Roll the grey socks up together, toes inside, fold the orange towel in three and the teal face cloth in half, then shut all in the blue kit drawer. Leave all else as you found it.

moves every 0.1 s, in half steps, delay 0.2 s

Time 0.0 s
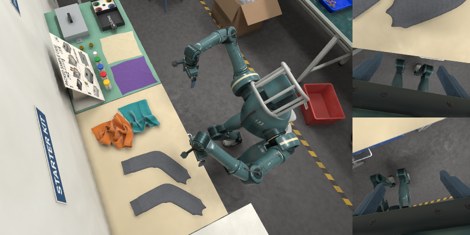C564 R523775449500600499466501594110e576740499 L532789342499600500467499594110e592768311

hold
R500496500 L500496500
R500488500e500488500 L500488500e500488500
R500474500e500474500 L500474500e500474500
R500462500e500462500 L500462500e500462500
R500452500e500456498 L500454500e500456502
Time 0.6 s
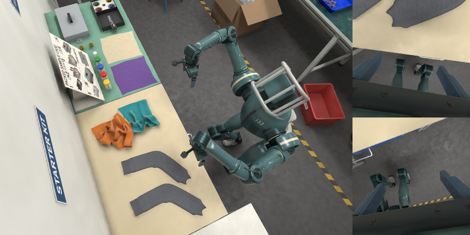C564 R523773449500600499466501594110e576739499 L532788342499600500467499594110e592767311

R500446500e501454496 L500448500e499452504
R500452500e502456498 L500450500e500454502
R500458500e500458500 L500456500e500458500
R500460500e500458502 L500460500e500458500
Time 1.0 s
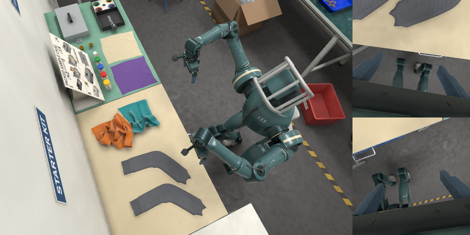C564 R523763449499600499466501594110e576730498 L532777342499600500467500594110e592758312

R500458500e500458500 L500460500e500458500
R500462500e500460502 L500460500e500460498
R500462500e500460502 L500460500e500460498
R500460500e500458500 L500460500e500458500
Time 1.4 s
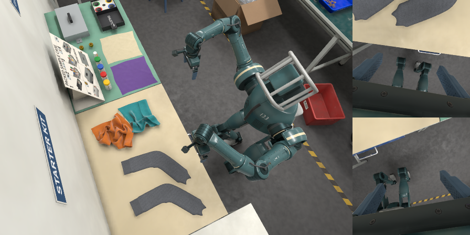C564 R523754449500600499466501594110e576721498 L532768342499600500467500594110e592749312

R500458500e500458500 L500460500e500458500
R500458500e500458500 L500458500e500458500
R500456500e500458500 L500456500e500458500
R500458500e500458500 L500458500e500458500
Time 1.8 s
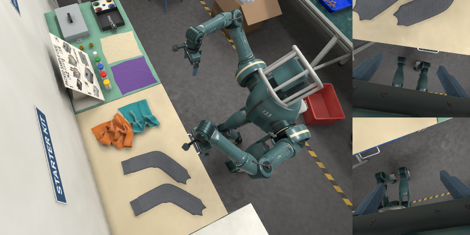C564 R523745449500600499466501594110e576712498 L532760342499600500467500594110e592740312

R500460500e500458500 L500460500e500458500
R500466500e498460502 L500466500e499462496
R500476500e499468504 L500476500e501470494
Re499484504 L500490500
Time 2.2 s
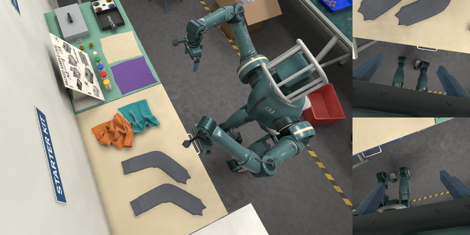C564 R523736449500600499466501594110e576703498 L532751342499600500467500594110e592731312

hold
hold
hold
hold
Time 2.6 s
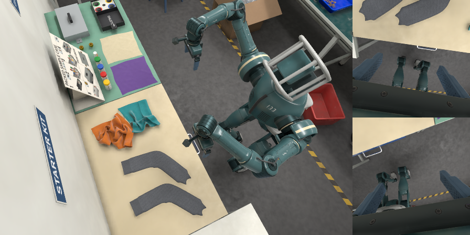C564 R523735449500600499466501594110e576699499 L532749342499600500467499594110e593728311

R500498500 L500498500
B506499499
B517497497
B530494494
B542491491
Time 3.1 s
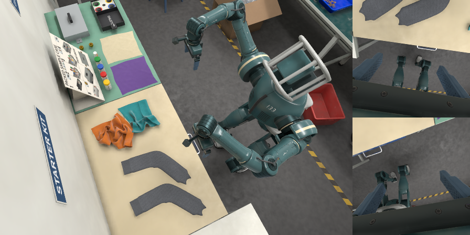C564 R523734449499600499466501594110e576699499 L532749342499600500467499594110e592727311

B552489489
B559488488
B562488487
B563488487
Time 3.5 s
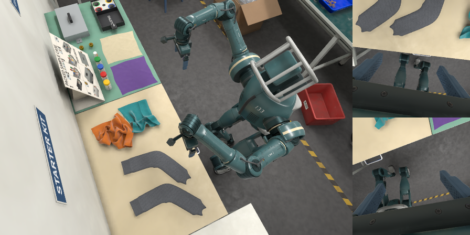C564 R507734450499600499469501595110e561699498 L514749342499600500469499595110e573727310

B561488487
B556488488
B547490490
B537492493
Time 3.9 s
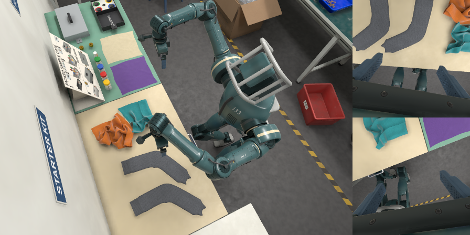C564 R482734451499600499472501596110e538699497 L484749343499600500473499596110e542727309

B525495495
B513498497
hold
hold
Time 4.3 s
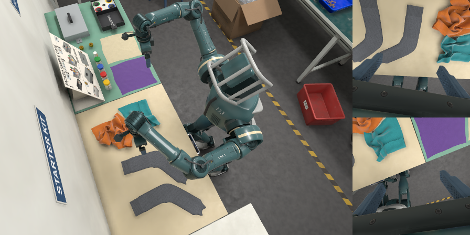C564 R465734452500600499474501597110e523699497 L465749345500600500475500597110e523727309

hold
hold
hold
hold
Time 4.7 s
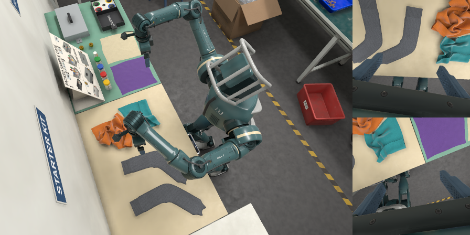C564 R465734452499600499475501597110e522699497 L465749345499600500475499597110e522727309

L482536492503470497490e503498497
L462574484507438494480e505498495
L455592479509424492500e493514497
L455588479507424492480
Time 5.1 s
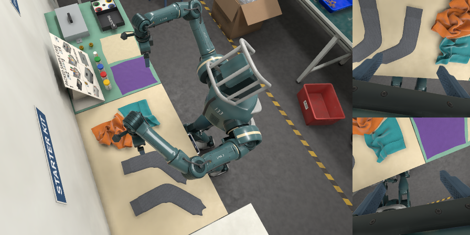C564 R465734453499600499475501597110e522699497 L463751344500600501468499595110e522727309

L455590481507426492500
L453590481507426494488
L453590481509426494500
L455588481509426494488
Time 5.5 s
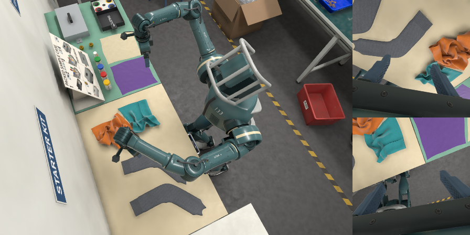C564 R465734453499600499475501597110e522699497 L453770340504600508422498563080e519733309

L453588481507426494500
L451588480507426494488
L451590480507424492500
L455584481507430494500
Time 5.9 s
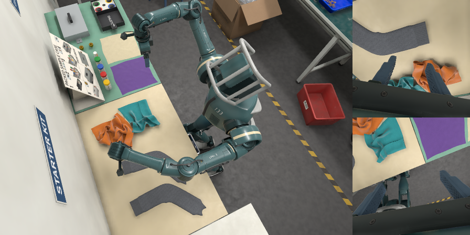C564 R465734452499600499475501597110e522699497 L443789336502599516401500513060e515743312

L473552489503456497500
hold
L498498500
hold
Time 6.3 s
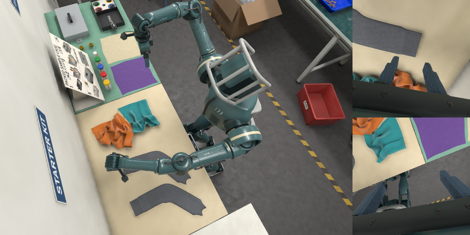C564 R465734452499600499475501597110e522699497 L435806332498598522406506467050e511753320

hold
L502538502493500497500
L505572503489500496500
L505580505491502496500
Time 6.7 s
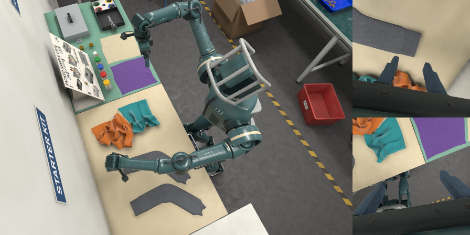C564 R465734452499600499475501597110e522699497 L434806332498598521406505466050e511753320

L502558502496502499500
L500544500498500500500
L500536500
L500522502
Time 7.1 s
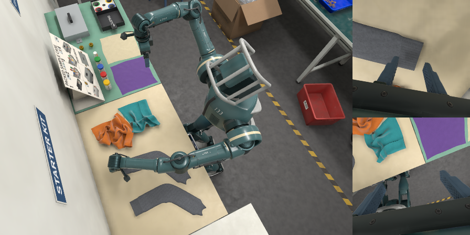C564 R465734453499600499475501597110e522699497 L435821333500599515406506466050e510760323

L500508500
hold
hold
hold
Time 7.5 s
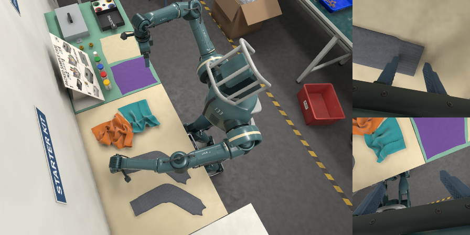C564 R465734452499600499475501597110e522699497 L435825333500599515406505466050e510762324

L500504500
L500510500
L500512500
L500512500
L500512500
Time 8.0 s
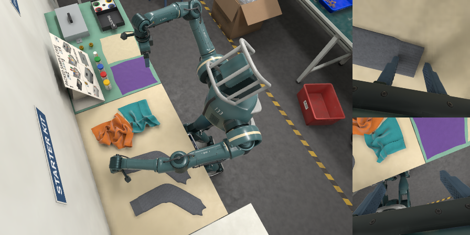C564 R465734452499600499475501597110e522699497 L435826333500599515406505466050e510763324

L500512500
L500500500
hold
hold
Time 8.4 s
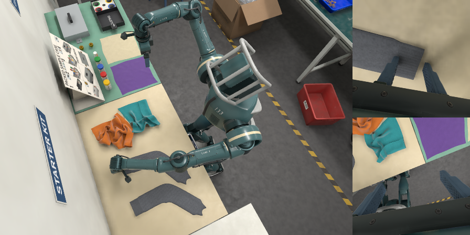C564 R465734453499600499475501597110e522699497 L435828333500599515406505466050e510764325

hold
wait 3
L502502500
L502504502500500500490
L504504501
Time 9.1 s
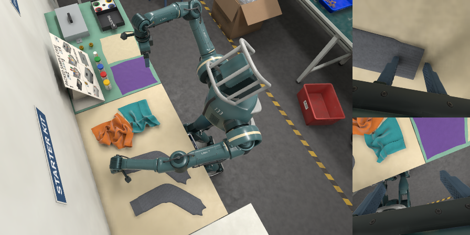C564 R465734453499600499475501597110e522699497 L435827333500599515406505466050e510764325

L507504503500500500483
L511504504
L511504506500500498490
L511506504
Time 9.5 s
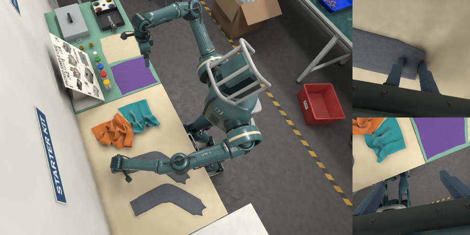C564 R465734453499600499475501597110e522699497 L436828333499599515406505466030e510764322

L511506504500500500490
L511506504500500500490
L509506502500500500494
L511506502500500500494
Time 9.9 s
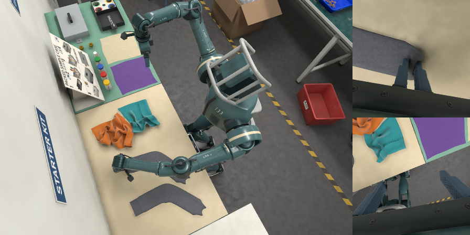C564 R465734453499600499475501597110e522699497 L439828334500599515406505466011e512763318

L511506502
L509506502
hold
hold
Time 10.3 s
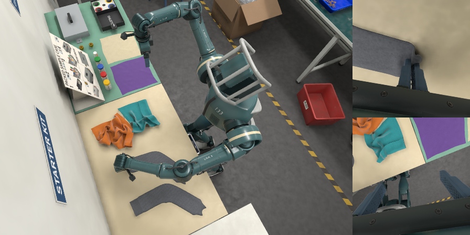C564 R465734453499600499475501597110e522699497 L440828335500599515406505466004e513762314

L504496499
L523472495
L543446489
L554430484
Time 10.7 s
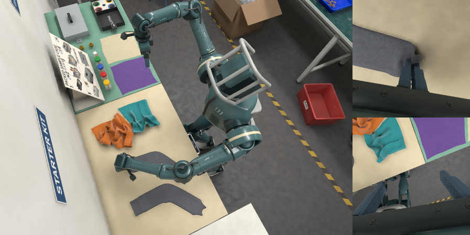C564 R465734453499600499475501597110e522699497 L442827335500599515406505466004e514762313

L553430481
L549440469
L548452455497498497500
L546466437495494497500
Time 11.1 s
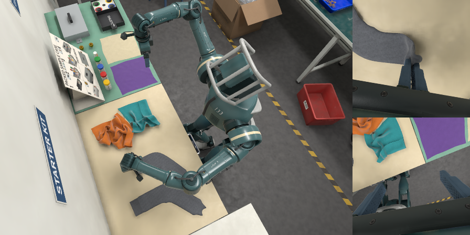C564 R465734453499600499475501597110e522699497 L452813331499599515406504466004e522754299

L543478425493492495500
L539490416493492495500
L538494410493492495500
L538496408493492495500
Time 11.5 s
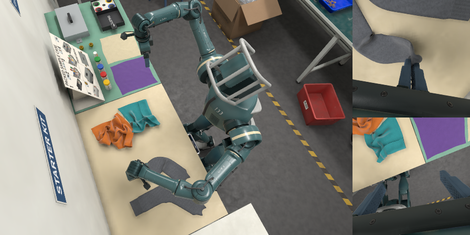C564 R465734452499600499475501597110e522699497 L462807318501599511408505462004e531749289

L538498408493492495500
L536498409491492496500e536490476
L535498415491492496500
L522498448
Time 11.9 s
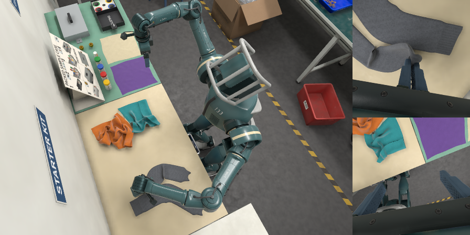C564 R465734453499600499475501597110e522699497 L470806298503600506410506456004e541749281

L508500480
hold
hold
hold
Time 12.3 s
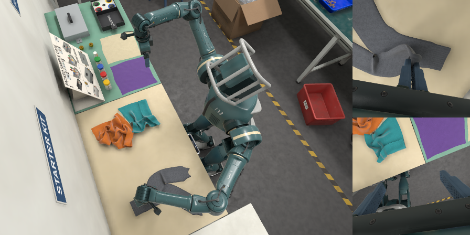C564 R465734452499600499475501597110e522699497 L474806289505600503412505454004e546748278

hold
L476532491500500498500
L453564481501500496500
L448578476
L452568475500500498500
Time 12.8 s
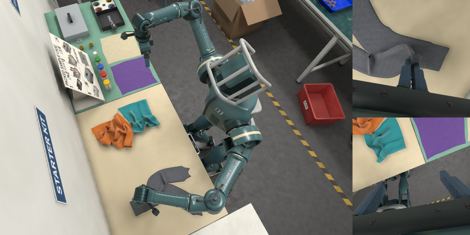C564 R465734453499600499475501597110e522699497 L471810288506600503412506454004e544749280

L459554478500500500503
L464542483500500500513
L473524487
L482508492498500500517
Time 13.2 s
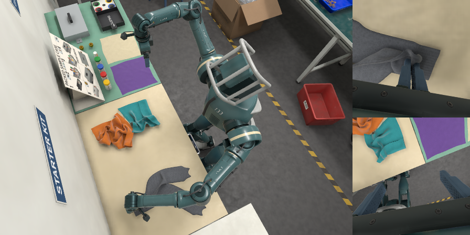C564 R465734453499600499475501597110e522699497 L461823283508600504412508454009e531757288

L486502493
L488502492500500500517
L486502493
L487502495500500500516
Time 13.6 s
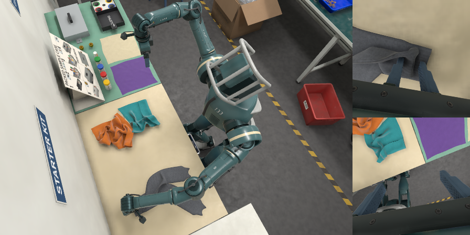C564 R465734453499600499475501597110e522699497 L457826281508600503412508454035e526760294

L489504494
L491504494
L495508497
L498510498
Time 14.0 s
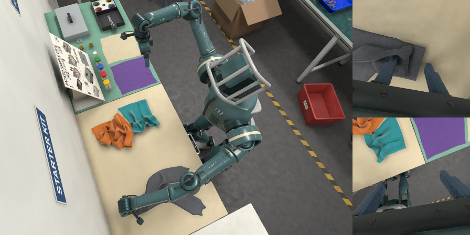C564 R465734453499600499475501597110e522699497 L454826279508600504412509454055e521762300

hold
hold
hold
hold
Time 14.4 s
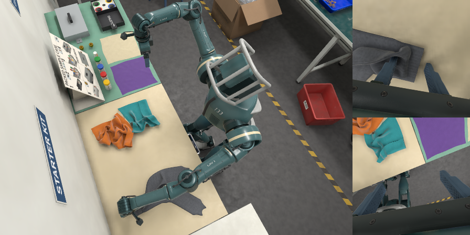C564 R465734453499600499475501597110e522699497 L454827279508600504412509454055e519763303

L500502500
L500504500
L500506500
L500508500
L502508502500500500489
L507508505
L511508506500500500478
L514506507
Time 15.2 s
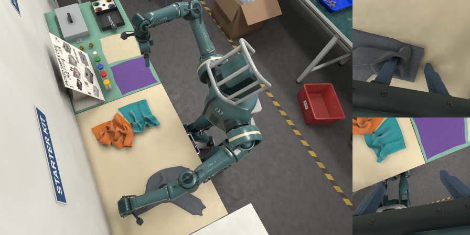C564 R465734453499600499475501597110e522699497 L454828279507600503412508454051e520763302

L513506505500500500485
L511508506
L511508504500500498486
L511506506
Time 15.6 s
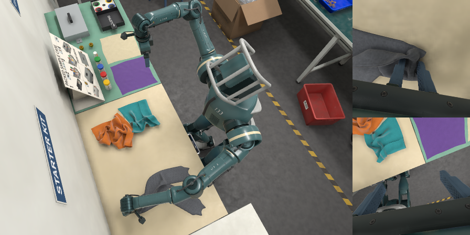C564 R465734453499600499475501597110e522699497 L456828281507600503412508454022e524762296

L511508506500500500486
L513508505
L511508504
L506508501
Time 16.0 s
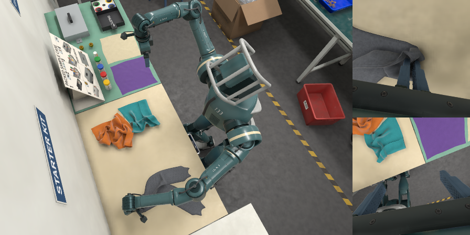C564 R465734453499600499475501597110e522699497 L458827282507600503412508454006e527761293

hold
hold
L509478504505492505500
L518452508511482512500
L522438510515478515500
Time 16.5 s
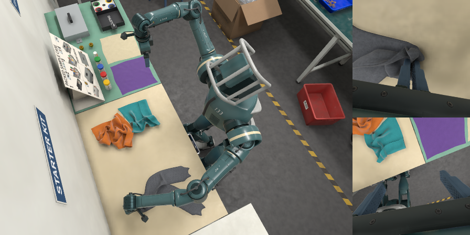C564 R465734453499600499475501597110e522699497 L459827282507600503412507454006e529760291

L521434510515480515500
L519432510514480516500
L519430512514480516500
L517428513515478515500
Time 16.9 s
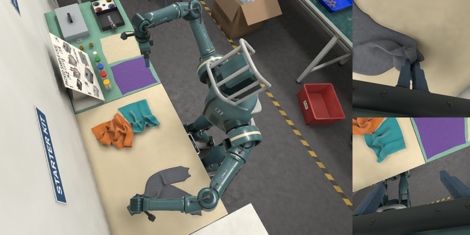C564 R465734452499600499475501597110e522699497 L463816284496599512418504443006e540755281

L513428514515478515500
L510430516512476516500
L506430519510472518500
L502430518507462521500
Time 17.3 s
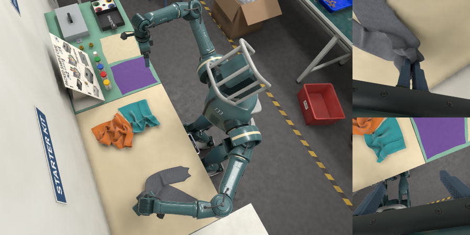C564 R465734452499600499475501597110e522699497 L467800287482596520427501431006e552751275

L498428519505456522500
L494426520505454522500e535476493
L492426522505452522500
L490426522505452522500
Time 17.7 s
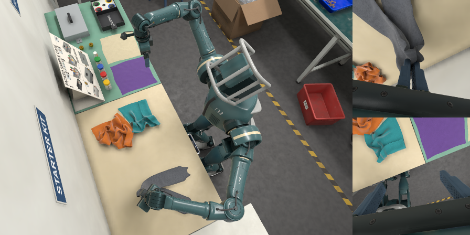C564 R465734452499600499475501597110e522699497 L468785291463591518448495415006e561748272

L491424524503452522500
L492424522503452522500
L492424522505452522500
L492428520505452522500
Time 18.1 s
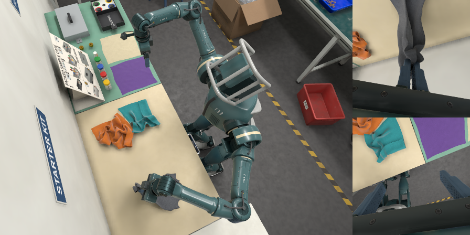C564 R465734452500600499475501597110e522699497 L466769296445584504481492402006e565743271

L494432520503450522500
L496440519503452522500
L498446519503452522500
L499450516500452518500e467458525
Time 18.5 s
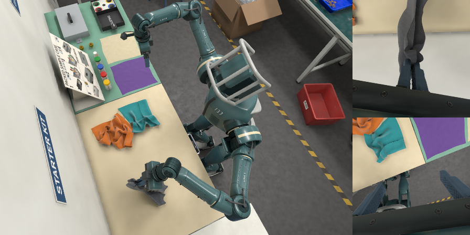C564 R465734452499600499475501597110e522699497 L465754300435574485517494402005e563737273

L500450518497454513500e458450535
L501452522493456508500e450448543
L501456524491456506500e446450552
L503456526489456506500
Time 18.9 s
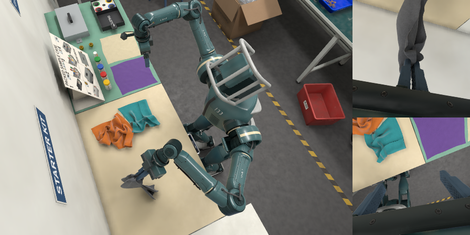C564 R465734452499600499475501597110e522699497 L465743304435565462549499413005e556729279

L506458529489456506500e453444567
L507460531491456504500e463432577
L507462531491456504500e471430586
L506464529491456506500e474436589
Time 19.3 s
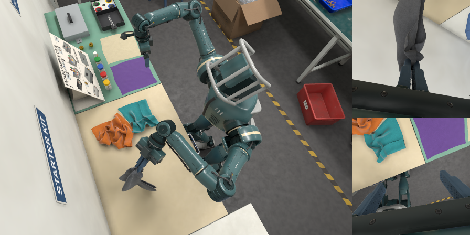C564 R465734452499600499475501597110e522699497 L466734309448559438574496433005e545718291

L506468527489456506500e479444592
L508470527489456504500e480454596
L508470529491456504500e480464598
L508468529491458506500e483470604
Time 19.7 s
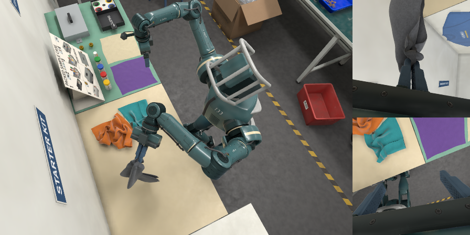C564 R465734452499600499475501597110e522699497 L467726316469553421592495461005e539704309

L508468529489458506500e488474615
L510468529489456504500e488484627
L508470529491460504500e486498626
L505480522495476505500e491506582
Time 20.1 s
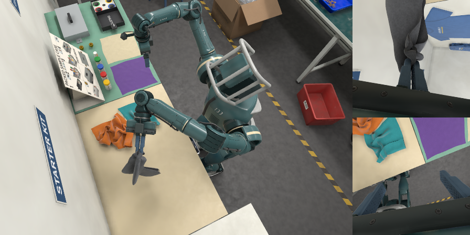C564 R465734452499600499475501597110e522699497 L469720321495546411600497492005e536697332

hold
hold
hold
L500500500
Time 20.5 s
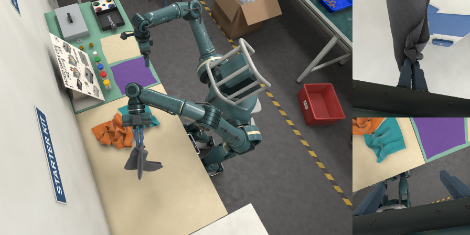C564 R465734453499600499475501597110e522699497 L470716326511543410599500512004e534697349

hold
hold
hold
hold
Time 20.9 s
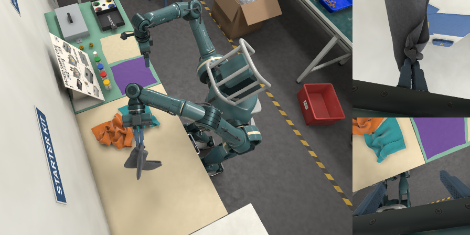C564 R465734453499600499475501597110e522699497 L470716326511543410599500512004e534697349

hold
L500500500500498500500
R498502502500502500500
R497506507500508502500
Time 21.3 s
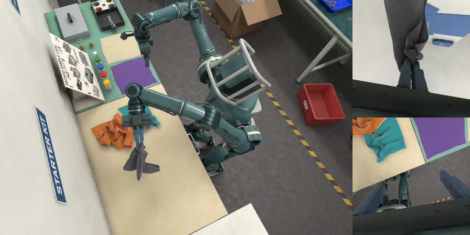C564 R465734453499600499475501597110e522699497 L470716326510543410599500511004e534697349

R497510513500512502500
R495514517499516504500
R492520520499520504500e503514522
R491524524499524504500e501518524
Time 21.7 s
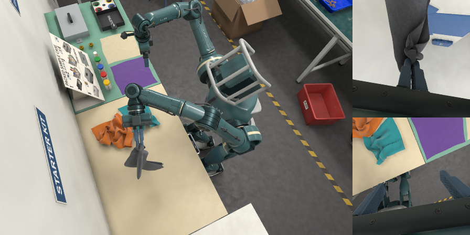C564 R464735454499600499479500598110e523700498 L470716326511543410599500512004e534698349

R491528526499528504500e505520525
R492530528499532506500e508522529
R492534530498534509500e509524533
R491540533496538509500e511528534
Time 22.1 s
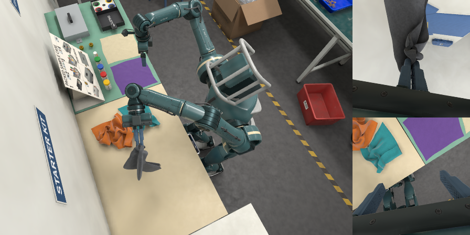C564 R463740459495600499497501600110e524703503 L470716326511543410599500512004e534698349

R491546533493540508500e509532535
R492550528493542508500e510536537
R493554526492544510500e510540537
R494558522490546510500e512546538
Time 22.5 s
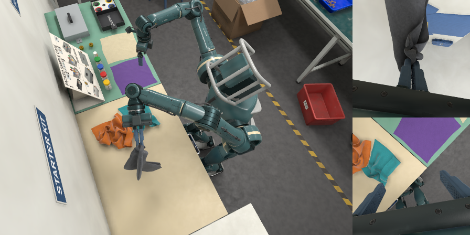C564 R461749465489599498524504597110e526709510 L470716326511543410599500512004e534698349

R495560517486546509500e510550539
R496562509484546510500e510554537
R498564500482548510500e509558535
R500566490478548511500e509564533
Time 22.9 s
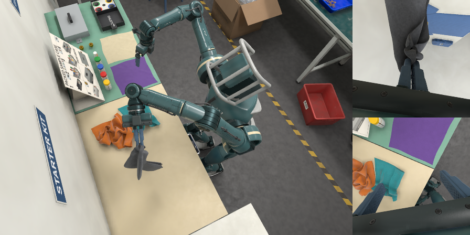C564 R459761470482598495554514583110e528719518 L470716326511543410599500512004e534697349

R504564479473546510500e509568531
R505564466467546509500
R506562452458544507500
R499558439450534506500e505600522
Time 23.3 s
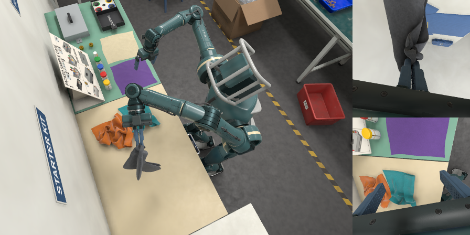C564 R459775468472595487577530556110e530732525 L470716326511543410599500512004e534698349

R485546440448516507500e503598516
R472532447457498509500e492586502
R461524449468486513500e483578495
R456524448475482518500e475566487
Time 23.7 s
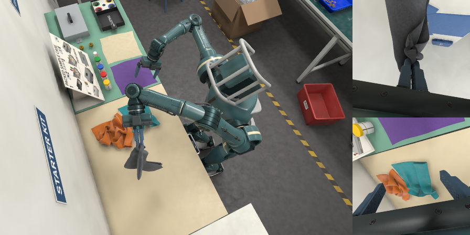C564 R459787457462585464585547523110e531751530 L470716326511543410599500512004e534698349

R455518442479478525500e474558485
R459516433483474528500e464552477
R461512424488474529500e460546474
R463506414491472533500e453536469
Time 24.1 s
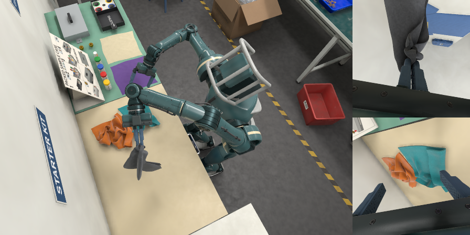C564 R450792445458571443575562522110e526766528 L470716326511543410599500512004e534697349

R470504406493470534500e450532466
R477500401496470538500e447524460
R484494395499470541500e444514457
R491486391502468547500e443506455
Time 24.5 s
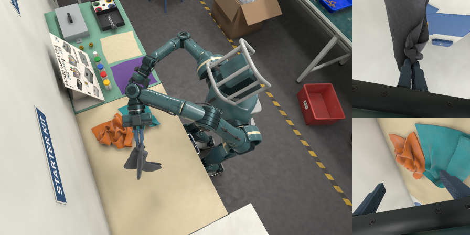C564 R443793427457556429553579531110e516775521 L470716326511543410599500512004e534697349

R499480388503466553500e443498453
R509478390506466556500e442486449
R518476392508466558500e447482452
R527476398508464558500e448472448
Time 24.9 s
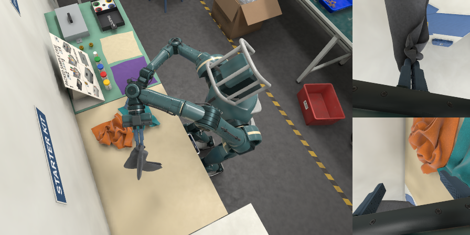C564 R441791403459542419515591540110e504777511 L470716326511543410599500512004e534697349

R533478405510464557500e453466451
R539480412510466555500e457460452
R542486419509466553500e464462455
R545490431509468553500e468456456
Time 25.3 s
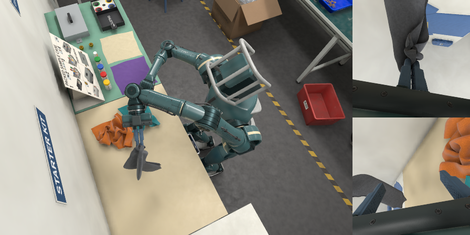C564 R446786381465531412466584543110e492772500 L470716326511543410599500512004e534698349

R544496439511468551500e473454461
R544498448510468547500e478454462
R542502456510470545500e480452463 Le500502502
R540508465511474543500e485452466
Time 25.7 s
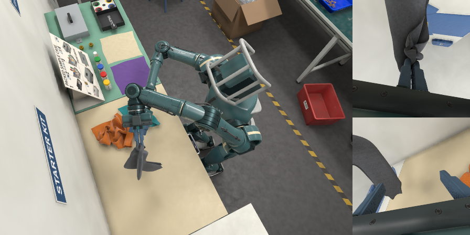C564 R456784365476526406428560535110e485763490 L470716326511543410599500512004e534697349

R535510472510476539500e489452468
R530508479509476535500e492456471 Le500498500
R526512486509478531500
R522508489508480527500
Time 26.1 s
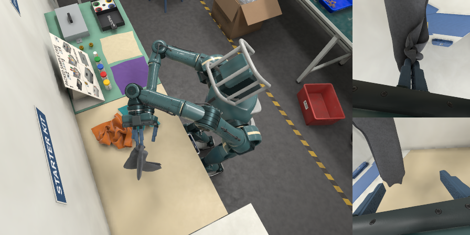C564 R464785357487527405407531521110e482753482 L470716326511543410599500512004e534698349

R519514492509484523500
R513508495506486519500
R512508498505490515500
R508506498504492511500
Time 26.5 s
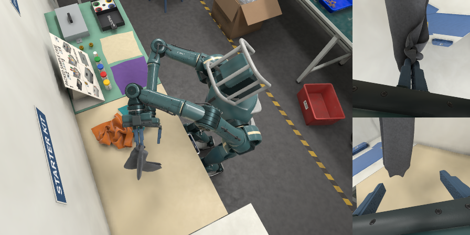C564 R469787355495532405401510508110e481746478 L470716326511543410599500512004e534697349

R506504499504494507500
R502502500
hold
R500500500500500500500
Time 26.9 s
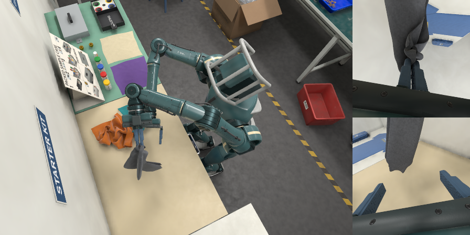C564 R471788354498534406400500502110e481742476 L470716326511543410599500512004e534697349

R500500500
hold
R507500496502508500500
R524498489508524498500
R536496484512538498500e491592498 Le500502500
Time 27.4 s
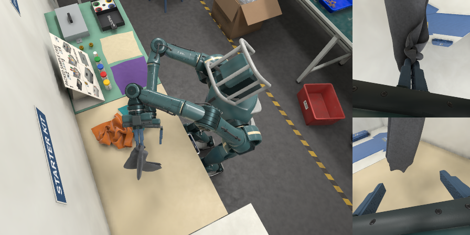C564 R471788354498535406400500502110e481742476 L470716326511543410599500512004e534697349

R539492483513548495500e487564466
R544488478513556495500e483518422
R546488474513562495500e483492383
R542488469513564495500
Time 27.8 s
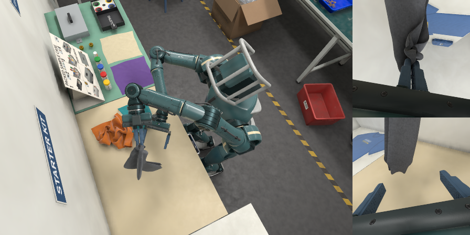C564 R479787351473543414405502531110e479756474 L470716326511543410599500512004e534697349

R539488463514566491500
R536492456514566489500
R533492452514566487500e549472336
R531490453514564487500e568448351
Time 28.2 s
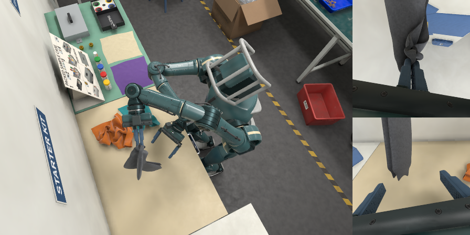C564 R488785343441553439429502570110e478753445 L470716326511543410599500512004e534697349

R527490462510552490500e568442387
R516494480505528495500e539466445
hold
hold
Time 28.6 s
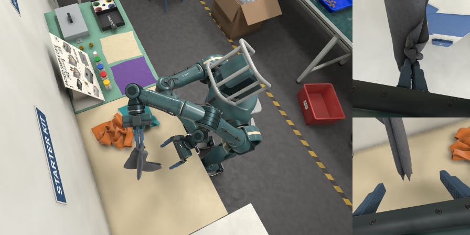C564 R494783334427562471463500593110e491744414 L470716325511543410599500512004e534698349

hold
hold
hold
hold
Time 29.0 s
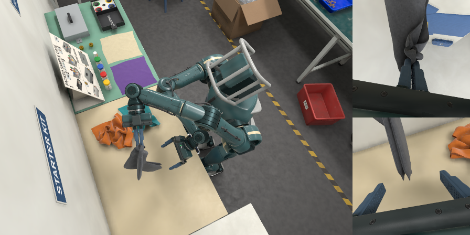C564 R494783334427562472464500593110e492743412 L470716326511543410599500512004e534697349

hold
R499508494 L500520498
R498516488 L500540498
R494522483 L498550498
R488522482500498500495 L498544498500500500500
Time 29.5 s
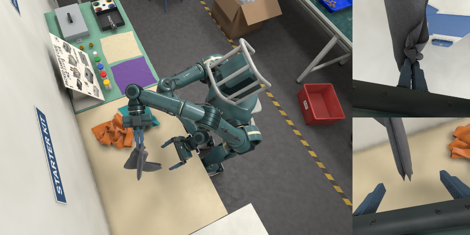C564 R494784334427562472464500593110e492744412 L470718326511543410599500512004e534697349

R476528485 L500528498
R466532485500500500494 L500512500
R457538482
R453540481500500500495
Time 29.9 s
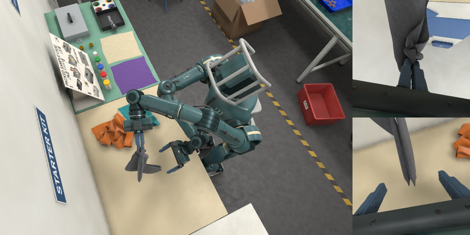C564 R490789330427562472464500593101e493746411 L470726325511542410599500512004e533698347

R451542482
R454538483
R473524489
R491508496
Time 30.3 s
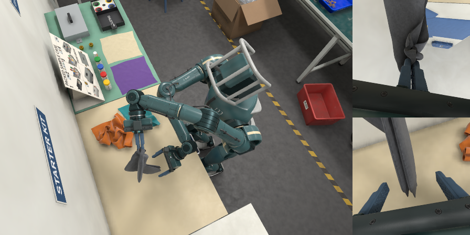C564 R480798326427562472464500593095e492750411 L470726325511543410599500512004e533698347

hold
R500500500500500500460
R500500500500500500460
R500500500500500500460
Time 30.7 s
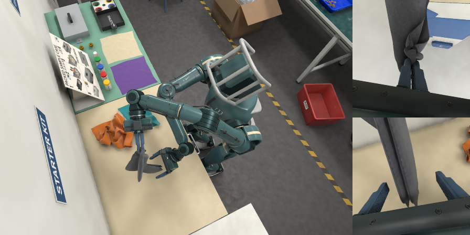C564 R478800325427562472464500593094e492752410 L470726325511543410599500512004e533698347

R500500500498500500460
R500500500500500500460
R500500500500500500460
R500500500500500500460
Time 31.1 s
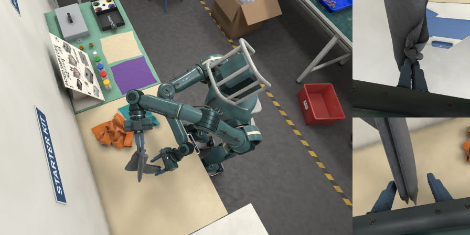C564 R478800325427562471464500593058e492752410 L470726325511542410599500512004e533698347

R500500500500500500462
hold
hold
hold
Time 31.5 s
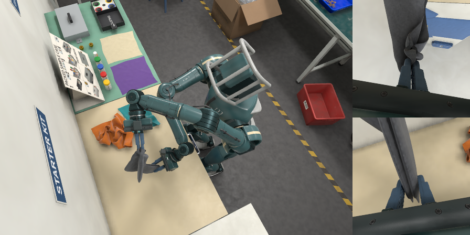C564 R478800325427562472464500593022e492752410 L470726325511542410599500512004e533698347

hold
R500500500500498500495
R496498499497488503500
R492498500493476504500e474502540
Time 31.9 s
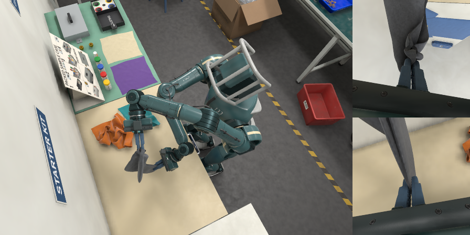C564 R478800325427562472464500593004e492752410 L470726325511542410599500512004e533698347

R488498502493468504500e466502554
R488498502493464506500
R490498500491464506500
R492500502491464506500
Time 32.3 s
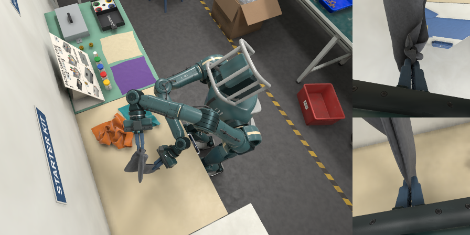C564 R476799325432558456447503585004e488752417 L470726325511542410599500512004e533699347

R492498502491464506500
R492498502491464506500
R492498502491464506500
R493498504491462506500
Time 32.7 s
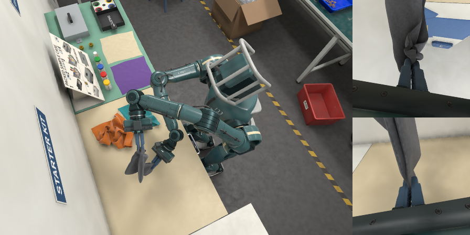C564 R474799325443552436427504568004e482752429 L470726325511542410599500512004e533698347

R493498504491462506500
R495498503491464506500
R495498503491464506500e492514547
R495498505493464506500e493520544
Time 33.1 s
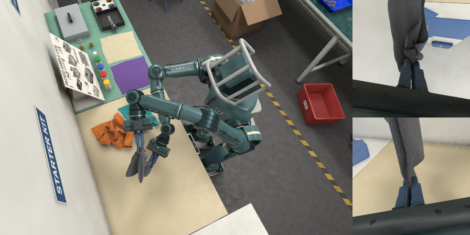C564 R473799326461545420411504546004e479753440 L470726325511542410599500512004e533698347

R493496506493464506500 L500500500
R495496505491464504500e498506527
R495498505491462504500
R495500507491466506500
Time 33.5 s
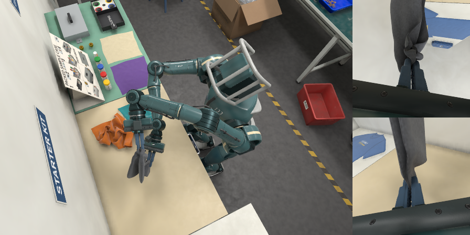C564 R471798327482539410402502521004e478756449 L470726325511542410599500512004e533698347

R497496505495478503500
R500498502498492500500
hold
hold
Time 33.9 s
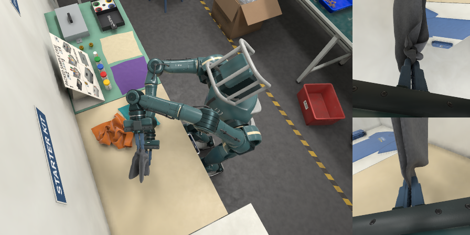C564 R470798329499534406400500501004e477754451 L470726325511542410599500512004e533698347

hold
hold
hold
hold
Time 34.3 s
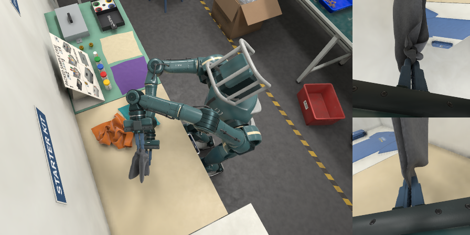C564 R471798328499534406400500501004e477754451 L470726325511542410599500512004e533698347

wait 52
R500500500501518459500 L520506490509502502500
R498502500503536418500 L541512479517502503500
R500502500503546399500e500498500 L554514474523502503500
R500502500505548399500e500502500 L551520481523502503500
R500502502503546397500 L548528488523502501500
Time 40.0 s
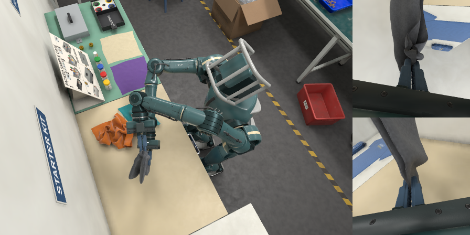C564 R470798329497536407405529514004e478753451 L474727323509548413599500511004e537695342

R502502502498542396500 L545534492523502501500
R500502500496542396500 L546536496523504501500
R500500500498542396500 L549540502523504501500
R502500500498542396500 L548542506523502501500e533502442
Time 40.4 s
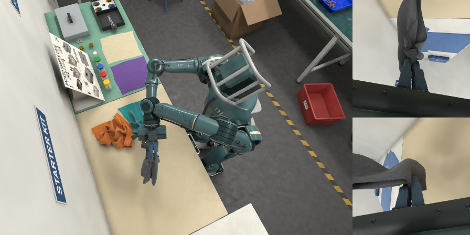C564 R471798329495541409459583539004e477754451 L484733320507561421600500508004e547690331

R502500500498544396500 L545542511523502501500e524510440
R500502500499544398500 L541542512522502499500
R500500502500544396500 L537544513522502499500
R502500502500542396500 L534546515523504501500e516518450
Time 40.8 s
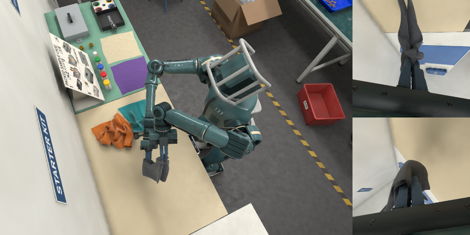C564 R471798328499542409540583538004e477757451 L494742321503574432600500505004e554690319

R502500500501542398500 L532546514521504502500e508526443
R502500498501544398500 L527548513522502499500e508528449
R500498500502544395500 L521548514522502499500
R500498500502542395500 L517550515522504499500
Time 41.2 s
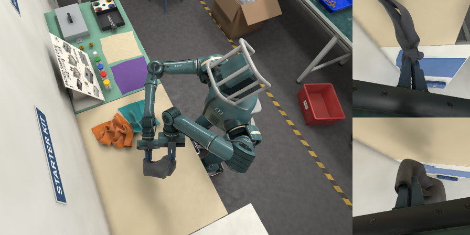C564 R471799329503542409594529517004e477759452 L502751324501583445600500502004e558693308

R500498500502542395500 L515548513522504499500e501532455
R502500500503542397500 L510550510522504499500e495544448
R502500500505542397500 L506550509523502501500e496542454
R502498500504542395500 L504550509522502499500
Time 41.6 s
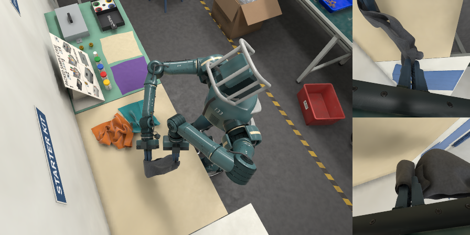C564 R471798329506540409588454486004e477759452 L506762327500591459600500500004e559699299

R500498500504542395500 L500546508522500499500
R500500500504540395500 L495546507522500499500
R500498498504540395500 L493546508522500499500
R502498500504538395500 L491544506520500500500
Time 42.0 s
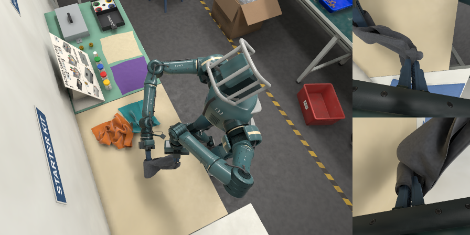C564 R471798329508537408524409465004e477757451 L507772329500597474600500499004e559707291

R502498500504538395500 L488544502521500502500
R500500500504538395500 L483544497523500501500
R500498498504538395500 L482542492520500500500
R500498498506536394500 L479540488512500499500
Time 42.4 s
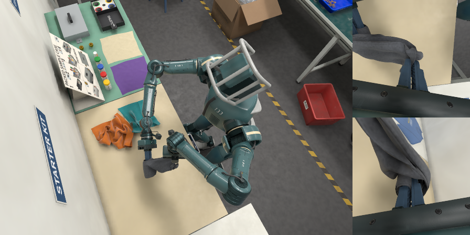C564 R471798328509534406445423467004e477757451 L504782330500599490600500498004e558714285

R500498500504536395500 L477534487
R498498500504536393500 L476522491e481520498
R498498500504536393500 L474508493e482518500
R500498498504536393500 L473500498
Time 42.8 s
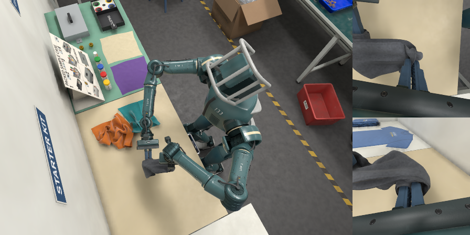C564 R471798328508531405402487488004e477757451 L500790328500600500600500498004e557721282

R500498500504536393500 L473500498
R500500500502534393500 L473500500
R498498500502534393500 L473500500
R498498500502534393500 L471500500
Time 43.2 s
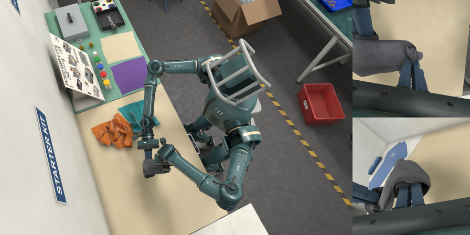C564 R471797328505528404422561514004e477757451 L494791327500600499600500498004e553723283

R496498501502534393500 L471500498
R498500498500534394500 L473498498
R498500498499532400500 L475500497
R500500500501520436500 L484500499
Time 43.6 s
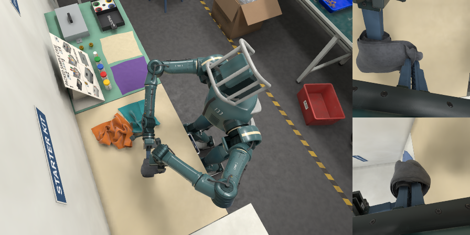C564 R471797328502527404493596526004e477757452 L488791327500600499600500498004e549723285

R500500500501508475500
R500500500
hold
hold
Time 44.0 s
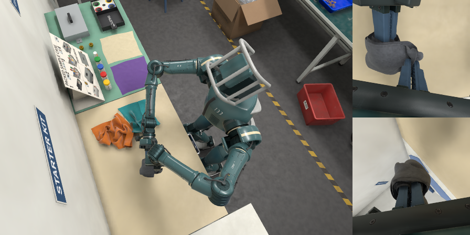C564 R471797328500526404542588524004e477759453 L485791327500600499600500498004e546723286

hold
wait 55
L502504500500500500515
L506508499500500500520
L507508496
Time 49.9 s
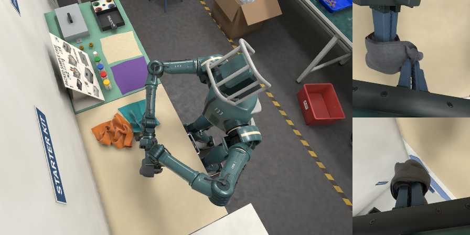C564 R471797328500526404542588524004e477759453 L485791327500600499600500498004e546723286

R502500498 L506504499502500500517
L506496499
L506490499500500500515
L506484499
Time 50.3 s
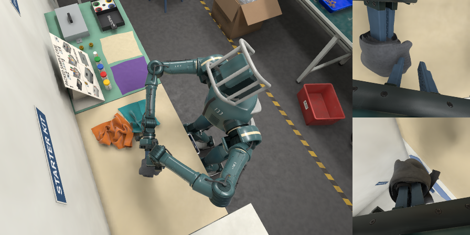C564 R471797328500526404542588524004e477759453 L486792326500600500600500499033e547724285

R498500500499502496500 L502480498500500500516
R496502501499508478500 L490478492
R496502501499514457500 L477480488502500500517
R494502501501518445500 L465484487512500499500
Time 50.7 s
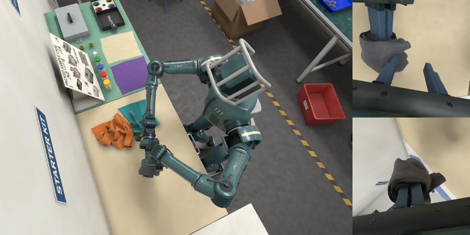C564 R471797328500526403543587524004e477760453 L487789326500600500600500498057e549723285

R494502501502518440500 L455490483524502499519
R494504501500520441500e500528508 L450496478535502499500
R496504499500520443500e507566515 L450502478537502500517
R497506503500518443500e513584514 L453506481523502501500
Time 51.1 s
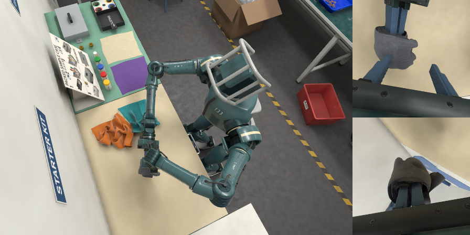C564 R470798328498527404573566517004e477761453 L480785323501600509600500498083e547725285

R497502503499516449500e514570509 L460508484508500500500
R497502503500510469500 L476506493
L491502498
hold
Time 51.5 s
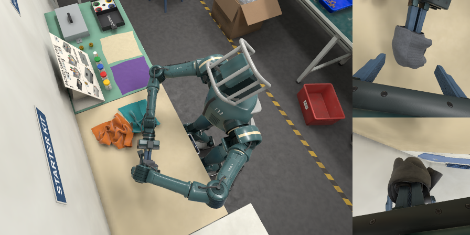C564 R469799328497529404595531506004e480775456 L470786319501596526600500497100e542731285

L500500500
hold
hold
hold
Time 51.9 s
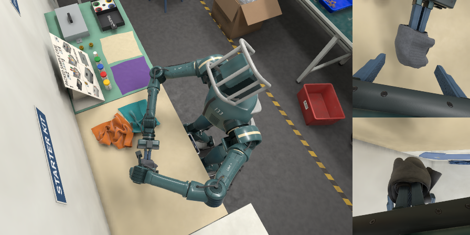C564 R469799328496529404596527504004e480777456 L469787319501596526600500497100e541731286

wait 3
R507490496494502473500e511534502 L506502501494498501506
R513480495489506447500e516550499 L511504502488496501509
R513476495487508437500e514540499 L513504505486496501500
R511474494487508437500e510524498 L511504506486496501500
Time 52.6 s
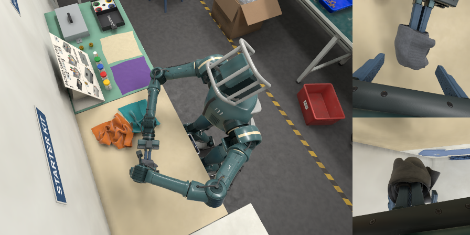C564 R470797328499527404599514503004e481779456 L470787319500597523600500498107e541731286

R507478494487508437500 L514506507486496501500
R503480497488510443500 L512510508486496501497
R502486498492506463500e498498502 L508532510
R502492498497502486500 L502550510498498498489
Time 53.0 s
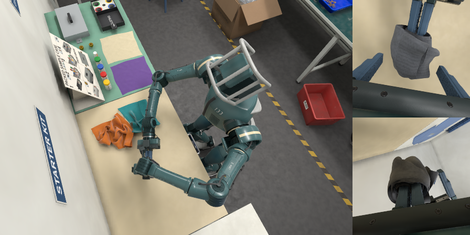C564 R472792327503517401595469497004e483786455 L473788320499599513600501501108e543728286

L501552506500500498500
L501540506500500500460
L501522504500500500460
L500508500500500500460
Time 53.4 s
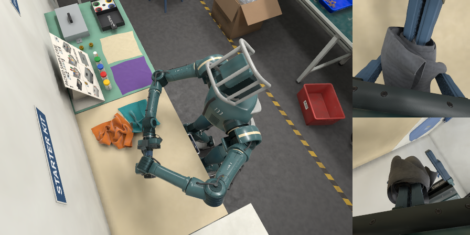C564 R472791326502514401591459496004e483785455 L473797322500599511600500502090e541730286

L498500500500500500460
L500498500500500500460
L500500500500500500490
L500500500500500500490
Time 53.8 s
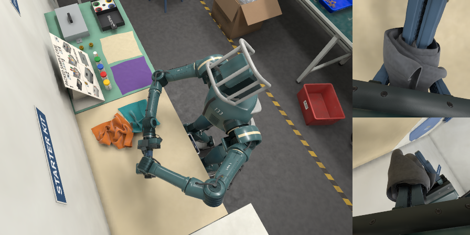C564 R472791326502514401591459496004e483785455 L473799322500599511600500502054e541731286

R498500500 L500500500500500500490
L500500500500500500490
L502500502500502500490
L502500502500502500490
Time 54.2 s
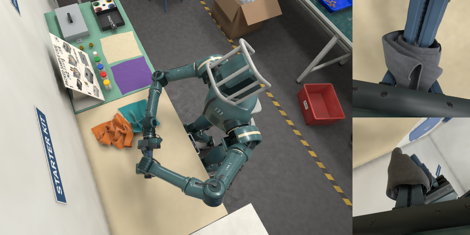C564 R472791326503514401591459497004e483785455 L473799322500599511600500502036e541731286

L502500502500500500490
L502500502500500500490
L502500502500502500490
L503500503500502500490
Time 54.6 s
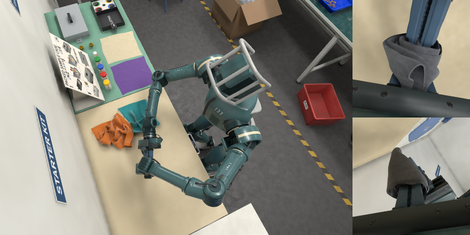C564 R473791327503514401591459497004e483785456 L473799322499599510600500503023e541731286

L505500503500502500490
L505500503500502500490
L505500503500502500490
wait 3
R496500499500502500515e492478502
R500500500500502500507e486462503
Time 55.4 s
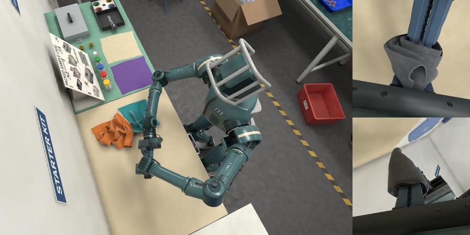C564 R473791327504514401591459497004e483785456 L473799322499599510600500502018e541731286

R498498502
R497498507500504500497
R498498509
R499496513500502500504 L502500502500500500500
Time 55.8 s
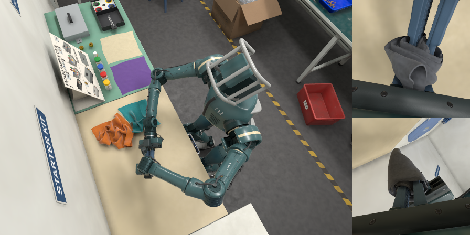C564 R474791327504514401591459497010e481781456 L473799322499599510600500502017e541731286

R497496523e496484521
R494494532e498486531
R499494541e500488539
R500492547e502488547
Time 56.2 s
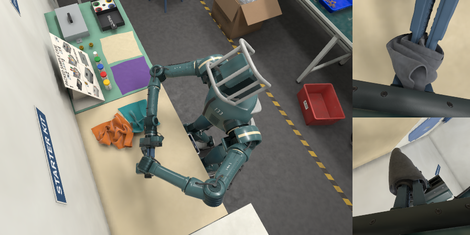C564 R474790330502514401591459496008e480777459 L473799322500599511600500502017e541731286

R500492557e506490556
R500490566e510490565
R499490574e517500572
R499490574e522504573
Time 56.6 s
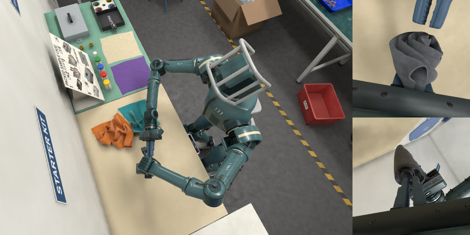C564 R473789340502514401591459496008e480774469 L473799322500599511600500502016e541731286

R500492549e518506547 Le499492504
hold
hold
hold
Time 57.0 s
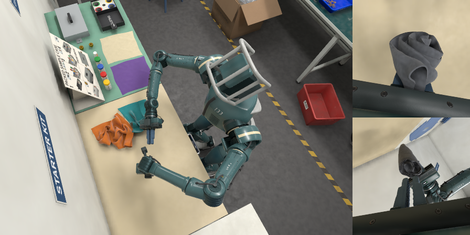C564 R473787354502514401591459496008e484774483 L473799322500599511600500502016e541731286

hold
hold
R510498508510484529522 L535504480500520500500
R521496514520468557536 L571510460500540500500
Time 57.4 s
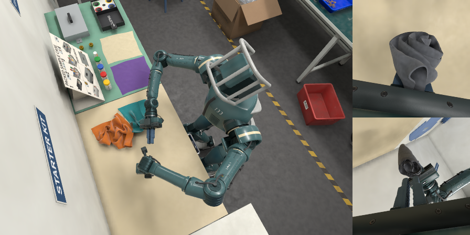C564 R473787354502514401591459496008e484774483 L473799322500599511600500502016e541730287

R523494520525462568500 L590512450500548500500
R520496524525462568500 L588512451500550498500
R513498532525460568500 L586514453500550498500
R510498539527456568500e494454501 L586516453500550500500
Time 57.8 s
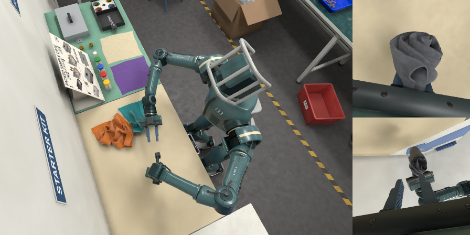C564 R477786357514531406599496514036e484770483 L488801314502599510597501475016e551732279

R505498544526456566500e496452501 L584522454501548504500e591550464
R500496549527454562500e496452501 L583526456501544506500
R496494558529452559500 L581530458502542510500e606556480
R491490565529450559500 L579532459503540514500
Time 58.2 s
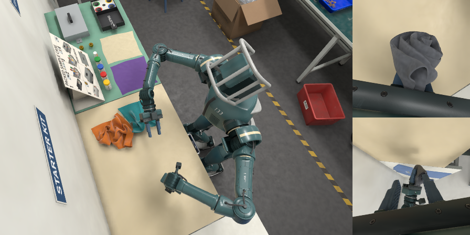C564 R479785366520557420581537546044e482761484 L506805304503600509582503443016e569740271

R488482570530448557500 L578534461503540516500
R485482575534446554500 L578538461503540516500
R483474581536446552500 L572536464503542516500
R480468588539444547500 L565534468503538514500
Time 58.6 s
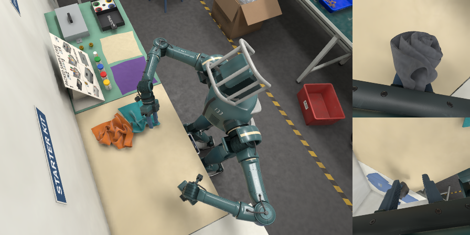C564 R476783380517580442538549579044e483752485 L522813296495599511562512422016e594754268

R481458596542444542500 L546538478502526508500
R480450600545444538500e516444509 L528542486e534508515
R483444602546446533500 L511540494e513490503
R486442597543452528500 L504536499e504488499
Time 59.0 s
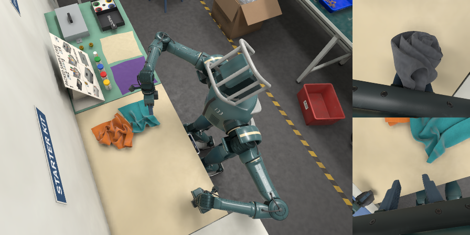C564 R472775400504596472487528595044e485742486 L534821290490598515542518411016e614767274

R492462561528470517500 L500522500
R497486523
hold
hold
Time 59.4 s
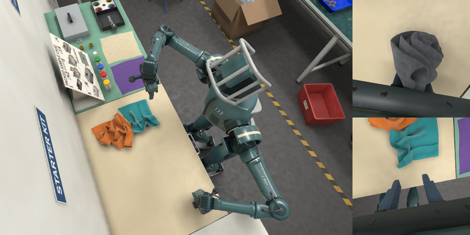C564 R470765416492600496458500591044e489733489 L535827289490598514542517411016e615765275

hold
hold
L498502500500502500515
L496502501500502500520
L494502499
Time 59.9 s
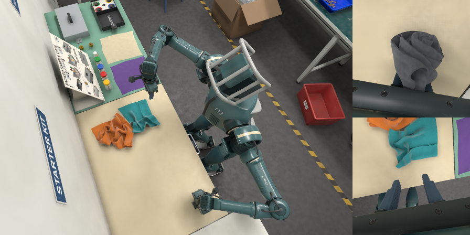C564 R470765416492600496458500591044e489733489 L535827289490598514542517411016e615765275

L496502499500500502521
L496500499
L498498500500500500523
L496496501
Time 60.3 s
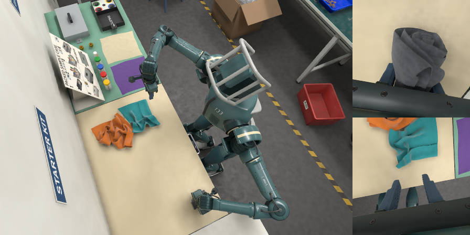C564 R470765416492600496458500591044e489733489 L534827289489598515542518411049e614764274

L498494502500500500522
L498492502
L500488502500500500515
L502476498
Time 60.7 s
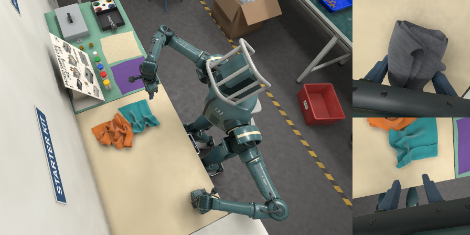C564 R470765416492600496458500591044e489733489 L533826290489598515541518411081e613764274

L503460495
L505436493
L503416493498504500496
L489418506496522499500
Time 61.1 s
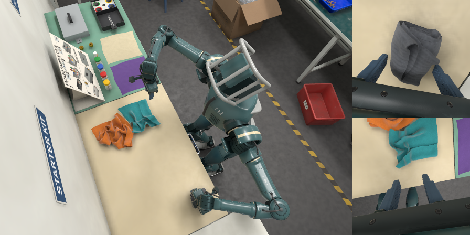C564 R470765416492600496458500591044e488733489 L534819289489598515541518411092e614764274

L471432527493544497491
L451450547491564494500
L438460562489576494493
L431466570489582494500
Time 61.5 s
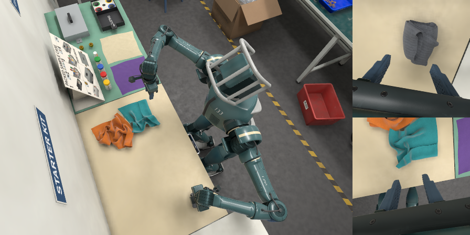C564 R470765416492600496458500591044e489733489 L530803292493599512521514403080e609761272

L431466570489584496494e377424498
L434466565489584496500e382428511
L436466563487582497493e386438522
L438472566487582497500e390448531
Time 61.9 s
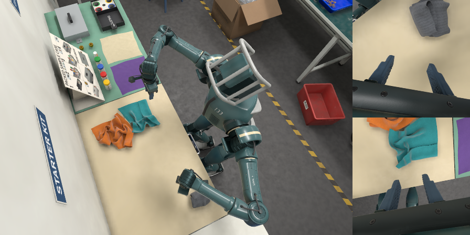C564 R470765416492600496458500591044e488733489 L516796306502600504462505408067e584747268

L441474568489582496495
L441476570491584498500
L442478572494584501495
L444480575496584501500
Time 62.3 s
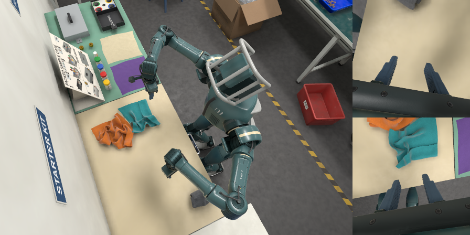C564 R470765416492600496458500591044e489733488 L503790320505600492416500446055e560735275

L447482579496584501494e429476552
L449484578496584501500e437478552
L451484578497584503495
L453486575497584503500
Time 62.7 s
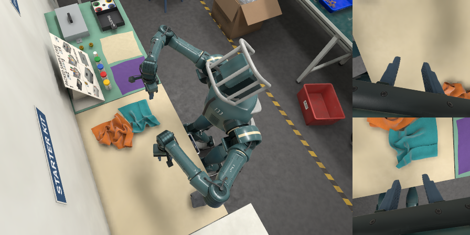C564 R470765416492600496458500591044e489733488 L492786336498599487400499505044e543730285

L453488575496584501495
L453488577494584501500
L456488573494578501500
L473492547498550500500
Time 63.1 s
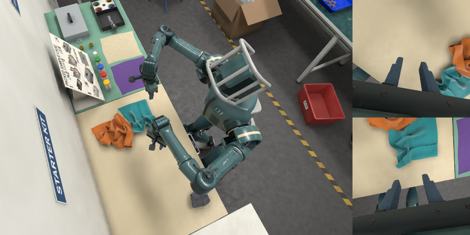C564 R470765416492600496458500591044e489733488 L481782353489599488422499562034e531728296

hold
hold
L502500498500500502500
L500500500
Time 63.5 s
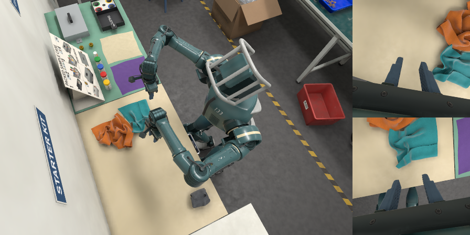C564 R470765416492600496458500591044e489733488 L477781361486598490444500583034e525729303

hold
R496504499 L494504499502498502500
R476524501 L467534501519490514500e506522478
R451548502499502496500 L439568503536482527500
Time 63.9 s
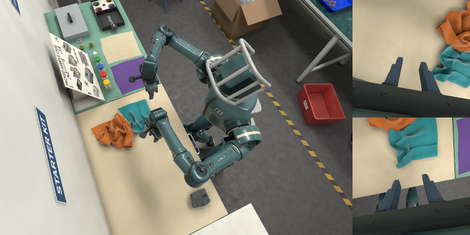C564 R470765416492600496458500591044e489733489 L477781361485598490444499583034e525729303

R439560501497502495500 L425584502546478533500
R439560501497502497503 L421586502548478535500
R441558502497502497500 L421582502551476536500
R441560502497502497500 L421580502551476536503
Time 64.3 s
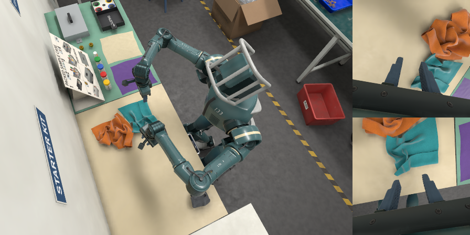C564 R460775416495600495459503591044e487737488 L464794361467593512437468571034e527738296

R439560501497502497496 L423578502549478537500
R439558501498504498495 L429572501544480536495
R439558503496504499500 L446562505532486524500
R441558502495502497500 L461550510
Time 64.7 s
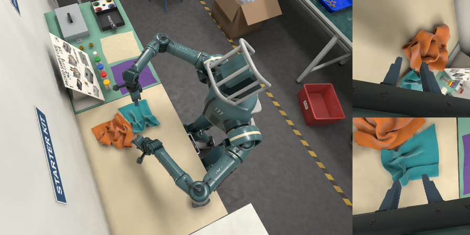C564 R447788416498600493461505592042e484744486 L447811362441573534440432543037e530757289

R441558502497502497500 L468534515505498503500
R439558501497502497500e487522468 L471522516e480510523
R439560501497502497500e488522464 L471512516e477502525
R439558503498502498503 L473504516500500500494e477498525
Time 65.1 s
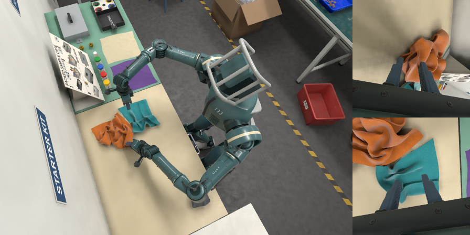C564 R434800417501600491463509592042e482750481 L439820364434565539444424532032e529769292

R441558502498504498500 L480502510
R441556500497504497500 L491502504498500502490
R449552499497502497495 L500506500
R461544500 L504506499500500500491
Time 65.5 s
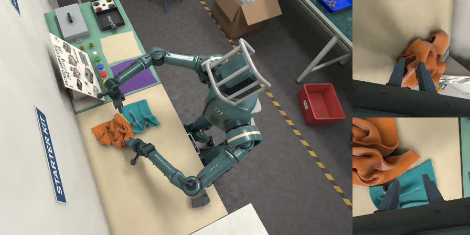C564 R422813417503599489465512593045e479756472 L434821367434565539444424532022e525769297

R476538501498502500500 L505506497
R487536499 L505508497
R496536499 L505508497500500500495
R500530500 L505506497
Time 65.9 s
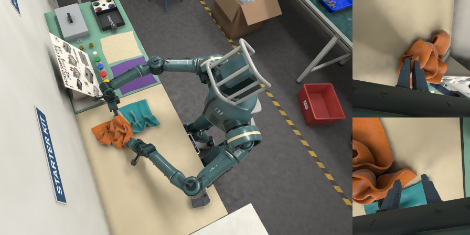C564 R414822417505599487466514593040e478762461 L434823366434564538444424533006e525769297

R500518500
L500502500
hold
hold
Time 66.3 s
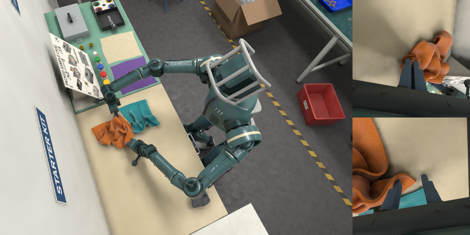C564 R414827417505599487466514593040e478765459 L435824366434564538444424533003e526770296

hold
R500502500
R500504500
R500506500
R500508500
R500508500
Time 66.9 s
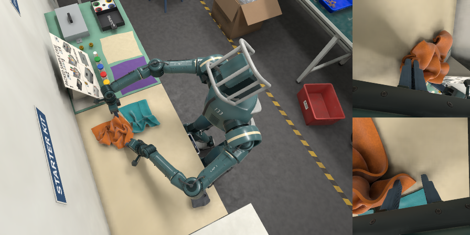C564 R414828417505599487466514593040e478765459 L435824366434564538444424533003e526770296

R502508498500500500490
R503508495
R504508489500500500481
R506506482
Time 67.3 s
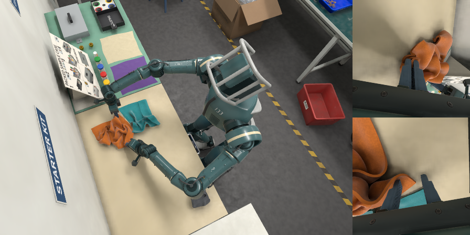C564 R414829417504599488467513593035e478765459 L435824366434564538444424533003e526770296

R506506482498498498490
R505504487498500498490
R504504489500500500494
R504506489500500500495
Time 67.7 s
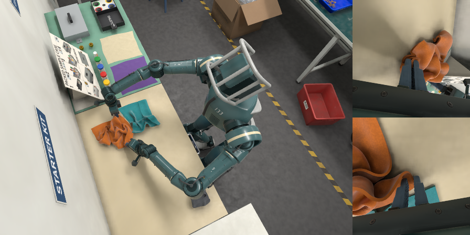C564 R415829415504599487466513593010e478766458 L435824366434564538444424533003e526770296

R504506491
R505508493
hold
hold
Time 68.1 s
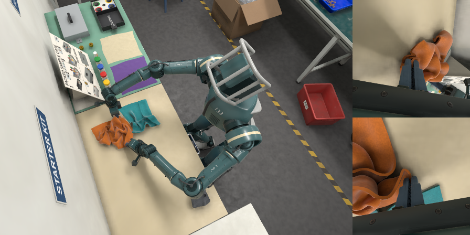C564 R416829413504599487466513593003e478766458 L435824366434564538444424533003e526770296

hold
R498462492493516504500 L496462489500492500500
R497416486484532510500 L492422479498484500500
R495388485480540512500 L491398475498480502500
R495388487480540510500e505454554 L491400475498480502500
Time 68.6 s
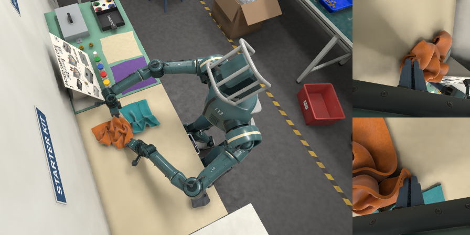C564 R416827412503599485470515594003e478765460 L435821365433565537444424531003e526769296

R491390486480540510500e507456543 L488404474498480502500
R493392485480540510500e510458539 L489402476498480502500
R493394485480540512500e509460531 L490402473498480500500
R492394483480540512500e509462525 L489400470498480500500
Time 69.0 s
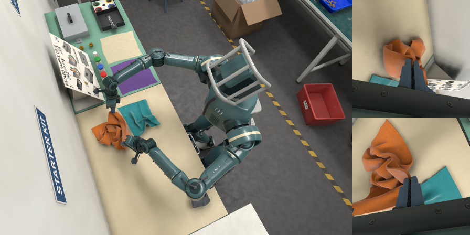C564 R414803409488595473496527596003e479756472 L433800360428564526441423524003e527760293

R490394482478538511500e507464515 L487400468498480502500
R490396480478540511500e508464509 L487402466498480502500
R487396476480540512500e505456495 L484402464498480502500
R488396474480540512500 L484404463498478502500
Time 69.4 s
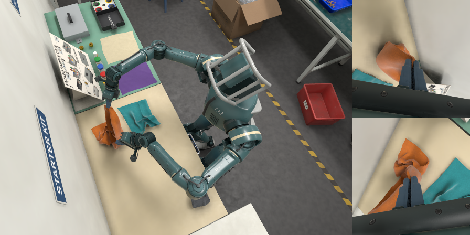C564 R413781405470589465520542589003e481747477 L431779354424563515439423517003e527749294

R488398474480540512500 L483404459498478502500
R486400474478542513500 L483402457498480502500
R486400470478542513500 L482402455498480500500e501446522
R486400470478540513500 L484402452498478502500
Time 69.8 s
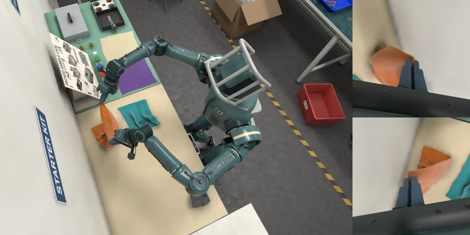C564 R410758400452580464540557572003e482739475 L428758346422562502438422508003e526740296

R486400472480540512500 L484400454498478502500
R486400474480542512500e516446450 L482402455498480502500
R488402474480542512500 L482402455498480502500
R489408478480538512500 L487406458498480502500
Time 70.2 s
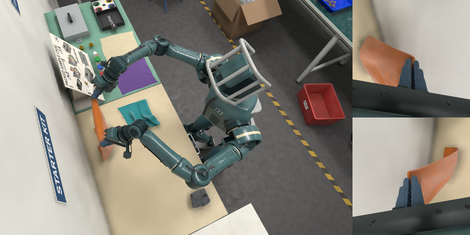C564 R407737394435570470553570548003e483729467 L424737336422562490438421499003e526729302

R493442487487524507500 L492440473
R497478497 L496478489498494500500
hold
hold
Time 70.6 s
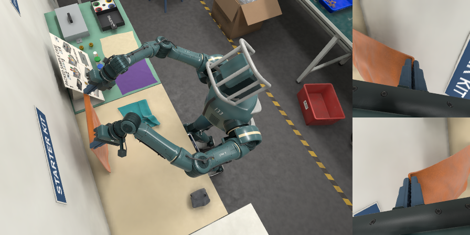C564 R405719390424561479557579524003e486720456 L422719328423561481439421493003e524721311

R500500500500500502500
hold
hold
hold
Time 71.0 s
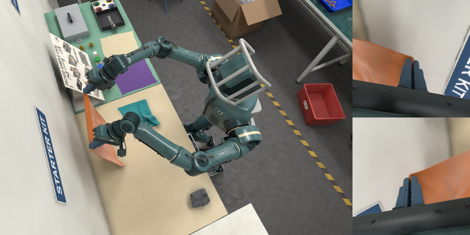C564 R405719390423561480556579524003e486720455 L421719328423561479439421493003e524721312

hold
hold
hold
hold
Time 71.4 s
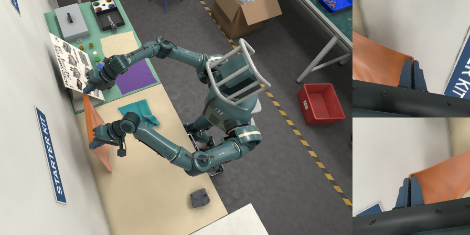C564 R405719390423560480556579524003e486720456 L421719328423561479439421493003e524721312

hold
hold
hold
hold
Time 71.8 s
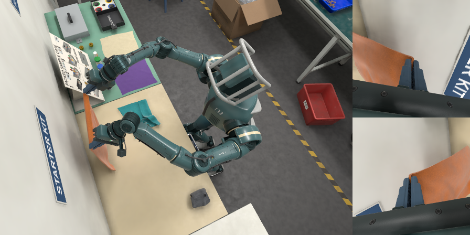C564 R405719390423561480556579524003e486720456 L421719328423561479439421493003e524721312

hold
hold
hold
hold
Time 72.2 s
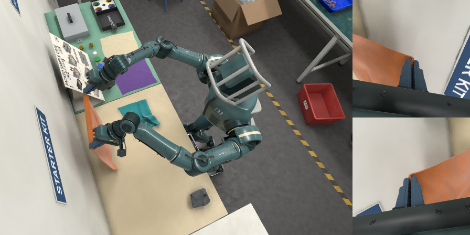C564 R405719390423561480556579524003e486720456 L421719328423561479439421493003e524721312

hold
hold
hold
hold
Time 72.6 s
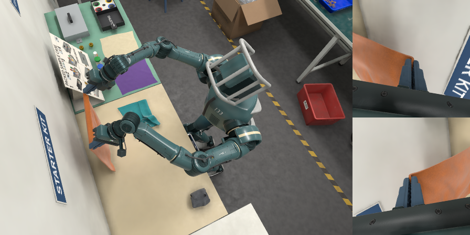C564 R405719390423561480556579524003e486720456 L421719328423561479439421493003e524721312

hold
hold
hold
hold
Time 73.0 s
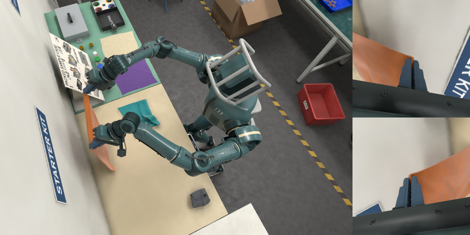C564 R405719390423561480556579524003e486720456 L421719328423561479439421493003e524721312

hold
hold
hold
hold
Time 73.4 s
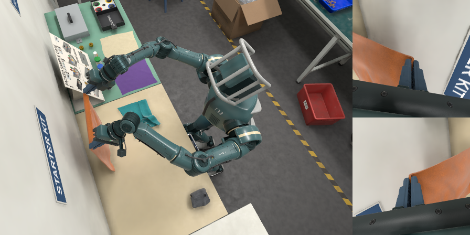C564 R405719390423561480556579524003e486720456 L421719328423561479439421493003e524721312

hold
hold
hold
hold
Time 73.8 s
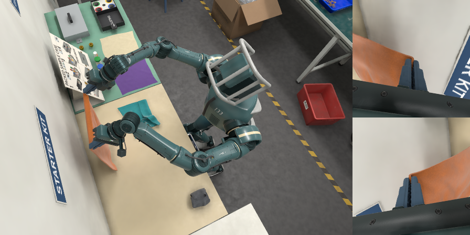C564 R405719390423561480556579524003e486720456 L421719328423561479439421493003e524721312

hold
hold
hold
hold
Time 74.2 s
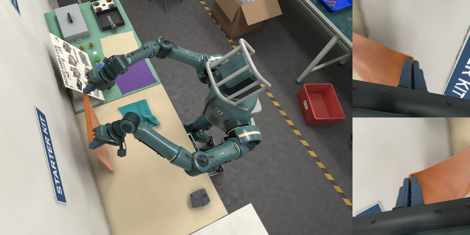C564 R405719390423561480556579524003e486720456 L421719328423561479439421493003e524721312

hold
hold
hold
hold
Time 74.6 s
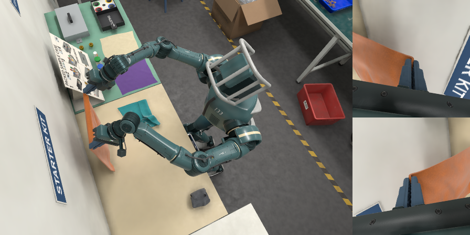C564 R405719390423561480556579524003e486720456 L421719328423561479439421493003e524721312

hold
hold
hold
hold
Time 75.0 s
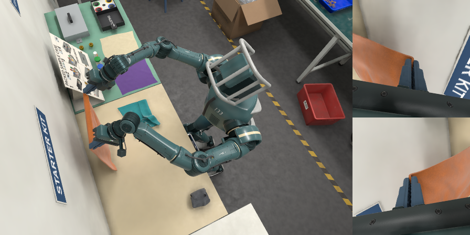C564 R405719390423561480556579524003e486720456 L421719328423561479439421493003e524721312

hold
hold
hold
hold
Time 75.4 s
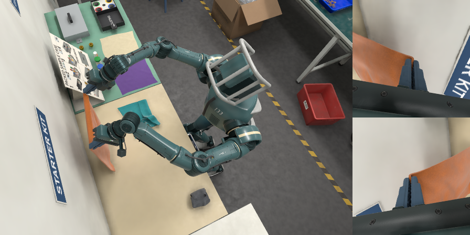C564 R405719390423561480556579524003e486720456 L421719328423561479439421493003e524721312

B500501501
B499505506
B498512514
B497521523
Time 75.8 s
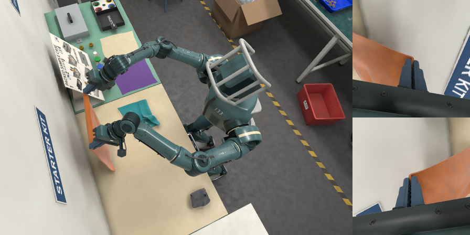C564 R405719389423561479556579524003e486720455 L422719327423561479439421493003e524721311

B497527531
B496530535
B496531535
B496529532
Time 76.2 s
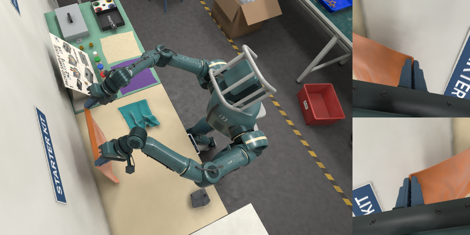C564 R410719367425561474554579528003e486720442 L431719307425561473440421488003e533721301

B497524527
B498516520
L499500504 B499508510
hold
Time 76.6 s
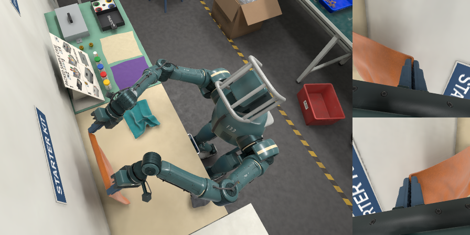C564 R419719341427561467551579533003e488720422 L445719283428561467441421483003e548721285

hold
hold
hold
hold
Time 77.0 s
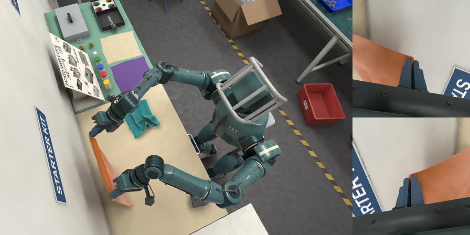C564 R420719339428561467551579533003e488720418 L447720282428561466441421482003e551721283

hold
hold
hold
hold
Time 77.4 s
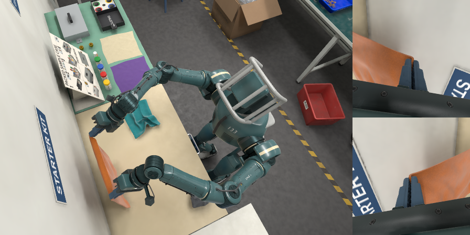C564 R420719339428561467551579533003e488720418 L447719281428561466441421482003e551721283

hold
hold
hold
hold
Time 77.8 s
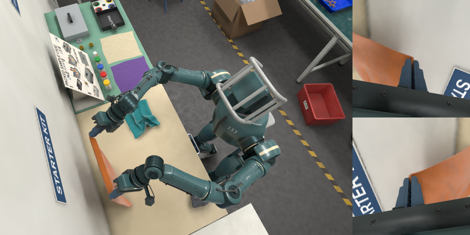C564 R420719339428561467551579533003e488720418 L447719281428561466441421482003e551721283

hold
R521522512507496496500 L522522508501502494500
R546546525516490490500 L546544517501504485500
R569548535517492484500 L569548526506504478500
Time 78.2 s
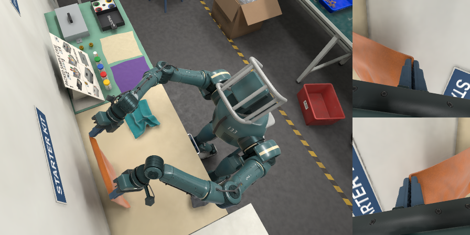C564 R420719339428561467551579534003e488720418 L447720281428561466441421482003e551721283

R582540540513496477500 L583540536511500475500
R589534543513500473500e502492540 L590534540515498472500
R591534544515500472500 L593532544515498472500
R591532544515500472500 L593532544515498472500
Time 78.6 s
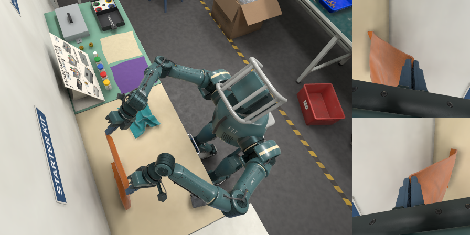C564 R435729347438573470559568544003e486722427 L462729288437572471430431480003e557722276

R591536542515500472500 L591534542515498472500
R584544539513500475500 L584544537513500475500
R575556535510500478500 L577554535512500477500
R568568533510500479500e494520532 L568566533510498479500
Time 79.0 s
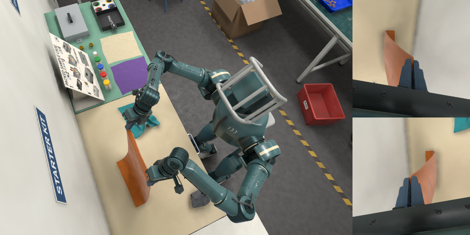C564 R454736355453585478569551550003e487721435 L481736297452585478419448473003e562722271

R566574531508500482500e494520530 L564574531508498480500
R563576529508500482500e493524526 L563576529508500482500
R563576529508500482500 L565576529508500482500
R563576529508500482500 L563576529508500482500
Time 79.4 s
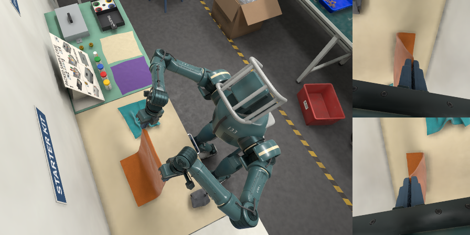C564 R468750362464592483575539553003e485725441 L495751303465592483413461470003e566727266

R563576529508500482500 L562574530508500482500e513522485
R562576530508500482500 L563574529508500482500
R563574529508500482500 L563574529508498482500
R563574529508500482500 L563574529508498482500
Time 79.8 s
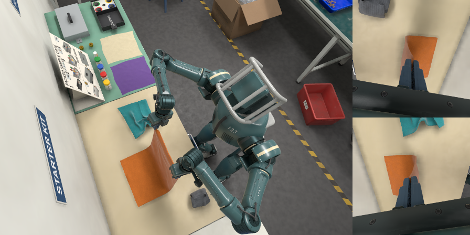C564 R482767368476596489579526555003e484732446 L509767309476596489409474468003e569733262

R562574530509498484500 L562574530509500484500
R562572530509498484500e497526513 L563574529509500484500
R563572528509500484500e496524509 L563572529508500482500
R563572528508500482500 L563572529508500482500
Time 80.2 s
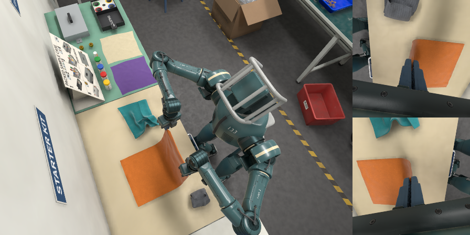C564 R495782375488599494581513557003e483739450 L522783316487599494407486467003e571739259

R559568528507500484500 L559568526507500484500
R537542519504500489500 L536542517504500491500
hold
R500502500
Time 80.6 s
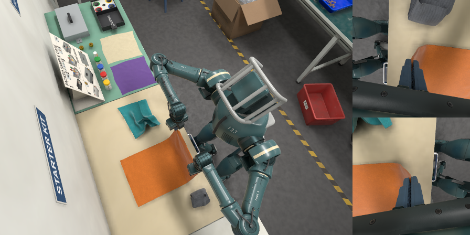C564 R507797381499600500582501557003e482745451 L535797321499600499406499466003e572746257

L500500498
L500500498500500498500
L500500500
hold
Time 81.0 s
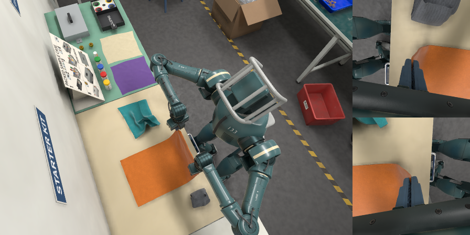C564 R508798381500600500582500557003e482746452 L535798322499600500406499466003e572747257

hold
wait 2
R473510487502508498500 L476512485501488496500
R445522473503514495500 L451524472503476493500
R432530467505518493500 L439534464502472491500e489510504
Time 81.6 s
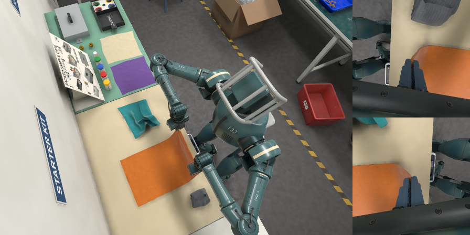C564 R508798381500600500582500557003e482746452 L535798322500600500406500466003e572747257

R434530467505518495500 L440534466502474491500e483510508
R436532469507518492500 L442532469502474491500
R436536469506516491500 L442536469502474489500
R438536470506516491500 L445536471501474487500
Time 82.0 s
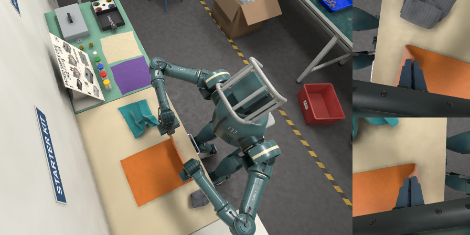C564 R495803374504600502588495547003e480750448 L524804315506600502414506450003e570750257

R441536472506516491500 L449536474501474487500
R445538473508516490500e495512456 L452536475502476489500
R448538474506514491500 L452536475500478490500
R450534476507512492500 L457536479500480490500
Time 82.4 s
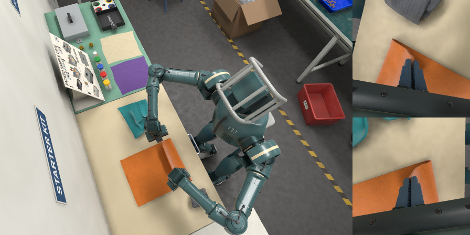C564 R483810368513599506592486536003e479754440 L512811309514599506426515435003e564754260

R455534479507512492500 L461534480498482490500
R457534479507512494500 L461534480498482490500
R461532480505510495500 L463532481500482490500
R475520487503506497500 L479520488
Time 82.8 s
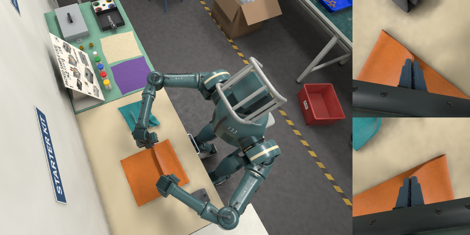C564 R472818363520597510594478526003e478758430 L502819305521597509438520425003e557758265

L493506495
hold
L500500500500498500500
R498500500
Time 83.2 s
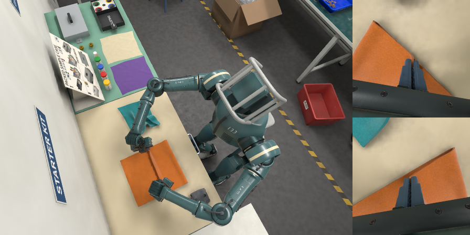C564 R467822360524596512594474521003e479760424 L497823302525596511445523420003e553761268

R498500500500500500506 L500500500500500500514
R496500501 L499500496498500500506
R494500501500500500509 L498502490498500500510
R492500500 L497504486
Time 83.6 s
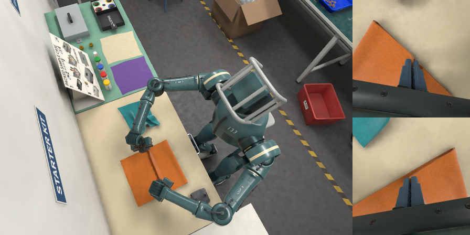C564 R467822360523597511594475521007e479760424 L497823302524596511445523420006e553761268

R492500500500500500505 L497504486500500500509
R490500500 L495500487
R486498503500500500505 L493496485500500500505
R482494504 L491494486
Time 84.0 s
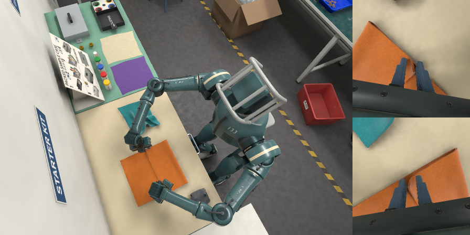C564 R465822360523597511594475521021e479760424 L497824300524596511445523420021e553761268

R482486502 L490486484
R484460501 L493460487
R488432501 L494432491
R493414495497492503500 L491414496499502504500
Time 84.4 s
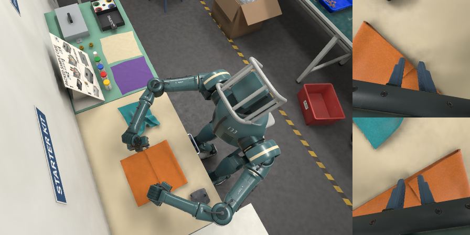C564 R462821361524597511594474521026e479760423 L495822296524596511445523420026e553760268

R499408486493480506511e503446497 L488406501497506507511
R506404470488458513500e504442491 L482402512495516515500e499446506
R510402459482436520516 L476402523493526524519
R516402450478424523500 L474400530490530531500
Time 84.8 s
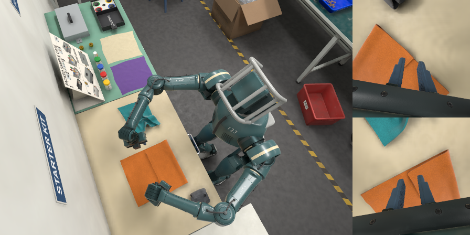C564 R460804359521597510593477528030e479752423 L493805295522597509443520421027e553753268

R516410450478428523500 L474406530490528531500
R511442467487454515500 L483440518494518518500
L493480508499508506500
R498500498
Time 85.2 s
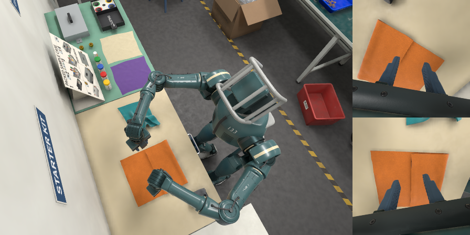C564 R463784350502600502570497571046e480741421 L488785301502600500426502433046e554741269

hold
R498504500500494500500 L498504498500498500500
R479524496497468503500 L485524489504490501500
R460546492491438508500e494524509 L469546478509480502500
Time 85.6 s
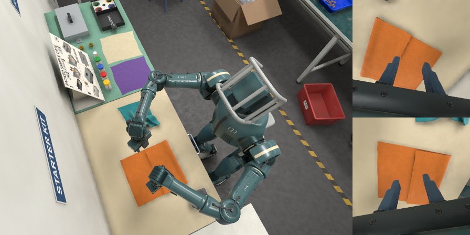C564 R463781348500600500565500576046e481740420 L487782302500600500424500436046e554740270

R449558492490422510500e492532512 L462560473511476504500
R449558492490418510500e494534511 L460558476509476506500
R451558492490418510500e496534509 L462558475509476506500
R451556492490420510500 L460558474509476506500
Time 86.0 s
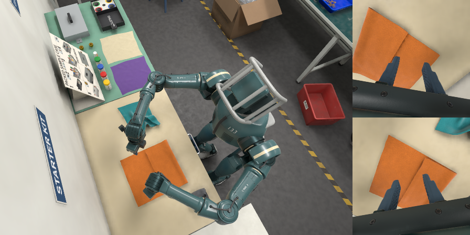C564 R456789347496600495532506595046e480745422 L482790298498600505432502427046e553745269

R451556492490420510500 L460558474509476506500
R453556490490418510500 L462556473509476506500
R453558490490418512500 L462556473511476506500
R453556492488418513500 L460558474512476508500
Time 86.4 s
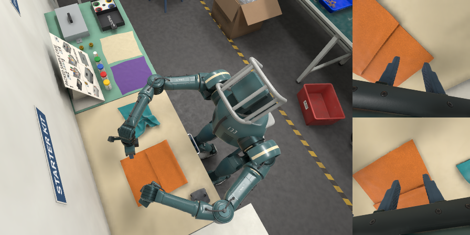C564 R446801345496599485473514595046e479753422 L474802293493599511446506416046e551752270

R454556493490418510500 L460558474509476506500
R456556493490422510500 L462556475509478506500
R466554493492436510500 L469554480507482505500
R476550495495456507500 L481550486505488503500
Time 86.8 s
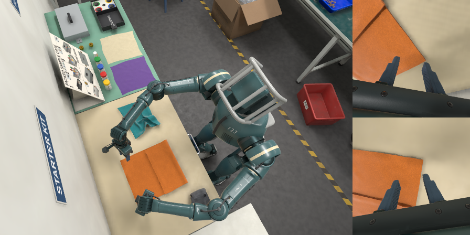C564 R436813344501597476423516562046e479761418 L465814287486597518461511409046e548760273

R487548499497476505500 L491546494503494503500
R496544499 L498542498
R498526500 L500528500
hold
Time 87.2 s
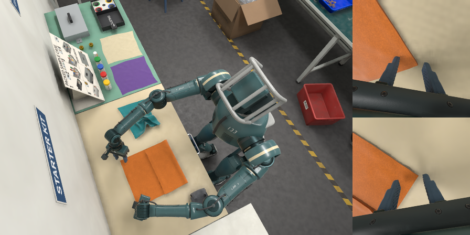C564 R431825342506596473406515531046e482767409 L460825284482596521469515406046e545766277

hold
L500516500
R498502498 L500516500502500498500
hold
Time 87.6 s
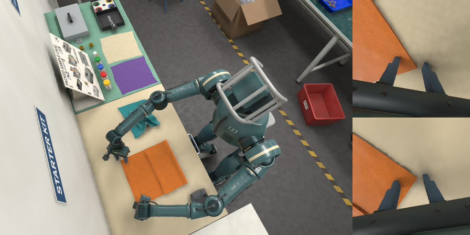C564 R431828343505596472406514531046e482769409 L460827284481596520470513406046e545767277

hold
R500504498 L500512500
R500506498 L502510500
R499510496
L502508498
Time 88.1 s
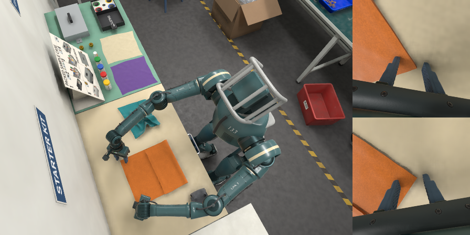C564 R431828343505596473406514531046e482769409 L460827284481596519470513405046e545767277

hold
R500508498500500498491 L502508500502500498491
R503508497 L502508502
R507508494500500498482 L503508505502500498482
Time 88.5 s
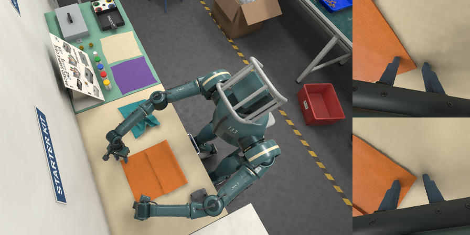C564 R431828343505596473406513531046e482769408 L460827284481596520470513406046e545767277

R517506492500498498500 L507506515
R515506493500498498490 L506506519502502500489
R513506495 L505506515
R513504493500500498490 L505504515502500500491
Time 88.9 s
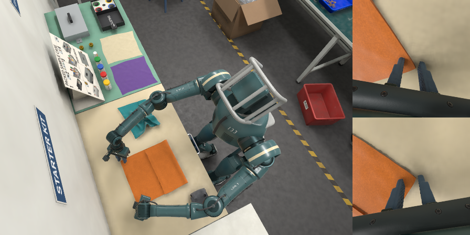C564 R431828342505596473406513531028e482769409 L461827284481596519470513405028e545767277

R511504496 L505504515
R509506496500500498495 L504502511502500498495
R509506496500500500495 L504504509502500498495
R510506498500500500500 L502506508
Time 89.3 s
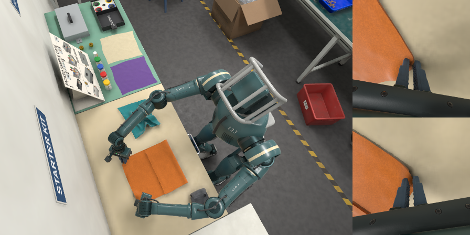C564 R434828341505596473406514531009e482770411 L462827287481596520470513406010e547767275

L501504506500500500500
R504508499
R502508498500500500490
hold
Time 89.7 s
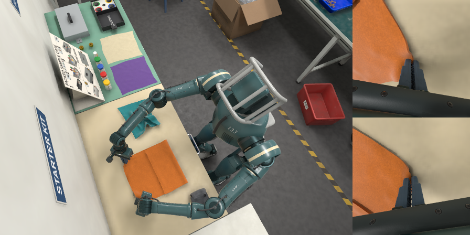C564 R435828341505596473406514531004e482770412 L462827289481596520470514406003e547767275

R500508500
hold
R502502502500498500500 L502500500500504500500
R514478507503484503500 L513478505494516501500
R525450513506470509500 L527452511488528501500
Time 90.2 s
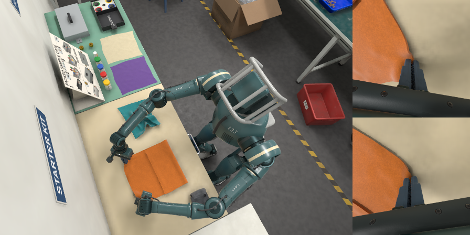C564 R436828340505596473406514531003e482770412 L462827289481596520470514406003e547767275

R534434517507464513500 L536436515486536501500
R539434520507462513500 L541440518486538501500
R549444527507458513500e492468547 L550448524486542501500
R560450530509454512500e494468550 L559452528484546501500
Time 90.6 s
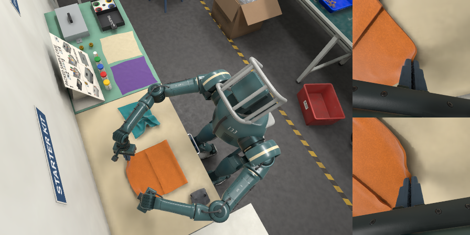C564 R441818343503597477401506511003e480766418 L468817291484597516451506413003e550762271

R569458535509452514500e496474550 L568456533484548501500
R573468536509450514500e498482547 L573468534484548501500
R573482536509450514500e500482547 L573480536484546501500
R575500537509452514500 L575498535482546502500
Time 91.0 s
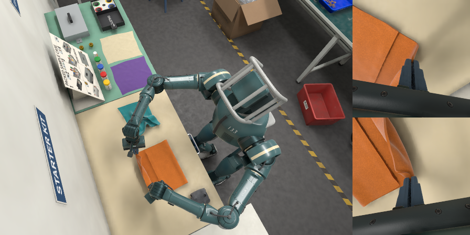C564 R454808350499599483403495478002e478760429 L481808298487599509425496434003e557755265

R575512537509452514500 L575512535482548502500
R575524537509452514500 L577526537484548501500
R573534536509452514500 L575534537484548501500
R569536535509452514500 L571534534484546501500e516500490
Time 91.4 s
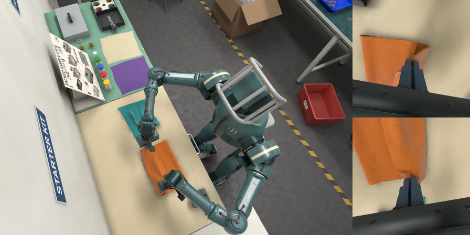C564 R470808358492599488418487445002e479758439 L497808305486599500407487465003e564753260

R562536530507458513500 L562534530486540501500
R555536527506466511500 L554534525488534501500
R548538523506470509500 L548538523490530500500
R539534520506472507500 L539534520490526500500
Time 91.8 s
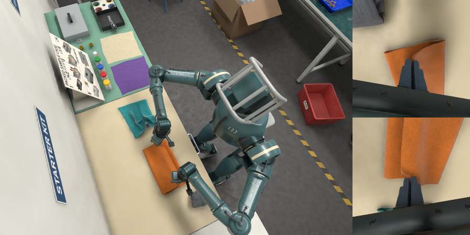C564 R484816365485598490441483421002e479760444 L511816312483598493402483497003e568754258

R525522511503482505500 L525522513494518499500
hold
hold
hold
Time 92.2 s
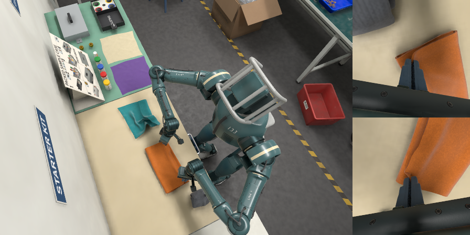C564 R491821368482598490456483412002e480762446 L518821315482598490402483514003e568756258

hold
R501500504500500500514 L504500499500500500506
R501500506500498500513 L508500498500500500513
R504500507 L509500496
R504502509500500500507 L509500496500500500508
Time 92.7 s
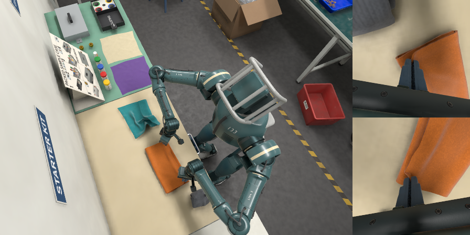C564 R491821368482598491455483412005e480762446 L519821315482598491402483514004e568756258

R507500513 L512498498
R507496515500500500506 L516496499500500500505
R507492515 L518492498
R507484515 L518486498
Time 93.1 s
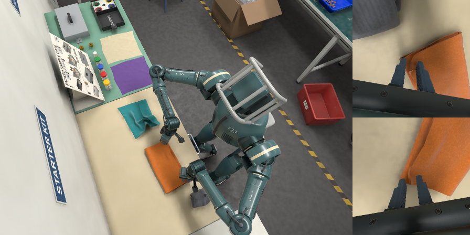C564 R492821370482598490456483412021e480762448 L521821314482598490402483514021e570756257

R507458515 L516458497
R504430511500502500500 L510430500500498500500
R496422511500512498500 L497418507502494498500
R484426514499526494506e505460515 L484424514503488495506e479454515
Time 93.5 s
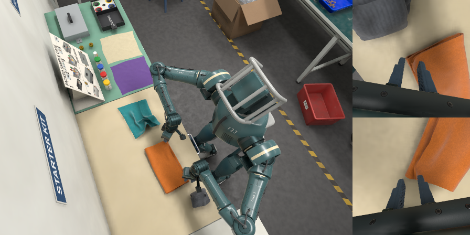C564 R493817373482598490456483412026e481760451 L524817314482598491402483514026e573754256

R467436519496550489500e508466521 L464436524505478493500
R456442522493572485510e510474520 L448444534507470492511
R450450523492582483500e509484525 L438450538508466490500
R449450521492584483505e508486519 L435450540510464490504
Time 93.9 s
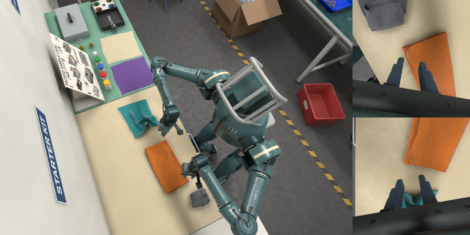C564 R490801376484598492439484423032e482752454 L521801317485598491401485505032e569745258

R447452521492584483500e508486517 L435452542510464492500
R447452519495584485505e507482513 L437454542509464492505
R447450519493584485500 L437452540509466492500
R453456518493578485500 L440456537509468492500
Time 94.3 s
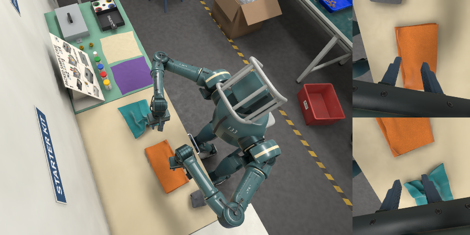C564 R479790381492599494404491473041e484749459 L508790325494600495403493478041e556740268

R470472513496548491500 L462472524505480495500
R489490504499518496500
L500500500500498502500
hold
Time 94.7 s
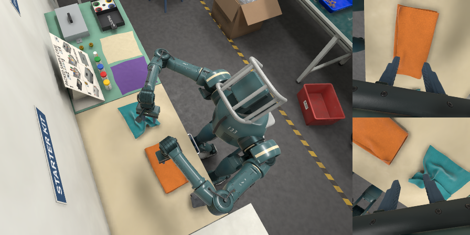C564 R470782385498600492403500525046e485746461 L497781333501600500409501458046e547736278

hold
hold
B500497500
B500493500
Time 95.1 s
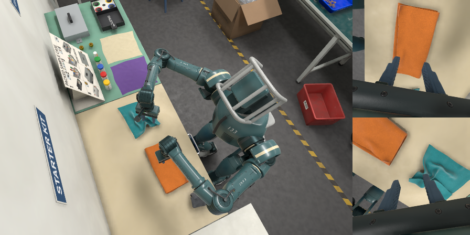C564 R470781385498600492403501526046e485746461 L497781333500600500410500457046e547736278

L498500500 B500489500
B499485500
L500500500 B499480500
B499476499
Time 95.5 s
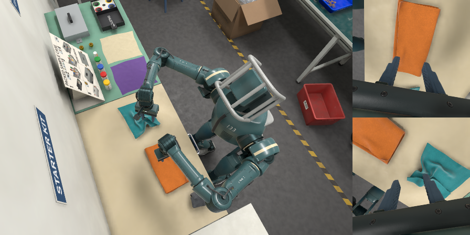C564 R468781387498600492403501526046e484746463 L495781336500600500410500457046e546736280

B500472499
B499469499
B499467500
B499465500
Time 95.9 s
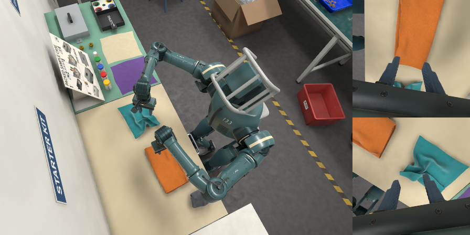C564 R464781397498600492403501526046e480746472 L491781346500600500410500457046e542736289

B499463500
B499462499
B499461499
B499461499
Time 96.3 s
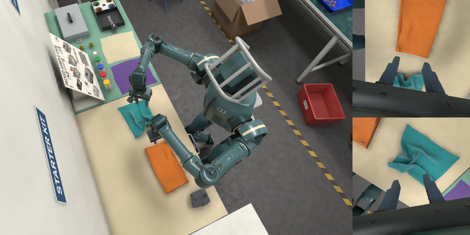C564 R458781412498600492403501526046e474746486 L485781360500600500410500457046e536736303

B499462500
B499464500
B499466500
B499468499
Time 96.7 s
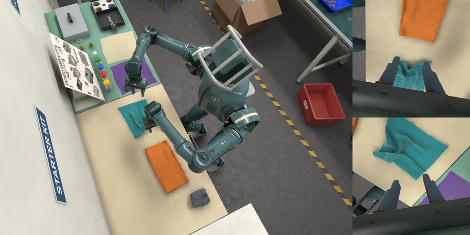C564 R452781427498600492403501526046e468746501 L479781375500600500409500458046e529736318

B499471499
B499474499
B499477500
B500481500
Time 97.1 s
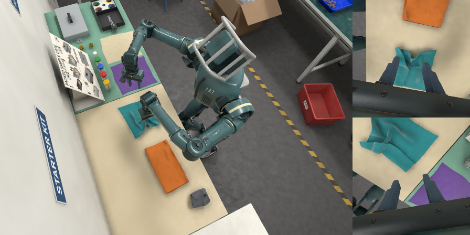C564 R447781440498600492404501526046e463746514 L473781388500600500409500458046e524736331

B500486500
B500491500
B500495500
hold
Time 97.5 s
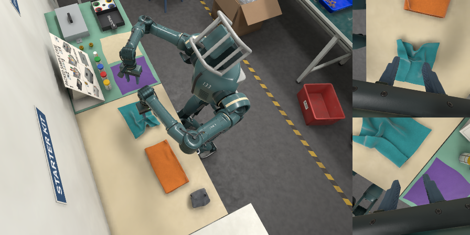C564 R444782446498600492404501526046e460746522 L470781394500600500409500458046e521736339

hold
hold
hold
hold
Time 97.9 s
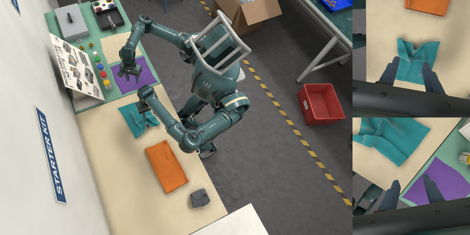C564 R444781447498600492404501526046e459746523 L470781395500600500409500458046e520736340

R475536481497498497500 L481536486504476501500
R451570463495496495503 L464572473511450502500
R439590454496496493500 L454590465513440501500
R441586455494496493496 L454586467513440501500
R441586455494496493500 L456586466513440501500
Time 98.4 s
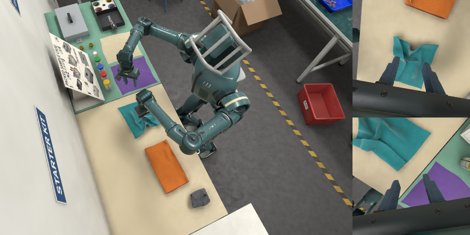C564 R439789443501599490403503525049e458750520 L466788392499600504418501443046e520741338

R439588456494496493495 L456588464513440501503
R441588453494494493505e487532437 L454586465513440503500
R444584457495496495500 L456584466511442504495
R456572468495498497500 L468572476509458502500e500534500
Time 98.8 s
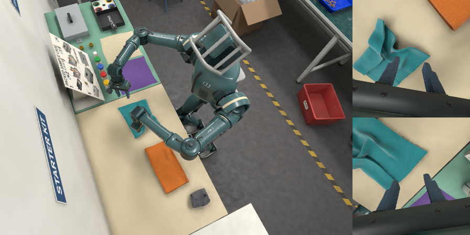C564 R426807434507599487403510522049e454758509 L456807385495599512451508413049e521751336

R474560483 L481558486504476501500
R489548494498498500500 L493546495502490502500
R497542497 L498540500
R500524498 L500522500
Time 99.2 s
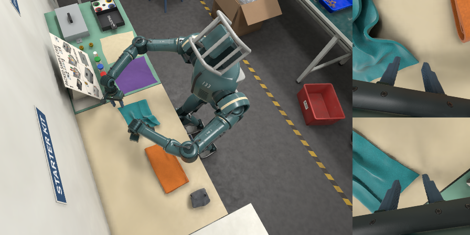C564 R418822427511598484403514519044e453764499 L449822380490598516480514403044e520759335

R500508500 L500508502
hold
hold
hold
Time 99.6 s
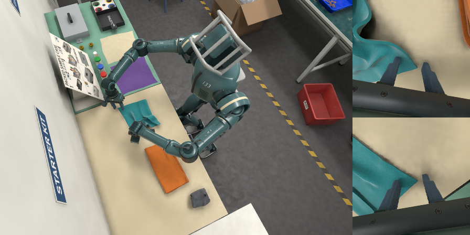C564 R417828426511598484403514518044e453767498 L449827379489598516482514403044e520762336

R500502500
R500506500
R500508498 L500504502
R500508498
R500510498 L500506502
R502508498500500500489 L500506502500500500489
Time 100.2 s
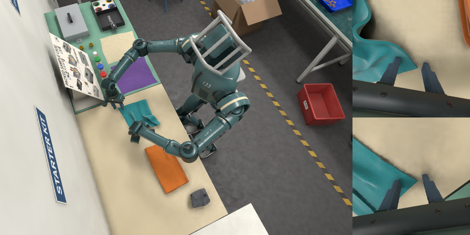C564 R417828426511598484403514518044e453767498 L449827379489598516482514403044e520762336

R505508497 L501506506
R512508498500500498481 L503506514502502498482
R518506496 L504504520
R516504497499500496490 L504502520502502500490
R516504497499500496490 L504502518502500500490
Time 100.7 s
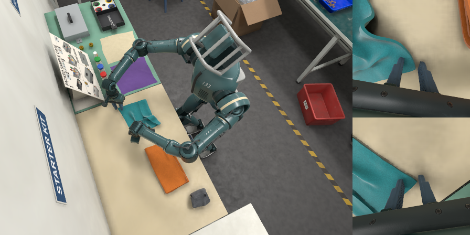C564 R418829426510598484403513519025e453767498 L449827380489598515482513403025e520762336

R514504497500500498492 L503502514502500500492
R513504495500500500494 L502504512500500500494
R510506498 L502504510500500500500
R506506499
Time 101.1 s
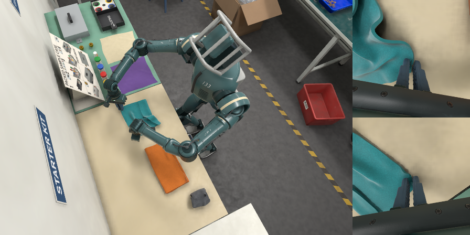C564 R421829426511598484403514519005e453768499 L450827383489598516481514403006e519762337

hold
R502506500 L500504502
hold
hold
hold
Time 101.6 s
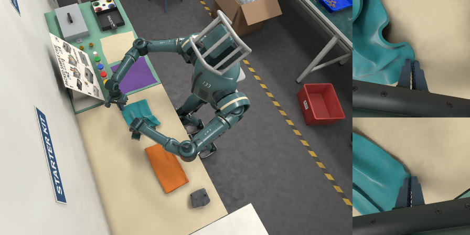C564 R422829425511598484403514519004e453768500 L450827385489598516481514403005e519762337

R498464502500496508500 L498466498493508504500
R498424502501494516500 L493426497485518507500
R497400503500494520495 L491402496482522510500
R497402503502494520500 L491404496482520510500
R495402503502494520500e501446512 L487406495482520510500e499470504
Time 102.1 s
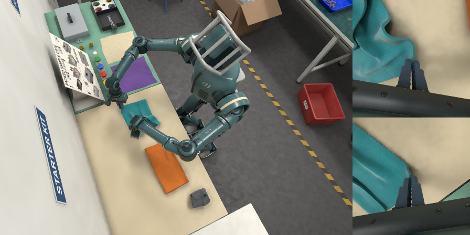C564 R422821426505599484402508517004e453764502 L449820384487598512475509403005e519758337

R497402503502494520500e502446510 L487404495481522508500e497444513
R497402505500492520500e504450509 L486406493481522508500e497428517
R495400505501492522500 L482400492480522510500
R493400504501492522500 L482402492480524510500
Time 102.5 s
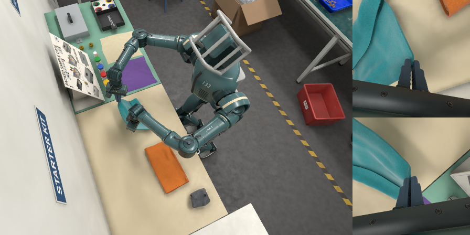C564 R421800426491599485401493512002e453754504 L447800383481598501460494408005e518747339

R493402504503494522500 L480400492480524510500
R493402506503494524500 L480402492480522510500
R495408505503492522500 L482408494480522510500
R498442502501494514500e509466502 L489442496487514507500
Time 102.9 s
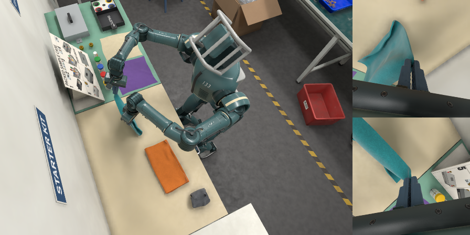C564 R420779427477596485403478507002e454744506 L443779382473596491447477419005e518734343

R498480500e504484501 L495480497
L498500498
hold
hold
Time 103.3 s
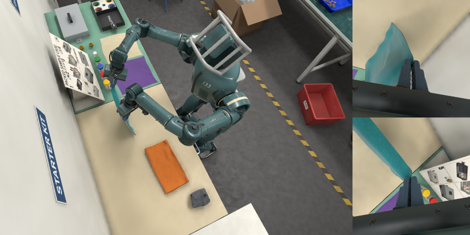C564 R420766428467593485406467503002e456738506 L441766381467593485440467427005e519728346

hold
hold
hold
hold
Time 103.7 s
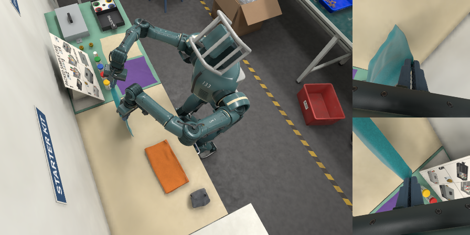C564 R419766428467593485406467503002e456738506 L441766381467593485440467427005e519728346

hold
hold
hold
hold
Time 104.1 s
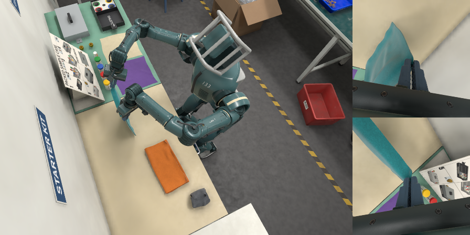C564 R419766428467593485406467503002e456738506 L441766381467593485440467427005e519728346

hold
hold
hold
hold
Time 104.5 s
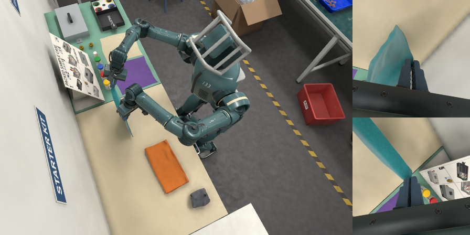C564 R419766428467593485406467503002e456738506 L441766381467593485440467427005e519728346

hold
hold
hold
hold
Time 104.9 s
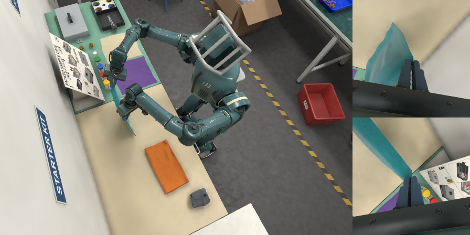C564 R419766428467593485406467503002e456738506 L441766381467593485440467427005e519728346

hold
hold
hold
hold
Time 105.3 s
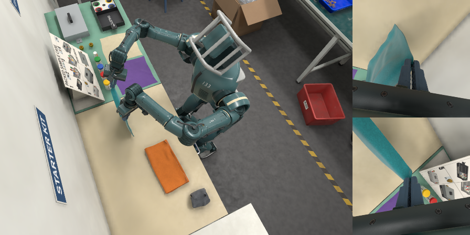C564 R419766428467593485406467503002e456738506 L441766381467593485440467427005e519728346

hold
hold
hold
hold
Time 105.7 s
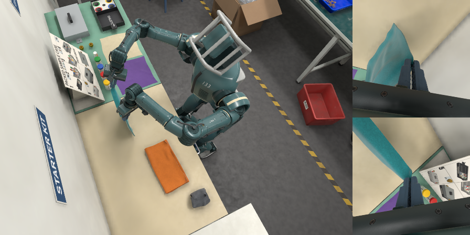C564 R419766428467593485406467503002e456738506 L441766381467593485440467427005e519728346

R515524505502500498500 L518526506501500496500
R533548511505498493500 L537550513503502493500
R551556520506496491500 L553554519504502491500
R563546526506498491500 L563542526504502491500
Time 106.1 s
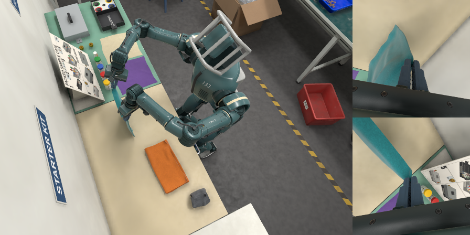C564 R422770429468594485405468503002e456739507 L443770382469594485440469427005e519729345

R572536532505498493500 L573534534504502491500
R577530537505496493500 L579530536502502491500
R582528538504496491500e510506539 L582528538502502491500e515498485
R581528536504498491500e512502536 L580528538504502491500e512498487
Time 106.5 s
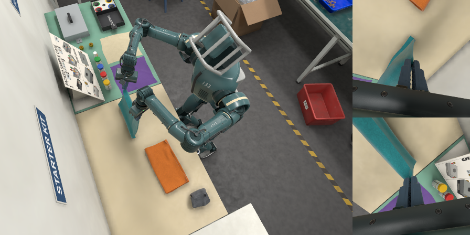C564 R435779434474596488404474500002e456743513 L457779387474596489437474427005e522732340

R579530536504498491500 L577530537504502491500
R575536535506496491500 L575536535504502489500
R568548533509494484500 L568548533507504484500
R559562528512494477500 L559562528510504478500
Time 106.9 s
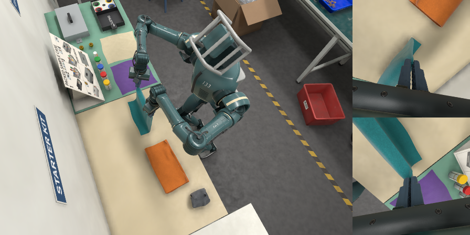C564 R452785442480597490402479498002e459745521 L474785395480597491434479428005e524732337

R552572524513494475500 L552574524511504473500
R547572521511494475500 L548572523511504475500
R530546514507496484500 L530546514507504484500
R511516504
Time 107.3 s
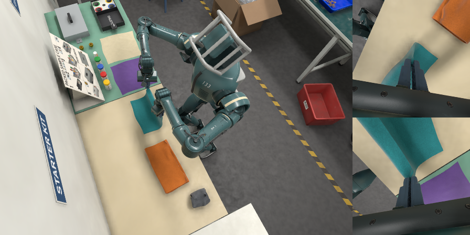C564 R464799448495600498400495492002e459750524 L486799401495600498430495429005e523739336

hold
hold
L500500500
hold
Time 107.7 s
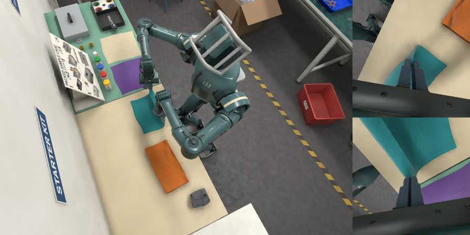C564 R467803449500600500400500491002e459753524 L489803402500600500429500429005e522743335

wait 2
R475514489503506495500 L475514489503492495500
R450528478504514491500 L453528479504484491500
R437538474505516487500e487514470 L441538474506482489500
R439540474505514487500e484514464 L444540475505484487500
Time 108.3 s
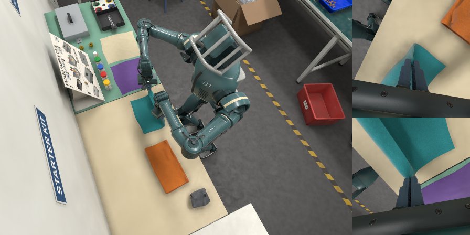C564 R464804448502600501400502494002e458754523 L486804401502600501432502427005e522744335

R444540475507514486500e485512458 L448540476505484485500
R448540476509514486500 L450540478505484485500
R450538478508512488500 L453540479505486485500
R453538479508512488500 L457540480503486487500
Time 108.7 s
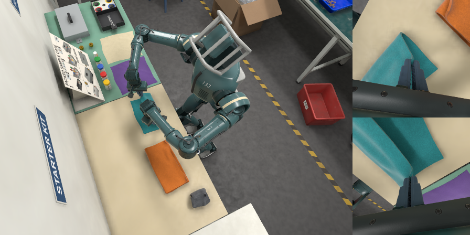C564 R451813442513599506401512506002e456757515 L474813396512599506442512419005e519751338

R455538481508512488500 L459538482501488487500
R462534484508510490500 L464532483502488489500
R478520490 L477520488503492493500
hold
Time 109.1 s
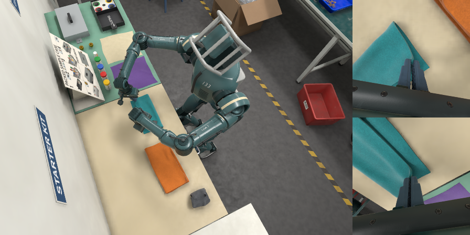C564 R441821438523597510403521515002e453761505 L464821392522597510452520414005e514757343

hold
R500500500
hold
R500500500500502498514 L500500500500500500504
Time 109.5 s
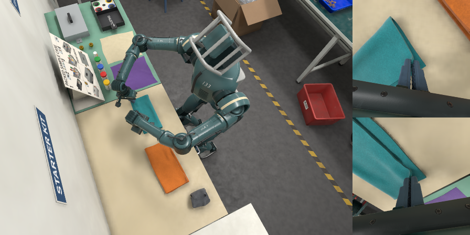C564 R440823437523597511404522516002e453762501 L463823391523597512455522414005e513759345

R498500500500502498506 L498500498
R494500501500500500506 L497502495500500500507
R492502502 L497502495
R492502502500500500513 L496502493500500500505
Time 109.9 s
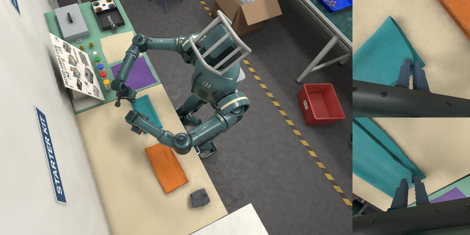C564 R439823437524596511404522517010e453762501 L462823390523597512455521414012e513759345

R490500502 L496500491
R486498503500500500505 L493498487500500500505
R482494504 L491496486
R482490504 L491490486
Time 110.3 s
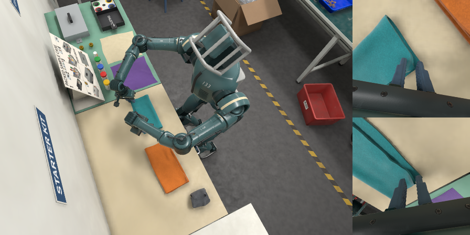C564 R437823437524596511404522517024e453762501 L461823389523597512455522414024e513759345

R484470501 L493468487
R488446502 L496444489
R498424502 L501426494
R511418506500504502511e501458514 L512420498498504500504e509450492
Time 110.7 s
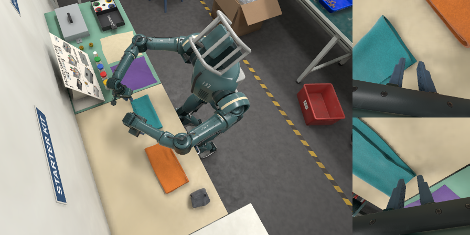C564 R434818438524596511404522517025e453761500 L460818386523597512455522414025e513758345

R539424508496524511500 L532424507498524509500
R566434513492544522520 L555432517498544519500
R588440518491556526500 L570438524497554523503
R598440518491558526529 L578440529497556523505
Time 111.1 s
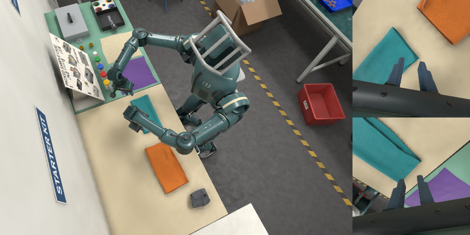C564 R439802439519598506405517528025e453753505 L464802386520598508444518419029e515748342

R600440520489558525500 L580440530497558523500
R594446519490554522500e521458541 L576444529496554521500
R560466512493536514500e512472520 L549466518499534513500
Re505488505 L518488506
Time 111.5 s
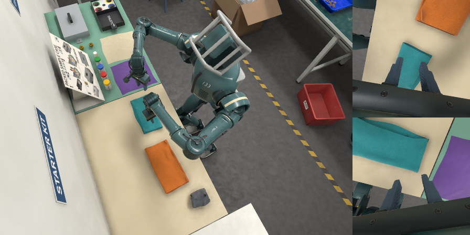C564 R459789444499600495422502563046e458747520 L481789392503600500414503449034e524740334

R500502500 L498500500500502498500
hold
R502498500500500500500
B494500500
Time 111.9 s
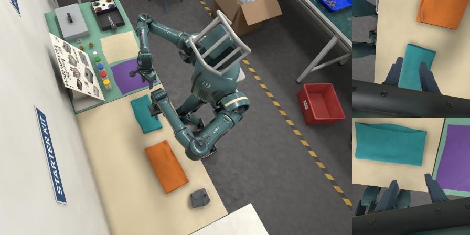C564 R464787445494600493430501571054e460743523 L485787394500600499409499458034e527738332

L500502500 B485499500
R502500502 B473498500
B462496501
B453495501
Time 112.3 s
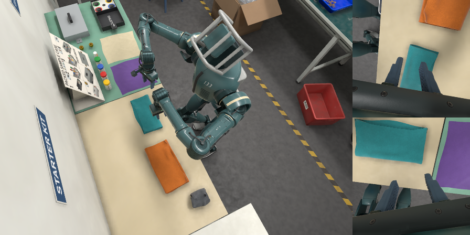C564 R467787446494600493430501571054e462743524 L488787395500600499409500458034e529738334

B445495501
B439495500
B435494500
B433493501
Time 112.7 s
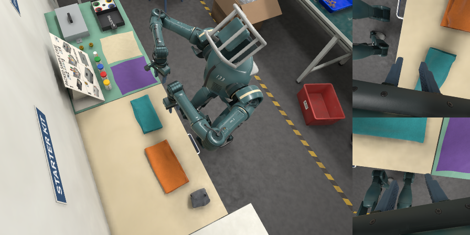C564 R485787456494600493430501571054e478743533 L507787406500600499409500457034e546738343

B432493501
B433494501
B436495500
B442495501
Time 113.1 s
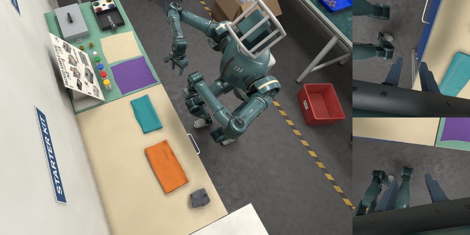C564 R510787471494600493429501571054e503743547 L532787420500600499410500457034e571738357

B449495501
B457496501
B466497500
B477498500
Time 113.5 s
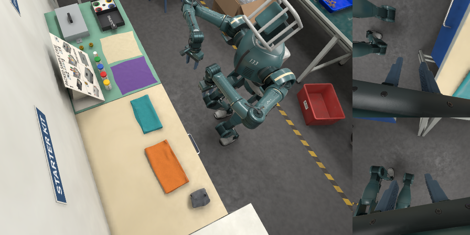C564 R531787483494600493429501571054e524743559 L553787432500600499410499457034e593738370

B489499500
hold
hold
hold
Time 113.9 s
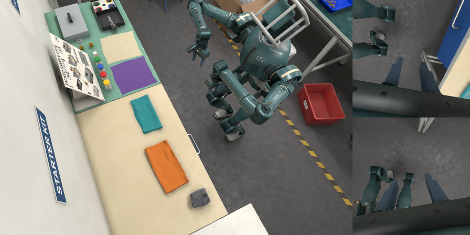C564 R539786487494600493429501571054e534743565 L560787436500600499410499457034e602737375

hold
hold
hold
L493534465494500511500
L487566431490500522500
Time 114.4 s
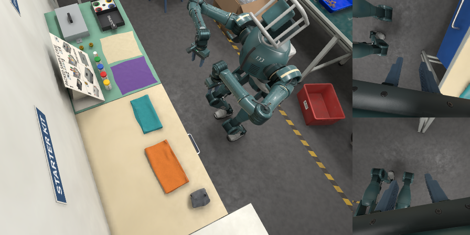C564 R538787486494600493429501571054e533743564 L560787436500600499410500457034e602738375

L486582413489500525500
L484578415489502527500
L485578417487502527500
L484578415487500527500
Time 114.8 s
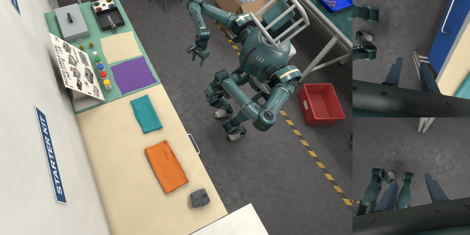C564 R538787486494600493429501571054e534743564 L558798424488599493411486457034e609743368

L484578415487500525500
L486578415487500525500
L486578417487502527500
L484578415487502527500e554538483
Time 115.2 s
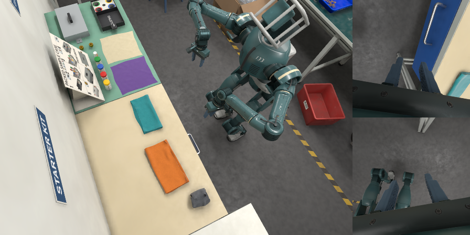C564 R538787486494600493429501571054e534743564 L554814406469594485415466460034e621753360

L484576415487500527500e547536488
L485570421489500525500
L492544451493500516500
L498516480
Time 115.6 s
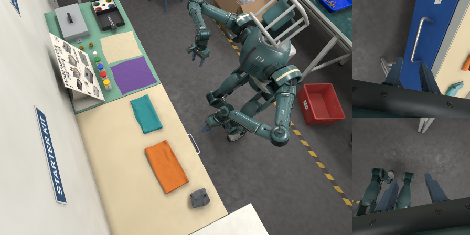C564 R538787486494600493429501571054e534743564 L551831388452584477423446464034e632761356

L498500498
hold
hold
hold
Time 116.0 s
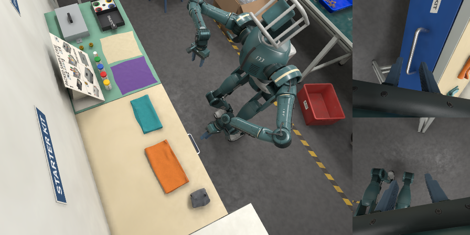C564 R538787487494600493429501571054e534743564 L550837382446580475427440466034e636764356

hold
L498500500
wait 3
L476536491
L454570483500500502500
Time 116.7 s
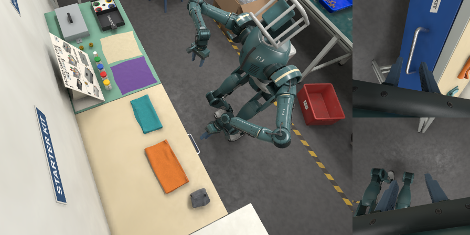C564 R538787486494600493429501571054e534743564 L549837382446580474427440466034e635765356

L449578482
L458562484500500500496
L471544488
L482530492e478512511
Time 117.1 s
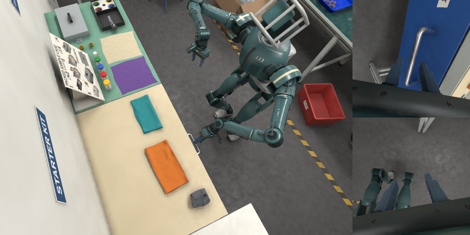C564 R538787486494600493429501571054e534743564 L541849379445580475428440466034e629770358

L491514496e489502504
hold
hold
L500500500500500500470
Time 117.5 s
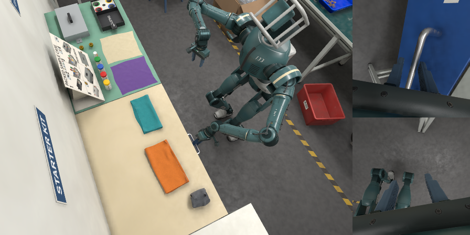C564 R538787486494600493429501571054e534743564 L537854377446580474428440466030e624773361

hold
hold
hold
hold
hold
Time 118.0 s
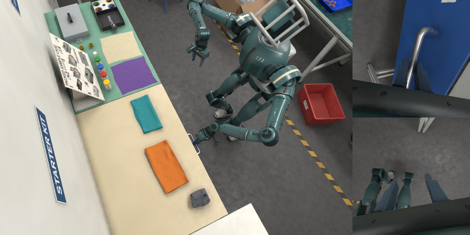C564 R538787487494600493429501571054e534743564 L537854377445580474428439466012e624773361

L507504505
L523506512503500495500
L543506520504500489500
L566506533510500479500
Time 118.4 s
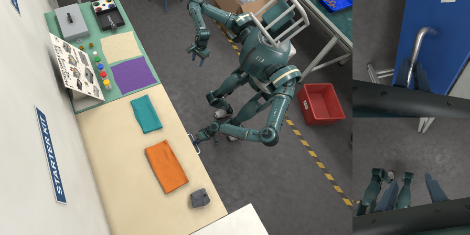C564 R538787486494600493429501571054e534743564 L537854377445580474428440466012e624773361

L584508539514500470500
L598508547515502466500e520478490
L605508549517500464500e520476490
L607508551517500464500
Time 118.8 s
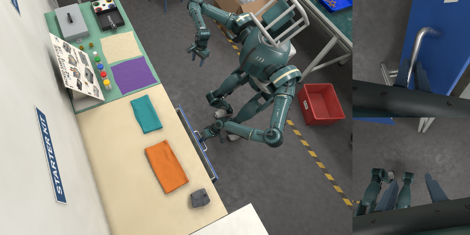C564 R538787486494600493429501571054e534743564 L551854384457588480421452462012e628771359

L607508551514500468500
L607506551513500475500
L605506551510500479500
L603506550510500479500e531500493
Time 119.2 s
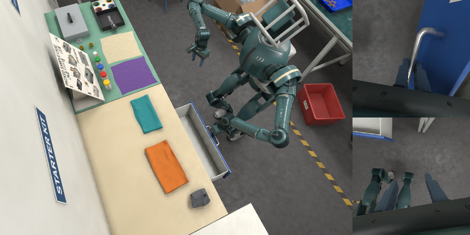C564 R538787486494600493429501571054e534743564 L572854393477597489413475459012e634767356

L598506549510500481500e526500497
L582506542507500486500
L562506532506500491500
L535506519
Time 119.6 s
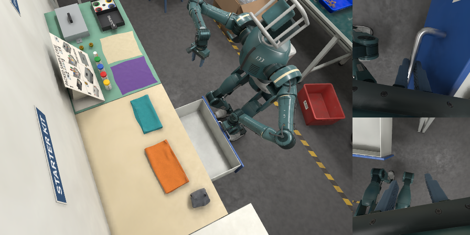C564 R538787486494600493429501571054e534743564 L591855402489599494410487458012e641767355

hold
hold
hold
L500500500500500500500
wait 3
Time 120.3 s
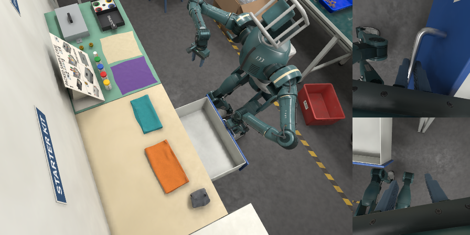C564 R538787487494600493429501571054e534743564 L597855405491599496410490457012e644768355

R485500489498504502500 L500500500500500500515
R471502480497508505500 L500500500500500500517
R464504475497508505500
R464504475497508505500 L500494500502500498507
R464502475495508507500 L500468502506500489500
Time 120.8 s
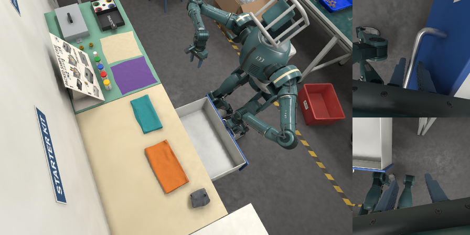C564 R535787484492599492432500573054e533743563 L597855405491599496410490457028e644768355

R466502476495508507500 L498436502510500479500
R466502476497508505500 L494412499512502477500
R466502475497510505500 L484404493510504479500
R466502475495510505500 L472404485503516487500
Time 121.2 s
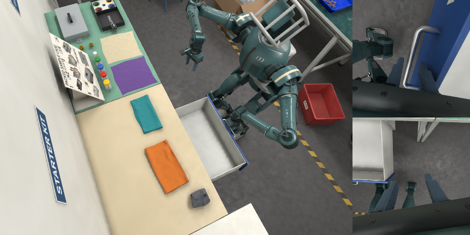C564 R527787478488599490436500577054e532744559 L597845406501600500409501458030e644764354

R466502475495508507504 L459406482494532493505
R466504476497508507500 L450412476488546501500e466450505
R464504477497508507500 L441414472487554505508e469450507
R464502477495508505500e497498484 L435416471485558507500
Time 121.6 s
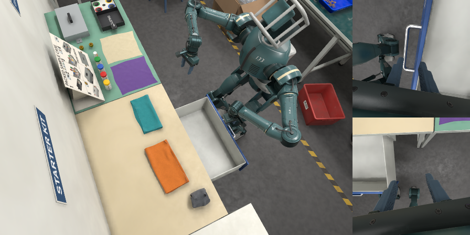C564 R520788473483598489441499581058e530744555 L591825403508600500404508473035e642756354

R466502475495508505500e496496482 L429418474485560507503
R466500475495508507500e496498480 L420426478486560509500
R466502475497508507503e496502480 L410438482488562509505
R464502477497510505500e497498476 L397450487488566509500
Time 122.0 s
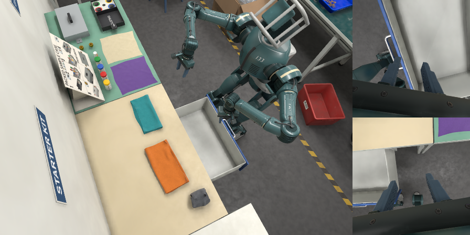C564 R512788468478597487447499584058e529744550 L576807397500599487401502515042e635746356

R464502477497510505495 L386458492488568511505
R466502475495508507500 L378466495490570510500
R466502475495508507500 L373468498490570510504
R464502477495508505500 L371470499490570510500
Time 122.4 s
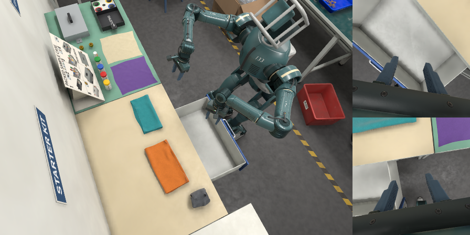C564 R505789463474596487452499588056e528744545 L554797394485597482419499559052e625741360

R467502478497508505500 L379472499490564510500
R481502486 L422482498493540508500
R494500493498502502500 L471494500497516505500
L498500498
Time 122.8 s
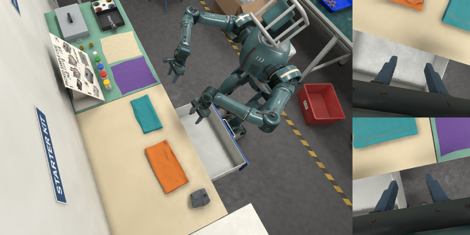C564 R498789458470594486457500590056e528744540 L529790394472595486455500589056e612741367

hold
hold
B501502500
B502506500
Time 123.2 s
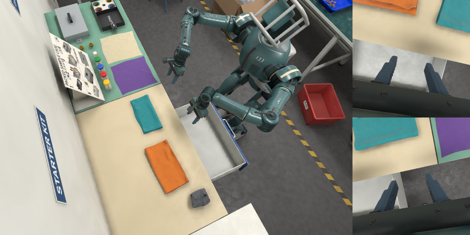C564 R498789457469594485458500591056e528745540 L527790394470594486458500591056e611741368

R500500500 B503510500
B505514500
L500500500 B506518500
B508522500
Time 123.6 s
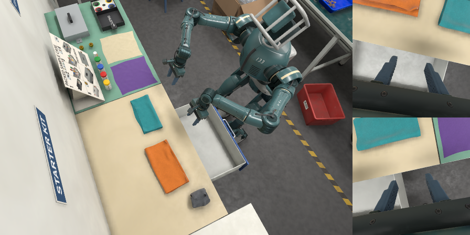C564 R498789455469594485458500591056e528745538 L528790391470594486458500591056e611741365

B509526500
B510529501
B510531501
B511533500
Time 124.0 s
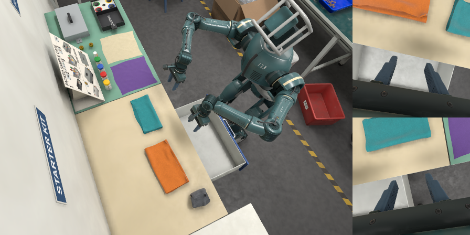C564 R499789444469594485458500591056e529745528 L529790381470594486458500591056e612741356

B512535500
B513537500
B513538500
B513539500
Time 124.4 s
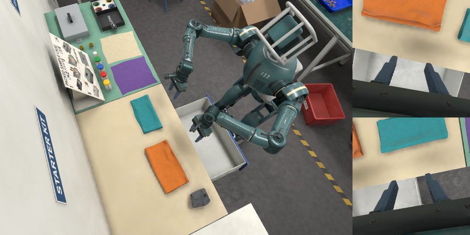C564 R501789429469594485458500591056e530745513 L530790365470594486458500591056e613741341

B513540501
B513539501
B513538500
B513537500
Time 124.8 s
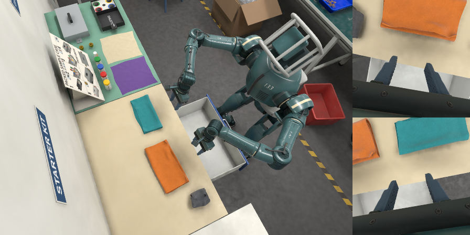C564 R503789411469594485457500590056e532745496 L533790348470594486458500591056e615741324

B512536500
B512534500
B511531500
B510528501
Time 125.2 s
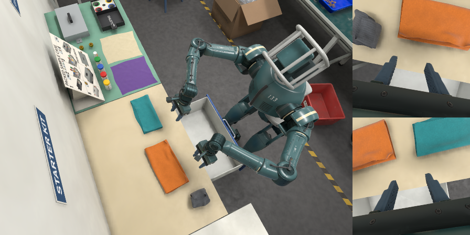C564 R505789395469594485457500590056e534745479 L534790331470594486458500591056e617741307

B508525501
B507522500
B506518500
B505514500
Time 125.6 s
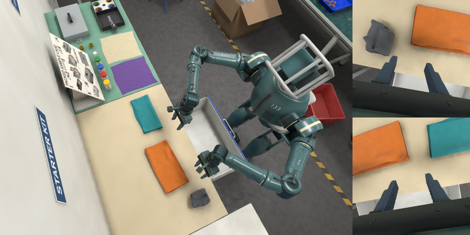C564 R506789382469594485457500590056e535745466 L536790319470594486457500590056e619741294

B504510500
B502506500
hold
hold
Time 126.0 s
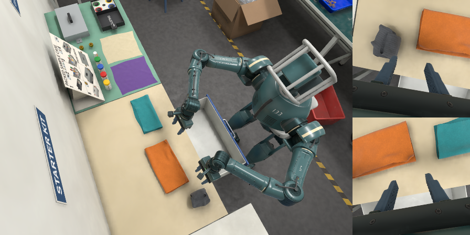C564 R507789376469594485457500590056e536745459 L536790313470594486457500591056e620741287

hold
hold
hold
R468534484494498499500 L466534495505498503500
R434570469489496496500 L431570492510496508500
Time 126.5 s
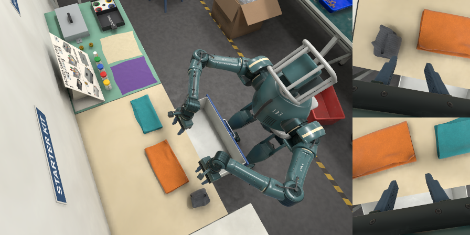C564 R507789376469594485457500590056e536745459 L536790313470594486457500590056e620741287

R416592461487496495500 L414592490510496508500
R418586460487496497500 L416586489510496510500
R420582462485496497500 L418582491511496512500
R423584463485496497500 L422582490510496510500
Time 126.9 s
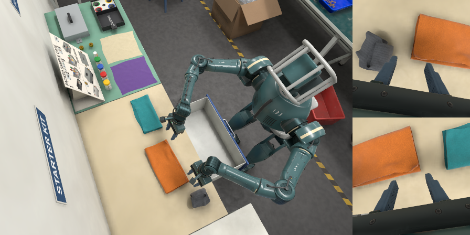C564 R496801371472594479456507589056e535752454 L525802311467594490455494589056e613748290

R437578471489498498500e509540447 L437578493508496509500
R459564480492498500500 L458564495
R479550490 L481552496501500504500
R493546497 L494544499
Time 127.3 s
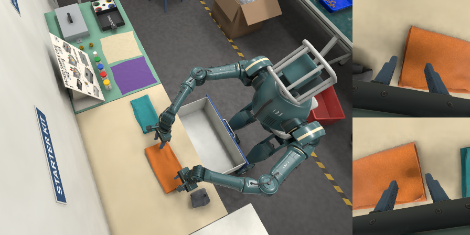C564 R480818364475592470454516587056e536763443 L509819309461592496453484587056e604760298

R500528498 L498528500500500502500
hold
hold
hold
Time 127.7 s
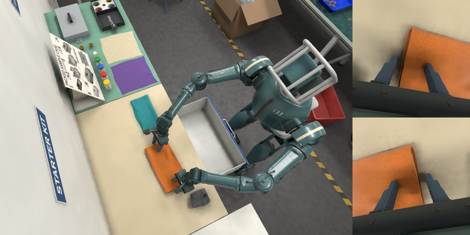C564 R478827363475591468453518586056e537768440 L506826309459591496454483587056e602764301

L500516500502500500500
hold
R498504498
R496504499
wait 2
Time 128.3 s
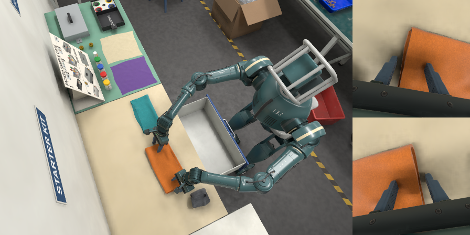C564 R478827363475591468453518587056e537768440 L506826309459591495453484587056e602764301

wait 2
R498506498 L500514502
R498508498
L502512502
R498508498500500500500
L500514502
R497508497500500500491 L498514502502500500491
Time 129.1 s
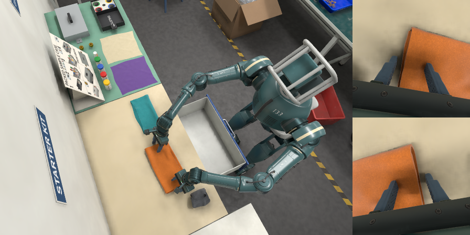C564 R478827363475591468453517587056e537768439 L506826309459591495453483587056e602764301

R500508492 L497512507
R503506487500500500486 L496512511504500499482
R503506487 L493510516504500499500
R502504491500500500490 L495510513502500500490
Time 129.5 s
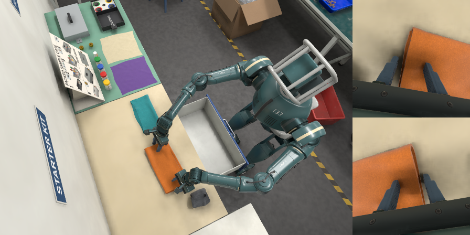C564 R478827362474591469454517587047e537768439 L507826309459591495453484587048e602764301

R504506491 L495508513
R504506491500500500490 L496508509500500498490
R504506491 L496510511
R503508493500500500490 L498510509500500498490
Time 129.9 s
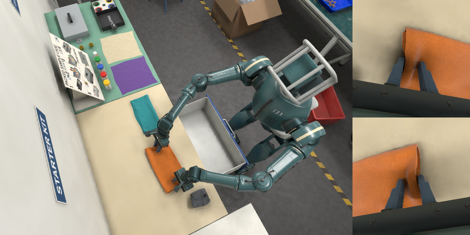C564 R479827360474591468453517587028e538768437 L505826311458591496453482587029e601764302

R504508491 L496510511
R505510493502500500493 L496512509500500498493
R504510491502500500493 L496512511500502498493
R504510491502500498494 L498512509500502498494
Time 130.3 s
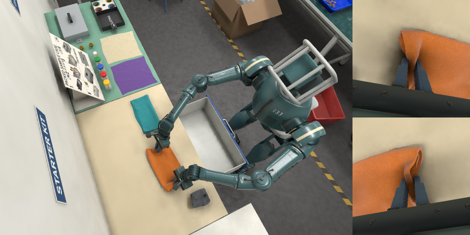C564 R480827358474591467453518587014e538768436 L504826313458591496453482586014e600764303

R503510495502498498494 L499512506502500498494
R503510497502498500494 L499512504502500498494
hold
hold
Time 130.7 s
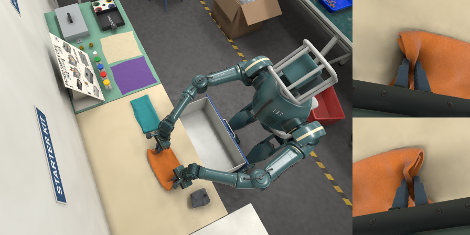C564 R481827357474591468453518587012e538768435 L504826314458591496453482587012e599764304

hold
R507482505502502498500 L504486501499502496500
R517454511502506498500 L511460502499506496500
R522436518500506498500 L516442507500506498500
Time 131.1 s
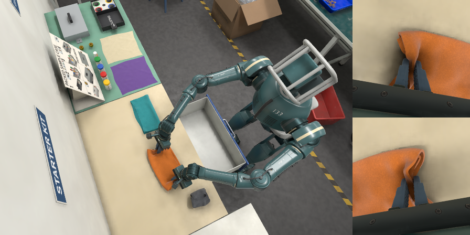C564 R481827357474591468453517587012e538768435 L503826315458591497453482587011e599764304

R529434522500506498500 L523438512500506498500
R540452532503504495500 L536454525501506496500
R552472544505502493500e492474559 L549474539503504493500
R568492559504500491500 L567494555504502491500
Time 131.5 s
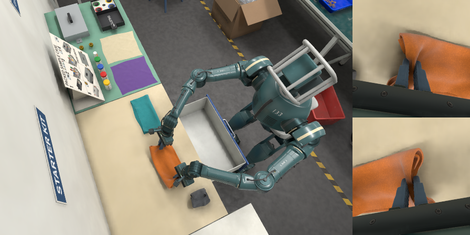C564 R485815360474591469457518588011e536763443 L507815316460592497456483588011e602758301

R580504571506498489500 L580506569506502489500
R590510577506498489500 L588510575506504489500e524488477
R592512579506498489500 L590512577506504489500e521486481
R592514579505498487500 L592512577506502489500
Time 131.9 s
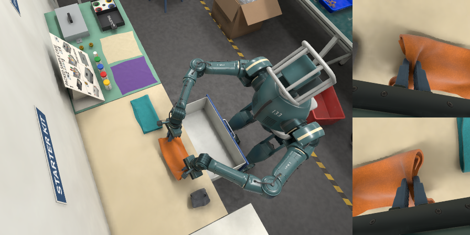C564 R499812371479593472458517589011e535759458 L520813327465594501457483589011e607756295

R592516579505498487500 L592514577505502487500
R592514577505498487500 L590512579506502489500
R592512577506498489500 L590512579506502489500
R590512579508498488500 L590512577506504489500
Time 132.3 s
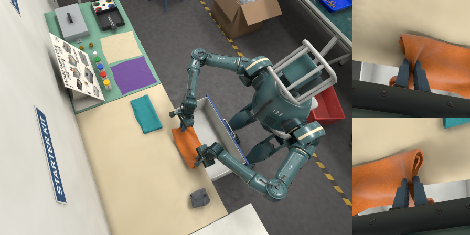C564 R518815388486596474458518589011e538759476 L539815343472596505458483589011e610754292

R585512574506498489500 L583510572506504489500
R555508546504498491500 L553506546
R520504516 L520504518
R502502502 L502502502
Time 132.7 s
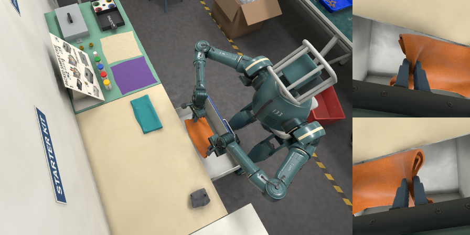C564 R536817404494597478458518589011e544760491 L558818359480598509458483589011e610755292

Re499494496
hold
hold
hold
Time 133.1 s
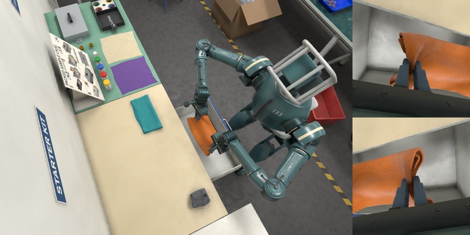C564 R539817406496598479458517589011e545760493 L560818361481598509458483589011e609755293

hold
hold
R500498502
hold
hold
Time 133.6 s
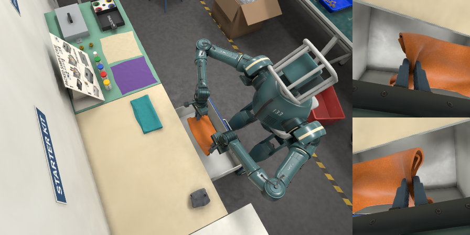C564 R539818406496598479458517589011e545760493 L560818361481598509458483589011e609755293

hold
R497542507502500498500 L497542507502502498500
R493582514 L493584516503502495500
R489602517501498496500 L492604518503502495500
R490602519503498495500 L494602518501502496500
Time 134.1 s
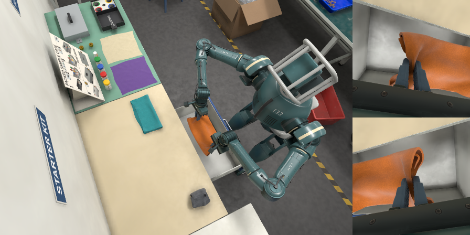C564 R539820407496598479458517589011e546761493 L560821362481598510458483589011e609756293

R492600518e501530494 L494602518501502496500
R491600516502500498500e498526492 L494600518503502495500
R493592516501498496500e500530492 L495592517e489550527
R501584516503498495500 L501584516503500497500e493542524
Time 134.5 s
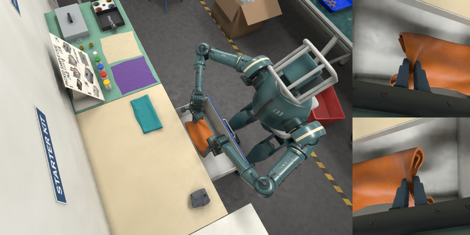C564 R537842410500598481458517589011e547769493 L558843366486598511458484589011e605769299

R514572517503500495500 L514574517503500495500
R525564519503500495500 L528564518503502493500
R533552520503498495500 L534552517503502495500
R536544517503498493500 L536544517503502495500
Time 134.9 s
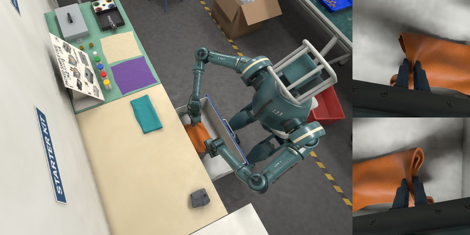C564 R537861414503598483458517589011e547775491 L559861369489598514458483589011e603779304

R534534515 L534532515
R530524514 L530524514
R519512510 L518512508
hold
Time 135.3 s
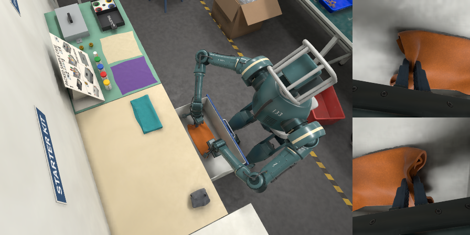C564 R544870417507599484458517589011e548779491 L566871373493599515458483589011e604785306

hold
hold
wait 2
R498498502500500500509 L502500498
R497498507500500500514 L505502495500500500515
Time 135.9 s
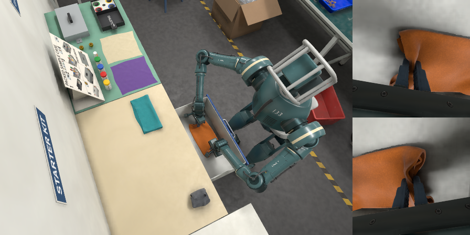C564 R547872419507598484458517589011e549780493 L568873374492599515458483589011e605787306

R496500511500500500508 L507502492500500500510
R496500511500500500505 L507502492502500498513
R495498513 L508500488
R493496516500500500513 L509498484500500500509
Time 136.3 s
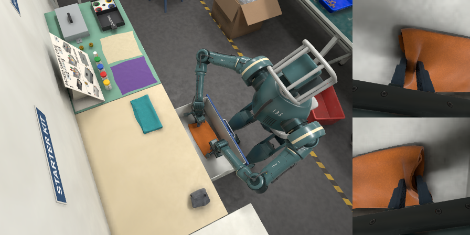C564 R546872420507598484458517589021e550780493 L569873373492598516458483589022e605787305

R492494518 L510496479
R492490520 L508490482
R493466516 L505466485
R496438509e504464520 L504438491
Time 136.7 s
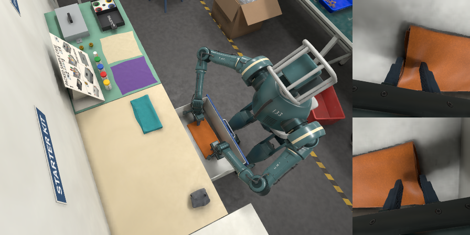C564 R545871424507599484458517589035e551778496 L571872369493598516458483589035e607786302

R497420505 L501420494
R497414505500500500504 L501414494500500500504
R499412504 L501408494
R498410502502500500506 L500404492500500498505
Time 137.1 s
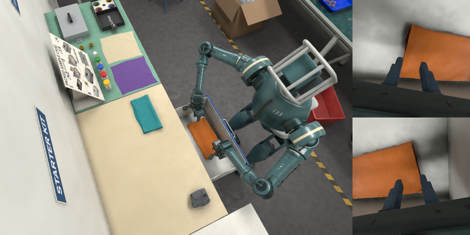C564 R544857426507598484458517589035e552772501 L572859367493598516458482589035e609779298

R500410498506500501500 L499402484493500497500
R501412494511500504510 L499400476487500497513
R502420491518500506500 L496396462481500496500
R504428489520500508504 L491394449479500496515
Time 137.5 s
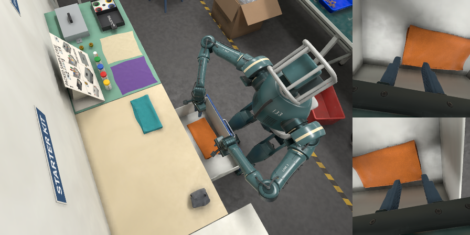C564 R543838426506599487458515590045e555765505 L572838365493599513458486589048e610768293

R504442489516500507500e473478469 L482406432481500498500e517430484
R502454491511500504500e481476477 L474424418486500501512e535444474
R502462491e489484486 L465442401491498504500
R502464491 L461456392495500505512
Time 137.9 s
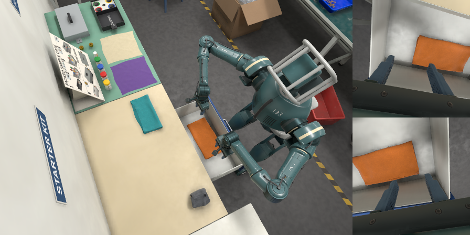C564 R544824424500600499458501591054e550761500 L569817352495600499458498591071e611753291

R503466493 L457460384497500507500
R501470496 L457462384497500507512
R502472498 L455462385495500507500
R500476498 L457462386495500505512
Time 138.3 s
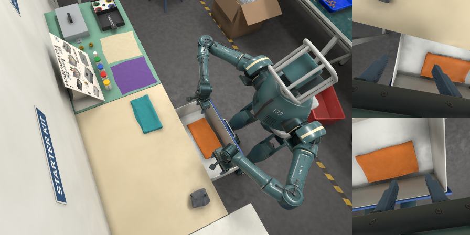C564 R545816422500600500458500591054e548758498 L561807329490599496457499590092e622747284

R502478498 L457462384495500505500
R502480498 L459464392497500507500
R500488498 L475478432
R500496498 L491492477
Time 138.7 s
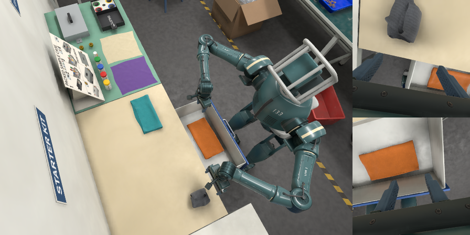C564 R545811422500600500458500591054e548756497 L552799305486599494458500591109e629745281

hold
hold
hold
hold
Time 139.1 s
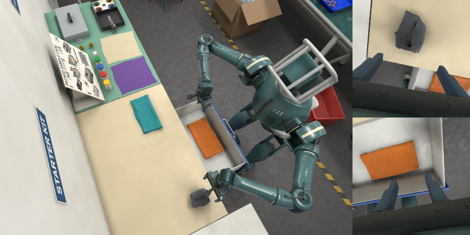C564 R545810422501600500458500591054e548756497 L550797300485599494458499591109e629745280

hold
L500502502
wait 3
L475526481498498500500
L451552461
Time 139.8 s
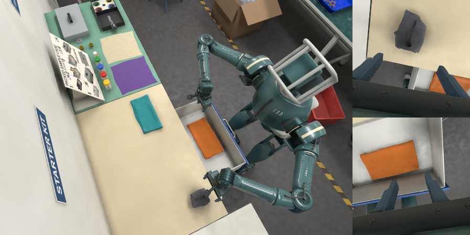C564 R545810422501600500458500591054e548756497 L550797300485599494458499591109e629745280

R498500500 L444564457498500500500
L451562461
L468562476
L485566489
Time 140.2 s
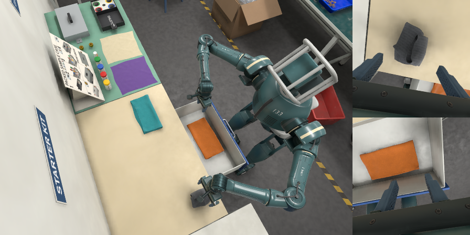C564 R545810422501600500458500591054e548756497 L542806294485599493457500590109e624749283

L495568497
L500564498498500500491
L500552500
L500536500
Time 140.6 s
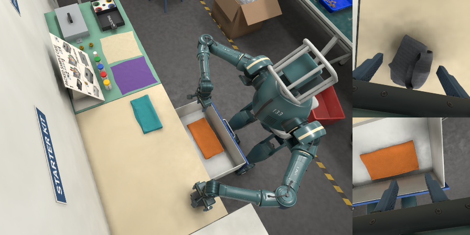C564 R545810422501600500458500591054e548756497 L538819290485599492457500590109e620756285

L500518500
L500506500
hold
L500502500500500500460
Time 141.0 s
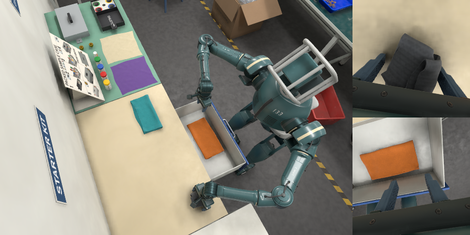C564 R545810422501600500458500591054e548756497 L538828290485598492457501590100e619760285

L500502500500500500460
L500502500500500500460
L502500498500500500460
L502500498500500500490
L500500500500500500490
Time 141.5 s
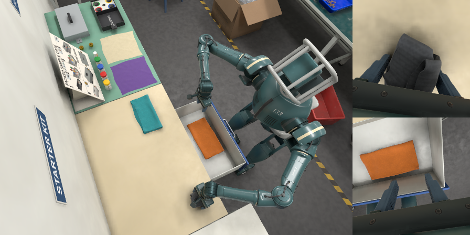C564 R545810422501600500458500591054e548756497 L537828291484598492457501590080e619760285

L498500500500500500490
L498500500500500500490
L500500500500500500490
L500500500500500500490
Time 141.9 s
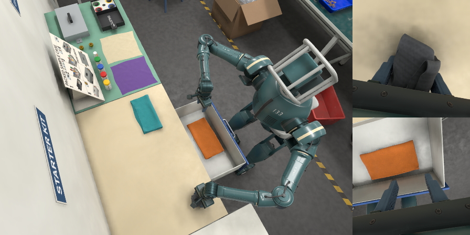C564 R545810422501600500458500591054e548756497 L537828290484598492457501590057e619760285

L500500500500500500490
L500500500500500500490
L500500500500500500490
L500500500500500500490
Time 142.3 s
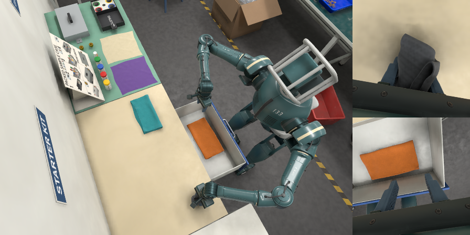C564 R545810422501600500458500591054e548756497 L538828290485598492457501590041e619760285

L500500500500500500490
L500500500500500500490
L500502500500500500490
L500502500500500500490
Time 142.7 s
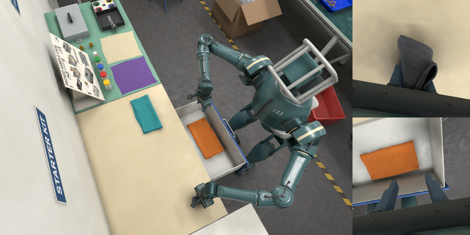C564 R545810422501600500458500591054e548756497 L538828290485598492457501590024e619760285

L500502500500500500490
L500502500500500500491
L500502500500500500491
hold
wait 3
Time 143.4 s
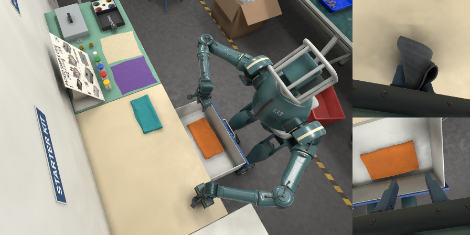C564 R545810422501600500458500591054e548756497 L538828290484598492457500590018e619760285

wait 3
L506468511500486500500
L511438524500470500500
L518430537500462500500
L528448547500456500500
L540472561500446500500e502470500
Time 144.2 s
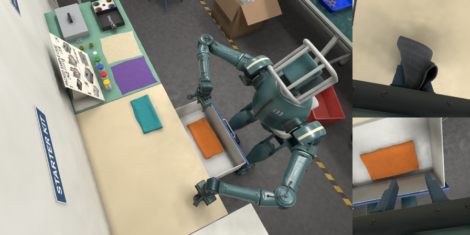C564 R545810422501600500458500591054e548756497 L539820294485598490445500583018e620757285

L551494575500436500500e497480503
L557508586500430500500
L560516591500430500500
L563520595502430500500
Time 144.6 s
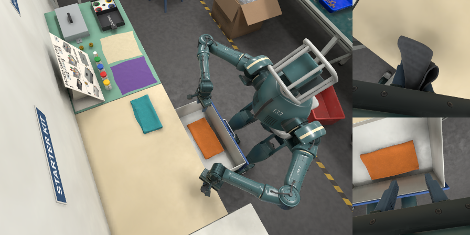C564 R545810422501600500458500591054e548756497 L548815308490598485416500555018e621751284

L563522595502428500500
L563520595500428500500
L563520597500428500500
L563520597500428500500
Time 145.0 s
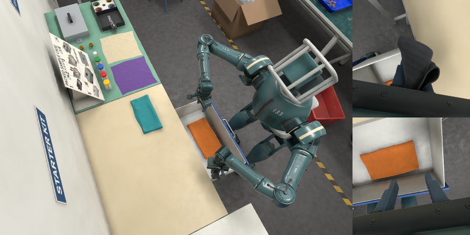C564 R545810422501600500458500591054e548756497 L562819328498598482400500507018e617752286

L560520590502432500500e462516531
L536512556502456500500
L514504519
hold
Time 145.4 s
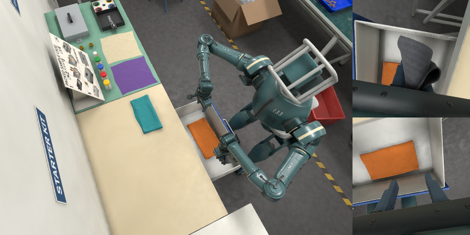C564 R545810422501600500458500591054e548756497 L574823347506598484408500461018e610756292

hold
L498500500
L498500500500496500500
hold
L500522500498498502500
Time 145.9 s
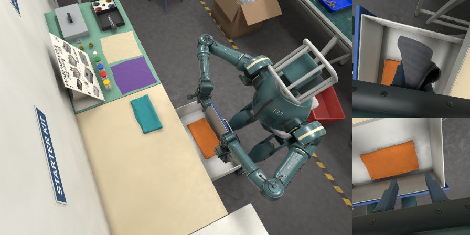C564 R545810422501600500458500591054e548756497 L575823348507599484409500458018e609756293

L502564500495498507500
L504596499494498511500
L504604499493498514500
L504602501493498514500
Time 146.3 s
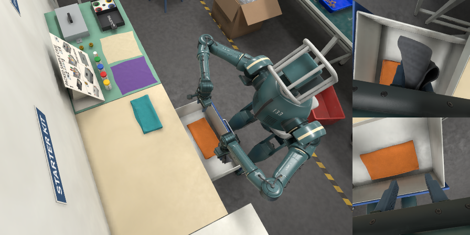C564 R545810422501600500458500591054e548756497 L575830348505598483410497457018e608759294

L504602501495498513500
L502598500495498515500
L502590500495498515500
L502580500496498511500
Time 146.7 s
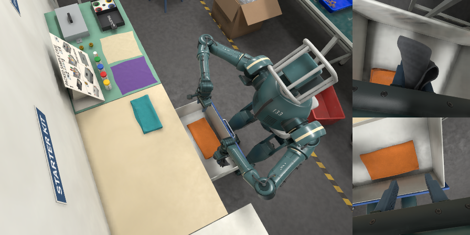C564 R545810422501600500458500591054e548756497 L576852348497598478411487457018e607771297

L502566500
L500554500
L500546500
L500532500e496512511
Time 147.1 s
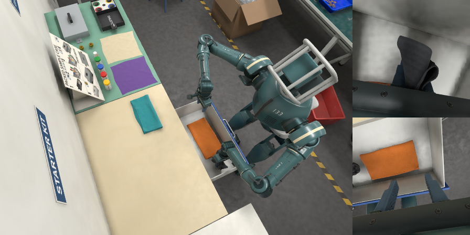C564 R545810422501600500458500591054e548756497 L576869347490596475412480457017e608782300

L500514500e497502505
hold
hold
hold
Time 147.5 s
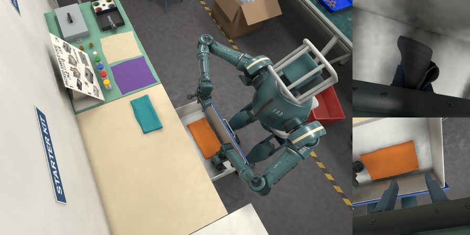C564 R545810422501600500458500591054e548756497 L576876347490596475412480457018e607785302

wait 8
R489496496499500504500 L500502498498500500509
R478490494497500507500 L497504497498500500516
R474486493497500507500
R476488493497500505500 L500506498502500500519
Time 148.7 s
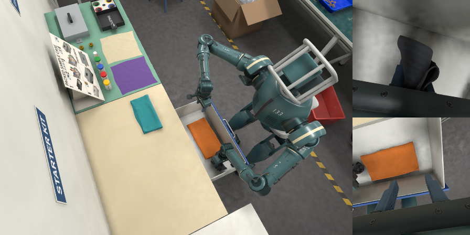C564 R543809421499600499458500591054e548756497 L576876347489596475412479458027e607785302

R476488491497500505500
R474488491497500507500 L502508498500500500523
R474488491497500507500 L503508495
R474488491497500507500 L503506495498500498522
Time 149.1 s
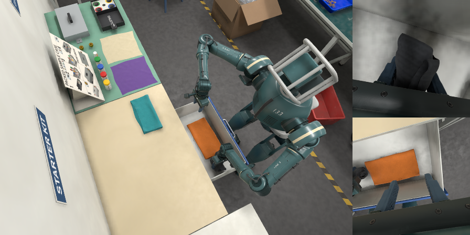C564 R538806420495600497458500591054e548755497 L575875347489596476412479457053e607784302

R474486491497498507500 L503504495
R474486491497500507500 L502502498500500500519
R474488493497500507500 L502496500
R474488493497500507500 L503486503
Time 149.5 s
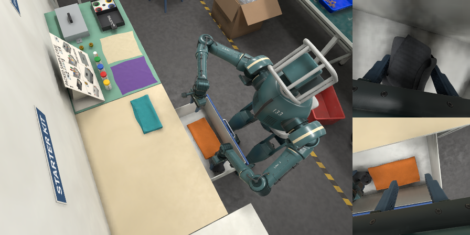C564 R533804418490599495457500590054e547754496 L574874347490596475412480458083e607784302

R474488493497500507500 L504456511
R476488493497500507503 L508422521
R476488493497500507500 L507402523502504498500
R474486491495500507496 L502398520503512493500
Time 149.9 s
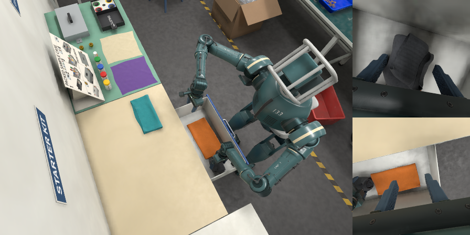C564 R527801417485599493457500590054e546754495 L575868348489596476412480457092e607782301

R474486491495500507500 L493392514509526486500
R474488493497500507500 L486388511514542481503
R476488493497500507500 L475388509514550479500
R476488493497500505500 L463394510510556481486
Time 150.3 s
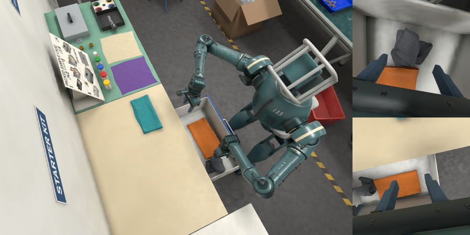C564 R522798415481598491457500590053e546753494 L575846352493598482406487469092e606770298

R474488493497500505500 L445400510500564492500
R474488491497500507500e496492493 L429406511490572502481
R474488493497500507500e499488496 L419412513485578507500
R476488493497500507500e499492496 L413416514483578508489e475444536
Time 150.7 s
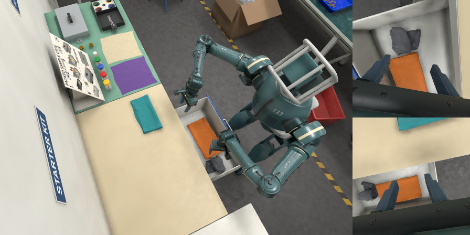C564 R516796413477597489457500590053e545753493 L566823354495599487401497513077e605756296

R476486493497500507500 L413418514483578508500
R474486493497500507500 L411416515484578510489
R476490493497500507500 L412420517484580510500
R476488491497500507500 L417422515486574509500
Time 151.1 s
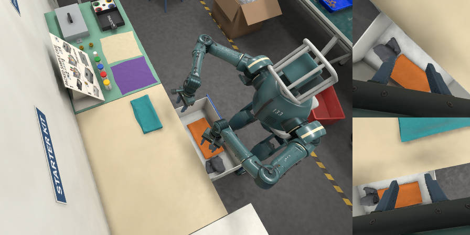C564 R511793412472595487457500590053e545751492 L548805357481597482424497565057e600744304

R485492495 L449450509491546506500
L482482502497518503500
hold
L500500500
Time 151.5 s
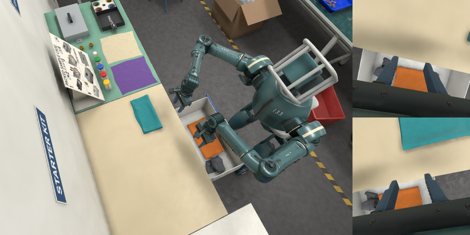C564 R507791411469594486457500590053e544751490 L535792360469594485457500590052e598738309

hold
B500497500
B500492500
B500487500
B500482500
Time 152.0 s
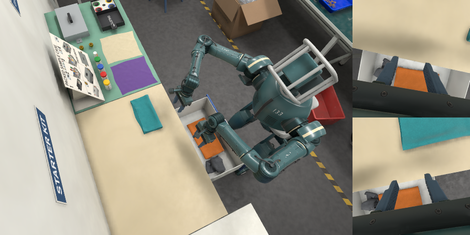C564 R507791411469594486457499590053e544751491 L534792360469594485458500591052e598737310

B500478501
B500473501
B500470501
B500467500
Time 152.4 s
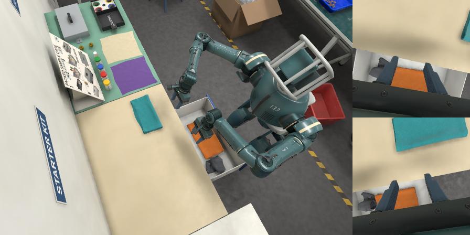C564 R504791417469594486457499590053e541751497 L531792366469594485458500591052e595737316

B500465500
B500463501
B500462501
B500462501
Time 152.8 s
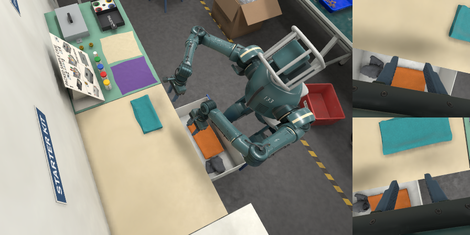C564 R498791429469594486457499590053e535751510 L526792379469594485458500591052e589738328

B500464501
B500465501
B500468500
B500471500
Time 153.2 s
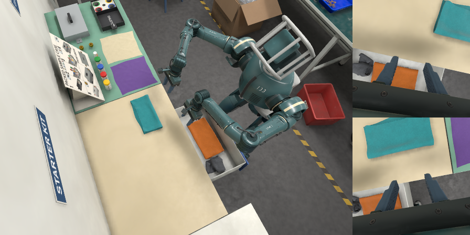C564 R491791444469594485457500590053e528751524 L519792393469594485457500590052e583738343

B500474501
B500478501
B500483500
B500488500
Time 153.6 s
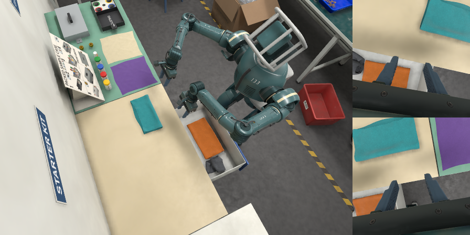C564 R486791455469594485457500590053e522751535 L514792404469594485457500590052e577737354

B500493500
hold
hold
hold
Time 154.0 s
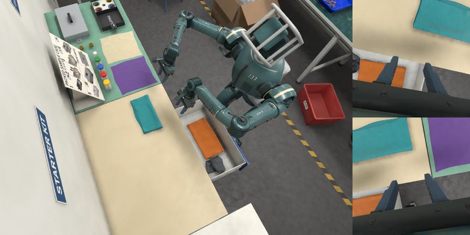C564 R483791460469594485456500590053e520751540 L511792409469594485457500590052e575737359

hold
hold
R468526484496500499500 L464526485502500502500
R436552467491502498500 L428552470505500505500
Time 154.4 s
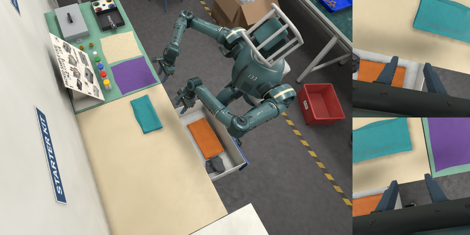C564 R484791460469594485457500590053e520751540 L511792409469594485457500590052e575737359

R420566460491502498500 L411568464507502505500
R422564459492502500500 L411566466508502507500
R422560459490502500500 L413564465508502507500
R422562459489502498500e482524445 L411564466508502507500
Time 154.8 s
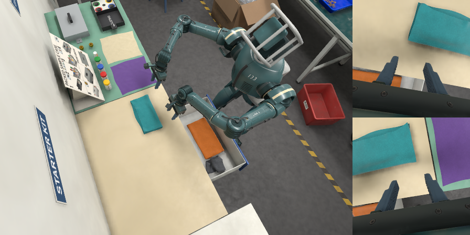C564 R471801454470594481457505590053e517755535 L497802404467594489457495590052e572744361

R420562460489502498500 L411564464508502507500
R425562463490502500500 L415562467506502507500
R445556473 L438558476505500505500
R468550482496500501500 L465550487503500503500
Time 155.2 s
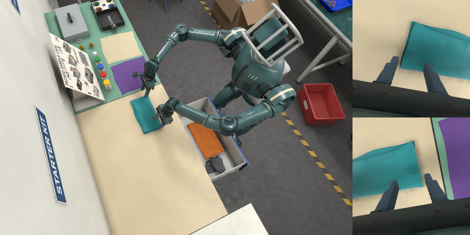C564 R454814445472593475459512590053e513760523 L478816396463593495459489590052e568756368

R486542491 L485544495
R495538497 L496538499
R500524500 L500524500
L500514500
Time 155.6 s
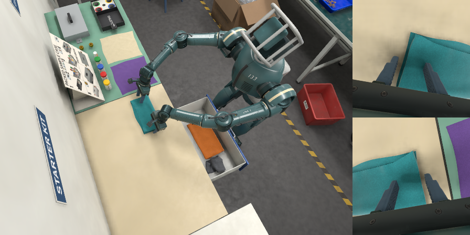C564 R448825442472592473459514590053e512766514 L471826393461592496459486590052e564764377

hold
hold
hold
hold
R497502497
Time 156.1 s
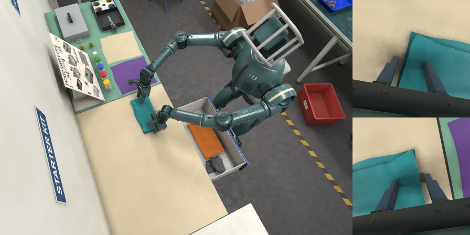C564 R449827442471592473459514590053e513768514 L471826393461592495459487590052e564765377

hold
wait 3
R498504498 L500512500
R496506499
R498508498 L500510500
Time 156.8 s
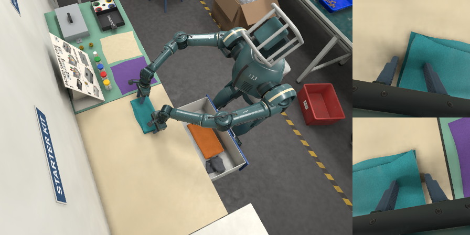C564 R449827442471592473459514590053e513768514 L471826393461592495459487590052e564765378

R497508497
hold
R497508497500500500488 L500510502502500500490
R499508494 L499510504
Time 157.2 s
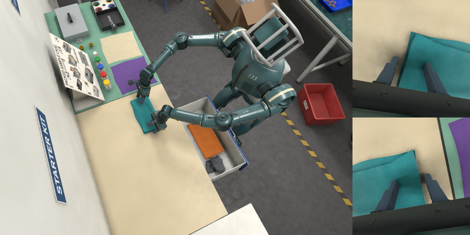C564 R448827442471592473459514590053e513768513 L471826393461592495459487590052e564765377

R502508489498500500482 L497510513504500499483
R503506487 L494508518
R504506489498500498490 L493508516502502500490
R505506487500498498490 L493508516500502502490
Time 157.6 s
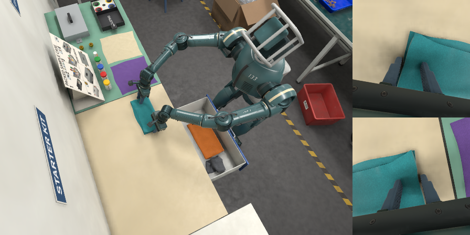C564 R448828440471592473459513590033e512768512 L471827394461592495458487590034e564765378

R504506489500500500490 L494506511500500500490
R504506489500500500490 L496508511502500500490
R502506491502500500493 L496510509500500498493
R504508489502500500494 L497508513500500498494
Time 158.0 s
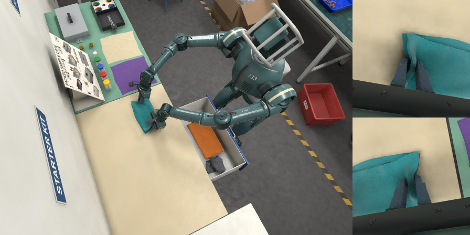C564 R449828438471592472459514590014e512769511 L470826397460592496459486590015e563765381

R504508489 L497510515500500498495
hold
hold
hold
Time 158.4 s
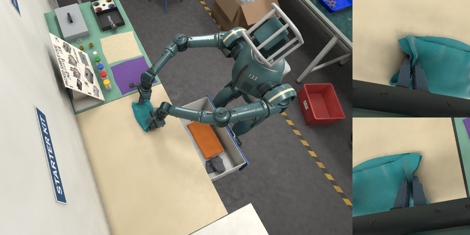C564 R450828436471592473459514590008e512769510 L469826399460591496459486590006e563765383

R505480503500498498500 L507486505502500498500
R512450508 L513460505
R518430508500498500500 L518440500502498498500
R528432504502498500500 L526438497502498498500
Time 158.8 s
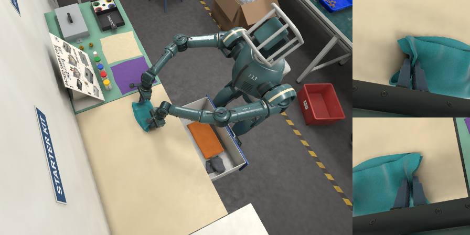C564 R451827436471592473459514590008e512768510 L469825399460592496459486590006e563764383

R540448496502498498500 L540454487503498495500
R556468484501498496500 L557470480503500495500
R578488473503498493500e499484504 L577488469505500493500
R595500464504498491500e499492496 L594502462504500491500
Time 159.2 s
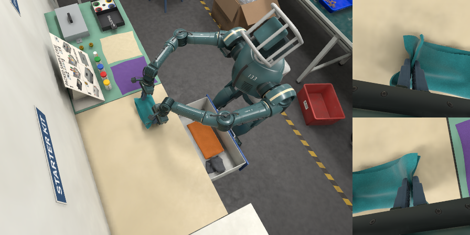C564 R456813437472592472458514590008e512763516 L475814398462592496458486590006e565757373

R603508458504498491500e497498484 L603508456504500491500
R607512455504498491500 L609510454504502491500
R609510456504498491500 L611512454504502491500
R607508457504498491500 L609508454504502491500
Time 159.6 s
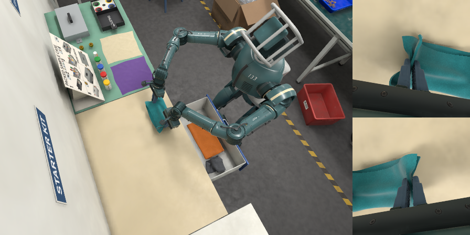C564 R475812430477594474458514589008e512761515 L493812391466594499458486589006e576754354

R607510457504498491500 L609510456504500491500
R607510457504498491500 L609510454504500489500
R609508456504498491500 L609510454504500489500
R609508456504498491500e502502442 L609508454504502491500e594496453
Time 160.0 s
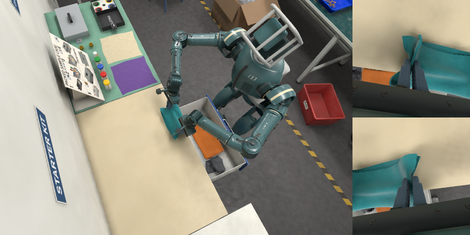C564 R498814420483596477458514589008e511762508 L517814381471596502458486590006e593754337

R609510454502498491500e505502436 L609510454504502491500e601498456
R609510456502498491500 L609510454504502491500e607502465
R607510457504498491500 L609510454504500491500e609504475
R600506458505498493500 L602508458504500491500
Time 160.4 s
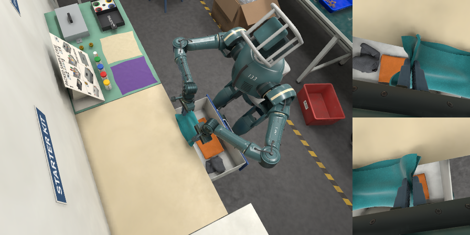C564 R521816411489597479457514589008e512763496 L540816372477597505458486590006e613753327

R564504474 L566506474
R523502491500500498500
hold
L498500500
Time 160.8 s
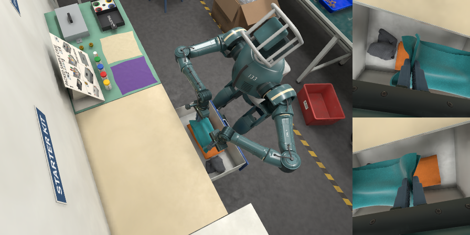C564 R541817403493598482457514589008e515765482 L559818364482598507458485589006e634754323

hold
hold
R500500500 L500500498
R502500500 L501498496
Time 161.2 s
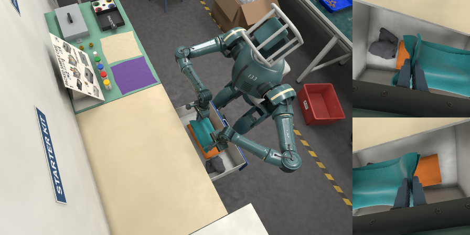C564 R541817403494598481458514589008e515765483 L559818364482598507458486589006e634754323

hold
L500500498
hold
hold
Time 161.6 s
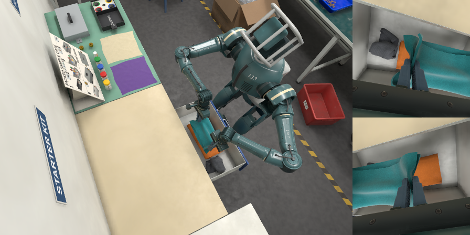C564 R541817403494598481458514589008e515765482 L560818363482598507458486590006e634754323

hold
R496546511502500498500 L496546511502500498500
R490592521503498495500 L492594520503500493500
R487616523503498493500 L489616525503502493500
R487612523503500493500e507552523 L488612523503502495500e451538508
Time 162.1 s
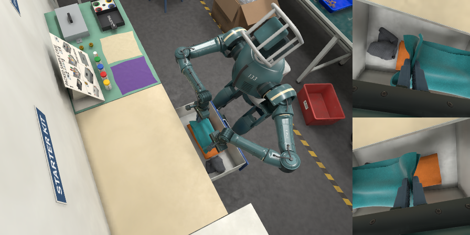C564 R541824404495598482458514589008e515767483 L559824365484598508458486589006e633756323

R489610525503500493500e508548521 L490610522503500495500
R490604522503498495500e512546516 L492604522501500496500
R505594522503498495500e515546511 L507592523503502495500
R519578523503500493500e514540509 L521578522503502495500
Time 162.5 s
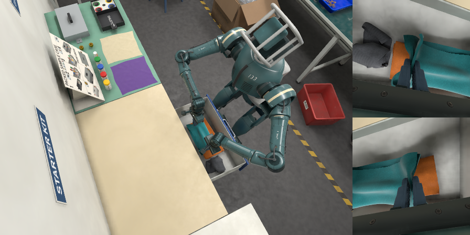C564 R538848409500599485458514590008e516779488 L556848370489599510457486589006e622764325

R531564522503500493500 L533564522503500493500
R539554520503498493500 L539552520503500493500
R541540518 L539540518
R534528517502500498500 L536528515
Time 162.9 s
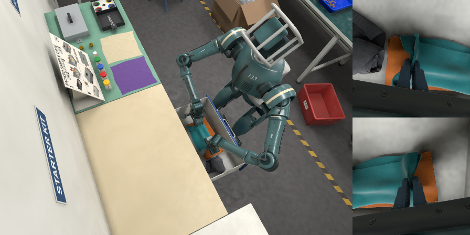C564 R543864414505599487458514590008e519787491 L561864374493599512458486589006e617772328

R521514510 L521514510
hold
L500500500
hold
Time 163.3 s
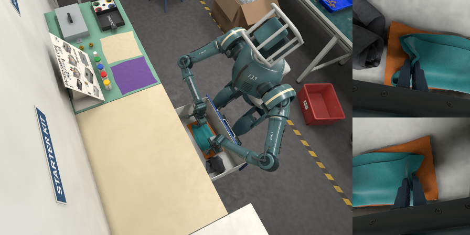C564 R548869417506599488458514590008e521792491 L567869377494599512458486589006e619776328

R500500500500500500505 L500500498500500500515
R499500504 L501500496500500500504
R498500509500500500505 L505500493500500500508
R498500511 L507500492
R498498511500500500506 L506500491500500500510
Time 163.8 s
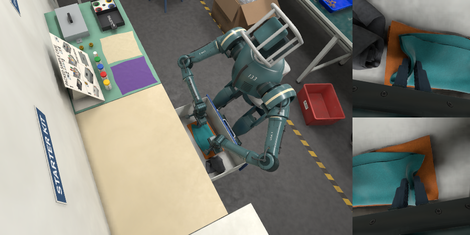C564 R548869417506599488458514590013e521792492 L567869376494599512458486590010e619776328

R497498515 L506500489
R494498518500500500506 L507498484500500500506
R490496519 L508496482
R490490519 L510492481
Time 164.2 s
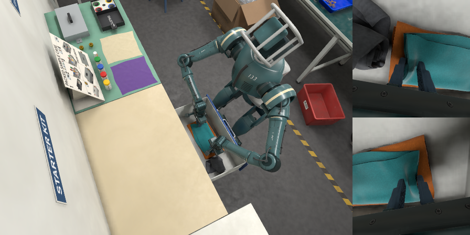C564 R548869419506599488458514590024e520792494 L568869374494599512458486590025e621775328

R493470514e487478515 L507472484
R496448509e484468512 L504448489
R497428507e484462510 L503428493
R497418507500500500505e484460510 L503418493500500498504
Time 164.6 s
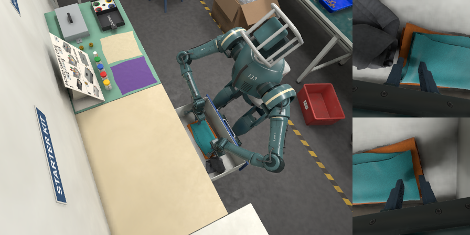C564 R546866423506599488458514590030e519789498 L570867371494599512458486590031e625773326

R499414504e483458508 L501416494
R499416504 L501420496502498498503
R495424507502500500500 L501434494500488498500
R494434511502500502500 L502452489500476498511
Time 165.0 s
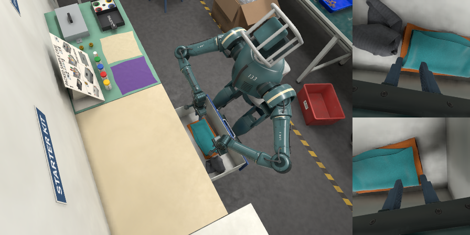C564 R546849424506599487458514590035e515781501 L571850369494599512458486590035e630765324

R490442519505500503500 L505464483499452496500
R488444523507500503506 L508470478496432493513
R487448525507500503500 L511474473496422493500e518488500
R485454528507500503510 L514478468496420493513e522484499
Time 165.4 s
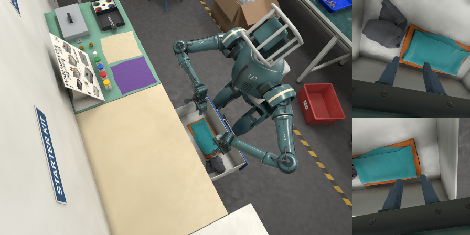C564 R544834427505599489458512590035e513773503 L571838367494599511441487580047e635761323

R485456526507500503500 L514482468496420493500
R487458525507500503505 L512488471496422493513
R485456526507500503500 L512490471496420493500
R485456528507500503504 L512488471496420493513
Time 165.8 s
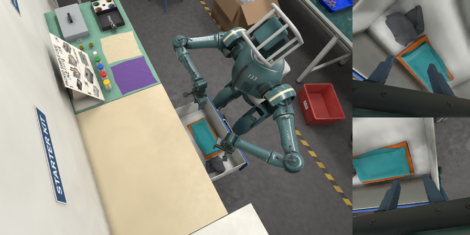C564 R541824433503600493458507590045e512767506 L574833361495600505406493535069e640759323

R487456525507500503500e499464513 L513488473496420493500
R488460523507500503500 L511490475496426493500
R491474516 L507494484499452496500
hold
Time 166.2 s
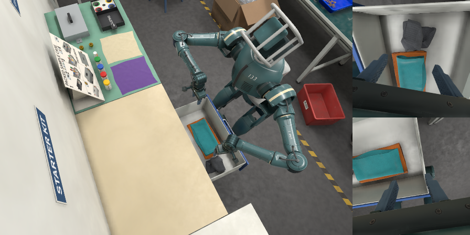C564 R538814438501600498457502590054e511760510 L577831355499600501403499477090e643759323

hold
L500500500
L498504498498502500480
L488530492495508507500
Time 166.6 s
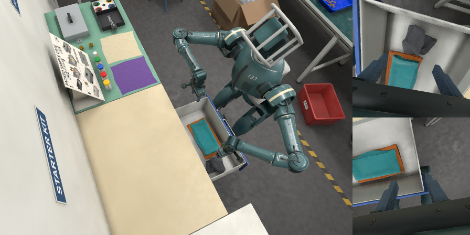C564 R537811440500600500458500591054e511758511 L577830353500600501410500457090e644759324

L479560486491514514464
L472576483488516519500e485514499
L472576483488518519466
L472568483490518519500
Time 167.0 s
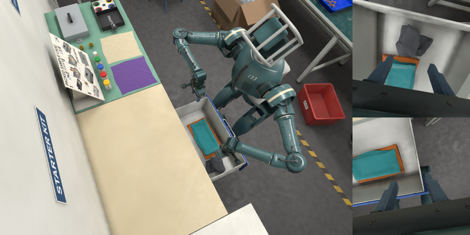C564 R537811440500600500458500591054e511758511 L574839351493600496407493463066e643761324

L472566483489518517482
L470562482490518512500
L470558484493518508500
L472554483493516506500
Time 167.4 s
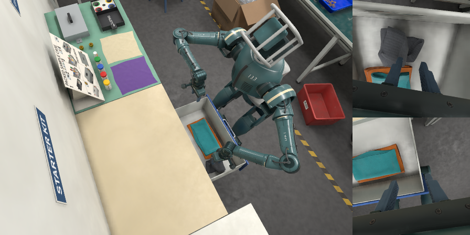C564 R537811440500600500458500591054e511758511 L568853347480598490405479477034e639765324

L474550485495516505500
L484530491497510503500
L493510497498504500503
hold
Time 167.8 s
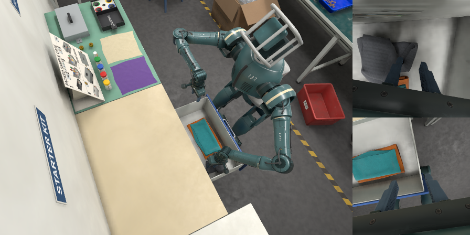C564 R537811440500600500458500591054e511758511 L562864344476596488404474489034e633770325

L500498500500500500495
hold
hold
hold
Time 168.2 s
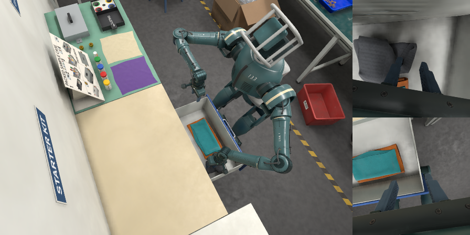C564 R537811440500600500458500591054e511758511 L562865344476596488404474490032e632770325

L497518497503502493504
L494536493507504486505
L495544495507504486500
L498538498506502489495
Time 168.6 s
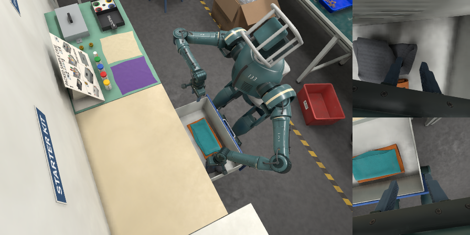C564 R537811440500600500458500591054e511758511 L561867343479597490403478490037e631771325

L500530500504500491500
L500520500503500493492
L502510500
L504504499500500500491
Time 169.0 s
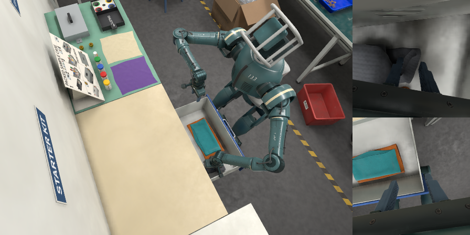C564 R537811440500600500458500591054e511758511 L561875343486599494401486491028e624774326

L504500499
L502500502500500500493
L502500500
L502500500500500500495
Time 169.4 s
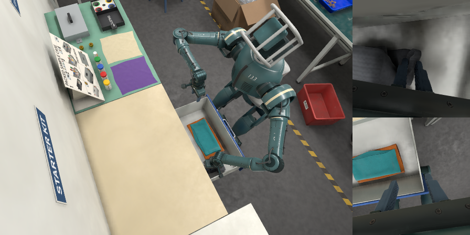C564 R537811440500600500458500591054e511758511 L561875343487599494401487491011e624775327

L504500499
hold
L502500502
hold
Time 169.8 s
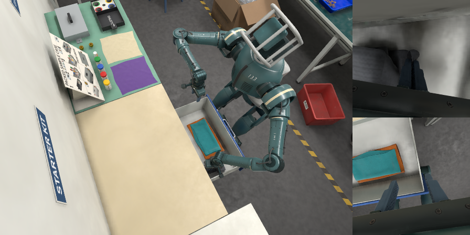C564 R537811440500600500458500591054e511758511 L562875343487599494401487491004e624775327

hold
hold
L502482502499496504500
L507462503496492509500
L516456507497490507500e529476492
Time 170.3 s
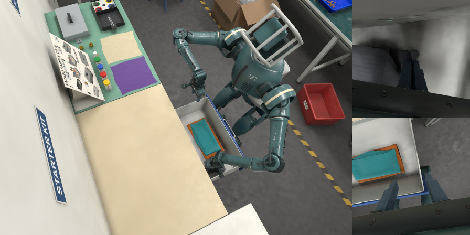C564 R537811440500600500458500591054e511758511 L562875343487599494401487491004e625774327

L522460510502488498500
L527464513506486491500
L533470513509486486500
L540478516510486481500
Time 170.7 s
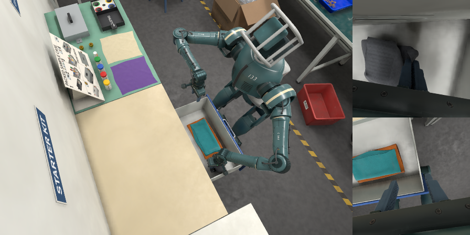C564 R537811440500600500458500591054e511758511 L565867344484598492403483484004e630770325

L547484521513486475500
L550488524514488470500
L550492524514488470500
L550498522512488471500
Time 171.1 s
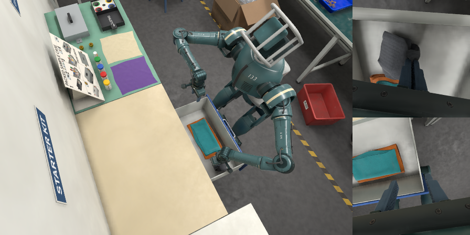C564 R537811440500600500458500591054e511758511 L574862348498600499404498473004e633768324

L550504522510490471500
L547506521511492473500
L543508520509494476500
L538510516508496480500
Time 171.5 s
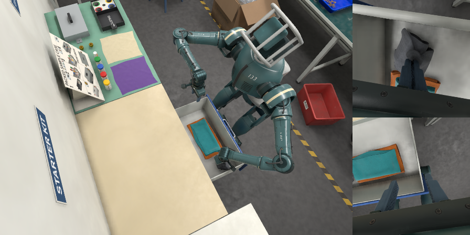C564 R537811440500600500458500591054e511758511 L584861353519598508408520467003e633768324

L534512515507496484500
L520508508504498491500
hold
hold
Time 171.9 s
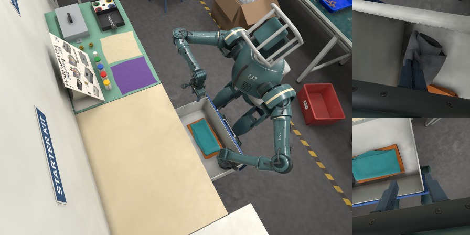C564 R537811440500600500458500591054e511758511 L592863357533593515413536465003e632770325

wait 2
L502500502500500500514
L505498503500500500513e498492498
L507498503
L505496503500498500506
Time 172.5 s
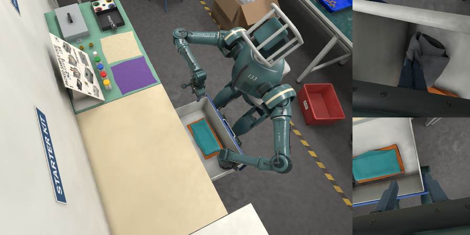C564 R537811440500600500458500591054e511758511 L593864357534593516414537465008e632770325

L507494503
L504488501498500500507
L500472500498500502500
L494456499497500505506
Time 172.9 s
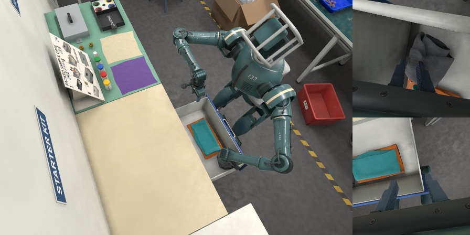C564 R537811440500600500458500591054e511758511 L595863358534593516414537465022e632769324

L485444499494500511500
L477438499492500518507
L467428499489498525500
L461418500487498527500
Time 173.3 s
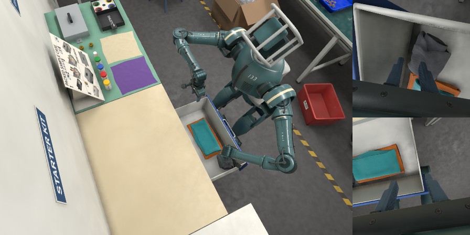C564 R537811440500600500458500591054e511758511 L594855358530595514413533464031e637765324

L457414509487498525500
L457412521488498521500
L458410533492500518500
L461416539493500516505e473474498
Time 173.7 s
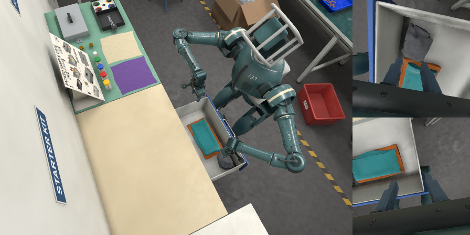C564 R537811440500600500458500591054e511758511 L586838358511599505409512461038e644760324

L475448526496500509500
L492482510
L500500500502500500497
hold
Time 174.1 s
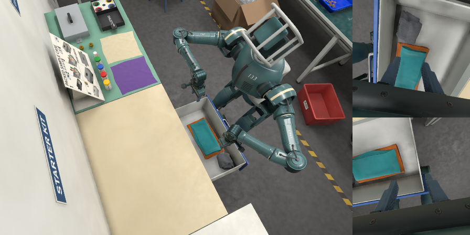C564 R537811440500600500458500591054e511758511 L579821365500600499408500460043e640755323

L500500500
hold
hold
hold
hold
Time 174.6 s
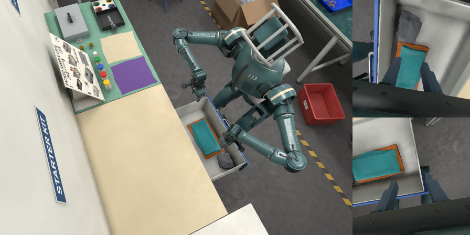C564 R537811440500600500458500591054e511758511 L579821365500600500408500460040e640755323

L498502502
hold
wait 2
B496500500
B483501500
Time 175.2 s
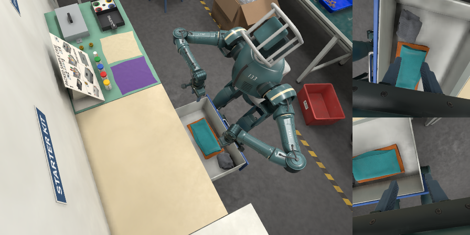C564 R537811440500600500458500591054e511758511 L579822365500600500408500460040e640755323

B467502499
B455502499
B453502499
B462501499
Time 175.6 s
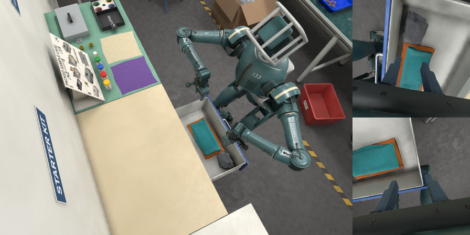C564 R545811444500600500458500591054e517758514 L587822369501600500408501460040e646755326

B478501499
hold
hold
hold
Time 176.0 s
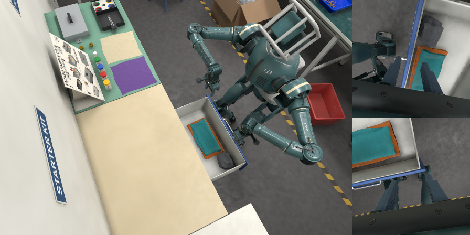C564 R559811450500600500458500591054e532758520 L600821374500600500408500461040e660755332

hold
hold
hold
R533518481500500500484
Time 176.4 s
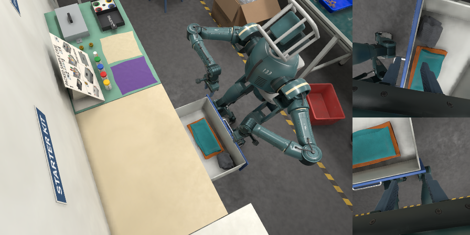C564 R558811449500600500458500591054e532758520 L599821374500600500408500460040e660755332

R565536462502500498468
R582544452
R580544452502500498468
R578544455
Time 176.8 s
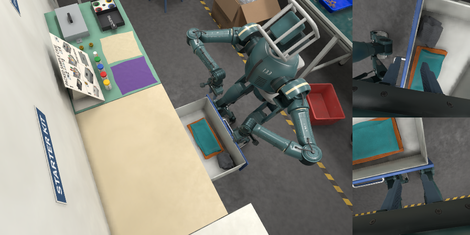C564 R567816444501600501458500591036e532760513 L599822374500600500408500461040e660755332

R574544456500498498478
R560552465
R542564475498500502500
R519576486495500507500e515534474
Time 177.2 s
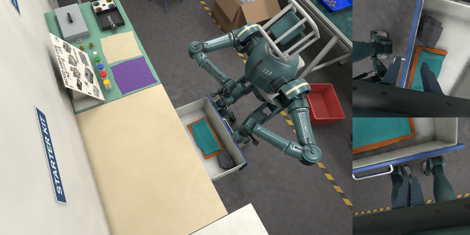C564 R583826434502600501457500590000e535767495 L599822374500600500408500461040e660755332

R500578492494500509500e512532489
R479560490493500514500e506520499
R464536483491500516500e502506500
R448516476491500516500e498492500
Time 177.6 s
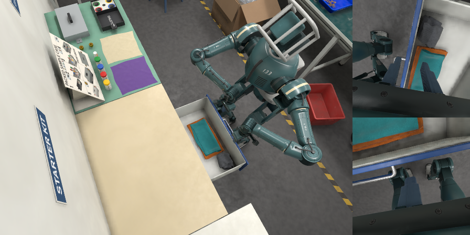C564 R586841431496600499457500590000e538775488 L599821374500600500408500461040e660756332

R437504471492500518500
R423500465489500525500
R407500456484500532500
R402498453483500534500
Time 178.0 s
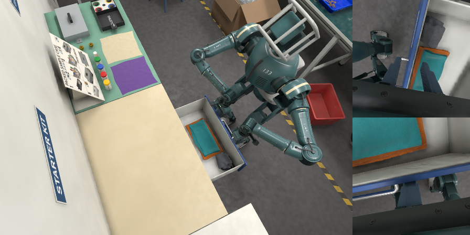C564 R575845426484598493457500590000e538774488 L599821374500600500408500461040e660755332

R402498453483500534500e499486494
R402498453485500534500e500486490
R405496455484500532500e502490489
R414496459486500530500e502496491
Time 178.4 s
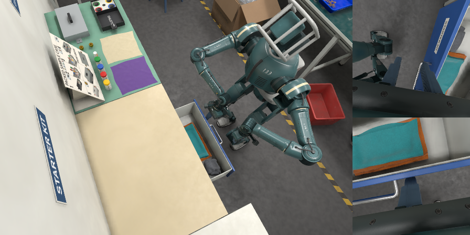C564 R555845417461590481457500590000e538772488 L599821374500600500408500461040e660755332

R425496465489500525500e504502491
R434498469492500518500e503500493
R439500472494500511500e503498493
R443500473495500507500
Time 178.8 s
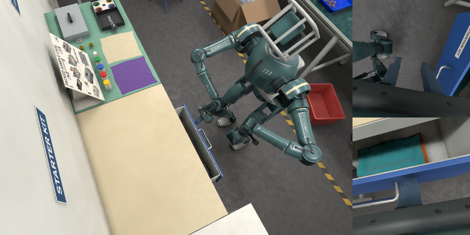C564 R537844408444579474457500590000e538771486 L599821374500600500408500461040e660755332

R452500477497500507500
R470500486
hold
hold
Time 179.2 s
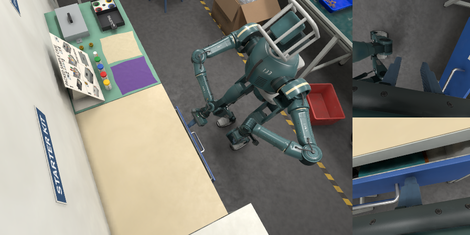C564 R526844403440574471457500590000e539771484 L599822374500600500408500460040e660755332

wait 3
R502502502
hold
R500502502
hold
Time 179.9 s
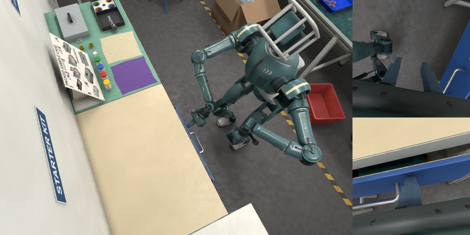C564 R526844403440574471457500590000e539771484 L599822374500600500408500461040e660755332

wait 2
R495500497
R491500496
R489500494
R487500495
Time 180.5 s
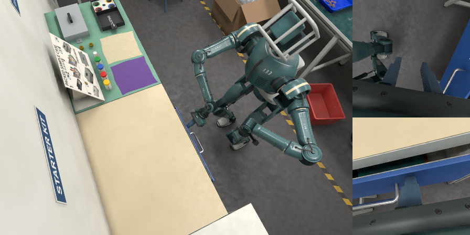C564 R526844403440574472457500590000e539772484 L599821374500600500408500461040e660755332

R487500495
R489500494
R487500495
R486498493
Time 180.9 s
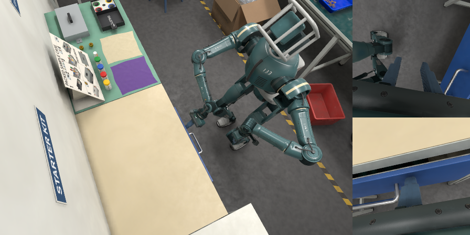C564 R524844402440575471457500590000e539772484 L599821374500600500408500461040e660755332

R486498493
R487498495
R489498494498500500500
R489500494e501494494
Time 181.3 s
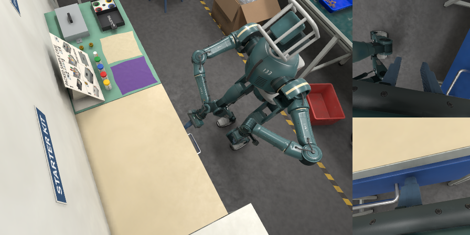C564 R521844401440575472457500590000e540772484 L599822374500600500408500461040e660755332

R486500493
R500500500500500500500
hold
hold
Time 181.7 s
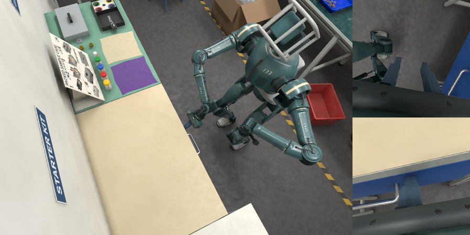C564 R520844400440575471457500590000e540771483 L599821374500600500408500461040e660755332

hold
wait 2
R504498501500500500516 L500500500500500500511
R533486513502500498500
R563474526503500495533 L500500500500500500516
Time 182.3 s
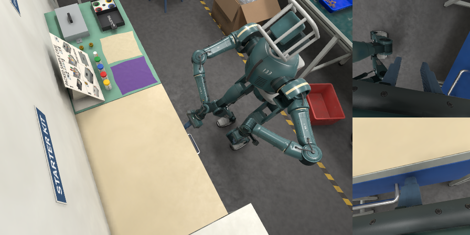C564 R520844400440575471457500590000e540771483 L599821374500600500408500461040e660755332

R572464532504500491500
R568458533506500489537 L500500500500500500515
R562448532509502484500e489464515
R556440531510502481540e489456515 L500500500500500500517
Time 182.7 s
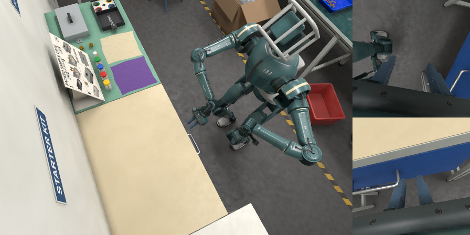C564 R530840405443577472457500590027e538769486 L599821374500600500408500461062e660755332

R549432530512500479532e491456514
R547428531512500477540e490458521 L500500500500500500517
R545424529512500477537e493460516
R543430528510500479500e495462513 Le500500498
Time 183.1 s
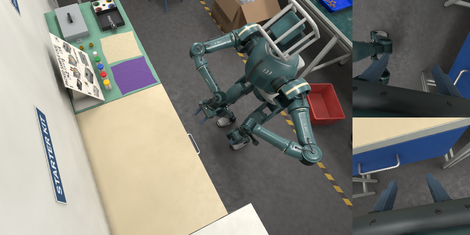C564 R542827411453585478457500590063e536761489 L599821374500600500408500460088e660755332

R528456518507500486500
hold
hold
hold
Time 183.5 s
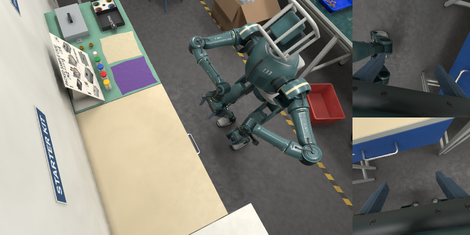C564 R551814417465592483457500590099e535754492 L599821374500600500408500461100e660755332

R500500500
hold
hold
hold
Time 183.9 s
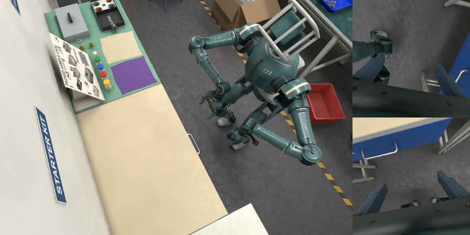C564 R551814417466592484457500590100e535754492 L599821374500600500408500460100e660755332

hold
hold
hold
hold
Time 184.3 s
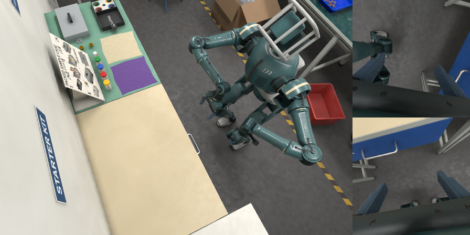C564 R551814417466592484457500590100e535754492 L599821374500600500408500460100e660755332

done
